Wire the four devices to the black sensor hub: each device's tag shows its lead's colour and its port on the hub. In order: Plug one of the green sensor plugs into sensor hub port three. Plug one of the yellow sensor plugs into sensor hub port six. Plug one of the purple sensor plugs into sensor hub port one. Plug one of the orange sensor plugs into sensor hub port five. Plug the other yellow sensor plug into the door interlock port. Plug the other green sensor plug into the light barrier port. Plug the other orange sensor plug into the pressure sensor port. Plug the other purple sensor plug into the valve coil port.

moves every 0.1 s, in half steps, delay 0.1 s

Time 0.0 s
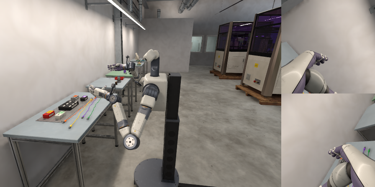C518 R424557638409510460460502592096t515488623i521606624m504606625r487607622l472604602e499607692 L417583546468484593593512534096t515512623i521394624m504394625r487393622l472396602e489652461

hold
B500500503
B501500512
B502500525
B503500537
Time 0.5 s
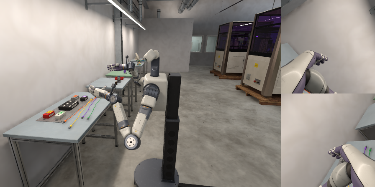C518 R422557636410510458458502591096t515488623i521606624m504606625r487607622l472604602e497607691 L417582543466484593592512536096t515512623i521394624m504394625r487393622l472396602e490652461

B503500548
B504500558
B504499566
B505499571
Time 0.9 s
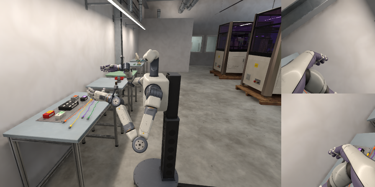C518 R410557616417510445445502584096t515488623i521606624m504606625r487607622l472604602e478607684 L419583524452484586586512550096t515512623i521394624m504394625r487393622l472396602e502652454

B505499575
B506498578
B506498577
B505498575
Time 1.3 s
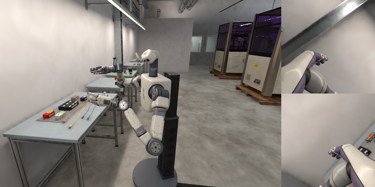C518 R398557586431510428428502569096t515488623i521606624m504606625r487607622l472604602e449607667 L428583498434484573572512568096t515512623i521394624m504394625r487393622l472396602e524652449

B504498572
B504498566
B503499557
B501500548
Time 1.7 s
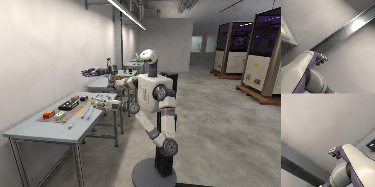C518 R393557556448510415415502553096t515488623i521606624m504606625r487607622l472604602e426607646 L441583476420484558557512581096t515512623i521394624m504394625r487393622l472396602e546652448

B500500537
B500500526
B500500513
hold
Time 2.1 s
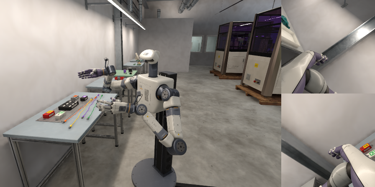C518 R394557542457510411410502544096t515488623i521606624m504606625r487607622l472604602e416607632 L450583467415484550548512587096t515512623i521394624m504394625r487393622l472396602e558652450

hold
hold
hold
hold
hold
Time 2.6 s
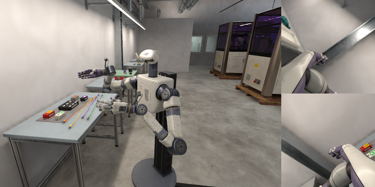C518 R394557542457510410410502544096t515488623i521606624m504606625r487607622l472604602e416607631 L450583467415484550548512587096t515512623i521394624m504394625r487393622l472396602e559652450

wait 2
Ri499500500m500491500r500498500
Ri497500500m500470494r500475500l501490505
Ri495500500m501447474r501445484l504460505
Ri495500500m502450453r502441459l507438483
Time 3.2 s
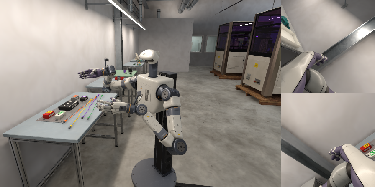C518 R394557542457510410410502544092t515488623i519606624m504585622r487590622l472598606e416607631 L450583467415484550548512587096t515512623i521394624m504394625r487393622l472396602e559652450

Rm502471457r502462446l506449456
Rr501488462l503476456
Rr501499484l500498474
Rm500499498l500500494
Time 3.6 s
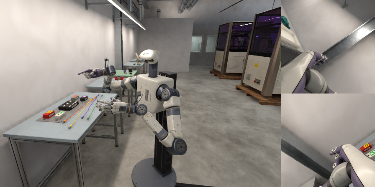C518 R394557542457510410410502544072t515488623i515605624m506544575r490540568l479538565e416607631 L450583467415484550548512587096t515512623i521394624m504394625r487393622l472396602e559652450

Rr500500499l501500498
Rr500500499l501500498
hold
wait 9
R494514534507500498500t500510502i500484502
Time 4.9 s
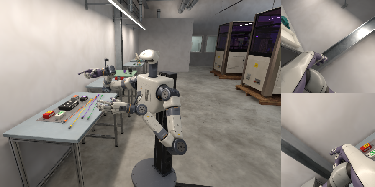C518 R394557542457510410410502544072t515488623i515605624m506543574r490540566l479539560e416607631 L450583467415484550548512587096t515512623i521394624m504394625r487393622l472396602e559652450

R491528566513498498500t500512502i500483502
R492530575518496497500t500513501i500485501
R498524564518496497500t500510500i500489500e567486589
R495520553518496497500t500509500i500490500e543532536
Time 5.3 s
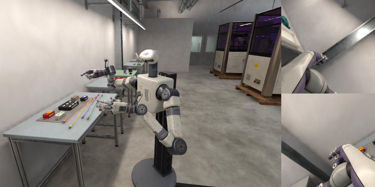C518 R393562554458519411409500543049t515501625i515588626m506543574r490540566l479539560e426603649 L450582468415484550548512587096t515512623i521394624m504394625r487393622l472396602e559652450

R491524552518498497500t500510500i500489500e530568505
R486532573523498494500t500510500i500489500e533588495
R485540600529496494500t500509500i500495500
R486546617535496494500t500509500i500496500
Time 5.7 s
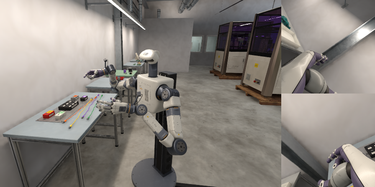C518 R391569566461533414408497540031t515513625i515574626m506543574r490540566l479539560e434614653 L449583467415484550548512587096t515512623i521394624m504394625r487393622l472396602e559652450

R485548619538496493500t500501499i500497499
R484550616540494493500t501514497i502481495m500500499r500500499l500501498
R483548614540494493500t500504500i500499500m500500501r500501500l500500499
R484550616540494493500t501518497i502486497m500500499r500500499l500500499
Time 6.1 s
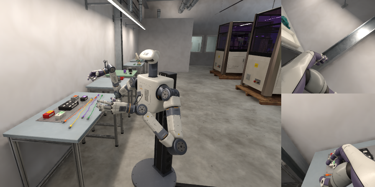C518 R388580591467556424406491534015t516523623i516563623m506543573r490540565l479539559e443629652 L450583467415484550548512587096t515512623i521394624m504394625r487393622l472396602e559652450

R485550614538496493500t499498501i498509502m500500501r500500501l500500501
R485550614538496493500i499507501
R483550612538494493500e537502524
R483552614540494493500e549492538
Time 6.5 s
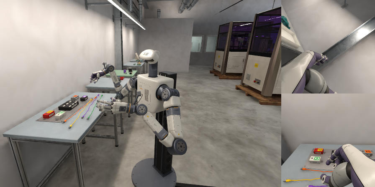C518 R385591615473576441405488528017t515525624i515569625m506543574r490540566l479539560e450633653 L450583467415484550548512587096t515512623i521394624m504394625r487393622l472396602e559652450

R485552614539494495500e546490535
R485552614539496495500
R486552611538496493500
R484556610540494493500
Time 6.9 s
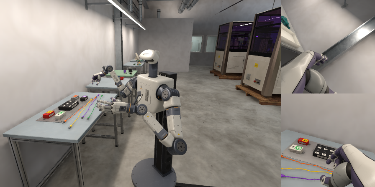C518 R382602640479590462403486520019t515523624i515571625m506543574r490540566l479539560e459632659 L450583467415484550548512587096t515512623i521394624m504394625r487393622l472396602e559653450

R484556610540494493500
R486556611538494493500
R485556612538496493500
R483558612540494493500e526490516
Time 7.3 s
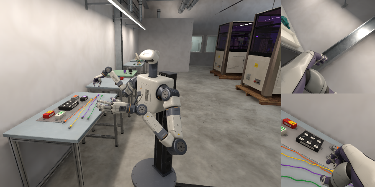C518 R379614663486598486402487512019t515523624i515571625m506543574r490540566l479539560e463631662 L450583467415484550548512587096t515512623i521394624m504394625r487393622l472396602e559652450

R484558610539494495500e526490516
R484558608539494495500
R486562611540496493500
R484562608538496493500
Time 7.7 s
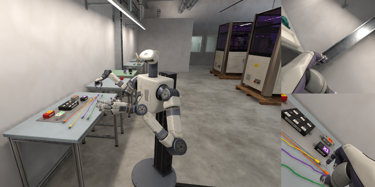C518 R376626687490599512401490505019t515523624i515571625m506543574r490540566l479539560e468629666 L450583467415484550548512587096t515512623i521394624m504394625r487393622l472396602e559653450

R484564608539494495500
R483566606539494495500
R485568606539494495500
R485568600537494494500
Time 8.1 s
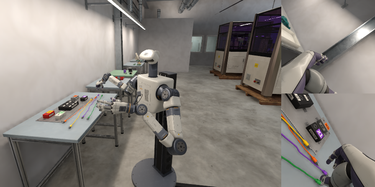C518 R374639711495593537400495499019t515523624i515571625m506543574r490540566l479539560e470627667 L450583467415484550548512587096t515512623i521394624m504394625r487393622l472396602e559653450

R485570593535494494500
R487562571530496497500
R492552548521496498500
R495532524513498500500
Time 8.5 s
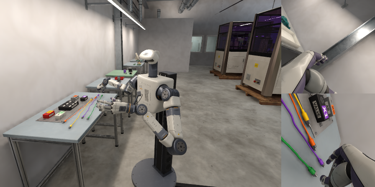C518 R372652729497582557400500495019t515523624i515571625m506543574r490540566l479539560e468626667 L449583467415484550548512587096t515512623i521394624m504394625r487393622l472396602e559653450

R496514507
R498502499
hold
hold
R502520499t501502500
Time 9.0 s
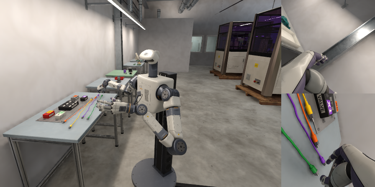C518 R371655731496580560400500494019t515523624i515571625m506543574r490540566l479539560e467626667 L450583467415484550548512587096t515512623i521394624m504394625r487393622l472396602e559653450

R506538500500502500500t501515497i501487497m500500498r500500498l500500499
R508548500t500504500i499496500m500501500r500500499l501500500
R504542501499502502500t501517496i502484496m500500499r500500499l500500499
R500536500t500497501i500503501m500500501r500500501l500500501
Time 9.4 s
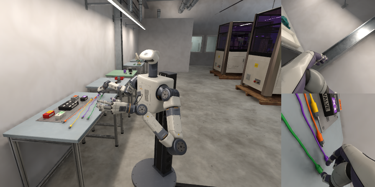C518 R372661731497580560400500495007t515532623i516564624m506543573r490540565l479539559e468628666 L450583467415484550548512587096t515512623i521394624m504394625r487393622l472396602e559653450

R500526500t500494501
R502518499t500490502i498508502
Ri499504501
Rt501495501i499504501
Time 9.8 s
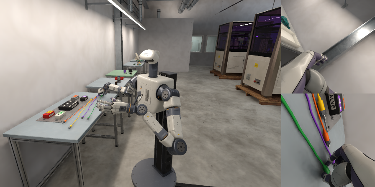C518 R372665731496580560400499495009t514529624i516564624m506543574r490540566l478539560e468630665 L450583467415484550548512587096t515512623i521394624m504394625r487393622l472396602e559653450

Rt502496501i500504501
R499508502499502498500i499505501
Rt503497501
hold
Ri500504501
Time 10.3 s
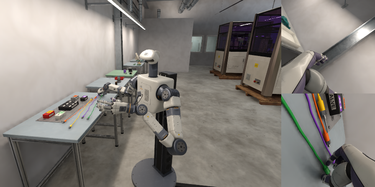C518 R372665731497580560400499496014t513526624i515566625m506543574r490540566l478539560e468630665 L450583467415484550548512587096t515512623i521394624m504394625r487393622l472396602e559653450

Rt502506500i500497501
R501508502498500499500i501496500
Rt502507500i501494500
Rt501506500i501492500
Rt501506500
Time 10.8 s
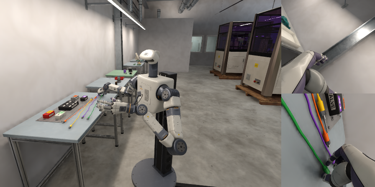C518 R372665731497580560400499496009t514530625i515565626m506543574r490540566l478539560e468630665 L450583467415484550548512587096t515512623i521394624m504394625r487393622l472396602e559653450

Rt501506499i501491499
Rt501506500i502489499
Rt501506498i502489497l500500499
Rt502515494i504480492m500500497r500500497l501500497
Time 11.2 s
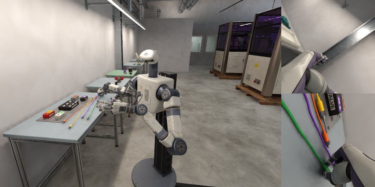C518 R372665731496580560400499496003t515535625i515562627m506543574r490540566l478539560e468630665 L450583467415484550548512587096t515512623i521394624m504394625r487393622l472396602e559653450

Rt503524489i505472487
R504506501t503526489i505471487m500500497r500500497
R504494499m500500497r500500497l501500497
R498478493496502501500m500500497r500500497e502490507
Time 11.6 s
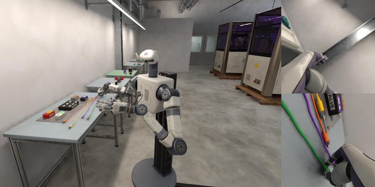C518 R372665731496580560400499496000t515536624i516560626m506543571r490540563l479539557e468630665 L450583467415484550548512587096t515512623i521394624m504394625r487393622l472396602e559653450

R488458486490506505500t503523491i503475489m500500497r500500497
R477444472481514513500t502515495i501483494m500500497r500500497l500500498
R469442457473522519500t502512496i500486495m500500497l500500498
R462446447468526524500t503513496m500500497r500501497l500500498
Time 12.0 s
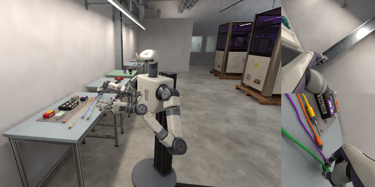C518 R370658728496584554400495501001t514536624i517559627m506544568r491540560l479539554e467629665 L450583467415484550548512587096t515512623i521394624m504394625r487393622l472396602e559652450

R456454443465528525500m500500497l500501498
R455460441465528527500
R452464438465528527500
R452470438465526527500m500501499r499501499l500501499
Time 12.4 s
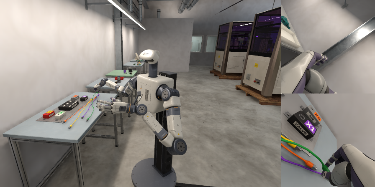C518 R361649715488593534405480523002t515535625i515559626m506544564r491541557l479540552e461631662 L450583467415484550548512587096t515512623i521394624m504394625r487393622l472396602e559653450

R452474436463526526500
R451478435463528526500
R451480435465528527500r500502499l500501500
R449482433465528527500
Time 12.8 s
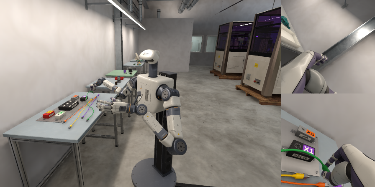C518 R351643702475596513416472547002t516535625i515559626m507545563r490541556l478541551e455634656 L450583467415484550548512587096t515512623i521394624m504394625r487393622l472396602e559653450

R451486433463528526500
R451488435463528526500
R449492435465528527500e467520448
R449494435465528527500
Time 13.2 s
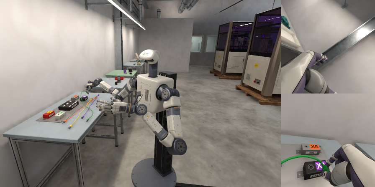C518 R340640687458591496433472569002t516535625i515559626m507545563r490543556l478542551e447638646 L450583467415484550548512587096t515512623i521394624m504394625r487393622l472396602e559653450

R449496435465526527500
R447498432465528527500
R443502433465528527500
R444506435465528527500
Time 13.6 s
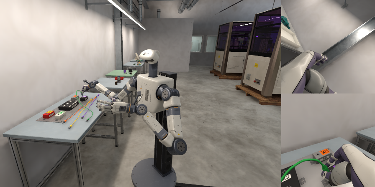C518 R328638673440578485453481586002t516535625i515559626m507545563r490543556l478542551e439642633 L450583467415484550548512587096t515512623i521394624m504394625r487393622l472396602e559652450

R445510440465526527500
R448514449471522521500
R453516463481514515500
R467514478489508509500
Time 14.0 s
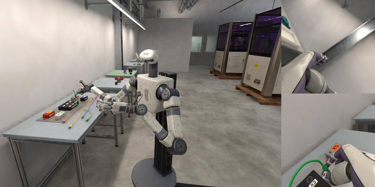C518 R316640661424562480472497596002t515535625i515559626m507545563r490543556l478542551e432643617 L450583467415484550548512587096t515512623i521394624m504394625r487393622l472396602e559652450

Rt500514495
R498502499
hold
hold
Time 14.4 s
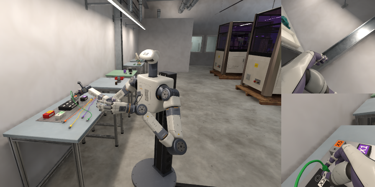C518 R312641658421558480476500597002t515535624i515559626m507545563r490543556l478542551e429642614 L450583467415484550548512587096t515512623i521394624m504394625r487393622l472396602e559652450

hold
hold
hold
R501500502
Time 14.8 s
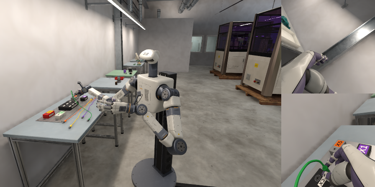C518 R312641658421558480476500597002t514535624i515559626m507545563r490543556l478542551e429642614 L450583467415484550548512587096t515512623i521394624m504394625r487393622l472396602e559652450

hold
hold
hold
R476502491501502498500t502514496
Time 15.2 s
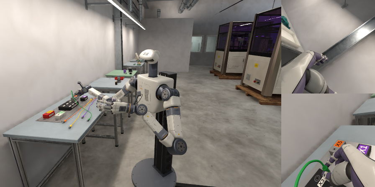C518 R312641658421558480476500597002t514535624i515559626m507545563r490543556l478542551e429642614 L450583467415484550548512587096t515512623i521394624m504394625r487393622l472396602e559652450

R451506481499502498500
R443510475499500498500
R450516479499500498500t503517494i503484494
R467518486499500498500t503520493i503482493
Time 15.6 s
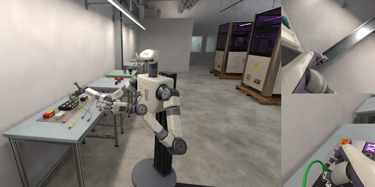C518 R303643654422559480476501597002t514535625i516559626m507545563r490543556l478542551e424636612 L449583467415484550548512587096t515512623i521394624m504394625r487393622l472396602e559652450

R479518492t503522492i504479492
R491512495t503520493i503481493
Rt502514496i502487496m500501499
hold
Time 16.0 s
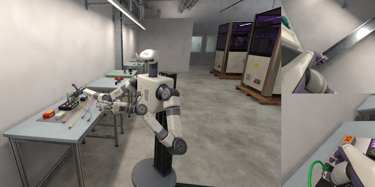C518 R299646653422560480476502597002t515535624i516559626m507545563r490543556l478542551e420631611 L450583467415484550548512587096t515512623i521394624m504394625r487393622l472396602e559652450

hold
hold
hold
hold
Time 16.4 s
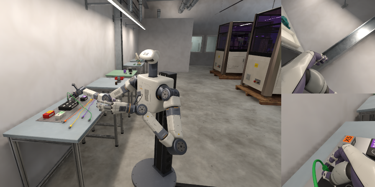C518 R299646653422560480476502597003t515535625i516560627m507546562r490543556l478542551e420631611 L450583467415484550548512587096t515512623i521394624m504394625r487393622l472396602e559652450

hold
R500500500499500496500
R501500498498500491500
hold
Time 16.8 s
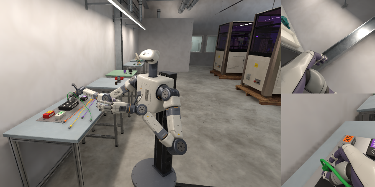C518 R300646653423561480476503597003t515535625i516560627m507546562r490543556l478542551e420631611 L450583467415484550548512587096t515512623i521394624m504394625r487393622l472396602e559652450

R498500499
R498504499
R500508500
R500512500
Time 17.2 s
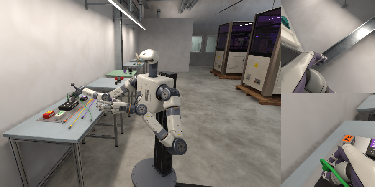C518 R299647652425562479476503597003t515535625i516560627m507546562r490543556l478542551e419630611 L450583467415484550548512587096t515512623i521394624m504394625r487393622l472396602e559652450

R500512500
R500510500
Rt503516494i502483494
R499508498t503519493i502481493
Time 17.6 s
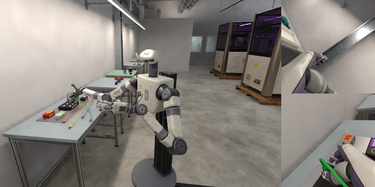C518 R300648653424562480476503597003t516535625i516560627m507546562r490543556l478542551e420630612 L450583467415484550548512587096t515512623i521394624m504394625r487393622l472396602e559652450

Rt503521492i503478492
Rt503523491i504476490
Rt503525489i505474488
Rt503527488i504473487
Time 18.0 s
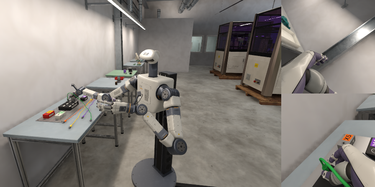C518 R300648653424562480476503597002t516536625i516559626m507546562r490543556l478542551e420630612 L450583467415484550548512587096t515512623i521394624m504394625r487393622l472396602e559652450

Rt503529487i505471487
R499510498t504532484i506468484
R499514496i506467484
R499520496i506467483
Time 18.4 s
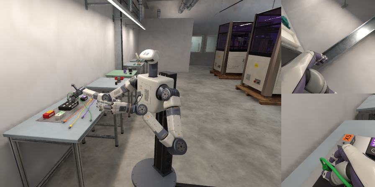C518 R299648653424562480476503597001t516536624i516560626m507546562r490543556l478542551e420630612 L450583467415484550548512587096t515512623i521394624m504394625r487393622l472396602e559652450

R499524496t504531485
Ri506466483
R497520495
hold
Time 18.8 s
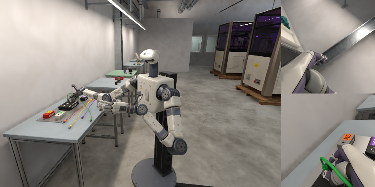C518 R300649653424562480476503597001t517536624i516560626m507546562r490543556l478542551e420631612 L450582467415484550548512587096t515512623i521394624m504394625r487393622l472396602e559652450

hold
R498524493
R496532493t504537480i508461478
R497540491t504539478i508459476
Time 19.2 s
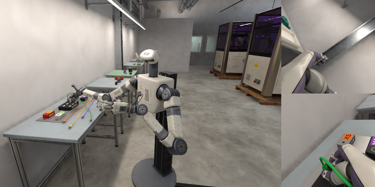C518 R300649653423561480477502597001t517537624i516560626m507546562r490543556l478542551e420631612 L450583467415484550548512587096t515512623i521394624m504394625r487393622l472396602e559652450

R497544491
R497538491
R496536493i508458475
R497524495
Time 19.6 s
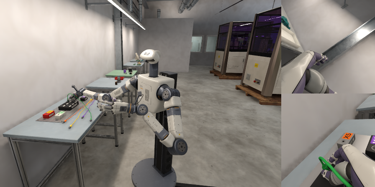C518 R300651652423560480477502597001t517537624i517560626m507546562r490543556l478542551e420631611 L451582467415484550548512587096t515512623i521394624m504394625r487393622l472396602e559652450

R499510498
R498500499
R499492502
R501490502
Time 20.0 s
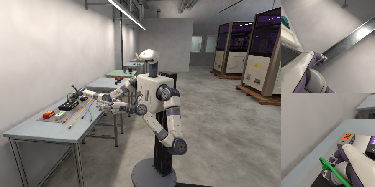C518 R300650652424562480476503597001t516537624i516560626m507546562r490543556l478542551e420631611 L450583467415484550548512587096t515512623i521394624m504394625r487393622l472396602e559652450

Rt505536481i508461478
Rt506537480i508460477
Rt507539478i509458475
hold
R502496501t503521492i504477491
R500502500t500499500i500499500
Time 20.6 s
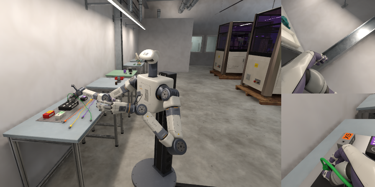C518 R299650653425563479476503597001t515537624i516560626m507546562r490543556l478542551e420631611 L449583467415484550548512587096t515512623i521394624m504394625r487393622l472396602e559652450

R502504499t500498500i500502500
R502502499t500497500i499504500
R508498500t500491500i499509499m500500502r500499502l500499501
R517490505t500486499i499513498m500497504r500496503l501498505e514520508
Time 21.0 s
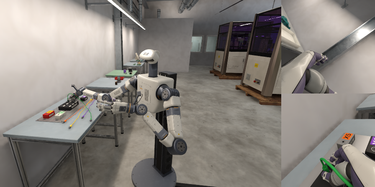C518 R300650653424562479476503597006t515533624i515563626m507546562r490543556l478542551e420631611 L450583467415484550548512587096t515512623i521394624m504394625r487393622l472396602e559652450

R531484514503496497500t500490500i500508499m500498508r500498506l500499503
R542476521509492490500i500503500m500500506r500499504l501499505
R548476527518484482500i500499500m500500506r500500503l501499504
R545480530528478477500m500500505r500500502
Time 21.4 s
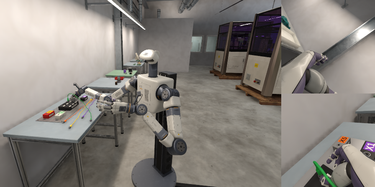C518 R307646656428566480473500596022t515522624i515573625m507544570r490540561l478540556e424635614 L450583467415484550548512587096t515512623i521394624m504394625r487393622l472396602e559653450

R541486531533474472500r500500502l500499502
R538490532534472470500i500499500r500500502l500500502
R538492532534472470500r500500502
R540494535533472472500r500500502
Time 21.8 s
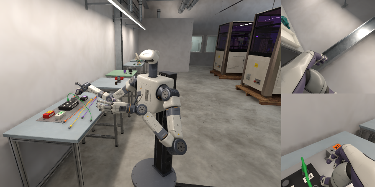C518 R316644662446583485454486588021t515522624i515572625m507543574r490540564l479539559e428637623 L450583467415484550548512587096t515512623i521394624m504394625r487393622l472396602e559653450

R538496534533472472500r500500502
R538498534534472470500
R536502534534472470500
R538504534534472470500
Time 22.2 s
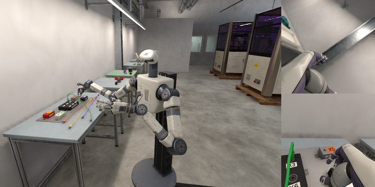C518 R325644670466594498434478572021t515522624i515571625m507543574r490540566l479539560e432635633 L450583467415484550548512587096t515512623i521394624m504394625r487393622l472396602e559653450

R538506534532474470500
R536508534534474470500
R536510534534472470500
R536512534534472470500
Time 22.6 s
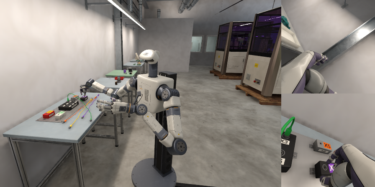C518 R333645678485597517418478552021t515522624i515571625m507543574r490540566l479539560e436632642 L450583467415484550548512587096t515512623i521394624m504394625r487393622l472396602e559653450

R535514536533472472500
R534518533533472472500
R534522533534472470500
R532524533534474470500
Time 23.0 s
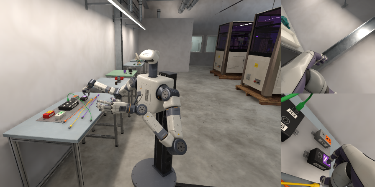C518 R341648685499592539405486530021t515522624i515571625m507543574r490540566l479539560e442630650 L450583467415484550548512587096t515512623i521394624m504394625r487393622l472396602e559653450

R529530529529476473500
R522534523523480480500
R516530515515488486500
R508518507
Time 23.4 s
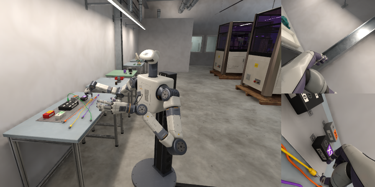C518 R347654692507582556401499513021t515522624i515571625m507543574r490540566l479539560e447629654 L450583467415484550548512587096t515512623i521394624m504394625r487393622l472396602e559653450

hold
R500500500
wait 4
R499498498
hold
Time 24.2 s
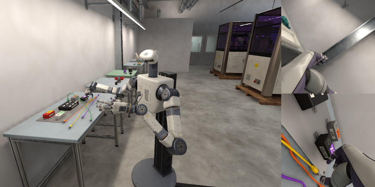C518 R347655692507582557401501512021t515522624i515571625m507543574r490540566l479539560e448630655 L450583467415484550548512587096t515512623i521394624m504394625r487393622l472396602e559653450

hold
hold
R504514501502494501500t500505500i500496500
R510530503502488501500
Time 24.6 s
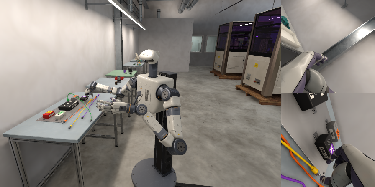C518 R347655692507582557401500512021t515522624i515571625m507543574r490540566l479539560e448630655 L450583467415484550548512587096t515512623i521394624m504394625r487393622l472396602e559653450

R510538501500488500500t500505500i500496500
R506534500499490502500t501504499i501496499
R502528501t502517495i503483495m500500498r500501498l500500498
R502522501t501507498i501493498m499500500r500500499l500500499
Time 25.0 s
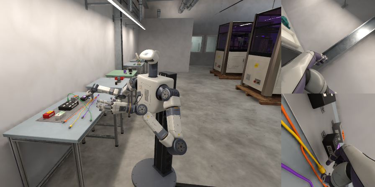C518 R349662692502581558400500504011t515528624i516566625m507543574r490540566l479539560e452633655 L450583467415484550548512587096t515512623i521394624m504394625r487393622l472396602e559653450

R509512498t501516495i502485495m500500497r500500497l500500498
R519504499t499490503i498510503m500500501r500500501l500500501
R525504499t499488504i498511504
R525506501t499485504i497513504
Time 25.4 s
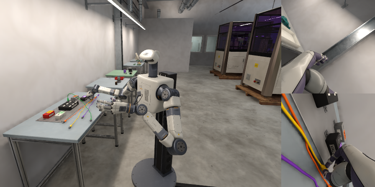C518 R351664692502581558400499504002t515535623i516560624m507543573r490540565l478539559e454635655 L450583467415484550548512587096t515512623i521394624m504394625r487393622l472396602e559653450

R510504501t500495501i499505501
R498502501t500501500i500499500
R494508500i501497499
R494512498
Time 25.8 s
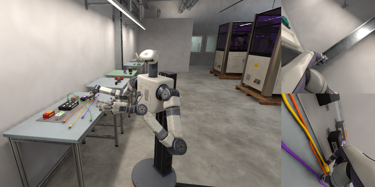C518 R353665692502581558400500504014t515527625i515567626m507544574r490540566l478539560e456636655 L450583467415484550548512587096t515512623i521394624m504394625r487393622l472396602e559653450

R498510499
Rt501501499
hold
Rt502501499
hold
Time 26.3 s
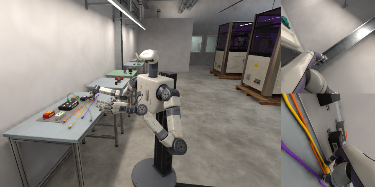C518 R352665692502581559400499504011t514528624i515564625m507544574r490540566l478539560e456636655 L450583467415484550548512587096t515512623i521394624m504394625r487393622l472396602e559653450

Rt501504500i500497500
hold
hold
Rt501504500i501496500
hold
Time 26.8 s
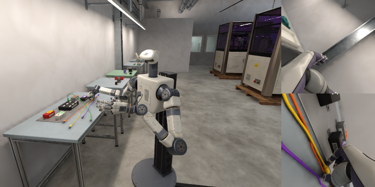C518 R352665692501581559400499504008t514531624i515563625m507543574r490540566l478539560e456636655 L450583467415484550548512587096t515512623i521394624m504394625r487393622l472396602e559653450

Rt501504500i501495500
Rt501504500i501494500
Ri500499499
Rt500505500i500499499
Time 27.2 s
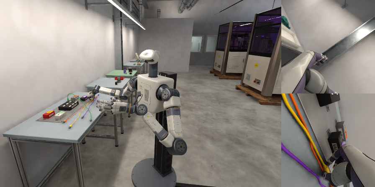C518 R352665692501581559400499504004t515534624i515562626m507544574r490540566l478539560e456636655 L450583467415484550548512587096t515512623i521394624m504394625r487393622l472396602e559653450

Rt501509497i502487496m500500499r500500499l501500499
Rt503517494i504478493m500500497r500500497l501500497
Rt504525489i506471488
R502502501i505472488m500500497r500500497e502492507
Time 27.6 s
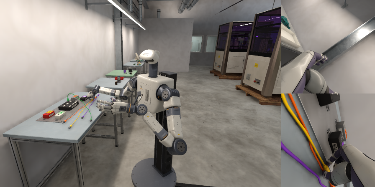C518 R352665692501581559400499504002t515535624i516561626m507544573r490540565l479539558e456636655 L450583467415484550548512587096t515512623i521394624m504394625r487393622l472396602e559653450

R500492500m500500497r500500497l500500498e502490509
R499474498495502503500m500500497l500500498e498492506
R497458495487508509500t502518493i503480492m500500497r500500497l501501498
R497448491476514516500t502511497i502487496m500500497r500500497l501501498
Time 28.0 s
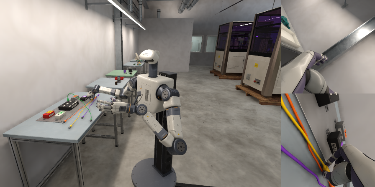C518 R352663692502582557400499504001t515536624i516559626m507544569r490540561l479540555e456635656 L449583467415484550548512587096t515512623i521394624m504394625r487393622l472396602e559653450

R495450488469520520500m500500497l500501498
R492454485463522525500m500500497r499501497l500500498
R491458483461524526500t501513496m500500497l500500498
R489460480461524526500
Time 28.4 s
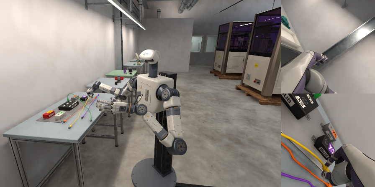C518 R351654689495592540402487518002t515534625i517559626m507544565r490541558l479541553e454636654 L450583467415484550548512587096t515512623i521394624m504394625r487393622l472396602e559653450

R488462478463524526500
R487468473463524526500m500501499r500502499l500501499
R486470471461524526500
R484474470461524526500
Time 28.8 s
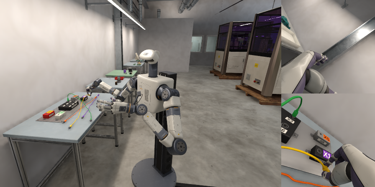C518 R348646683482597516411477539002t515534625i517559626m507544563r490541556l479541551e451639649 L450583467415484550548512587096t515512623i521394624m504394625r487393622l472396602e559653450

R484476470463526526500
R483480468463526526500
R481484465461524526500
R479488465461522526500
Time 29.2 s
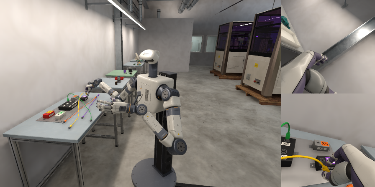C518 R344641676465593494424476561003t514534625i517559626m507545563r490543556l478542551e447643641 L450583467415484550548512587096t515512623i521394624m504394625r487393622l472396602e559653450

R477492464463524526500
R477494464463524526500t503513496
R475498463461524526500
R475504465461524526500
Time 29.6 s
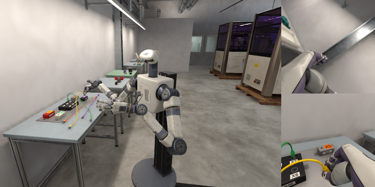C518 R339638668446581477440482578003t514534625i517559626m507545563r490543556l478542551e443648629 L450583467415484550548512587096t515512623i521394624m504394625r487393622l472396602e559653450

R472510467463524526500
R472516469468522522500
R469520472476516518500
R474516482484510510500
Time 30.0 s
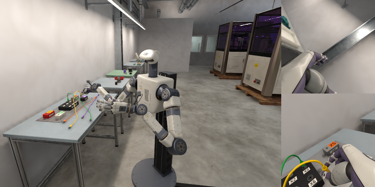C518 R332639661428562469456495590003t515534625i517559626m507545563r490543556l478542551e440651615 L450583467415484550548512587096t515512623i521394624m504394625r487393622l472396602e559653450

R488510492493504504500
hold
hold
hold
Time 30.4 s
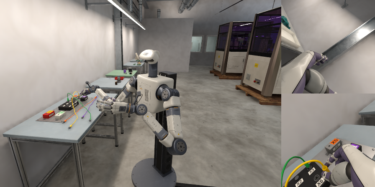C518 R329641658424556467460500592003t515534625i517559626m507545563r490543556l478542551e439651611 L449583467415484550548512587096t515512623i521394624m504394625r487393622l472396602e559653450

hold
hold
hold
hold
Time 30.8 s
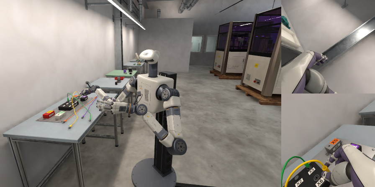C518 R329641658424556468460500592003t515534625i517559626m507545563r490543556l478542551e439651611 L450583467415484550548512587096t515512623i521394624m504394625r487393622l472396602e559653450

R474502488
R449506474499500498500
R441512468
R448516470499500498500
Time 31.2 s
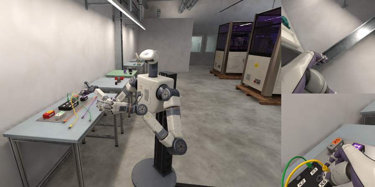C518 R324642656424557467460500592003t515534625i517559626m507545563r490543556l478542551e436649610 L450583467415484550548512587096t515512623i521394624m504394625r487393622l472396602e559653450

R465518479
R478518489
R489512495
hold
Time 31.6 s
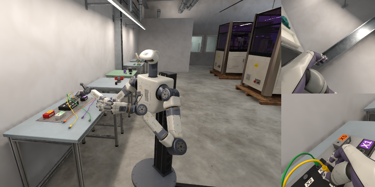C518 R316646652425557467460501592003t515534625i517559626m507545563r490543556l478542551e432646608 L450583467415484550548512587096t515512623i521394624m504394625r487393622l472396602e559653450

hold
hold
hold
hold
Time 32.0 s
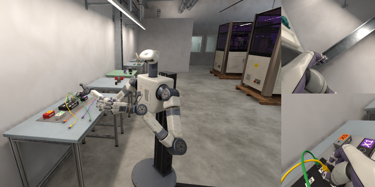C518 R315646651425557467460501592003t515534625i517559626m507545563r490543556l478542551e431646608 L450583467415484550548512587096t515512623i521394624m504394625r487393622l472396602e559653450

hold
hold
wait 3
R502502501
R502504501
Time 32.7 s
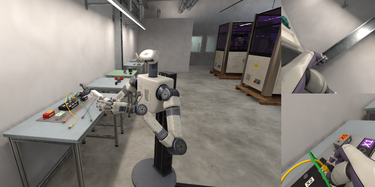C518 R316646651425557467460501592003t515534625i517559626m507545563r490543556l478542551e431646608 L450583467415484550548512587096t515512623i521394624m504394625r487393622l472396602e559653450

R500508500
R498512499
R499514498501500498500
Rt500513496i501486496
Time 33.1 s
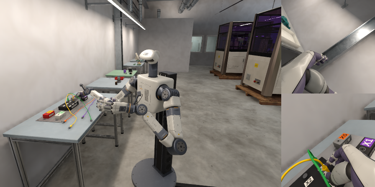C518 R316648651425557467460501592003t516534625i517559626m507545563r490543556l478542551e432646608 L450583467415484550548512587096t515512623i521394624m504394625r487393622l472396602e559653450

Rt500516495i502484494
R498508499t500518494i502481493
Rt501521492i503479491
Rt502524491i504477490
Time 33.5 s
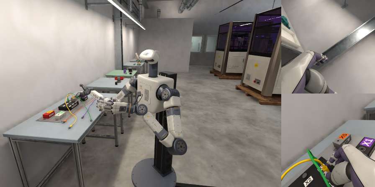C518 R316648651425558467460501592002t515534625i516558626m507545563r490543556l478542551e432646608 L450583467415484550548512587096t515512623i521394624m504394625r487393622l472396602e559653450

Rt502527489i505474488
R499512498t503533485i506469484
R499514498i505468483
R497520497
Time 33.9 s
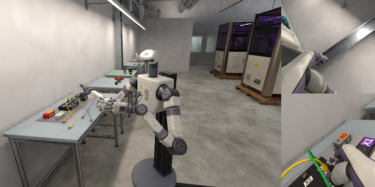C518 R316648651425558467460501592002t515535625i517558626m507545563r490543556l478542551e432646608 L450583467415484550548512587096t515512623i521394624m504394625r487393622l472396602e559653450

R497524497
R497522497
hold
R497520497499500498500
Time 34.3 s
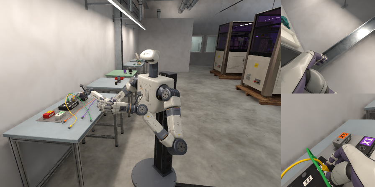C518 R316649651425557467461500592002t516535625i517558626m507545563r490543556l478542551e432647608 L450583467415484550548512587096t515512623i521394624m504394625r487393622l472396602e559652450

hold
hold
R495524494t503537481i506464479
R496530493t503539478i507461476
R496538493t503540478
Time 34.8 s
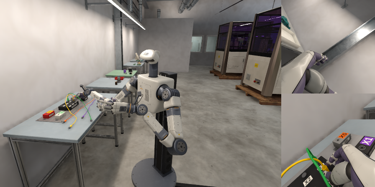C518 R316649651424557468461500592001t516535624i517558626m507545563r490543556l478542551e432647607 L450583467415484550548512587096t515512623i521394624m504394625r487393622l472396602e559653450

R496542493i507460475
R494540492t505539478
R493534494
R495522496
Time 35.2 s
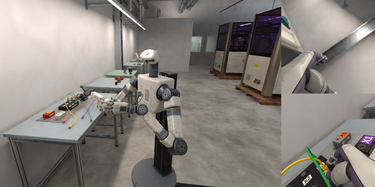C518 R316651651424556468461500592001t517536624i517559626m507545563r490543556l478542551e433647607 L451582467415484550548512587096t515512623i521394624m504394625r487393622l472396602e559653450

R496510499e502500507
R498500501
R499492502
R501492502
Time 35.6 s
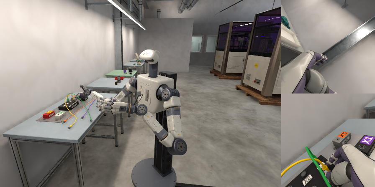C518 R316650651425557467461501592001t516536624i517558626m507545563r490543556l478542551e433647608 L450583467415484550548512587096t515512623i521394624m504394625r487393622l472396602e559653450

R501492502t505537481i507462478
Rt506538480i507462477
Rt507540478i508460476
hold
R502496501t503522492i503478491
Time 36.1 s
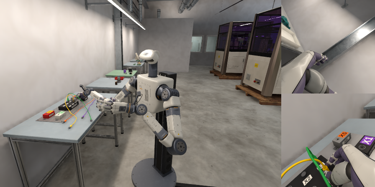C518 R316650651425558467461502592001t515536624i516558626m507545563r490543556l478542551e433647608 L449583467415484550548512587096t515512623i521394624m504394625r487393622l472396602e559652450

R500500500t500499500i501500500
R500500500t499498500i497502500
R502502501t500497500i491505500
R508500502t501491499i496509499m500499503r500499502l500499501
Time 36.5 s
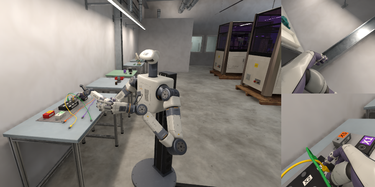C518 R316649651425558467461501592004t514533625i520560626m507545563r490543556l478542551e433647608 L450583467415484550548512587096t515512623i521394624m504394625r487393622l472396602e559652450

R519490506t501487499i497513498m500499507r500497503l501497503
R533476508t501491500i498509499m500498507r500498506l501498505
R550462509501500498500i499504500m499500506r500499504
R568448502502500494500t500500501m499500505r500500503l500500502
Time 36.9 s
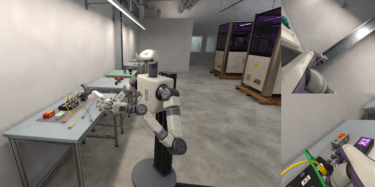C518 R319647652425558467461501592020t515522624i515571625m507543569r490540559l479539554e434648608 L449583467415484550548512587096t515512623i521394624m504394625r487393622l472396602e559652450

R586432492505500491500t500501500r500500502l500500502
R594422478506498487500r500500502
R596420464504498487500i500499500r500500502
R595422453505498485500r500500502l500500502
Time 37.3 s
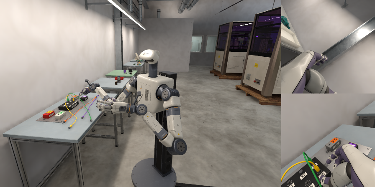C518 R336634651428562469461501592021t515522624i515572625m506543573r490540563l478539557e439652608 L450583467415484550548512587096t515512623i521394624m504394625r487393622l472396602e559652450

R594424445507500485500r500500502
R589426439507500485500m500500501r500500502e493494502
R587428432505498485500l501500501e484486506
R578434434504498487500e477480508
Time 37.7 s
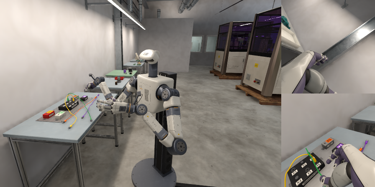C518 R355619640434570472461501592020t515522624i515572625m506543574r490540565l478539559e439653607 L450583467415484550548512587096t515512623i521394624m504394625r487393622l472396602e559652450

R568444441503498489500
R546462459503498490500
R521482479
hold
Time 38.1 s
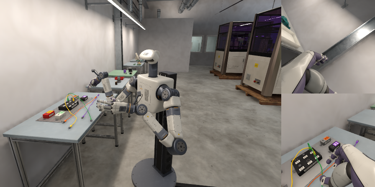C518 R370608629440576474461501592020t515522624i515572625m506543574r490540566l479539559e435649608 L450583467415484550548512587096t515512623i521394624m504394625r487393622l472396602e559653450

hold
hold
hold
B500500497
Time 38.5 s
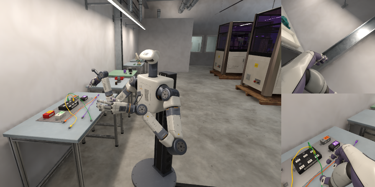C518 R370607628441576474460501592020t515522624i515572625m506543574r490540566l479539559e434648608 L450583467415484550548512587096t515512623i521394624m504394625r487393622l472396602e559652450

B500500493
B500500488
B500500483
B500500478
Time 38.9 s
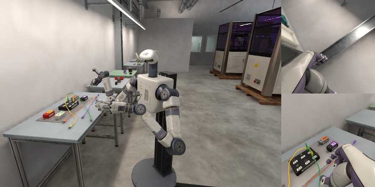C518 R372607632440576475463501593020t515522624i515572625m506543574r490540566l479539559e435648610 L447583469416484552550512586096t515512623i521394624m504394625r487393622l472396602e557652450

B500500474
B500500468
B500500464
B500500460
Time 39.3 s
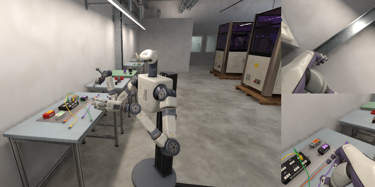C518 R379607646439576480471501596020t515522624i515572625m506543574r490540566l479539559e439648617 L440583477421484559557512581096t515512623i521394624m504394625r487393622l472396602e548652449

B500500455
B500500450
B500500447
B500500442
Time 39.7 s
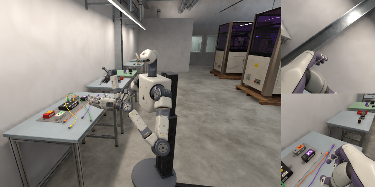C518 R392607667436576489484501599020t515522624i515572625m506543574r490540566l479539559e448648630 L430583491430484569568512572096t515512623i521394624m504394625r487393622l472396602e534653448

B500500439
B500500436
B500500432
B500500428
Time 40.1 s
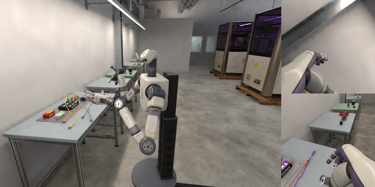C518 R415607692435576501503501600020t515522624i515572625m506543574r490540566l479539559e462648644 L419583513444484581580512558096t515512623i521394624m504394625r487393622l472396602e514653451

B500500426
B500500424
B500500421
B500500420
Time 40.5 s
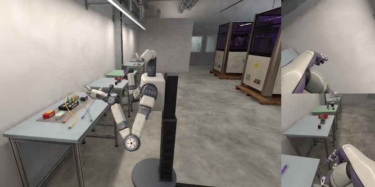C518 R448607716437576515525501597020t515522624i515572625m506543574r490540566l479539559e483648659 L411583540463484592591512539096t515512623i521394624m504394625r487393622l472396602e490653458

B500500417
B500500415
B500500415
B500500414
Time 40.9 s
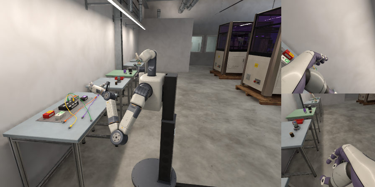C518 R489607733443576530548501588020t515522624i515572625m506543574r490540566l479539559e509648669 L411583572487484598598512515096t515512623i521394624m504394625r487393622l472396602e467653473

B500500413
B500500413
B500500412
B500500411
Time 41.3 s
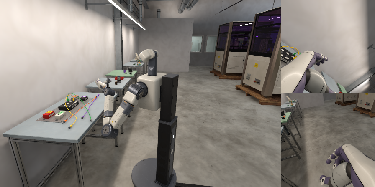C518 R536607739453576544569501572020t515522624i515572625m506543574r490540566l479539559e538648672 L418583604513484598599512489096t515512623i521394624m504394625r487393622l472396602e447653493

B500500413
B500500413
B500500415
B500500417
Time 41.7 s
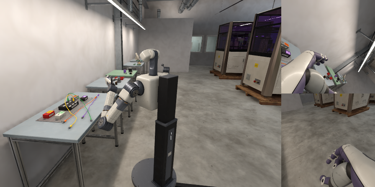C518 R583607733466576555586501552020t515522624i515572625m506543574r490540566l479539559e568648668 L434583633538484591592512464096t515512623i521394624m504394625r487393622l472396602e433653519

B500500418
B500500419
B500500421
B500500424
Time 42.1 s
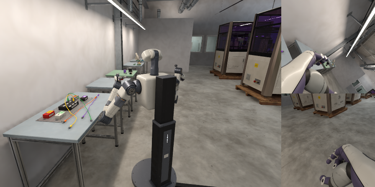C518 R624607717480576562596501529020t515522624i515572625m506543574r490540566l479539559e594648657 L455583656559484579581512442096t515512623i521394624m504394625r487393622l472396602e426653546

B500500427
B500500429
B500500433
B500500435
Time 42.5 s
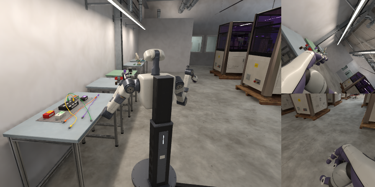C518 R656607694494576564600501508020t515522624i515572625m506543574r490540566l479539559e614648642 L478583671575484565566512426096t515512623i521394624m504394625r487393622l472396602e426653570

B500500439
B500500443
B500500447
B500500451
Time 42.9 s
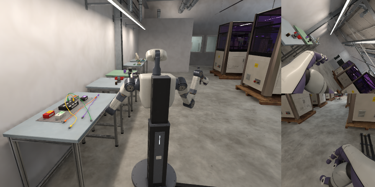C518 R678607670506576564599501490020t515522624i515572625m506543574r490540566l479539559e628648626 L499583680585484550552512416096t515512623i521394624m504394625r487393622l472396602e430653591

B500500455
B500500460
B500500465
B500500469
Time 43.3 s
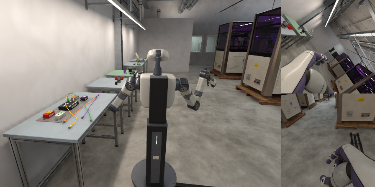C518 R692607651514576563597501477020t515522624i515572625m506543574r490540566l479539559e636648613 L515583684591484539541512409096t515512623i521394624m504394625r487393622l472396602e436653605

B500500473
B500500478
B500500483
B500500489
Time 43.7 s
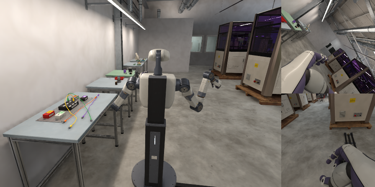C518 R698607639519576562595501470020t515522624i515572625m506543574r490540566l479539559e640648605 L525583685593484532534512407096t515512623i521394624m504394625r487393622l472396602e440653613

B500500494
hold
hold
hold
Li499500500m500504500
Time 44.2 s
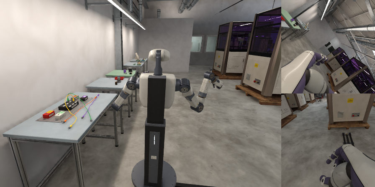C518 R699607636520576562595501468020t515522624i515572625m506543574r490540566l479539559e641648602 L526583685594484530532512406096t515512623i521394624m504394625r487393622l472396602e441652615

Li498500500m500524497r500516501l500505502
Li496500500m501550480r500543492l502529507
Li495500500m502554456r502562465l506558491
Lm502534457r503548448l507558463
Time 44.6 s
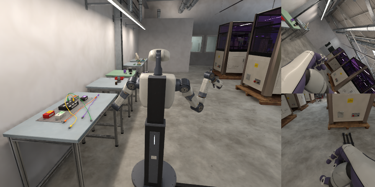C518 R699607636520576561595501468020t515522624i515572625m506543574r490540566l479539559e641648602 L527583685594484530532512406083t515512623i518395624m505434614r487425619l473415608e441652615

Lm501512474l505532455
Lr501503480l501507470
Lm500501495r500500495l500500490
L498500501t500497501i500503501r500499496l500500494
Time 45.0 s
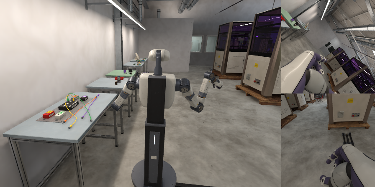C518 R699607636520576561595501468020t515522624i515572625m506543574r490540566l479539559e641648602 L527583685594484530532512406071t515512623i515396624m506456578r490460570l479461564e441652615

L480504517502490507500t500488501i500512501
L456508535504476514500t500489501i500512501
L431512550506466521500t500487500i500511499r500500499
L414514556505462526500t500489500i500510500e468482488
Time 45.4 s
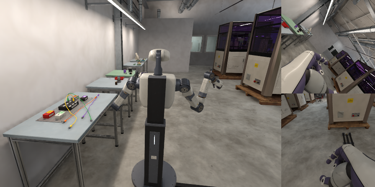C518 R699607636520576561595501468020t515522624i515572625m506543574r490540566l479539559e641648602 L521584690591489540541516410054t515501624i515409626m506456575r490460567l478461559e440652615

L404516555502458528500t500488500i500511500e462478487
L401518552502458528500t500487500i500512500e465480485
L397522544498458527500t500489500i500511500e466482481
L394524539496458528500t500490500i500505500e466480480
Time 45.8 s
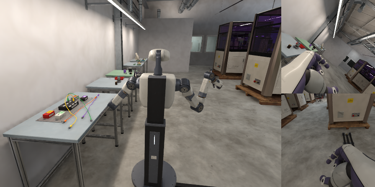C518 R699607636520576562595501468020t515522624i515572625m506543574r490540566l479539559e641648602 L500588702577505564560528425032t515486624i515422626m506456575r490460566l478461559e432648612

L390526532494458527500t500493500i500505500e465478477
L389528527492460527500t501492499i501512498m500500499r500500499e466476475
L387530521488462526500t499500500i500503500m500500499r499500500
L385530514486462527500t501489498i501511498r500500499
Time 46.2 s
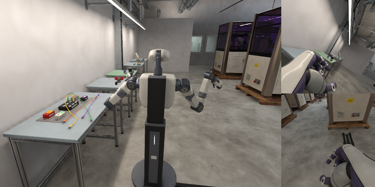C518 R699607636520576562595501468020t515522624i515572625m506543574r490540566l479539559e641649602 L477594709553521582573538443017t516476624i516433625m506456574r490460566l478461559e425643607

L384532505484462525500t500501501i499495501m500500501r500500501e466472467
L384534499482462524500t500502500e465470464
L384536490479464523500e467470463
L386536485477466522500e472472462
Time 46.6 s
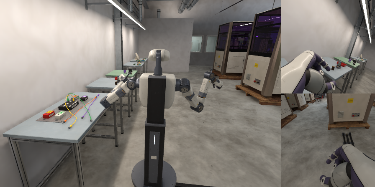C518 R699607636520576562595501468020t515522624i515572625m506543574r490540566l479539559e641648602 L451602710525539589578546458018t515476624i515430626m506456575r490460566l478461559e418638600

L386538476477466520500t500501500e477474460
L388540471476466518500e480478461
L390540463474466517500e483482459
L392540457472468517500e487484461
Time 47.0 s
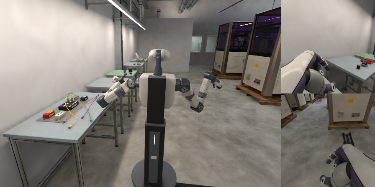C518 R699607636520576562595501468020t515522624i515572625m506543574r490540566l479539559e641648602 L427610705498555584580551469020t515478624i515429626m506456575r490460567l478461559e412632591

L394542449471470514500e492488458
L398544442469470512500e496492459
L401544435467470511500e498494458
L406544430466470511500e498494458
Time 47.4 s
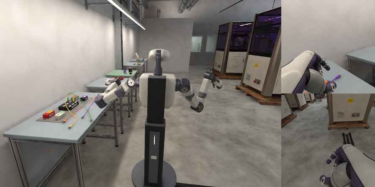C518 R699607636520576562595501468020t515522624i515572625m506543574r490540566l479539559e641648602 L404619693475570567581553475020t515478624i515429626m506456575r490460567l478461559e410630582

L412542424467472507500e502496459
L416542418465472504500e504498459
L420542411463474504500e504498457
L425542409464474502500e504496457
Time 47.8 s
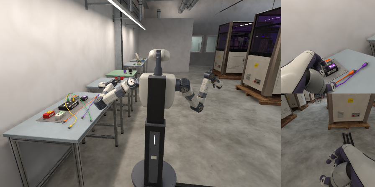C518 R699607636520576562595501468020t515522624i515572625m506543574r490540566l479539559e641648602 L386628676461582543583551478020t515478624i515429626m506456575r490460567l478461559e411629573

L431542404465474500500e507494456
L436538399463474497500e507494456
L442532393464476495500e509492457
L448524388462476493500e507492454
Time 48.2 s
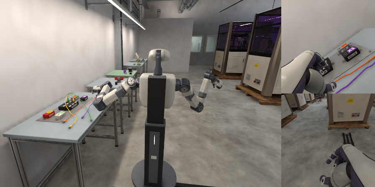C518 R699607636520576562595501468020t515522624i515572625m506543574r490540566l479539559e641648602 L372637655457589513587545481020t515478624i515429626m506456575r490460567l478461559e412628564

L455516384464476489500e506488458
L463510380464476487500e508486461
L470504378465478485500e508484459
L476504378465478483500e510484459
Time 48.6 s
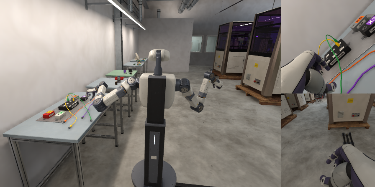C518 R699607636520576562595501468020t515522624i515572625m506543574r490540566l479539559e641648602 L363640629464592484593534486020t515478624i515429626m506456575r490460567l478461559e414626555

L485510376464478481500e516494459
L492518379466480480500e527512466
L499526377468480476500
L505532378470478474500
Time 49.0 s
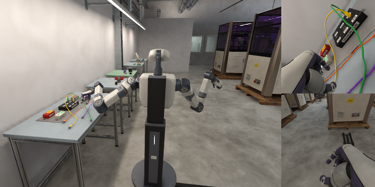C518 R699607636520576562595501468020t515522624i515572625m506543574r490540566l479539559e641648602 L361643603482589458598517494020t515478624i515429626m506456575r490460567l478461559e418626547

L511540395475482478500
L511550416480486482500e533520472
L510548445487490488500e531530488
L507542471494494492500e520522496
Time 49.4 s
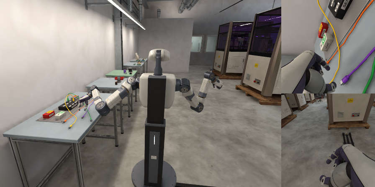C518 R699607636520576562595501468020t515522624i515572625m506543574r490540566l479539559e641648602 L364651582501582443600502505020t515478624i515429626m506456575r490460567l478461559e425628539

L502526488497498497500
hold
hold
hold
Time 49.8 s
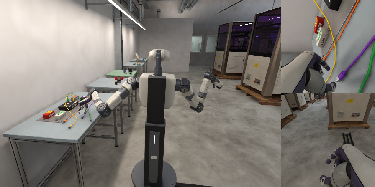C518 R699607636520576561595501468020t515522624i515572625m506543574r490540566l479539559e641648602 L364655579504581441600500506020t515478624i515429626m506456575r490460567l478461559e427631538

hold
hold
L501500502
hold
L499500502
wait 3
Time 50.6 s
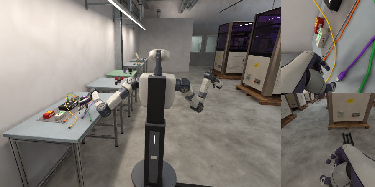C518 R699607636520576561595501468020t515522624i515572625m506543574r490540566l479539559e641648602 L364655580504581441600500506020t515478624i515429626m506456575r490460567l478461559e427631538

L504518499i500502499r500500499
L507534498500502500500t501486497i501515496m500500498r500500498l501500499
L505542497t500496500i500504500m500500499r500500499l501500500
L502538499500504500500t501486497i502513497m500500499
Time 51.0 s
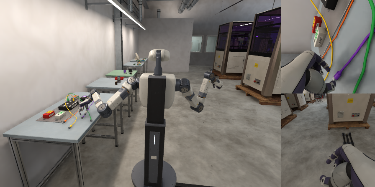C518 R699607636520576561595501468020t515522624i515572625m506543574r490540566l479539559e641648602 L365660579503581441600500505010t516472623i516437624m506456574r490460565l479461559e428632538

L502534501t503471488i505527488m500500497r500499498l500499498
L500524500t500496499i500504499m500500501r500499500l500499500
L500514500t500510503i498489503r500500501l500500501
L500514500t501513504i498487504
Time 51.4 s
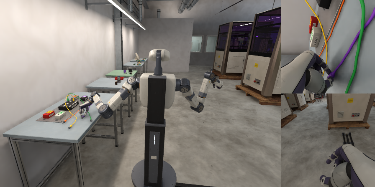C518 R700608636520576561595501468020t515522624i515572625m506543574r490540566l479539559e641648602 L365664579502581441600501504000t514464622i516442623m506457573r490459565l479460558e430634538

Lt501511503i498488503
Lt501506501i499490502
Li499491501
Lt501492500i500505500
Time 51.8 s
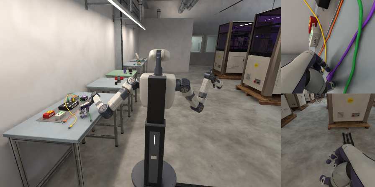C518 R700608636520576561595501468020t515522624i515572625m506543574r490540566l479539559e641648602 L365665579502581441600501504016t514475625i515433626m506456574r490460566l479461559e431634538

Lt501493500i501506500
Lt501492500i501507500
Lt501493499i501509499
Li501509499
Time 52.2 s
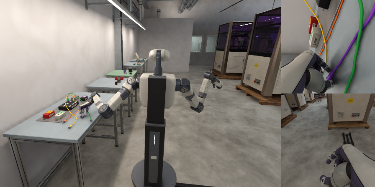C518 R700607636520576561595501468020t515522624i515572625m506543574r490540566l479539559e641648602 L365665580501581441600501504008t514469625i515434626m506456574r490460566l479461559e431634538

Lt501495500i502510499
Li501510499
Lt500501500i501511499
Lt501492497i503515495m500500499r500500499l500500499
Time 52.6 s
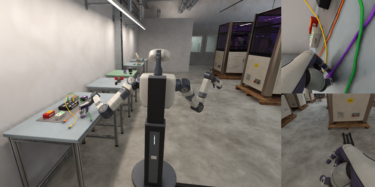C518 R700608636520576561595501468020t515522624i515572625m506543574r490540566l479539559e641648602 L365665580501581441600501504003t515464625i515437627m506456574r490460566l479461559e430634538

Lt502482493i504523491m500500497r500500497l500500498
Lt503474489i506529486l501500497
Lm500500497r500500497
L502502499i506529487m500500497r500500497l501499497
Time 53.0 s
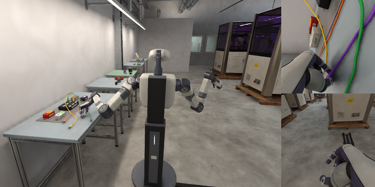C518 R700607636520576562595501468020t515522624i515572625m506543574r490540566l479539559e641648602 L365665579501581441600501504000t515463624i515440626m506456572r490460563l479461557e431634538

L500490500m500500497r500500497
L494472500506498500500m500500497r500500497l500500498
L484452504515494505500t503479492i505525490m500500497r500500497l500500498
L472442508527490508500t502486496i503518494m500500497l500500498e494498507
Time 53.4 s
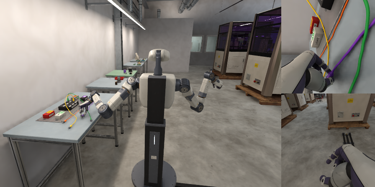C518 R699607636520576561595501468020t515522624i515572625m506543574r490540566l479539559e641648602 L364662580502582443600501505001t515464624i515440626m506456568r490460560l479460554e430634538

L459440513538488513500t501488496i502515495m500500497r500499497l500499498
L446444513545486518500m500500497
L439450515547484518500t501486495i502514495m500500497l500499499
L436456518549484519500m500499498r499499499l500499499
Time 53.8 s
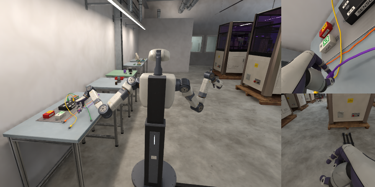C518 R699607636520576562595501468020t515522624i515572625m506543574r490540566l479539559e641648602 L355650583497595468599508515002t515465625i515441626m506456564r490459557l479459552e429635540

L433464522549484519500
L433470522547484518500t502484494i503516494r499498499
L430474523547484518500t502481493i503519493e489514538
L430478523549484519500t502479492i504521492e490514539
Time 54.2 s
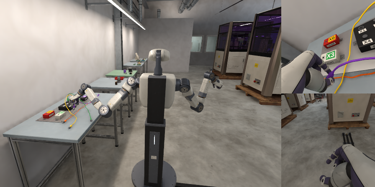C518 R699607636520576561595501468020t515522624i515572625m506543574r490540566l479539559e641648602 L341643589488599500595512530002t515465624i516441626m506455563r490458556l478459551e427639549

L430482525548484521500t502476491i504523491e491516543
L430488525546484520500t503474489i505526489e494518546
L429490529549484519500t503474489i502527488e493516550
L429496529549484519500t506475489i502528487e495516553
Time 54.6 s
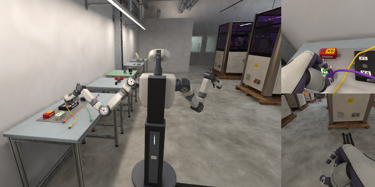C518 R699607636520576561595501468020t515522624i515572625m506543574r490540566l479539559e641648602 L326639595473591531589511544001t513464624i517440626m506455563r490457556l478459551e425642558

L431500529549484519500e495514553
L432504532546484520500e496512555
L435510537546484520500i505527488e497512558
L443516537539486516500e497508553
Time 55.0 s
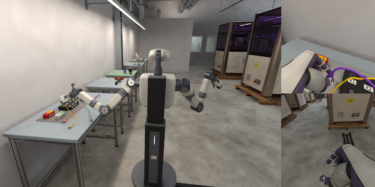C518 R699607636520576561595501468020t515522624i515572625m506543574r490540566l479539559e641648602 L311639602458572555582505556001t514464624i515440626m506455563r490457556l478459551e423644569

L454522534528490511500e496502543
L470518524517494507500
hold
Lt505482493i503520492
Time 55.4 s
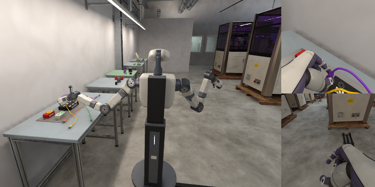C518 R699607637520576561595501468020t515522624i515572625m506543574r490540566l479539559e641648602 L302642608450558565579500562001t515464624i516440626m506455563r490457556l478459551e422645577

L502500501t504488496i501514495m500500499
hold
Lt502486496i501513496
hold
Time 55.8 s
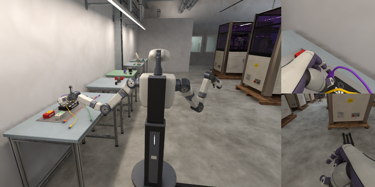C518 R699607636520576561595501468020t515522624i515572625m506543574r490540566l479539559e641648602 L302642609449557564579500562002t516465624i515441626m507455562r490457556l478459551e423645578

hold
hold
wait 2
L487502523501500502500
L475506549501500504500
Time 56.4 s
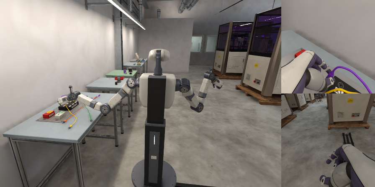C518 R699607636520576561595501468020t515522624i515572625m506543574r490540566l479539559e641648602 L302642609449557564579500562002t516464625i515440626m507455562r490457556l478459551e423645578

L471510560
L476514553499498504500
L483516537t500488496i503517495m500500501
L489516524501500502500
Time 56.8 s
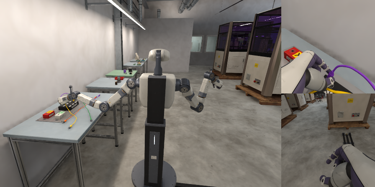C518 R699607637520576561595501468020t515522624i515572625m506543574r490540566l479539559e641648602 L297644619448556564578502562002t516464625i515440627m507455562r490457556l478459551e419642585

L497512511
hold
L500500500
hold
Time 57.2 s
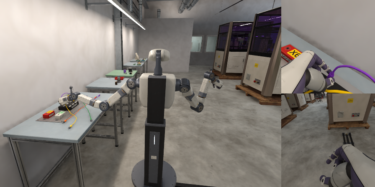C518 R699607636520576561595501468020t515522624i515572625m506543574r490540566l479539559e641648602 L295646622447555565578502562002t515466625i516441627m507455563r490457556l478459551e419641587

hold
L500500500499500496500
L500500500500500492500
L500502500
L500508500
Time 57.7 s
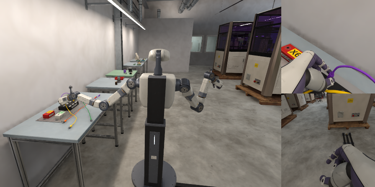C518 R699607636520576561595501468020t515522624i515572625m506543574r490540566l479539559e641648602 L295646622449557565578500562002t515466625i516441627m507455563r490457556l478459551e418640587

L498514499
L498514499
L500510500
Lt501483495i503518493
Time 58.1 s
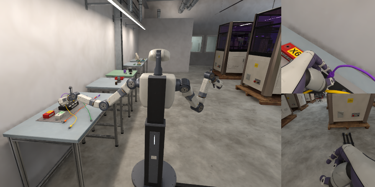C518 R700607636520576561595501468020t515522624i515572625m506543574r490540566l479539559e641648602 L295648622449557565578499562002t516466625i516441627m507455563r490457556l478459551e418640587

Lt501481494i503521492
Lt501478492i503523490
Lt501475490i503525489
Lt502473489i504527487
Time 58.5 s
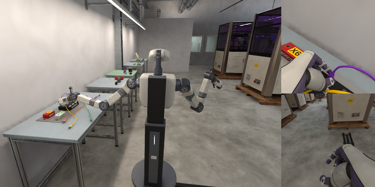C518 R700607636520576561595501468020t515522624i515572625m506543574r490540566l479539559e641648602 L295648622449557565578499562002t516466625i518442626m507455563r490457556l478459551e418640587

Lt502472488i503528486
L498506499t502469486i504531484
L498510499t503466484i506533482
L499516498i506534482
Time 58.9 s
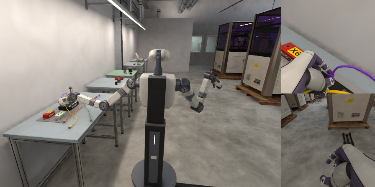C518 R700607636520576562595501468020t515522624i515572625m506543574r490540566l479539559e641648602 L295648622449557565578500562002t516465625i516442626m507455563r490457556l478459551e418640587

L501522498
L500524500
hold
hold
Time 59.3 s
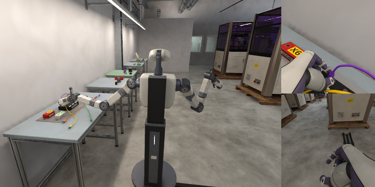C518 R700608636520576562595501468020t515522624i515572625m506543574r490540566l479539559e641648602 L295649622449556565578500562001t517465625i517442626m507455563r490457556l478459551e419641587

hold
L498528501t504460479i508540476
L498536501t504459477i508541474
L499544502
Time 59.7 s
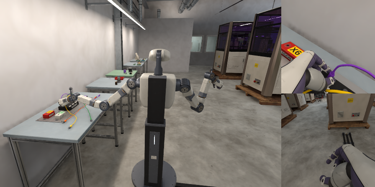C518 R700608636520576562595501468020t515522624i515572625m506543574r490540566l479539559e641648602 L295649622448556565578500562001t518465625i516442626m507455563r490457556l478459551e419641587

L499546502
L499544502t503459477
L498540501
L498528501
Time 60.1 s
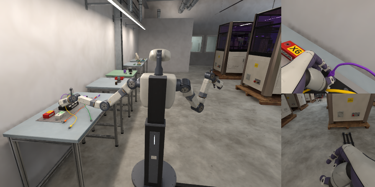C518 R700608636519576562595502468020t515522624i515572625m506543574r490540566l479539559e641648602 L295651622448555565578501562001t519464624i517441626m507455563r490457556l478459551e419641588

L498514501
L498502501e496496493
L498492499
L500492500
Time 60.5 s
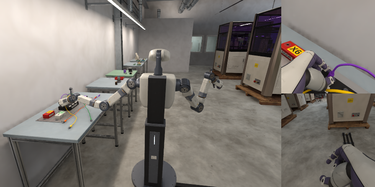C518 R700608636520576561595501468020t515522624i515572625m506543574r490540566l479539559e641649602 L295650622449557565578500562001t517464624i516441626m507455563r490457556l478459551e419641587

hold
L500494500
hold
hold
L500500500t504464481i508539478r500500501
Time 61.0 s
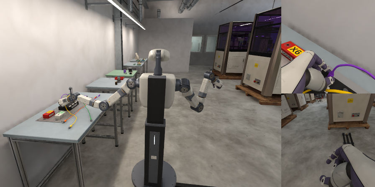C518 R699607636520576561595501468020t515522624i515572625m506543574r490540566l479539559e641648602 L295650622449557565578499562001t516464624i516441626m507455563r490457556l478459551e418641587

L500502500t502482492i504520491m500500503r501502503l501502502
L502502499t499505499i500497498m500503507r500502505l501502505
L504500495t499513500i498487499m500501506r500502508l501502508
L510492486t499514500i498486499m500500506
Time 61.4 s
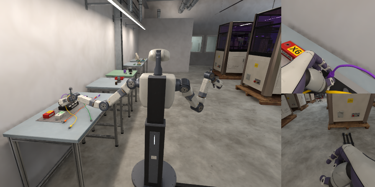C518 R699607636520576561595501468020t515522624i515572625m506543574r490540566l479539559e641648602 L295650622449557565578499562004t516467624i517440625m507457568r490459560l479461554e418641587

L518488476498500499500i498489500m500500503r500500504
L526482462490504497500t500504500i500497500m500500502r500500502l500500501
L532478449481508494500m500500503
L536478442467514490500t500499500
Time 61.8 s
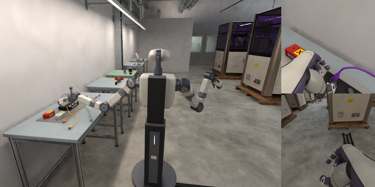C518 R699607637520576561595501468020t515522624i515572625m506543574r490540566l479539559e641648602 L299647616451560563579501561022t515479624i515427625m507457572r490460566l479461559e420643583

L537484440458518487500i500501500
L535486439452520486500
L533490439450520485500
L533494439450520485500
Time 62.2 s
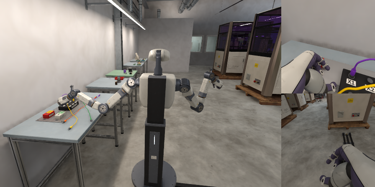C518 R699607636520576562595501468020t515522624i515572625m506543574r490540566l479539559e641648602 L307644603464581547587511549021t515478624i515428625m507456574r490460566l479461559e420641571

L532496441452520486500e497474439
L534500441452520486500e499472439
L532502441452518486500
L533506439452518486500
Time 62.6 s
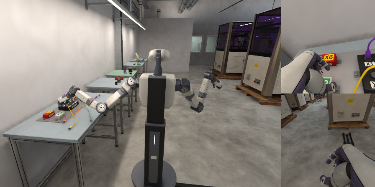C518 R699607636520576562595501468020t515522624i515572625m506543574r490540566l479539559e641649602 L315644590477595520594516532020t515478624i515428625m507456574r490460566l479461559e419636559

L532508441452520486500
L532510441452520486500
L532514441452520486500
L532518441452520486500
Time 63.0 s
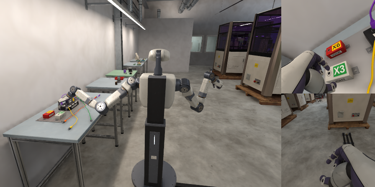C518 R699607636520576562595501468020t515522624i515572625m506543574r490540566l479539559e641648602 L322646576488599488598514513020t515478624i515428625m507456574r490460566l479461559e421631549

L534520441452520488500e518496468
L532524443452518488500e521508479
L530530448454518486500e523518486
L525534457464514489500e521514485
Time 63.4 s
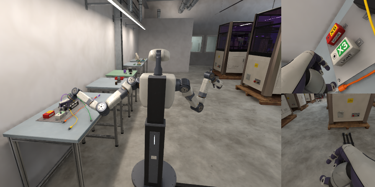C518 R699607636520576561595501468020t515522624i515572625m506543574r490540566l479539559e641648602 L329650563493590457600506496020t515478624i515428625m507456574r490460566l479461559e424630541

L518536468473510492500
L510522482485506495500
hold
L500500500
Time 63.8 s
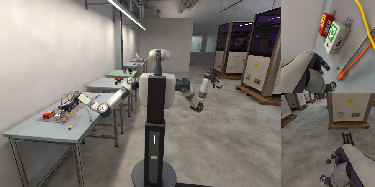C518 R699607636520576562595501468020t515522624i515572625m506543574r490540566l479539559e641648602 L332656557494582443599500489020t515478624i515428625m507456574r490460566l479461559e428632538

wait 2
L503514503502502501500t500496500i500503500
L505528506502504501500
L505534506i500503500
L503532503500504500500t500497500i500503500
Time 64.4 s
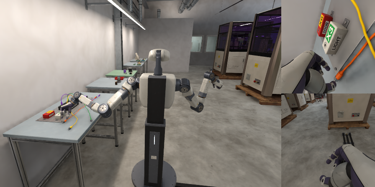C518 R699607636520576561595501468020t515522624i515572625m506543574r490540566l479539559e641648602 L333658557493582444599500487017t516475624i515430625m507456574r490460566l479461559e429633538

L502526501t500498500i500502500
L502520499t501485496i502514496m500500498r500500498l500499499
L509510498t500495499i500505499m499500500r500499500l500499500
L515504498t501483495i502517495m500500498r500499498l500500498
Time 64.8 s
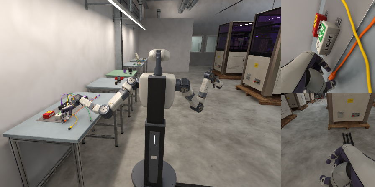C518 R699607636520576561595501468020t515522624i515572625m506543574r490540566l479539559e641648602 L333664557492582444599500486009t516470623i516436624m507456574r490460566l479461559e431635538

L520500498t499502501i499498501m500500501r500500501l501500500
L518500497t500497499i500503499m500500497r500500498l501500498
L507504498t500502501i500498501m500500497r500500497l501500497
L496506501t500500501i500500501
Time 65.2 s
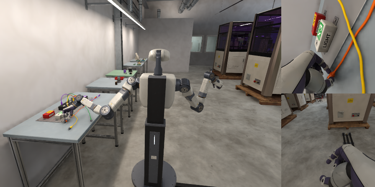C518 R699607636520576561595501468020t515522624i515572625m506543574r490540566l479539559e641648602 L337664557492582444599500486001t516465622i516440624m506456573r490460565l479461558e433636537

L493510502t500502501i500499501m500500497r500500497l500500498
L496514501t500499500m500500497r500499498l500499499
Li500501500
hold
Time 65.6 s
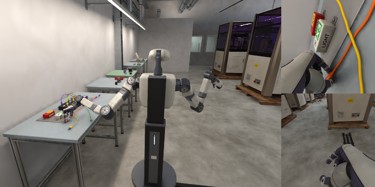C518 R699607636520576561595501468020t515522624i515572625m506543574r490540566l479539559e641648602 L336665557492582444599500486004t515467624i516440624m506456568r490459561l479460555e433636537

hold
Lt501499500i500499500m500500501r500500501l500500501
Lm500500502
Lt501494499i500503499r500501502l500501502
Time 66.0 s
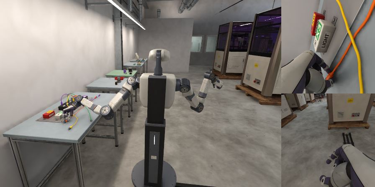C518 R700608636520576561595501468020t515522624i515572625m506543574r490540566l479539559e641648602 L336665557491582444599501486004t514467624i516440624m507456568r490459560l479460555e433636537

Lt502486496i502512497r499500500l501500500
L498502499t502485495i502513496m500500498r500500498l500500499
L498490499t503485495i503515495l500499498
L496472505506498502500t503484495i503516494m500500497r500499498l500499498
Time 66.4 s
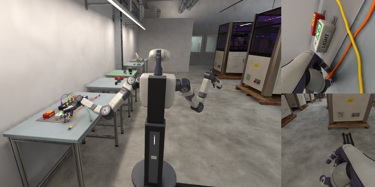C518 R700608636520576561595501468020t515522624i515572625m506543574r490540566l479539559e641648602 L336665557492582444599500486001t514465623i516440625m507456569r490459561l479460555e433636537

L496450513515494505500t503483494i503517493r500499498l500499498
L496440526527490506500t501489496i501512496m500500497r500499497l500499498
L493438536539486508500t501492497i500509497l500499498
L491444545547484510500m500499498
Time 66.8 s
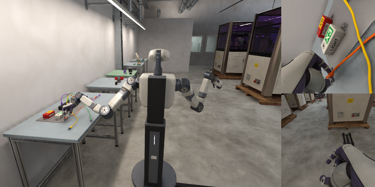C518 R699607636520576561595501468020t515522624i515572625m506543574r490540566l479539559e641648602 L335657560492587452599504490001t515465623i516440625m507456566r490458558l478459553e432636539

L488450553549482511500i501509497m500499498r499499499
L487456557551482511500e485516542
L488462561551482511500e487518544
L487468563549482511500
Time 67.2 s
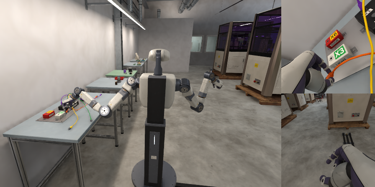C518 R699607636520576561595501468020t515522624i515572625m506543574r490540566l479539559e641648602 L333647572489598484599512505002t515465623i516440625m507455563r490457557l478458552e429639546

L487472565549482511500
L485476564548482512500
L484482566548482512500
L486486569551482511500
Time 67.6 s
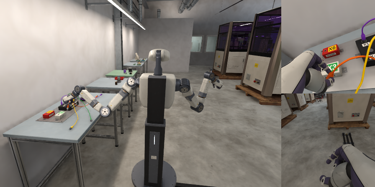C518 R699607636520576561595501468020t515522624i515572625m506543574r490540566l479539559e641648602 L330641586481597517596515522002t515465623i516440625m507455563r489457557l478458552e427644557

L486490569551482511500
L484494568549482511500
L483500570549482511500
L483504570551482511500e522526565
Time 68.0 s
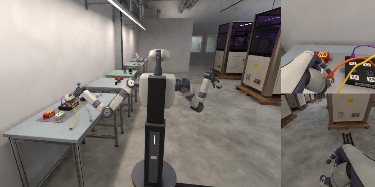C518 R699607636520576561595501468020t515522624i515572625m506543574r490540566l479539559e641648602 L326638601469583546591512540002t515465623i516440625m507455563r489457557l478458552e429650570

L482510568548482512500
L480516561541486510500
L480520552529490507500
L485516535518494503500
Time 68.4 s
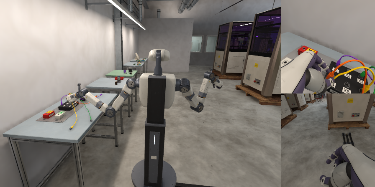C518 R699607636520576561595501468020t515522624i515572625m506543574r490540566l479539559e641648602 L322639616457561566585503553002t515465623i516440625m507455563r489457557l478458552e433655584

L493508517
L499502504
hold
hold
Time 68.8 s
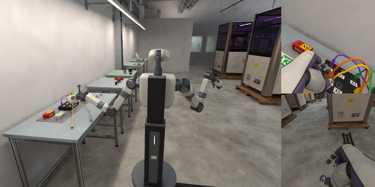C518 R699607636520576561595501468020t515522624i515572625m506543574r490540566l479539559e641648602 L320641621454555570584500555002t515465623i516440625m507455563r489457557l478458552e435655589

L489504524501500502500
L477508549503500505500
L472512558502500507500
L476518553502500507500
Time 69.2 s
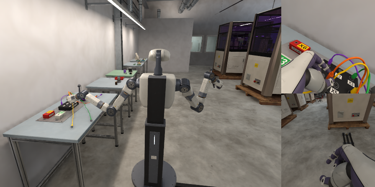C518 R699607636520576562595501468020t515522624i515572625m506543574r490540566l479539559e641648602 L318641625454554570584500555002t515465623i516440625m507455563r489457557l478458552e434654591

L484520539
L491518524
L495512511
hold
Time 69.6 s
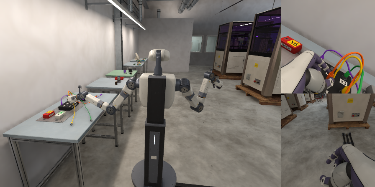C518 R699607636520576561595501468020t515522624i515572625m506543574r490540566l479539559e641648602 L314645634452552571584502555002t515465623i516440625m507455563r489457557l478458552e433653596

hold
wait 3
L501502498
hold
hold
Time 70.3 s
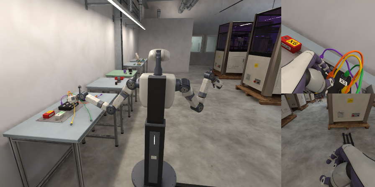C518 R699607636520576561595501468020t515522624i515572625m506543574r490540566l479539559e641648602 L313646634452552571584502555002t515465623i516440625m507455563r489457557l478458552e433653596

hold
L501498502494500498500
L501496502490498497500
L501500504
L499508502496500499500
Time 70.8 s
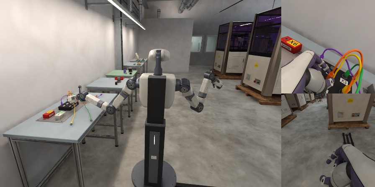C518 R699607636520576561595501468020t515522624i515572625m506543574r490540566l479539559e641648602 L314646634452554569583503555002t515465623i516440625m507455563r489457557l478458552e432653597

L499512502
L500512500
L500510500
Lt501490497i502510497r500500499l500500499
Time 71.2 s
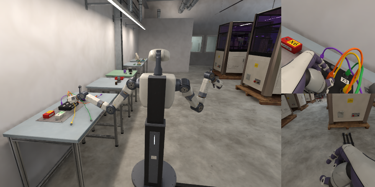C518 R699607636520576561595501468020t515522624i515572625m506543574r490540566l479539559e641648602 L313647634452556568583504555002t515465623i516440625m507455563r489457557l478458552e432653597

L499506502t501487496i502512496
Lt501485495i502515495
Lt502482494i503517494
L499508502t503474489i505525488
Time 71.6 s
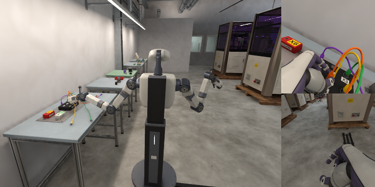C518 R700607636520576562595501468020t515522624i515572625m506543574r490540566l479539559e641648602 L314647634452556568583504555002t516465623i516440625m507455563r490457556l478458551e433653597

L499514502t503472487i505528486l501500500
L499518502t503472487e502504492
L499522504501500498500
L499520504i504528486
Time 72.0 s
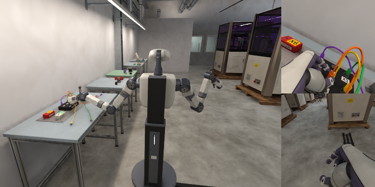C518 R700608636520576562595501468020t515522624i515572625m506543574r490540566l479539559e641648602 L314648635452555568583504555001t516464623i517441625m507455563r490457556l478458551e433653596

hold
hold
L499526502t503468484i505533483
L499534502t503465481i506535480
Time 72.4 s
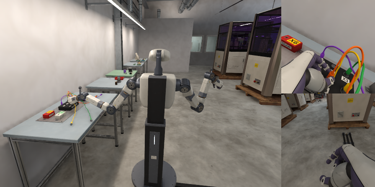C518 R700608636520576562595501468020t515522624i515572625m506543574r490540566l479539559e641648602 L314649635452555568583504555000t517463623i517441625m507455563r490457556l478458551e433653596

L499540504t503464480i506536479
L498544506
L498540506
L496538505
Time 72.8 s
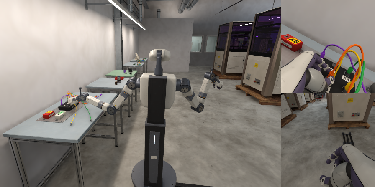C518 R700608636519576562595502468020t515522624i515572625m506543574r490540566l479539559e641648602 L314650634451554569583505555000t518463623i517440625m507455563r490457556l478458551e434654596

L496524505
L497512503
L498500501
L498492499
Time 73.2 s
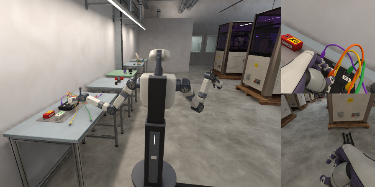C518 R700608636520576562595502468020t515522624i515572625m506543574r490540566l479539559e641649602 L314650634452555568583505555000t518463623i517440625m507455563r490457556l478458551e434654596

L498492499
Lt503466483i507534482
Lt502472487i505529486
Lt503469485i506532484r500499500
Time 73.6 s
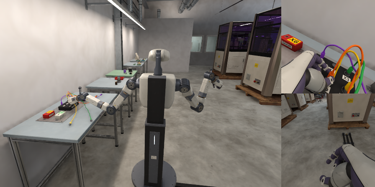C518 R699607636520576561595501468020t515522624i515572625m506543574r490540566l479539559e641648602 L314650634453556568583503555000t516463623i516441625m507455563r490457556l478458551e433654596

Lt504465481i507535480
L500498500t502481492i503519492
L500500500t500499500i499500500r500501500
L502502501t500502500i500498500
L502502499t500504500i500496500
L504498493t500512500i500490500m500500502r500501502l500501501
L511490483t500513500i500488500m500503504r500503503l501503503
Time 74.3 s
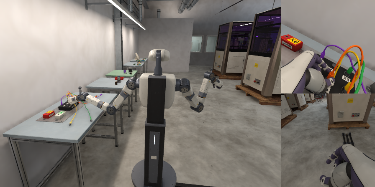C518 R699607636520576561595501468020t515522624i515572625m506543574r490540566l479539559e641648602 L314649634453555568583504555004t516466624i515438625m507455563r490458556l478458551e433654596

L520484466494500498500t499509500i499493500m500501509r500501506l500501504
L528480448487502494500m500501507r500501504l500501503
L531480432476504489500i500501500m499499506r500500503l501501505e496502444
L534480422465506483500m499499503r500500502
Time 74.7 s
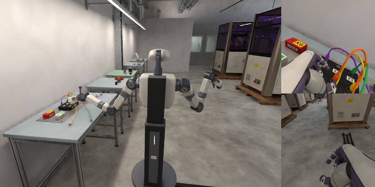C518 R699607636520576561595501468020t515522624i515572625m506543574r490540566l479539559e641648602 L318647628454559566584505555020t515478624i515428625m507457570r490460561l478460555e435655592

L533484416456508480500t500500501m500500502r500500502l501500504
L534488414452508477500i500501500m500500502r500500502l500500502
L534494414451508477500r500500502
L533496416452508477500r500500502
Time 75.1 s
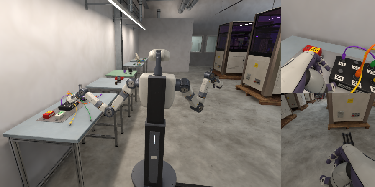C518 R699607636520576562595501468020t515522624i515572625m506543574r490540566l479539559e641648602 L325644610465581548587508549020t515478624i515428625m506457574r490460564l479461559e431653579

L532498416452508477500
L530502415452508477500e486472435
L530504415452508477500e488470434
L530508415452508477500
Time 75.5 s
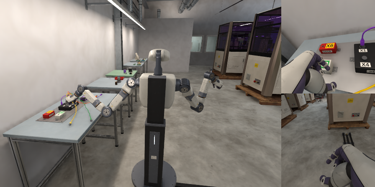C518 R699607636520576562595501468020t515522624i515572625m506543574r490540566l479539559e641648602 L332644592481596519591510541020t515478625i515428625m506457574r490460566l479461559e428648566

L530510415452508477500
L529514417452508479500
L529516417452508479500
L529520417452508477500
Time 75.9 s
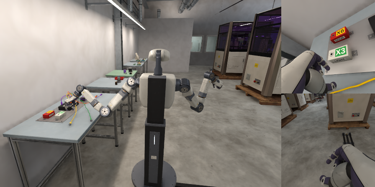C518 R699607636520576562595501468020t515522624i515572625m506543574r490540566l479539559e641648602 L339646573497599486594508533020t515478625i515428625m506457574r490460566l479461559e427643554

L529524419452506477500
L526528420454506480500e517476444
L523532432461506482500
L518536447470504487500
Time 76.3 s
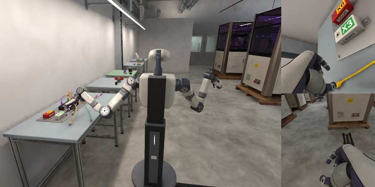C518 R699607636520576562595501468020t515522624i515572625m506543574r490540566l479539559e641648602 L345651555509588454596503526020t515478625i515428625m506457574r490460566l479461559e430638543

L512530468483502493500
L504514487493502496500
hold
L499500502500500500500
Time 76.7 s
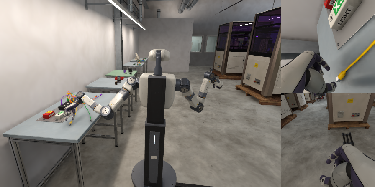C518 R699607636520576561595501468020t515522624i515572625m506543574r490540566l479539559e641648602 L348656547514580442597500524020t515478625i515428625m506457574r490460566l479461560e433637538

hold
L501502502t500494500i500504500
L503516503
L505534506i500504500
L503542505502500501500t500496499i500504499
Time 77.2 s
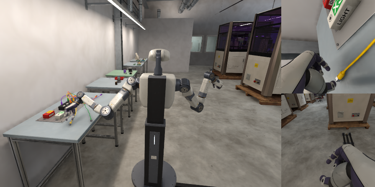C518 R699607636520576561595501468020t515522624i515572625m506543574r490540566l479539559e641648602 L348657547514580442597500524015t515474625i515431625m506457574r490460566l479461560e434638538

L501538502t501485496i502515496m500500498r500500498l500499498
L500530500t500495499i500504499m500499500r500499500l501500500
L502524501t501489497i501510498m500500498r500499498l500500498
L502516501t500509502i498493502m500500501r500500502l500500501
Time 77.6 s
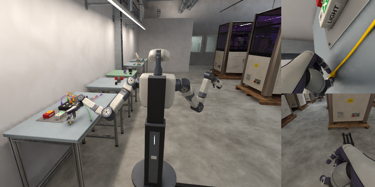C518 R699607636520576561595501468020t515522624i515572625m506543574r490540566l479539559e641648602 L349664548514580442597500524001t515464623i516441623m506457573r490460565l479461558e436640539

Lt500510502i498494502l500500501
L499508498t501510502i499493502
Lt502508501i499492502
Li499492502
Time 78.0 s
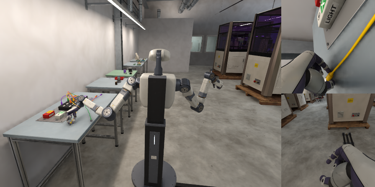C518 R700608636520576561595501468020t515522624i515572625m506543574r490540566l479539559e641648602 L349665548513580442597501524010t514472624i515438625m506457574r490460566l479461560e436641540

Lt502499500i499497501
Lt501494500i500503500
Li500505500
Lt501493500i501506500
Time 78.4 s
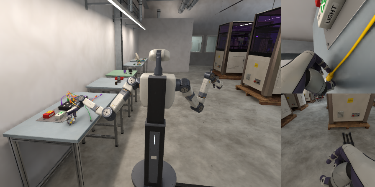C518 R700608636520576561595501468020t515522624i515572625m506543574r490540566l479539559e641648602 L349665548513580442597501523011t514472625i515436626m506457574r490460566l479461560e436641540

L501510498501500498500t501494500i501506500
Lt501495500i501507500
Lt501495500i501508499
Lt501498499i501507498
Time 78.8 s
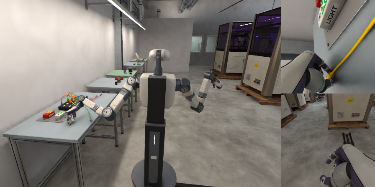C518 R700608636520576561595501468020t515522624i515572625m506543574r490540566l479539559e641648602 L349665548513580442597502523004t515466625i515438627m506457574r490460566l479461560e436641540

Lt502489496i503516494m500500499r500500498l500500499
Lt503480492i505525490m500500497r500500497l501500497
Lt503475490i506529487
L502502499m500500497r500500497l501499497
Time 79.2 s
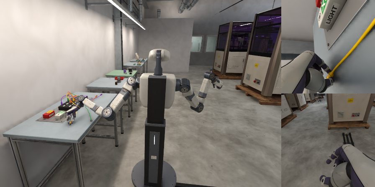C518 R700608636520576561595501468020t515522624i515572625m506543574r490540566l479539559e641648602 L349665548512580442597502523001t515464624i515440626m506456572r490460564l479461558e436641540

L501488498m500500497r500500497l501500497
L494468498508496502500m500500497r500500497
L487448500516492511500t502480492i504523490m500500497r500500497l500500498
L480442502525486520500t501488496i503516495m500500497r500500497l500500498
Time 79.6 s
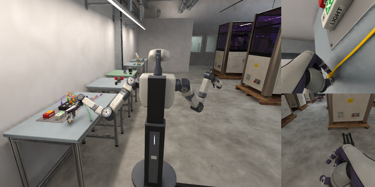C518 R699607636520576561595501468020t515522624i515572625m506543574r490540566l479539559e641648602 L348661548513582445597502525001t515465624i516441626m506456569r490460561l480461555e435640540

L472442504534482527500t501489496i501514495m500500497l500500498e488500513
L463446506539480530500t502489497m500500497r500499498l500499498
L457452506540480533500m500500497
L452458507540478533500t503487496r500499498
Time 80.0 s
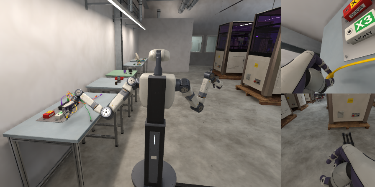C518 R699607636520576561595501468020t515522624i515572625m506543574r490540566l479539559e641648602 L341650550501595468591512539002t514466624i516442626m506456565r490460558l479460552e433640542

L452464508539478530500
L449468510539480530500i502512496m500499499r499499499l500499499
L447472511538480532500
L447476511538478532500
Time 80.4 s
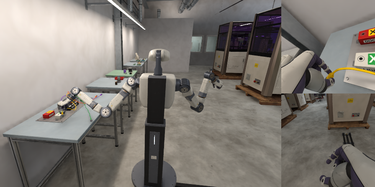C518 R699607636520576561595501468020t515522624i515572625m506543574r490540566l479539559e641648602 L330643553482598495581518556003t515466624i516442626m506456563r490459556l478459551e429642550

L446480513540478533500r500498499
L443486514540478533500
L443490516540478533500e488506540
L443494516538478532500t503483494i503515494e490504541
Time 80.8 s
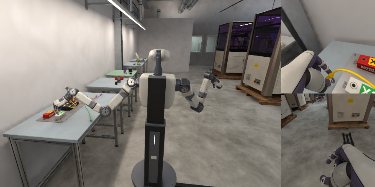C518 R699607636520576561595501468020t515522624i515572625m506543574r490540566l479539559e641648602 L318639556460590517567516573003t515466624i516442626m507455563r490457556l478458551e426643560

L443498516538480532500t503482494i503516494
L442504518538480532500t503486496i502513496
L444510519539478530500t503484495i502516495
L449516518532482526500t503482494i502519493
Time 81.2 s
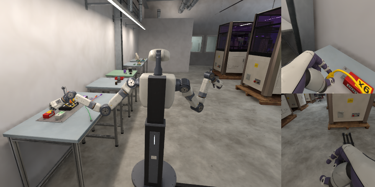C518 R699607636520576561595501468020t515522624i515572625m506543574r490540566l479539559e641648602 L305638560438571533553507585002t515466624i516441626m507455563r490457556l478458551e423644569

L455520518523486520500t503479492i503521491
L471516514514492510500t503477491i504523490
Lt503481493i503519492
Lt503487496i502512496m500500499
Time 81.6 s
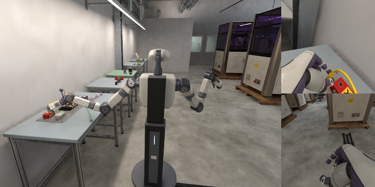C518 R699607636520576561595501468020t515522624i515572625m506543574r490540566l479539559e641648602 L297641564427558537545500589002t515465624i517442626m507455563r490457556l478458551e421643577

hold
hold
L476504516502500501500
L453506530
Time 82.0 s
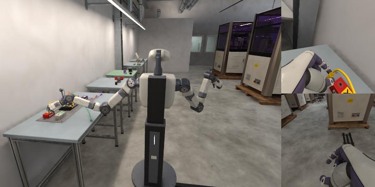C518 R699607636520576561595501468020t515522624i515572625m506543574r490540566l479539559e641648602 L297641564427558537545500589002t515466624i516441626m507455562r490457556l478458551e421643577

L443510537504500499500t502486496i501514495
L451516531t502484495i502517494m500500501
L464518523502500499500t503481493i503519492
L479518515t503478492i504521491
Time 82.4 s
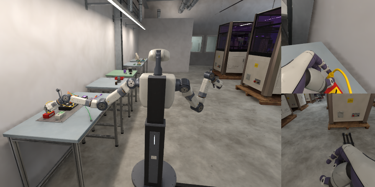C518 R699607636520576561595501468020t515522624i515572625m506543574r490540566l479539559e641648602 L286643571428557538545497589002t515466624i516441626m507455562r490457556l478458551e414635580

L491512508t503481493i503519493
Lt502487496i501512496m500500499
hold
Lt502488496
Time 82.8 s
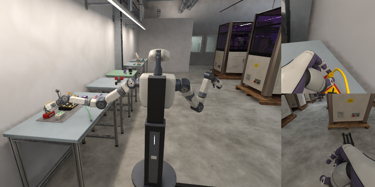C518 R699607636520576561595501468020t515522624i515572625m506543574r490540566l479539559e641648602 L284645572428557538545497589002t515466624i516441626m507455562r490457556l478458551e412632581

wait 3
L498502499499500498500
L498504499
L500506500
L500512500
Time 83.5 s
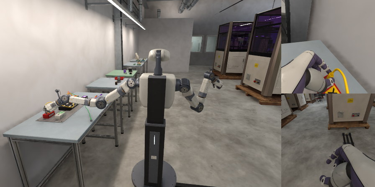C518 R699607636520576561595501468020t515522624i515572625m506543574r490540566l479539559e641648602 L284646572428558538545497589002t515466624i516441626m507455562r490457556l478458551e412632581

L500514500
L501512498
Lt502486495i503515495m500500501
Lt501483494i503517493
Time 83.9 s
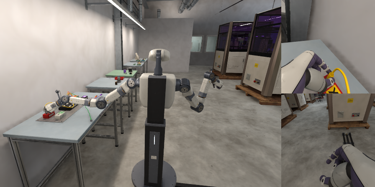C518 R700607636520576561595501468020t515522624i515572625m506543574r490540566l479539559e641648602 L284647572428558538545497589002t516466624i516441626m507455562r490457556l478458551e412632581

Lt501480493i503520492
Lt501478492i503522491
L499508502t503471488i506529487
L499512502t503468485i506531484
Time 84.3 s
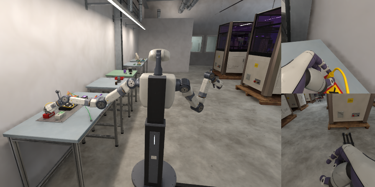C518 R700607636520576561595501468020t515522624i515572625m506543574r490540566l479539559e641648602 L284647572428558538545497589002t516465624i516441626m507455563r490457556l478458551e412632581

L499518504i506532484
L499522502
L499524502499500498500
hold
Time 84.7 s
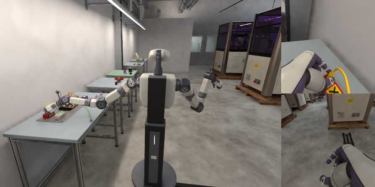C518 R700608636520576561595501468020t515522624i515572625m506543574r490540566l479539559e641648602 L284648572428558538545498589001t516464624i517441626m507455563r490457556l478458551e412632581

hold
hold
L498528499t503466482i507537479
L500536500t504463480i508539477
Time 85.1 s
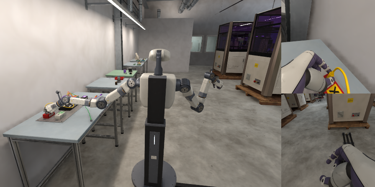C518 R700608636520576562595501468020t515522624i515572625m506543574r490540566l479539559e641648602 L284649572428558538545498589001t517464624i517441626m507455563r490457556l478458551e412632582

L500542500t504462479i508540476
L498544501
Lt503462479
L498540499t503462479i508541475
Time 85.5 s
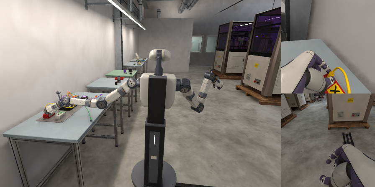C518 R700608636519576562595502468020t515522624i515572625m506543574r490540566l479539559e641648602 L284650572427557538545499589001t517464624i516441626m507455563r490457556l478458551e412633581

L498528499
L498514499
L498502501
L498492501
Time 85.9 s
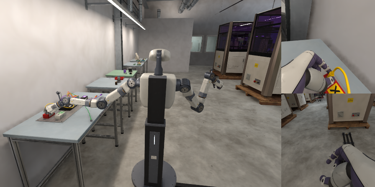C518 R700608636520576561595502468020t515522624i515572625m506543574r490540566l479539559e641649602 L284650572428558538545499589001t517464624i517441626m507455563r490457556l478458551e412633582

L498492499
L500492500t505465482i508538478
Lt504471486i506533483m500500499
L500494500t505467483i507536480
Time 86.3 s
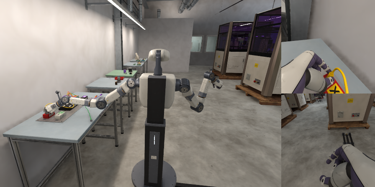C518 R699607636520576561595501468020t515522624i515572625m506543574r490540566l479539559e641648602 L284649572429559538545498589001t515464624i516441626m507455563r490457556l478458551e412632582

Lt506463480i508539477
L500496500t503480492i504521491
L500500500t500499500i499500500m500500501
L502500499t500502500i499498500
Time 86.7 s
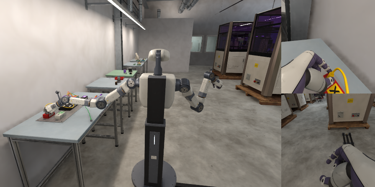C518 R699607636520576561595501468020t515522624i515572625m506543574r490540566l479539559e641648602 L284649573429559538545497589001t516465624i520441626m507455562r490457556l478458551e412632582

Lt499504500i496496500
L510498495t501509500i498491499m500500502r500501502l500501501e509512490
L521492492t500513500i498488499m500500504r500504503l500502505
L539484487497502497500t500509500i499492499m500501504r500501505l500501504
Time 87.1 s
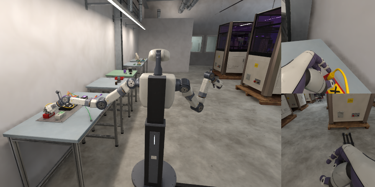C518 R699607636520576561595501468020t515522624i515572625m506543574r490540566l479539559e641648602 L285648572428559538545498589012t515472624i516434626m507455564r490458557l478459551e413633581

L558480486490504491500t500504500m500502508r500501503l500501503
L577478486480510482500m500501507r500499505l501501504
L591482488473514473500r500501505l501501504
L600486488466518467500e535532458
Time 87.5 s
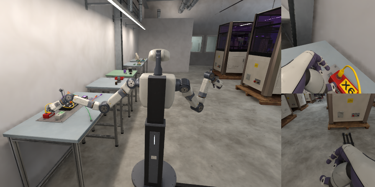C518 R699607636520576561595501468020t515522624i515572625m506543574r490540566l479539559e641648602 L298645569435568535549502587020t515478624i515428625m507457572r490459562l478461557e419641578

L603490491462520466500m499500501r500500502e533526453
L602494495462520466500r500500501l500500501e530520455
L603498497463520464500r500500501e530516457
L603502497463518464500e528512456
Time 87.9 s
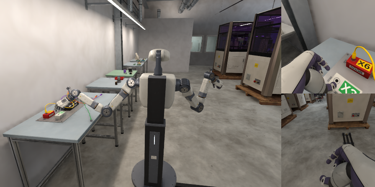C518 R699607636520576561595501468020t515522624i515572625m506543574r490540566l479539559e641648602 L320643567457588521561511579020t515478624i515428625m506457574r490460565l479461559e426647570

L603504497461518463500
L602508499463518464500
L602510501463520464500
L602512501463520464500e525500453
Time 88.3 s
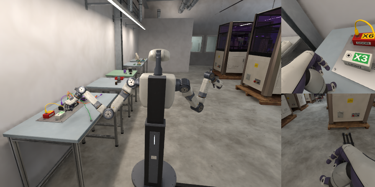C518 R699607636520576561595501468020t515522624i515572625m506543574r490540566l479539559e641648602 L342645566481598500573514567020t515478624i515428625m506457574r490460566l478461560e432650561

L602514501463518464500e523496451
L592516500466516467500
L573516501473514473500e526526518
L560514501478510477500e533552579
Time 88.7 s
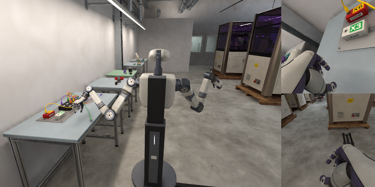C518 R699607636520576561595501468020t515522624i515572625m506543574r490540566l479539559e641648602 L363647565502597476584511554020t515478624i515428625m506457574r490460566l478461560e438650552

L559516505478510477500e537556601
L571522507472512475500e549550588
L582528506469514472500e563544569
L572532503474512475500e565534549
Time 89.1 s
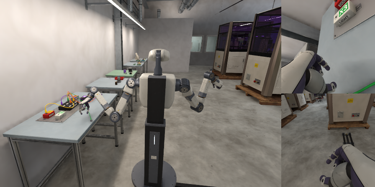C518 R699607637520576561595501468020t515522624i515572625m506543574r490540566l479539559e641649602 L377651566515590459589505545020t515478624i515428625m506457574r490460566l478461560e446661568

L554532502480510482500e557526532
L529524500e535514517
hold
hold
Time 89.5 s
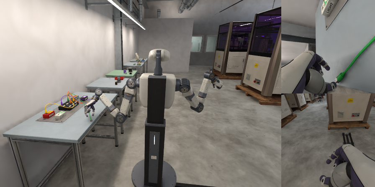C518 R699607637520576561595501468020t515522624i515572625m506543574r490540566l479539559e641649602 L387656566522583448592501540020t515478624i515428625m506457574r490460566l478461560e458666576

hold
hold
L504516499499502498500t500495500i500504500e518506516
L506534500e536512532
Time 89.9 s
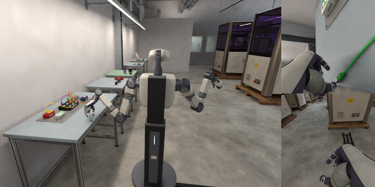C518 R699607636520576561595501468020t515522624i515572625m506543574r490540566l479539559e641648602 L387656565522583448592501540020t515478624i515428625m506457574r490460566l478461560e458666576

L508542500i500504500e544514540
L504538499500502500500t500497499i500504499e539510539
L502530501t501484496i502516496m500500498r500500498l501499498e530508534
L500524500t500494499i500507499m500499500r499500500l501500500e522504525
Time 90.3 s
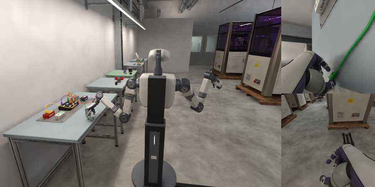C518 R699607636520576561595501468020t515522624i515572625m506543574r490540566l479539559e641648602 L388664565522582448592499538012t515472624i516434625m506457574r490460566l478461560e465669583

L500512500t501482494i502517494m500500498r500500498l500500498e511502514
Lt500507502i499493502m500500502r500500501l500500501
Lt500508502i499492502
Lt501509503i499491503
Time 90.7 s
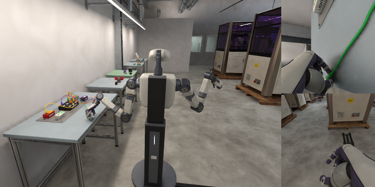C518 R700608636520576561595501468020t515522624i515572625m506543574r490540566l479539559e641648602 L388665565521582448592500538004t515468623i516440624m506457573r490460565l479461559e467669587

Lt501507502i499491503
Li499491502
hold
Lt502502500i499493501
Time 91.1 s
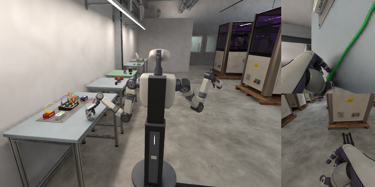C518 R700608636520576561595501468020t515522624i515572625m506543574r490540566l479539559e641648602 L388665566521582447592500538013t514474625i515435626m506457574r490460566l479461559e467669587

Lt502492500i501504501
Li501506500
Lt501491499i501508499
L501510498t501491499i502510499
hold
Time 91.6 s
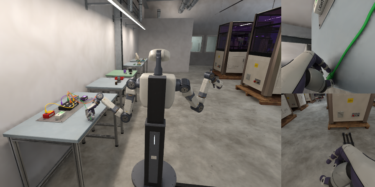C518 R700608636520576561595501468020t515522624i515572625m506543574r490540566l479539559e641648602 L388665565521582447593501538007t514468625i515435626m506457574r490460566l479461559e467669587

Li501509499
Lt501494497i502512496m500500499
Lt502485494i504521492m500500497r500500497l500500498
Lt503476490i506530487
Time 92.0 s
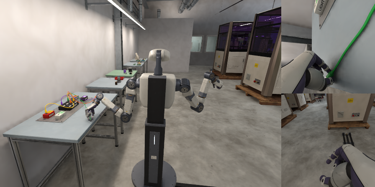C518 R700608636520576561595501468020t515522624i515572625m506543574r490540566l479539559e641648602 L388665565521582447593501538002t515464625i515438627m506457574r490460566l479461559e467669587

Lt503476490m500500497r500500497l501500497
L504506501t503476490m500500497r500500497
L502496501m500500497l501499498e497498511
L498480499502498499500m500500497r500500497l501499498e486496527
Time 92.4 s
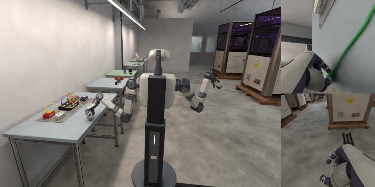C518 R700607636520576561595501468020t515522624i515572625m506543574r490540566l479539559e641648602 L388665565521582447593501538000t515463624i515439626m506456571r490460562l479461556e467669586

L489460497508496507500t503477490i505527488m500500497l500500498e472490544
L479446494519494514500t502484494i504520492m500500497r500499497l500500498e457484560
L466442488529490521500t501489496i502514495m500500497l500500498e443476564
L457442485536488527500m500500497r500499498l500499498
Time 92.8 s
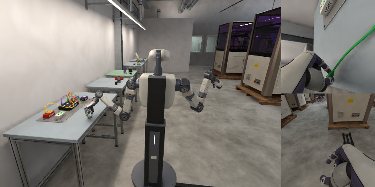C518 R699607636520576561595501468020t515522624i515572625m506543574r490540566l479539559e641648602 L386658565519586453592502540001t515464624i516440626m506456567r490460559l479460554e462667595

L447446482538486532500m500500497r500499498l500499498
L443454481538486532500t502487496i502513496m500499498
L441460480540486533500
L439466482540486533500m500499499r499499499l500499499
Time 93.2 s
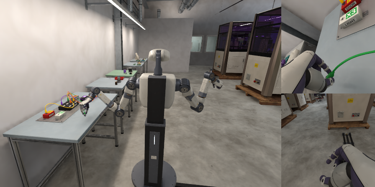C518 R699607636520576562595501468020t515522624i515572625m506543574r490540566l479539559e641648602 L375648562502598479586509550002t515465624i515440626m506456564r490458557l478459552e448661603

L436472483538486532500
L432476482538484532500
L432480482538484532500t502484495i503517494r500499500
L432484484540486533500t503481493i504519493
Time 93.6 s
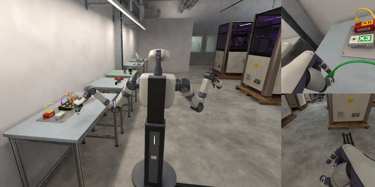C518 R699607636520576562595501468020t515522624i515572625m506543574r490540566l479539559e641648602 L361642560481598506578511561002t515465624i515440626m506455563r490458556l478458551e437653608

L433488486540486533500t503479492i504522491
L431492488538486532500t503477491i503524490e473474507
L430496489538484532500t504474489i503527488e481482501
L430502491540484533500e482482503
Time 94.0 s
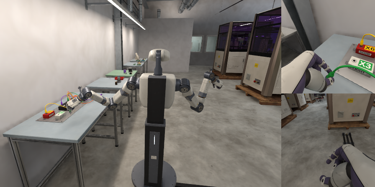C518 R699607636520576562595501468020t515522624i515572625m506543574r490540566l479539559e641648602 L346639558458585530569509572001t514464624i518440626m506455563r490457556l478458551e429645612

L430508496538486532500t508475489
L435514501535486529500t510475490
L446520507527490523500
L459520511517494513500
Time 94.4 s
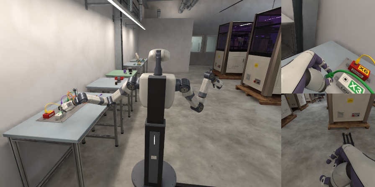C518 R699607636520576562595501468020t515522624i515572625m506543574r490540566l479539559e641648602 L330639557437563545560502580001t512464624i517441626m506455563r490457556l478458551e425641613

L479512508507496506500t508475490i504525489
Lt506482494i502518493
Lt504488496i502512496
Lt501487495
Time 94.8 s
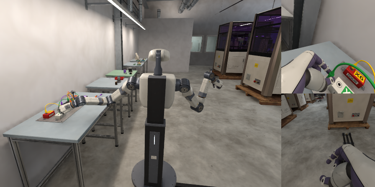C518 R699607636520576561595501468020t515522624i515572625m506543574r490540566l479539559e641648602 L325641559432555548557500582002t518465625i516441626m506455563r490457556l478458551e425640614

Lt499486495
hold
hold
L500500500
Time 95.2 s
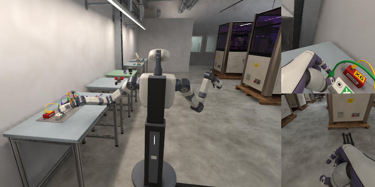C518 R699607636520576561595501468020t515522624i515572625m506543574r490540566l479539559e641648602 L325641559432556548557500582002t518465624i515440626m506455563r490457556l478458551e425640614

hold
hold
hold
hold
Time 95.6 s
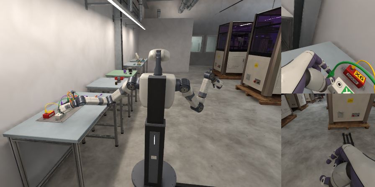C518 R699607636520576561595501468020t515522624i515572625m506543574r490540566l479539559e641648602 L325641559432556548557500582002t517465624i515440626m506455563r490457556l478458551e425640614

Lt499487496
L497500503499500502500
L480504519494500507500
L464508537488500511500
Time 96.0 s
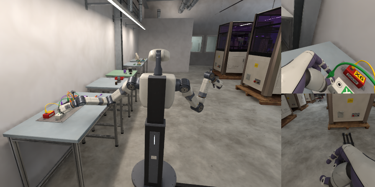C518 R699607636520576561595501468020t515522624i515572625m506543574r490540566l479539559e641648602 L325641559432555547557500582002t516465624i515440626m506455563r490457556l478458551e425640614

L458514544487500515500
L461518540488500513500
L471522527491500510500t502485495i503514495
L483520516t502487496i502513496
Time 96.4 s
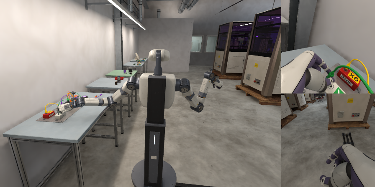C518 R699607637520576561595501468020t515522624i515572625m506543574r490540566l479539559e641648602 L317644566427553543557512581002t515465624i515440626m506455563r490457556l478458551e428642616

L492514506
hold
hold
hold
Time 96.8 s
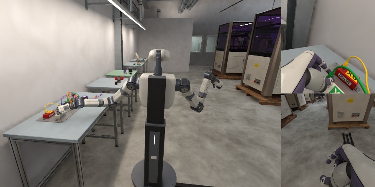C518 R699607636520576561595501468020t515522624i515572625m506543574r490540566l479539559e641648602 L314647568426552542557515581002t515465624i515440626m506455563r490457556l478458551e429643616

hold
hold
hold
hold
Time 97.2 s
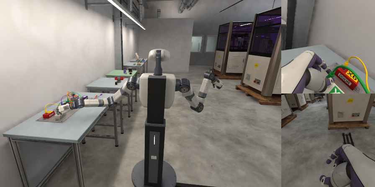C518 R699607636520576561595501468020t515522624i515572625m506543574r490540566l479539559e641648602 L314647568426552542557515581002t515465624i515440626m506455563r490457556l478458551e429643616

hold
L500498500507500496500
L500498500513500491500
L498496499518500489500
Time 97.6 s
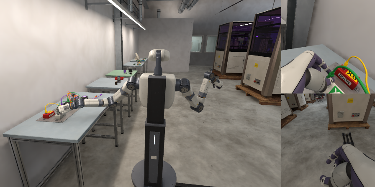C518 R699607636520576561595501468020t515522624i515572625m506543574r490540566l479539559e641648602 L314647568427552543557513581002t515465624i515440626m506455563r490457556l478458551e428642616

L498498501518500489500
hold
L500502500503500497500
L500504500
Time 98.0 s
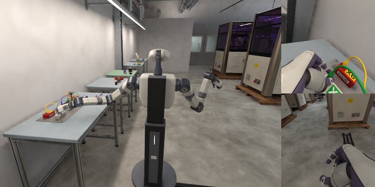C518 R699607636520576561595501468020t515522624i515572625m506543574r490540566l479539559e641648602 L314646569430552549557500582002t515465624i515440626m506455563r490457556l478458551e425638617

L500506500
L500510500
L499512502
L499510502
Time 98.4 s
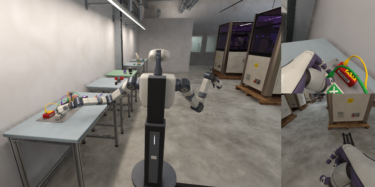C518 R699607636520576561595501468020t515522624i515572625m506543574r490540566l479539559e641648602 L314647569430552549557500582002t515465624i515440626m506455563r490457556l478458551e425638617

Lt501485495i503514495
Lt501483494i503517494
Lt501480493i503519493
Lt502478491i503521491
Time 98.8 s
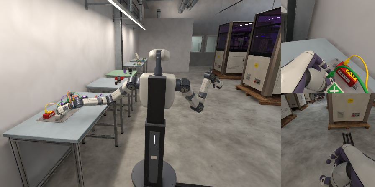C518 R700607636520576561595501468020t515522624i515572625m506543574r490540566l479539559e641648602 L314648569430552549557500582002t516465624i517440626m506455563r490457556l478458551e425639617

Lt502475490i504524490
Lt503469485i505531485
L499512502t503468484i506531484
L499516502
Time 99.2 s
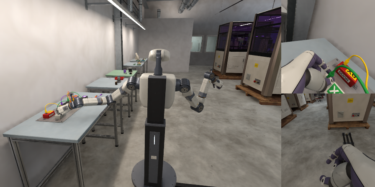C518 R700607636520576561595501468020t515522624i515572625m506543574r490540566l479539559e641648602 L314648569430552549557500582001t516464624i516441626m506455563r490457556l478458551e425639617

L499520504i506532484
L497522503t503469485
hold
hold
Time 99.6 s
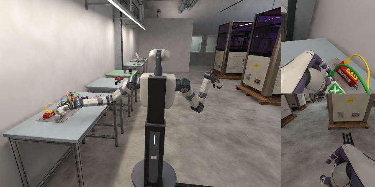C518 R700608636520576561595501468020t515522624i515572625m506543574r490540566l479539559e641648602 L314649568429552548557501582001t517464624i516441626m506455563r490457556l478458551e425639616

hold
L498516506
L500522508t502462479i507538478
L499528510t503461478i508539477
L499534510
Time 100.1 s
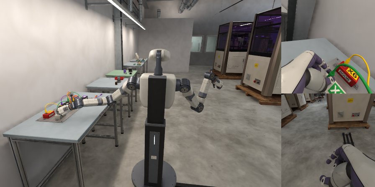C518 R700608636520576562595501468020t515522624i515572625m506543574r490540566l479539559e641648602 L314649569429551548557501582001t517463624i516441626m506455563r490457556l478458551e426639616

L497540511i508540476
L497540511t503462479
L497536511
L496518507
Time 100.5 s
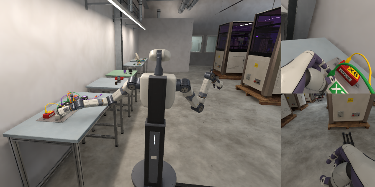C518 R700608636519576562595502468020t515522624i515572625m506543574r490540566l479539559e641649602 L314651569429551548556502583000t518463624i516440626m506455563r490457556l478458551e427640616

L497508503
L498498499
L501492498
L501492498
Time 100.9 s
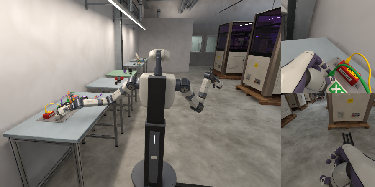C518 R699607636520576561595501468020t515522624i515572625m506543574r490540566l479539559e641649602 L314650569430552549557500582000t517463624i516440626m506455563r490457556l478458551e426640616

hold
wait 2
Lt506462479
L501496498t503475489i505526488
L500500500t501496499i501505499
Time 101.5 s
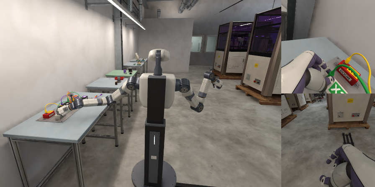C518 R699607636520576561595501468020t515522624i515572625m506543574r490540566l479539559e641648602 L314650569430553549557500582000t516463624i516440626m506455563r490457556l478458551e426639617

L502502501t500501500i500498500
Lt500503500i500496500
L507498498t499508499i499493499m500500502r500501501l500501501
L516490490t499515500i499487499m500499504r500500503
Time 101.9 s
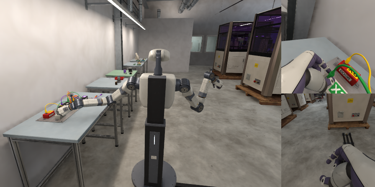C518 R699607636520576561595501468020t515522624i515572625m506543574r490540566l479539559e641648602 L314650569430552549557500582004t516466624i515437626m506455563r490457556l478458551e426639616

L528480483t499511500i499492499m500501504r500501504l501502505
L544468478m500502507r500503504l501501504
L559450476497500495500t500501500m500500505r500502506l501501506
L576430477493500489500i501501500m500500505r500500504
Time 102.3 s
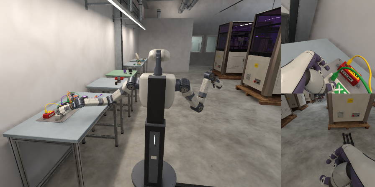C518 R699607636520576561595501468020t515522624i515572625m506543574r490540566l479539559e641648602 L320646566430552549557500582021t515478624i515428625m506456568r490459560l478460555e427640617

L587414482491502487500m500501503r500500504l500501504
L590406492490502484500m500501503l500500502
L589402504490500484500
L585402515490500484500r500500501
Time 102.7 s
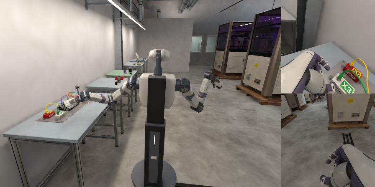C518 R699607636520576561595501468020t515522624i515572625m506543574r490540566l479539559e641648602 L337630562435561545557500582020t515478624i515428625m506457573r490460565l478461559e427639619

L581406522490502484500
L570416523492502485500
L551436519495500490500
L526468512497500495500
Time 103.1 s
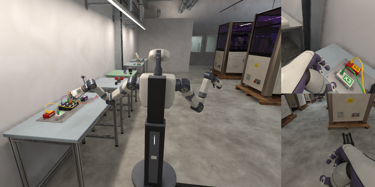C518 R699607636520576561595501468020t515522624i515572625m506543574r490540566l479539559e641648602 L354611565441570541557500582020t515478624i516428625m506457574r490460566l478461560e423636618

hold
hold
hold
hold
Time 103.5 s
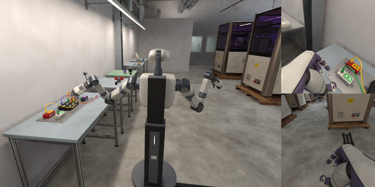C518 R699607636520576561595501468020t515522624i515572625m506543574r490540566l479539559e641648602 L357608567443572540557500582020t515478624i516428625m506457574r490460566l478461560e422635618

B500500501
B500500505
B500500510
B500500515
B500500520
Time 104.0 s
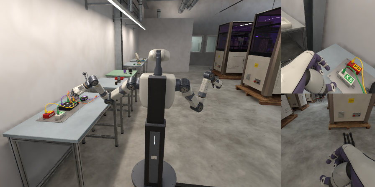C518 R698607639519576562595501469020t515522624i515572625m506543574r490540566l479539559e641648604 L357607564442572539556500583020t515478624i516428625m506457574r490460566l478461560e421634616

B500500524
B500500529
B500500533
B500500537
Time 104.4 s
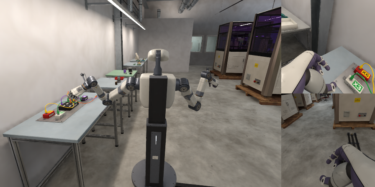C518 R692607650515576563597501476020t515522624i515572625m506543574r490540566l479539559e637648611 L357607552439572535550500587020t515478624i516428625m506457574r490460566l478461560e418634608

B500500541
B500500546
B500500550
B500500553
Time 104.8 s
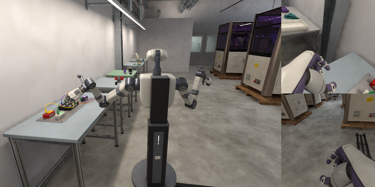C518 R680607668507576564599501488020t515522624i515572625m506543574r490540566l479539559e630648623 L359607530436572527539500592020t515478624i516428625m506457574r490460566l478461560e412634593

B500500557
B500500561
B500500564
B500500566
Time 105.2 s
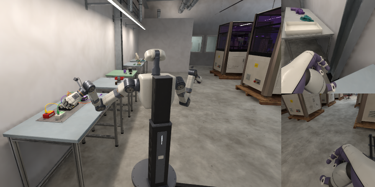C518 R659607691496576564600501505020t515522624i515572625m506543574r490540566l479539559e618648638 L367607500432572516523500597020t515478624i516428625m506457574r490460566l478461560e408634571

B500500570
B500500573
B500500575
B500500578
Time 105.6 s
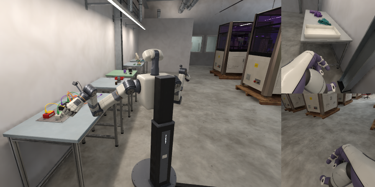C518 R630607714483576562597501526020t515522624i515572625m506543574r490540566l479539559e600648653 L382607466430572502502500600020t515478624i516428625m506457574r490460566l478461560e409634545

B500500580
B500500582
B500500584
B500500585
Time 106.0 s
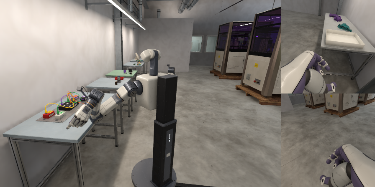C518 R590607731468576556588501548020t515522624i515572625m506543574r490540566l479539559e576648665 L409608433432572485479500598020t515478624i516428625m506457574r490460566l478461560e416634515

B500500585
B500500587
B500500588
B500500588
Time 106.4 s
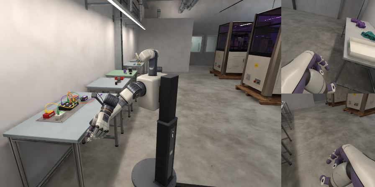C518 R545607739455576546573501568020t515522624i515572625m506543574r490540566l479539559e548648672 L445608404438572468455500589020t515478624i516428625m506457574r490460566l478461560e431634486

B500500589
B500500589
B500500589
B500500587
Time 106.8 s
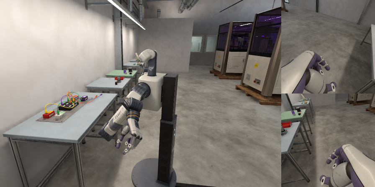C518 R497607735445577533552501585020t515522624i515572625m506543574r490540566l479539559e517648671 L489608386448572453433500574020t515478624i516428625m506457574r490460566l478461560e454634460

B500500586
B500500585
B500500585
B500500582
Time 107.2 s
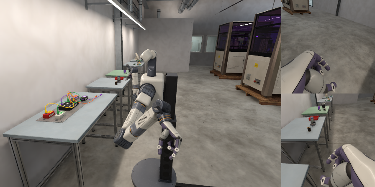C518 R453607719438576517528501596020t515522624i515572625m506543574r490540566l479539559e489648662 L536607379462572441416500554020t515478624i516428625m506457574r490460566l478461560e482634442

B500500580
B500500578
B500500577
B500500575
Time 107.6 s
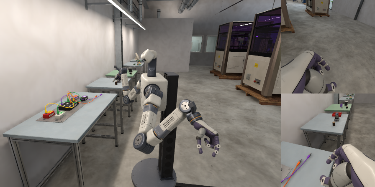C518 R417607694436576502505501600020t515522624i515572625m506543574r490540566l479539559e466648648 L579608384477572434405500532020t515478624i516428625m506457574r490460566l478461560e512634433

B500500571
B500500568
B500500565
B500500562
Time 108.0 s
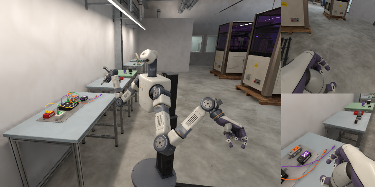C518 R391607665437576488483501599020t515522624i515572625m506543574r490540566l479539559e448648630 L615608397492572431401500511020t515478624i516428625m506457574r490460566l478461560e540634430

B500500559
B500500555
B500500552
B500500548
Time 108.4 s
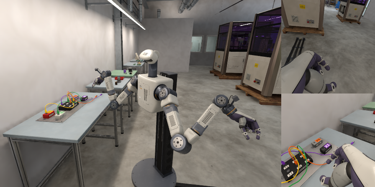C518 R374607637440576477466501594020t515522624i515572625m506543574r490540566l479539559e437648613 L643608414505572430400500493020t515478624i516428625m506457574r490460566l478461560e563634433

B500500544
B500500540
B500500535
B500500531
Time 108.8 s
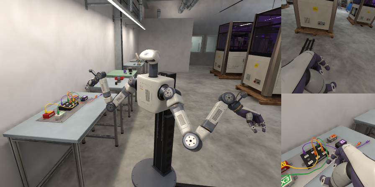C518 R365607615443576469453501588020t515522624i515572625m506543574r490540566l479539559e431648600 L661608430514572432402500480020t515478624i516428625m506457574r490460566l478461560e579634438

B500500526
B500500522
B500500517
B500500513
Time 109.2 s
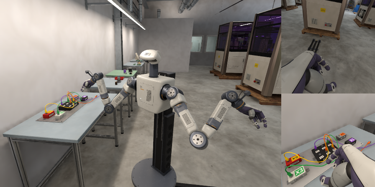C518 R361607601446576465446501584020t515522624i515572625m506543574r490540566l479539559e428648591 L672608440520572433404500472020t515478624i516428625m506457574r490460566l478461560e589634442

B500500508
hold
hold
hold
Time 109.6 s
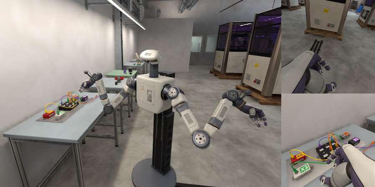C518 R360607596447576463444501583020t515522624i515572625m506543574r490540566l479539559e427648588 L675608444521572434405500469020t515478624i516428625m506457574r490460566l478461560e592634443

hold
hold
B500500497
B500500486
B500500476
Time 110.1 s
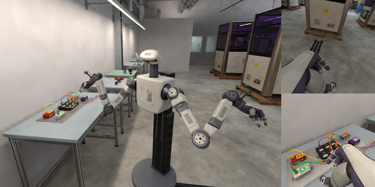C518 R360607597447576463444501583020t515522624i515572625m506543574r490540566l479539559e427648588 L674608444521572434405500469020t515478624i516428625m506457574r490460566l478461560e592634443

B500500475
B500500487
hold
hold
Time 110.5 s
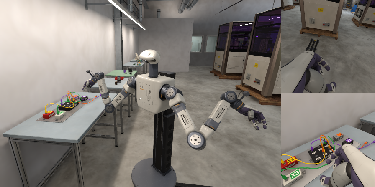C518 R363608607445576466449501586020t515522624i515572625m506543574r490540566l479539559e429648595 L667607436517572432403500475020t515478624i516428625m506457574r490460566l478461560e584635440

hold
hold
hold
R500504500 L500504500
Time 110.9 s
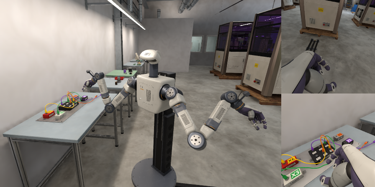C518 R363607607445576466449501586020t515522624i515572625m506543574r490540566l479539559e429648595 L668608436517572432403500475020t515478624i516428625m506457574r490460566l478461560e585634440

R500514500e500514500 L500514500e500514500
R500528500e498528499 L500528500e500530500
R500542500e500542500 L500542500e500542500
R500552500e507550498 L500552500e494548500
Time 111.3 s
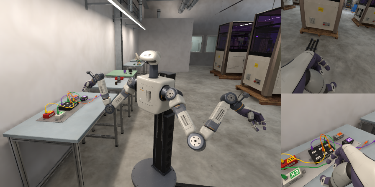C518 R363610607445576466449501586020t515522624i515572625m506543574r490540566l479539559e429651594 L668611436517572432403500475020t515478624i516428625m506457574r490460566l478461560e585637440

R500554500e507552498 L500554500e494548500
R500550500e504548499 L500548500e496548501
R500544500e500544500 L500544500e500544500
R500542500e498544501 L500544500e500544500
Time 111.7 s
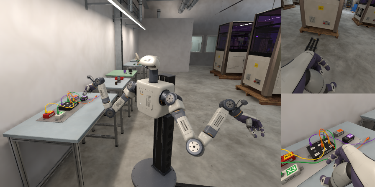C518 R363621607445576466449501586020t515522624i515572625m506543574r490540566l479539559e430662594 L668621436517572432403500475020t515478624i516428625m506457574r490460566l478461560e584647440

R500542500e498544499 L500544500e500544500
R500540500e498542501 L500540500e502542501
R500542500e500542500 L500542500e502544501
R500544500e500544500 L500542500e500544500
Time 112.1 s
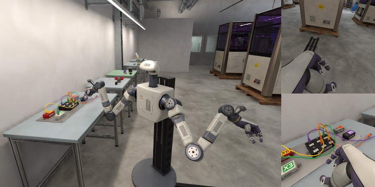C518 R363630607445576466449501586020t515522624i515572625m506543574r490540566l479539559e430671594 L667630436517572432403500475020t515478624i516428625m506457574r490460566l478461560e584656440

R500540500e498540501 L500540500e502542499
R500530500e489534503 L500530500e509536498
R500514500e491518503 L500516500e509522498
R500504500
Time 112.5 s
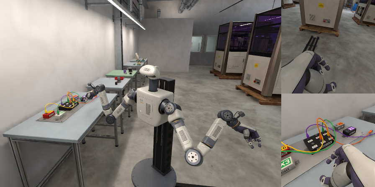C518 R363638607445576466449501586020t515522624i515572625m506543574r490540566l479539559e429679594 L667638436517572432403500475020t515478624i516428625m506457574r490460566l478461560e584665440

hold
L500502500
hold
hold
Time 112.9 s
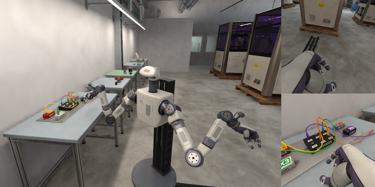C518 R363638607445576466449501586020t515522624i515572625m506543574r490540566l479539559e429679595 L668638436517572432403500475020t515478624i516428625m506457574r490460566l478461560e585665440

Re502502515
Re507502552
Re514498586
Re518490599
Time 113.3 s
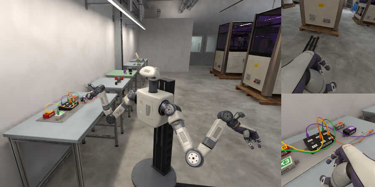C518 R363638607445576467449501586020t515522624i515572625m506543574r490540566l479539559e429680599 L667639436517572432403500475020t515478624i516428625m506457574r490460566l478461560e585666440

Re519482598
Re519476598
Re520470594
Re521462590
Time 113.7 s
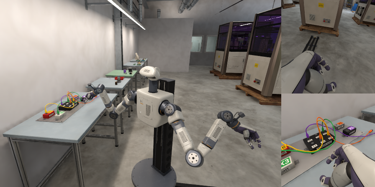C518 R363638607445576467449501586020t515522624i515572625m506543574r490540566l479539559e433676619 L667639436517572432403500475020t515478624i516428625m506457574r490460566l478461560e585666440

Re522456588
Re521452584
Re516458563
hold
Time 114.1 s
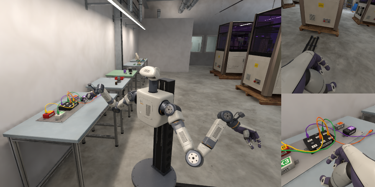C518 R363638607445576467449501586020t515522624i515572625m506543574r490540566l479539559e437668637 L667639436517572432403500475020t515478624i516428625m506457574r490460566l478461560e585666440

hold
hold
R497500530505496497500
R494502563512490493500
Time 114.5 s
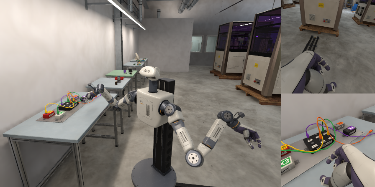C518 R363638607445577466449501586020t515522624i515572625m506543574r490540566l479539559e439665641 L667638436517572432403500475020t515478624i516428625m506457574r490460566l478461560e585666440

R491502593520482487500
R489504607526478483500e526488531
R487504613529478481500e523482534
R487504613528478483500e520480531
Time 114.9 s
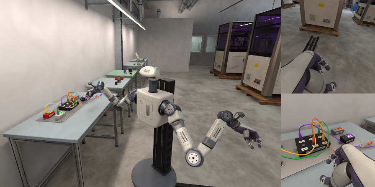C518 R361639627457586472438494578020t515522624i515572625m506543574r490540566l479539559e443664645 L667638436517572432403500475020t515478624i516428625m506457574r490460566l478461560e585665440

R487504613528478483500
R489506614530476482500
R489506614530476482500
R487508613530476482500
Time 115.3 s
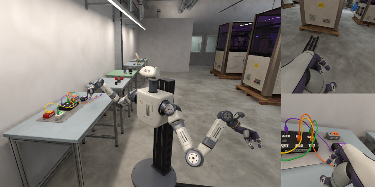C518 R359641651473595484425489565020t515522624i515572625m506543574r490540566l479539559e446660651 L667638436517572432403500475020t515478624i516428625m506457574r490460566l478461560e585666440

R488510611530478484500
R488510611530478484500
R488512611530476482500e502462521
R488512611530476482500e498458520
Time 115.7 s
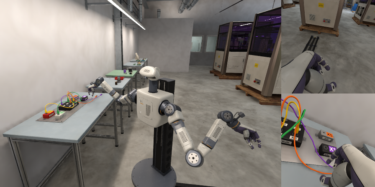C518 R357643674486599501414488549020t515522624i515572625m506543574r490540566l479539559e446654655 L667638436517572432403500475020t515478624i516428625m506457574r490460566l478461560e585666440

R488514611530476482500e495460515
R488516611530476482500e491460510
R490522612530476482500e487458509
R490524610530478484500
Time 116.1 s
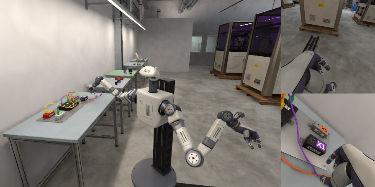C518 R355646698497598519405492530020t515522624i515572625m506543574r490540566l479539559e445644659 L667638436517572432403500475020t515478624i516428625m506457574r490460566l478461560e585666440

R490530603530478484500
R490532589527480485500
R493538567522484488500
R496536543515490492500
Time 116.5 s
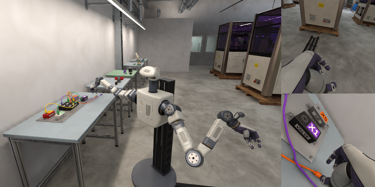C518 R353652719504593537401498515020t515522624i515572625m506543574r490540566l479539559e441635659 L667638436517572432403500475020t515478624i516428625m506457574r490460566l478461560e585666440

R498524520509494497500
hold
hold
hold
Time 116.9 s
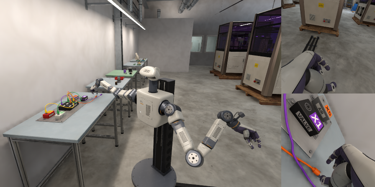C518 R353655723505591542401500511020t515522624i515572625m506543574r490540566l479539559e440634659 L667638436517572432403500475020t515478624i516428625m506457574r490460566l478461560e585666440

Re505494506
hold
Re511486512
R500500500e515484513
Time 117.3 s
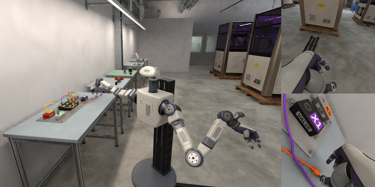C518 R353655723505591542401500511020t515522624i515572625m506543574r490540566l479539559e440633659 L667638436517572432403500475020t515478624i516428625m506457574r490460566l478461560e585666440

Re517480513
Re513480512
Re509480511
Re510482509
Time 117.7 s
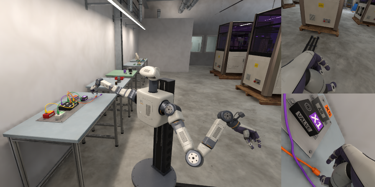C518 R353656723505590542401500511020t515522624i515572625m506543574r490540566l479539559e443630662 L667639436517572432403500475020t515478624i516428625m506457574r490460566l478461560e585665440

Re508482509
hold
hold
hold
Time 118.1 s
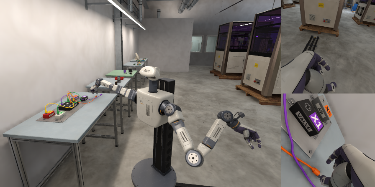C518 R353655723505590542401500511020t515522624i515572625m506543574r490540566l479539559e445626663 L668639436517572432403500475020t515478624i516428625m506457574r490460566l478461560e585665440

R504518499500498500500t500505500i500495500
R509536498500496500500e518528503
R511544499498496501500i500495500e514536502
R504542499498496501500t500504499i500495499e506534495
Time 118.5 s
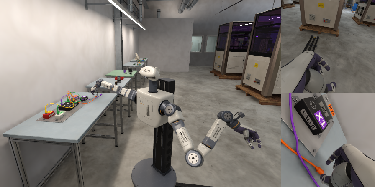C518 R354660722504591542400500509014t515526624i515568626m506543574r490540566l479539559e447629664 L667639436517572432403500475020t515478624i516428625m506457574r490460566l478461560e585666440

R502534499t501516496i502483495m500500498r500500498l500501498e501526496
R500524500t500505499i500494499m500501500r500500499l500501500e499518496
R500512500t501512496i502488496m500500498r500500498l500500498e497510497
Rt501494502i499508502m500500501r500500501l500499501
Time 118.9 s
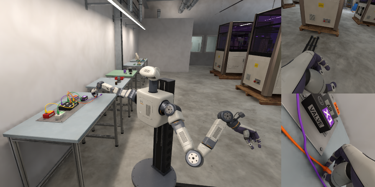C518 R354665722503591542400499508003t514533623i516560624m506543573r490540565l479540559e447634663 L668639436517572432403500475020t515478624i516428625m506457574r490460566l478461560e585666440

Rt501492502i499509502m500500501
Rt501491502i499510502
Rt501492502i498509502
Rt501499501i499504501
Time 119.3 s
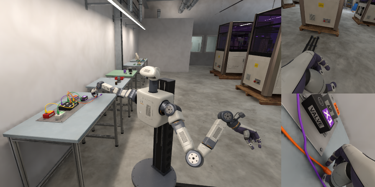C518 R354665722502591542400499508011t514529624i515565625m506543574r490540566l479539559e447635663 L668639436517572432403500475020t515478624i516428625m506457574r490460566l478461560e585666440

Rt501505501i500497501
Rt502506500i501494500
Rt502507500i501493500
Rt501508499i501491499
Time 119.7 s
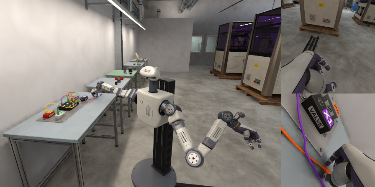C518 R354665722502591542400499508008t514531625i515565626m506543574r490540566l479539559e447635663 L668639436517572432403500475020t515478624i516428625m506457574r490460566l478461560e585666440

Ri501491499
Rt501506500i502490499
Rt501506498i502489497
Rt502515494i503480492m500500497r500500498l500501498
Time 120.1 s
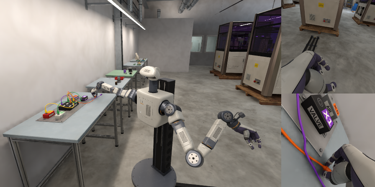C518 R354665722502591542400498508002t514536625i515562627m506543574r490540566l479539559e447635663 L668639436517572432403500475020t515478624i516428625m506457574r490460566l478461560e585666440

Rt503524489i505472487r500500497l501500497
Rt503525489i505472488m500500497l501501497
R505504504m500500497r500500497l501501497
R504494501m500500497r500500497
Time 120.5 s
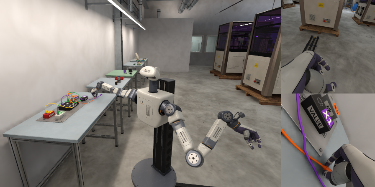C518 R354665722502591542400498508000t515537624i516561626m506544571r490540563l479539556e447635663 L668639436517572432403500475020t515478624i516428625m506457574r490460566l478461560e585666440

R500476500495504503500m500500497l500500498e491502495
R493458496489510509500t504523490m500500497r500500497l500500498e486500490
R488448490482518520500t503516494i502480492m500500497l500500498e487498494
R485450487475524526500t503510497i501486495m500500497r500501497l500501498e494498498
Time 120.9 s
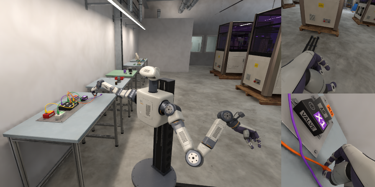C518 R353659721500593537401495513000t514537624i517560626m506544567r490540559l479540553e446635662 L667638436517572432403500475020t515478624i516428625m506457574r490460566l478461560e585666440

R483456487471528529500m500500497l500501498
R480460484470528531500t502512496
R477462479470528531500m500501498r499501499l500501499
R476466476469530533500
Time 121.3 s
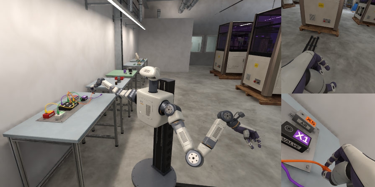C518 R349650717485597519408479534001t515536624i516560626m506544564r491541557l478541551e444635661 L667638436517572432403500475020t515478624i516428625m506457574r490460566l478461560e585666440

R474470475469528533500
R472474475470528531500r500502499
R470476474470528531500
R468478474470530531500
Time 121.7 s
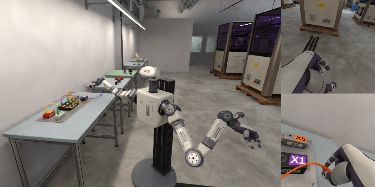C518 R343644712466594503423470557002t515536624i516560626m506545563r490543556l478542551e444639660 L667638436517572432403500475020t515478624i516428625m506457574r490460566l478461560e585666440

R467482471470528531500
R467484471469528533500
R465488471469528533500e500520492
R465490471469528533500
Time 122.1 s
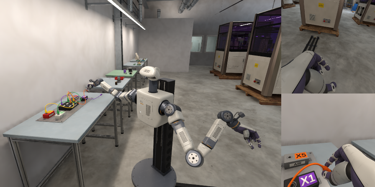C518 R335640706445583493444470577002t515536624i516560626m506545563r490543556l478542551e443643658 L667638436517572432403500475020t515478624i516428625m506457574r490460566l478461560e585666440

R465492471470528531500
R463494470467530532500
R461498470469528533500
R459502471469528533500
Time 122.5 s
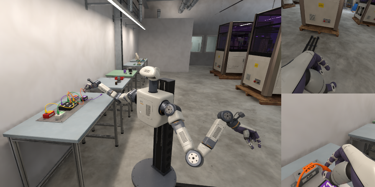C518 R327638699426567489467478592002t515536624i516560626m506545563r490543556l478542551e442647656 L667639436517572432403500475020t515478624i516428625m506457574r490460566l478461560e585666440

R458506473469528533500
R457510475468530530500
R460516480474524525500
R461518484482518520500e475496480
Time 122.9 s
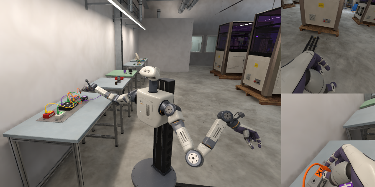C518 R318639694412547494490494599002t515536624i516560626m506545563r490543556l478542551e437651650 L667639436518572432403500475020t515478624i516428625m506457574r490460566l478461560e585666440

R473516492490510512500
hold
R498500499
hold
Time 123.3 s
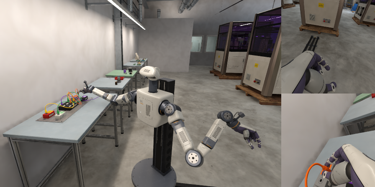C518 R313641693408540497496500600002t515536624i516560626m506545563r490543556l478542551e433650647 L667638436517572432403500475020t515478624i516428625m506457574r490460566l478461560e585665440

hold
hold
R473504494494500500500t503513496i502487496
R445508488489500501500
R437512487489500501500t503514495i502486495
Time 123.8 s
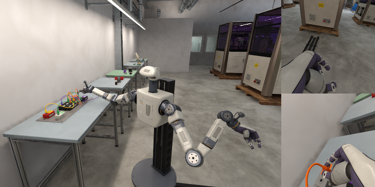C518 R311641692408540496496501600002t515536624i516560626m506545563r490543556l478542551e432649646 L668639436517572432403500475020t515478624i516428625m506457574r490460566l478461560e585665440

R446518492489500501500t503517494i502483494
R461520497t503519493i502481493
R476518497t503521492i503478492
R489512497t503519493i503480493
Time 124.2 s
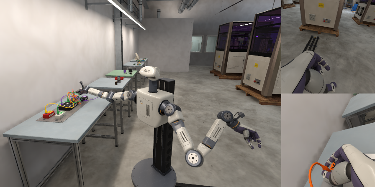C518 R300644690408539493496508600001t516536624i516560626m506545563r490543556l478542551e422639641 L667638436518572432403500475020t515478624i516428625m506457574r490460566l478461560e585666440

Rt502512496i502487496
hold
hold
R501500498506500500500
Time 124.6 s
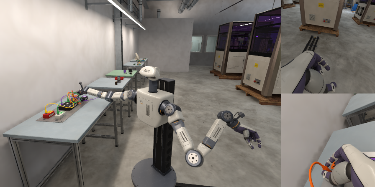C518 R299646690408539493496508600002t516536624i515560626m506545563r490543556l478542551e421638640 L667639436517572432403500475020t515478624i516428625m506457574r490460566l478461560e585665440

R501500498514500502500
hold
R500500500504500501500
R500502500
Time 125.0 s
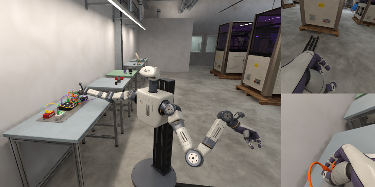C518 R299646690408539496496502600002t516536624i515560626m506545563r490543556l478542551e421639640 L667638436517572432403500475020t515478624i516428625m506457574r490460566l478461560e585665440

R502508501
R500512500
R500514500
hold
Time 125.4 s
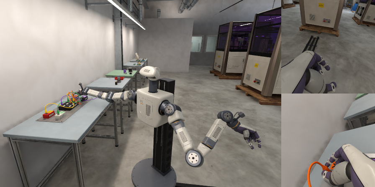C518 R299647690408538496496502600002t516536624i515560626m506545563r490543556l478542551e422640640 L668639436517572432403500475020t515478624i516428625m506457574r490460566l478461560e585665440

Rt501515495i503484495
Rt501518493i503482493
R498508499t501520492i503479492
Rt501522491i503477490
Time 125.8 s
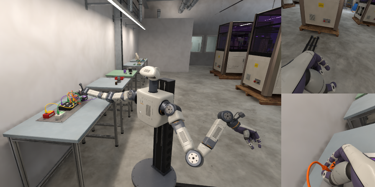C518 R299647690408538496496502600001t517536624i516560626m506545563r490543556l478542551e422640640 L668639436517572432403500475020t515478624i516428625m506457574r490460566l478461560e585665440

R498510499t503530486i506469485
R498516499t503531485i506468484
R496522499t503532485
R496526499
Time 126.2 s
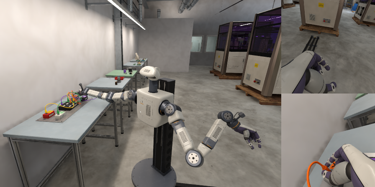C518 R299647690407538496496501600000t516537624i516560626m506545563r490543556l478542551e422640640 L668639436517572432403500475020t515478624i516428625m506457574r490460566l478461560e585665440

R496528501
hold
hold
hold
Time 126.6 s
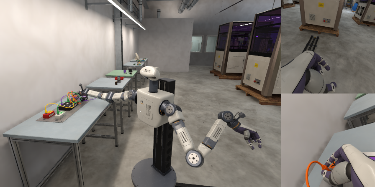C518 R299649690407537496496501600000t517537624i517560626m506545563r490543556l478542551e421640639 L668639436517572432403500475020t515478624i516428625m506457574r490460566l478461560e585665440

R498508499
R501496498
R500494500
hold
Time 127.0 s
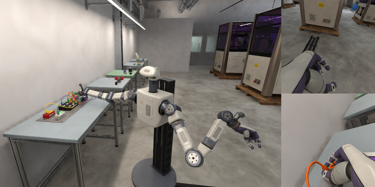C518 R299648690408538496496502600000t516537624i516560626m506545563r490543556l478542551e422640640 L667639436517572432403500475020t515478624i516428625m506457574r490460566l478461560e585666440

Rt501524489i504474488
Rt500516494i502482493m500501499l500500499
R500498500t500514495i502484494
Rt500508498i501492498l501500500
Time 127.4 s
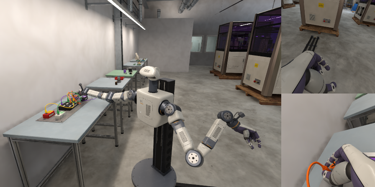C518 R299648690408538496496502600001t515536624i515560626m506545562r490543556l478542550e422640640 L667638436517572432403500475020t515478624i516428625m506457574r490460566l478461560e585665440

Rt501501500i501500500m500499501l500500501
Rt501499500i501502500
Rt501497500i500503500
Rt500494499i499504499m500500502r500499502l500500501
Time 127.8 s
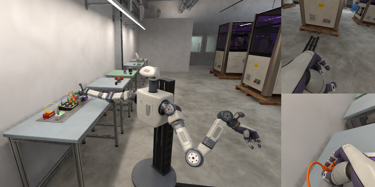C518 R299648690408538496496502600004t515535625i516562626m506545563r490543556l478542551e422640640 L667638436517572432403500475020t515478624i516428625m506457574r490460566l478461560e585665440

Ri499503499m500497504r500498506l501498505
Rt500497500i500501499m500499507r500499504l501499503
Ri500499500m500500504r500497504l501498505
R498498499m500500503r500498504l501499504
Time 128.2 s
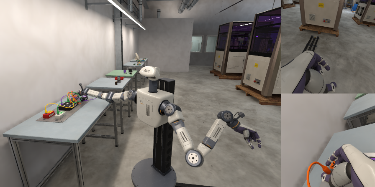C518 R299648690408538496496502600010t515529624i516565625m506543568r490542560l478540555e422640640 L667638436517572432403500475020t515478624i516428625m506457574r490460566l478461560e585665440

R498492499m500500502
R496486501m500500502l500500502
R496484501m500500502r500500502
R496488499m500500502l500500501
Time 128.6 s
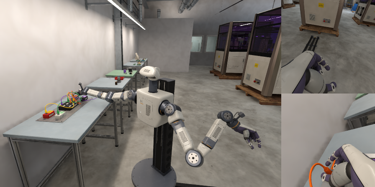C518 R298646690408538496496502600009t515529624i516564626m507543571r490540564l479539559e421639640 L667639436517572432403500475020t515478624i516428625m506457574r490460566l478461560e585665440

Rm500500502
Rm500500502r500501501
hold
Rm500501502
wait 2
R499502502
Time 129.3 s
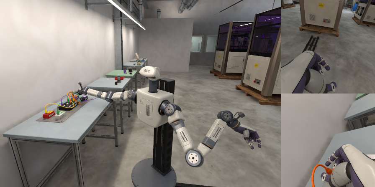C518 R298645690408538496496502600009t515529624i516564626m507544574r490540566l479539559e420638639 L667639436517572432403500475020t515478624i516428625m506457574r490460566l478461560e585665440

hold
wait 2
Rt500505500i500494500
hold
Rt500505500i501494500
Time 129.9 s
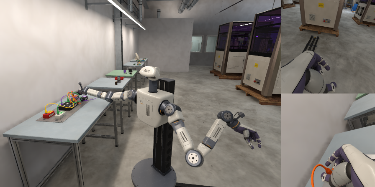C518 R298645690408538496496502600008t515530624i515563626m507544575r490540566l479539559e420638639 L667639436517572432403500475020t515478624i516428625m506457574r490460566l478461560e585665440

Rt500504500i501494500
Rt500504500i501494500
Rt500504500i501493499
Rt500502499i501496498
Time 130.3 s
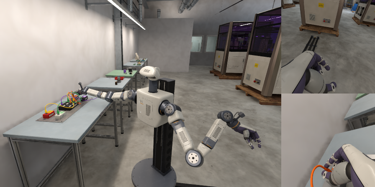C518 R298645690408538496496502600000t515536625i516556626m507544575r490540566l479539559e420638639 L667639436517572432403500475020t515478624i516428625m506457574r490460566l478461560e585665440

Rt500507497i501492497m500500498r500500498l500500499
Rt501514496i502486495m500500497r500500497l501500497
Rt501515495i502484494m500500497r500500497
Rt501515495m500500497r500500497l501501497
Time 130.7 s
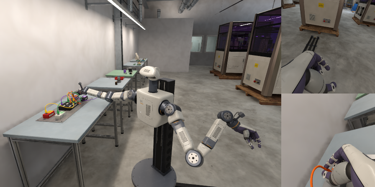C518 R298645690408538496496502600000t515536624i516554626m507544573r490540565l479539558e420638639 L667638436517572432403500475020t515478624i516428625m506457574r490460566l478461560e585665440

Ri503484494m500500497r500500497
R500506500t501515495m500500497r500500497l500500498
R500512500t501516495m500500497r500500497l500500498
R498520501i502484494m500500497l500500498
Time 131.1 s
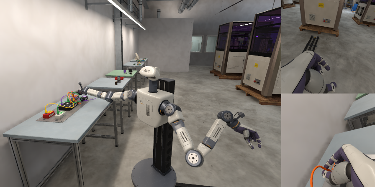C518 R298645690408538496496502600000t515536624i517554626m507544569r490540561l479540555e420638639 L668639436517572432403500475020t515478624i516428625m506457574r490460566l478461560e585665440

R498528501m500500497r500501497l500501498
R498532501m500500497l500501498
hold
Rt500517494m500501498r499501498l500501499
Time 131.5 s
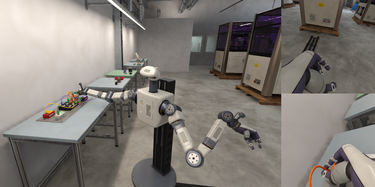C518 R298646690407537496496501600000t517536625i516553626m507544565r490541558l479541552e420638638 L668639435517572433403500475020t515478624i516428625m506457574r490460566l478461560e585665440

hold
hold
R496534501t500519494i503482493m500500499r500502499l500500499
R495542503t500519493
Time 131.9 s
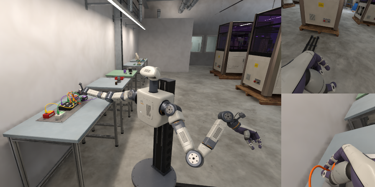C518 R298646690407537496496501600000t517536625i516553626m507545563r490542556l478542551e420639638 L668639436517572433403500475020t515478624i516428625m506457574r490460566l478461560e585666440

R495548503i502481492
R495548503
hold
R494544500
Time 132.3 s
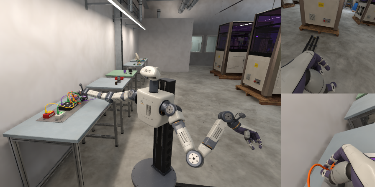C518 R298648690407536496496501600000t519537625i517554626m507545563r490543555l478542551e420639638 L668639435517572433403500475020t515478624i516428625m506457574r490460566l478461560e585665440

hold
hold
hold
R498518499t498516494i503484493m500500501r500499501l500500501e507500511
R501496498t497504498i500497498m500499505r500498504
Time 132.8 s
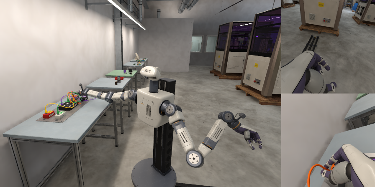C518 R298647691407535496496500600000t519536625i517554626m507545563r490543555l478542551e419639638 L668639435517572433403500475020t515478624i516428625m506457574r490460566l478461560e585666440

R500490500t496491499i498512499m500498508r500498507l501498505
R506490500t496486500i497517499m500500506r500498508l501498508
R518490501t498485500i498518499m500500503r500499503
R532488505502498499500t499491500i499509500m500500502r500500502l500499504
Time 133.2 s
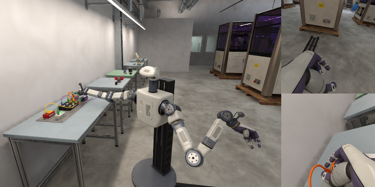C518 R298647690408538496496502600008t516530624i516563625m507543570r490541562l478540555e421639640 L667638436518572432403500475020t515478624i516428625m506457574r490460566l478461560e585666440

R545486516507494492500t500497500i499502500m499500504r500500502e543528536
R557486525515488484500e548530535
R562488531524482476500t500501500i500499500m500500502r500500502
R561488535530478469500m500500501
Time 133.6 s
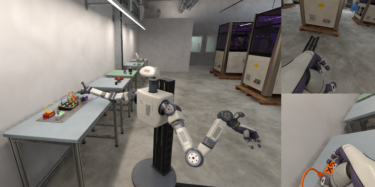C518 R307644693410544494492497600021t515521624i515572625m506543573r490540565l478539559e430644647 L667638436517572432403500475020t515478624i516428625m506457574r490460566l478461560e585665440

R556490538531476466500
R553494539534474464500
R551496540534474464500
R551500540534474464500
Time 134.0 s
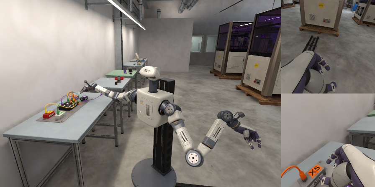C518 R320643700424565492473480594020t515522624i515572625m506543574r490540566l478539560e437643654 L667638436517572432403500475020t515478624i516428625m506457574r490460566l478461560e585665440

R549500540534474464500
R548502542534474464500
R548502542534474464500
R548506542534474464500
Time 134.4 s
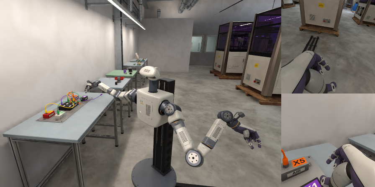C518 R331643709444583497450469581020t515522624i515572625m506543574r490540566l478539560e441640658 L667638436517572432403500475020t515478624i516428625m506457574r490460566l478461560e585665440

R546506541534474464500
R546508543536474465500
R546508541534474464500
R546512543534476464500e511480512
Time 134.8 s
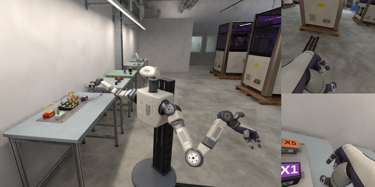C518 R341645718466593510428467561020t515522624i515572625m506543574r490540566l478539560e442637660 L667638436517572432403500475020t515478624i516428625m506457574r490460566l478461560e585665440

R546512543534476464500
R546514543534474464500
R544516540534474464500
R542518540534474464500
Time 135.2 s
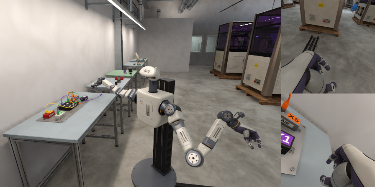C518 R352647728486595529411476540020t515522624i515572625m506543574r490540566l478539560e444633662 L668638436517572432403500475020t515478624i516428625m506457574r490460566l478461560e585666440

R544522542534474464500
R542526540533476466500e507508504
R536532534527480473500
R526534525519486479500
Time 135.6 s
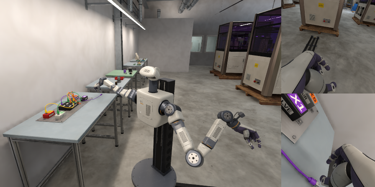C518 R361651737502587549402492518020t515522624i515572625m506543574r490540566l478539560e446633663 L668638436517572432403500475020t515478624i516428625m506457574r490460566l478461560e585666440

R514522515510492488500
R507508506
hold
R500500500500500500500
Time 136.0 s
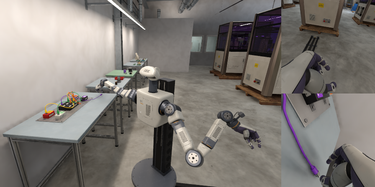C518 R365656741507582557401500511020t515522624i515572625m506543574r490540566l478539560e447634663 L667638436517572432403500475020t515478624i516428625m506457574r490460566l478461560e585666440

hold
R501510498500502500500t500504500i500496500
R505526497502506501500
R507540496502510501500t500504500i500495500
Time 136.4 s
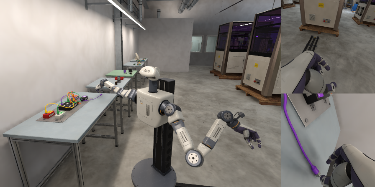C518 R365657740507582557401500512018t515524624i515570625m506543574r490540566l478539560e448635663 L667639436517572432403500475020t515478624i516428625m506457574r490460566l478461560e585666440

R505542497502510501500t500501500i500499500
R502536499t500505499i500494499m500500499r500500499l501500499
R500528500500502500500t500501500i500497500m500501500r500499500l501500500
R500518500t501507498i501492498m500500498r500500498l501501499
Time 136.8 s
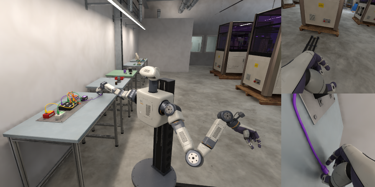C518 R366665740510581558402500517011t515528624i515566625m506543573r490540566l479539559e450639663 L667638436517572432403500475020t515478624i516428625m506457574r490460566l478461560e585666440

Rt501500500i500499500m500500501r500500501l500500501
Rt501507499i501493499m500500499r500501499l500500499
Rt502511498i502489497m500500497r500500497l500500497
Rt501513497i502487496r500500497l501500497
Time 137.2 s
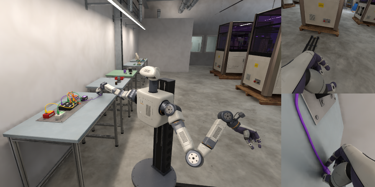C518 R366665740510581558402499517005t515532623i515562625m506543573r490541565l479539559e450640663 L668639436517572432403500475020t515478624i516428625m506457574r490460566l478461560e585666440

Rt501505499i501494498m500500497r500500497l501501497
Rt500495501i499503501m500500497r500500497l501501498
R503508503t501498500i500499500r500501498l500501498
Rt501508498i501492498
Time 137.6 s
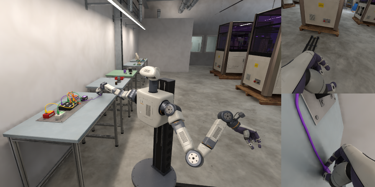C518 R366665740510581558402499517004t515533623i516560624m506544568r490540561l479540555e450640663 L668639436517572432403500475020t515478624i516428625m506457574r490460566l478461560e585666440

Rt502518494i503483494m500500499r499501499
Rt503521492i504479491m500501498r499501498l500501498
R503506503i504479491m500500497r500501497
R504494501i504478491m500500497
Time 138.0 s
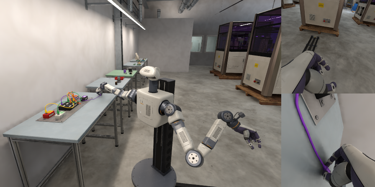C518 R366665740510581558402499517001t515536623i516560624m506544566r490541559l479541553e450640663 L668639436517572432403500475020t515478624i516428625m506457574r490460566l478461560e585666440

R502480499496502501500t502519493m500500497r500501498l500501498
R498462491491508508500t502518493i502479491m500501498
R494448484482514518500t501512497i500487495r500501498
R494444477475520526500t502506498i500492497m500501499
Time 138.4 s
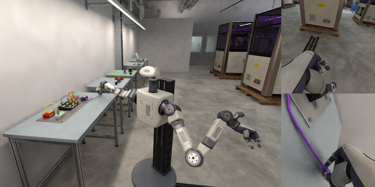C518 R366661739509584554402497521002t515535623i516559624m506545563r490542557l478542551e450639663 L667638436517572432403500475020t515478624i516428625m506457574r490460566l478461560e585666440

R492446471470524531500t502507498
R491454466467526532500i501493498
R489458461467528534500e501510498
R487464459467528534500t500509498i501492498e503514497
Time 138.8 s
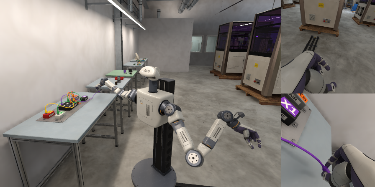C518 R364650732497594534410482540004t515533623i516559624m506545562r490543556l478542551e449639663 L667638436517572432403500475020t515478624i516428625m506457574r490460566l478461560e585666440

R488468457467526534500
R487472454467526534500
R487476454467526532500t501510497i501490497
R485478452467526532500
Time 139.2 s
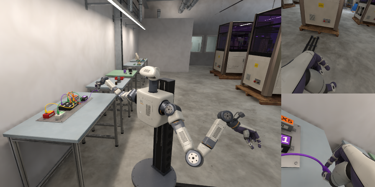C518 R360644722478596514425474561003t515534624i516559625m506545562r490543556l478542551e449643662 L667639436517572432403500475020t515478624i516428625m506457574r490460566l478461560e585665440

R484482449467526534500
R482484449467526534500
R481488451465526533500
R479492450465526533500e499536481
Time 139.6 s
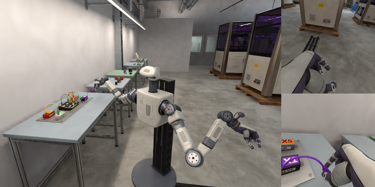C518 R356640711457590499444475579003t515534624i516559625m506545562r490543556l478542551e449651658 L667639436517572432403500475020t515478624i516428625m506457574r490460566l478461560e585665440

R479496450467526534500
R478498449467526534500
R474500448467526534500
R469506451467526532500
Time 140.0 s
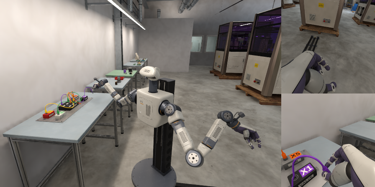C518 R351638700435575489466484593003t515534624i516559625m506545562r490543556l478542551e448659653 L668638436517572432403500475020t515478624i516428625m506457574r490460566l478461560e585666440

R467512457468524530500
R466520467476518524500
R470520476485512516500
R481512488491506508500
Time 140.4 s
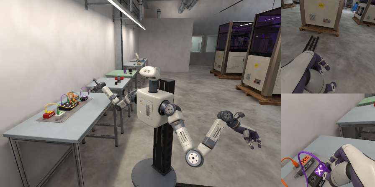C518 R344641692420559487482498598003t515534624i516559625m506545562r490543556l478542551e445666646 L667638436518572432403500475020t515478624i516428625m506457574r490460566l478461560e585666440

R495504496
Re505498504
hold
hold
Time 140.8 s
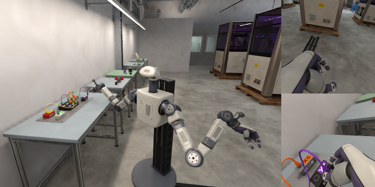C518 R342642691419557487484500599003t515534624i516559625m506545562r490543556l478542551e444667644 L667638436517572432403500475020t515478624i516428625m506457574r490460566l478461560e585666440

R473504494499500502500
R450506487499500504500
R441510482500500506500
R448512485500500506500
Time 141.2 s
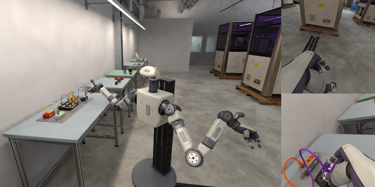C518 R336642689418555487484500599003t515534624i516559625m506545562r490543556l478542551e442665644 L667639436517572432403500475020t515478624i516428625m506457574r490460566l478461560e585665440

R462516489
R475514493
R489510497
hold
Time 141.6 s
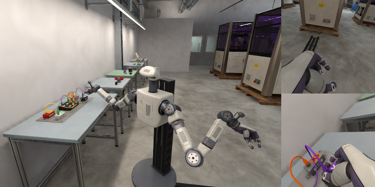C518 R328645687417553487484500599003t515534624i516559625m506545562r490543556l478542551e439664642 L667639436517572432403500475020t515478624i516428625m506457574r490460566l478461560e585665440

hold
hold
hold
hold
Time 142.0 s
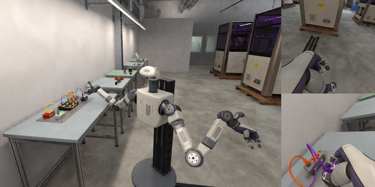C518 R328646687416553487484500599003t515534624i516559625m506545562r490543556l478542551e439664642 L667639436517572432403500475020t515478624i516428625m506457574r490460566l478461560e585665440

R500500500499500502500
hold
R498504499
R498508499e505500506
R500512500
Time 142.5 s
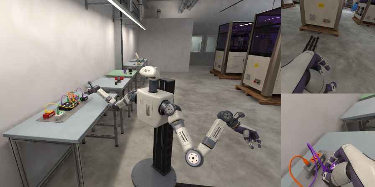C518 R328646687416553486484500599003t515534624i516559625m506545562r490543556l478542551e439664642 L667639436517572432403500475020t515478624i516428625m506457574r490460566l478461560e585665440

R499512502
hold
R498508499t500513496i502487495
Rt501515495i503485494
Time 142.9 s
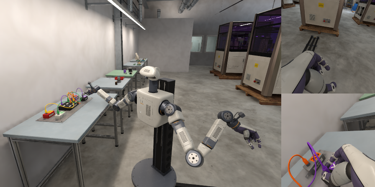C518 R328647687416552487484500599003t516534624i516559625m506545562r490543556l478542551e440665642 L668639436517572432403500475020t515478624i516428625m506457574r490460566l478461560e585665440

Rt501518494i503483493
Rt501520493i503481492
R500510500t502528488i505473487
R499514502t502529487i505472486
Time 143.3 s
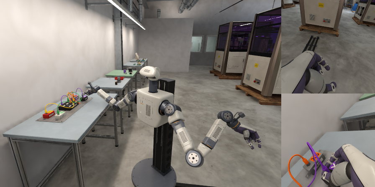C518 R328647687416552487484500599002t516534624i516558625m506545562r490543556l478542551e440665642 L668639436517572432403500475020t515478624i516428625m506457574r490460566l478461560e585666440

R499520502t502530487i506472486
R498524501
R496526501
hold
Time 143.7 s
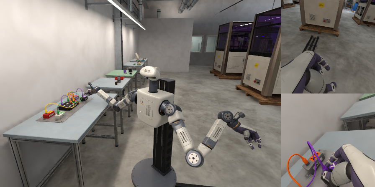C518 R328648687415552487484499599001t517535624i516558624m506545562r490543556l478542551e440666642 L668639436517572432403500475020t515478624i516428625m506457574r490460566l478461560e585666440

hold
hold
R498528499t502535482i507466481
R496534499t502536480i508465479
R496542501t502537480i508464479
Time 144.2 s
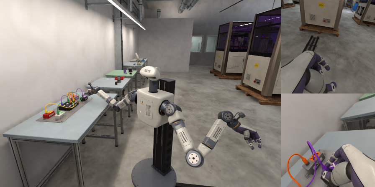C518 R328649687415551487484499599001t517535624i516558624m506545562r490543556l478542551e440666641 L668639436517572432403500475020t515478624i516428625m506457574r490460566l478461560e585666440

R493546502
R491546502t503536480
R494536500
R496524501
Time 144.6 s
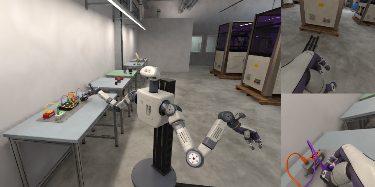C518 R328650687415550487484498599001t518536623i516558625m506545562r490543556l478542551e441667641 L668639435517572433403500475020t515478624i516428625m506457574r490460566l478461560e585666440

R498512501
R498500499
R501492498
R501492498
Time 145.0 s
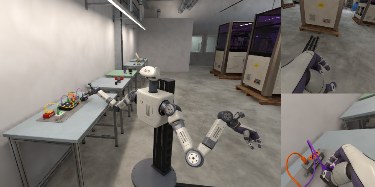C518 R328650687416552487484499599001t517536623i516558625m506545562r490543556l478542551e440667641 L668639436517572432403500475020t515478624i516428625m506457574r490460566l478461560e585666440

Rt503533483i507466481
Rt503526488i506473487r499501499l500500499
Rt503524490i505475489
Rt503528487i505472486
R502496501t502515495i503485495l500500501
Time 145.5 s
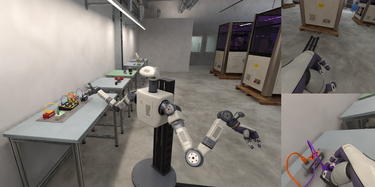C518 R328650687416553487484500599001t516536624i516559625m506545562r490544555l478542550e440666641 L667638436518572432403500475020t515478624i516428625m506457574r490460566l478461560e585665440

R500500500t500501500i500499500r501500500l500500501
R502502501t500498500i499502500
R504502501t500497499i499504499
R510498501t500489499i500510499m500500502r500498502l501499502
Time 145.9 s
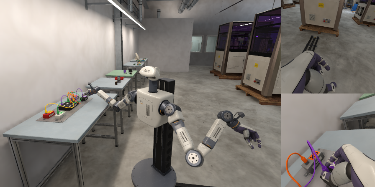C518 R329649687416552487484500599005t516533624i516561625m506545562r490544555l478542551e440666641 L668638436517572432403500475020t515478624i516428625m506457574r490460566l478461560e585665440

R520490502t499488500i499512500m500497504r499499503l500499503
R533480502t499491501i499507501m500499505r500498507l501499504
R551470498t499497501m500500506r500499504l501498506e524510509
R568462489502500494500m500500506r500497504e530512511
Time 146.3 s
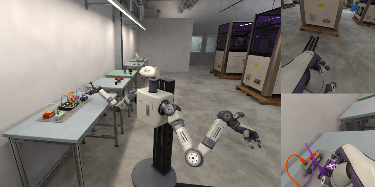C518 R334646687416552486484500599020t515522624i515571625m506544567r490541560l478541554e442668641 L667638436517572432403500475020t515478624i516428625m506457574r490460566l478461560e585666440

R588450476501500490500m500500506r500498503l500500502e530512513
R597446460502500486500m500499504r500499503l500500502e526510510
R600448446503500484500m500500502e522506511
R595450434503500484500m500500501r500500502e516500511
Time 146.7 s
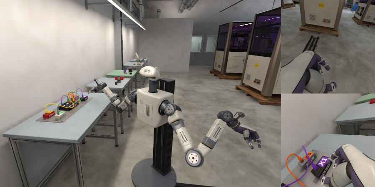C518 R352637681420558488485500599020t515522624i515571626m507543573r490539564l478540559e448670644 L667638436517572432403500475020t515478624i516428625m506457574r490460566l478461560e585666440

R593454428501500484500r500501501e509496511
R589456420501498484500r500501501e501488511
R586458415501498484500e494482513
R571468423502500486500
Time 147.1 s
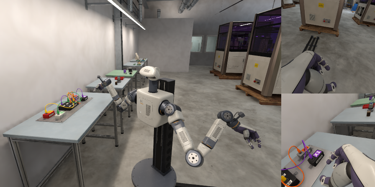C518 R371628666426566489485500599020t515522624i515571626m507543574r490540566l478540559e450670646 L667638436517572432403500475020t515478624i516428625m506457574r490460566l478461560e585665440

R550478444501500490500e497478518
R532486462500498492500e524464545
R526488470500498494500e553442572
R519492479e549448561
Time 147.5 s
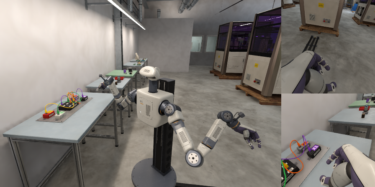C518 R381623655431571489484499599020t515522624i515571626m507543574r490540566l478540559e451665650 L667638436517572432403500475020t515478624i516428625m506457574r490460566l478461560e585666440

R510496488e523472528
hold
hold
hold
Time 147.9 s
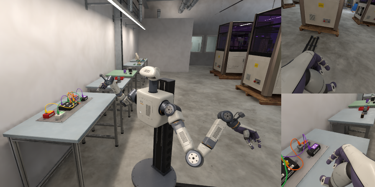C518 R383623653431572489484500599020t515522624i515571626m507543574r490540566l478540559e458658658 L667639436517572432403500475020t515478624i516428625m506457574r490460566l478461560e585666440

hold
hold
hold
hold
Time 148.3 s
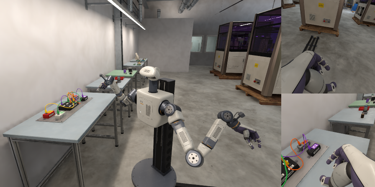C518 R383623653431572489484500599020t515522624i515571626m507543574r490540566l478540559e458658658 L668639436517572432403500475020t515478624i516428625m506457574r490460566l478461560e585666440

hold
hold
hold
hold
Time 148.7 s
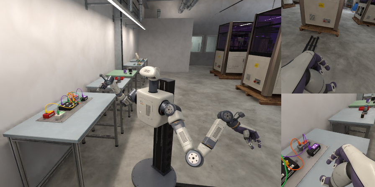C518 R383623653431572489484500599020t515522624i515571626m507543574r490540566l478540559e458658658 L667639436517572432403500475020t515478624i516428625m506457574r490460566l478461560e585666440

hold
hold
hold
hold
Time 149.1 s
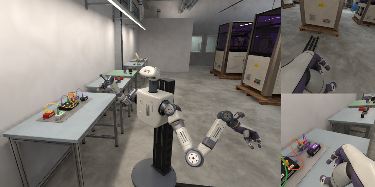C518 R383623653431572489484500599020t515522624i515571626m507543574r490540566l478540559e458658658 L667639436517572432403500475020t515478624i516428625m506457574r490460566l478461560e585666440

done
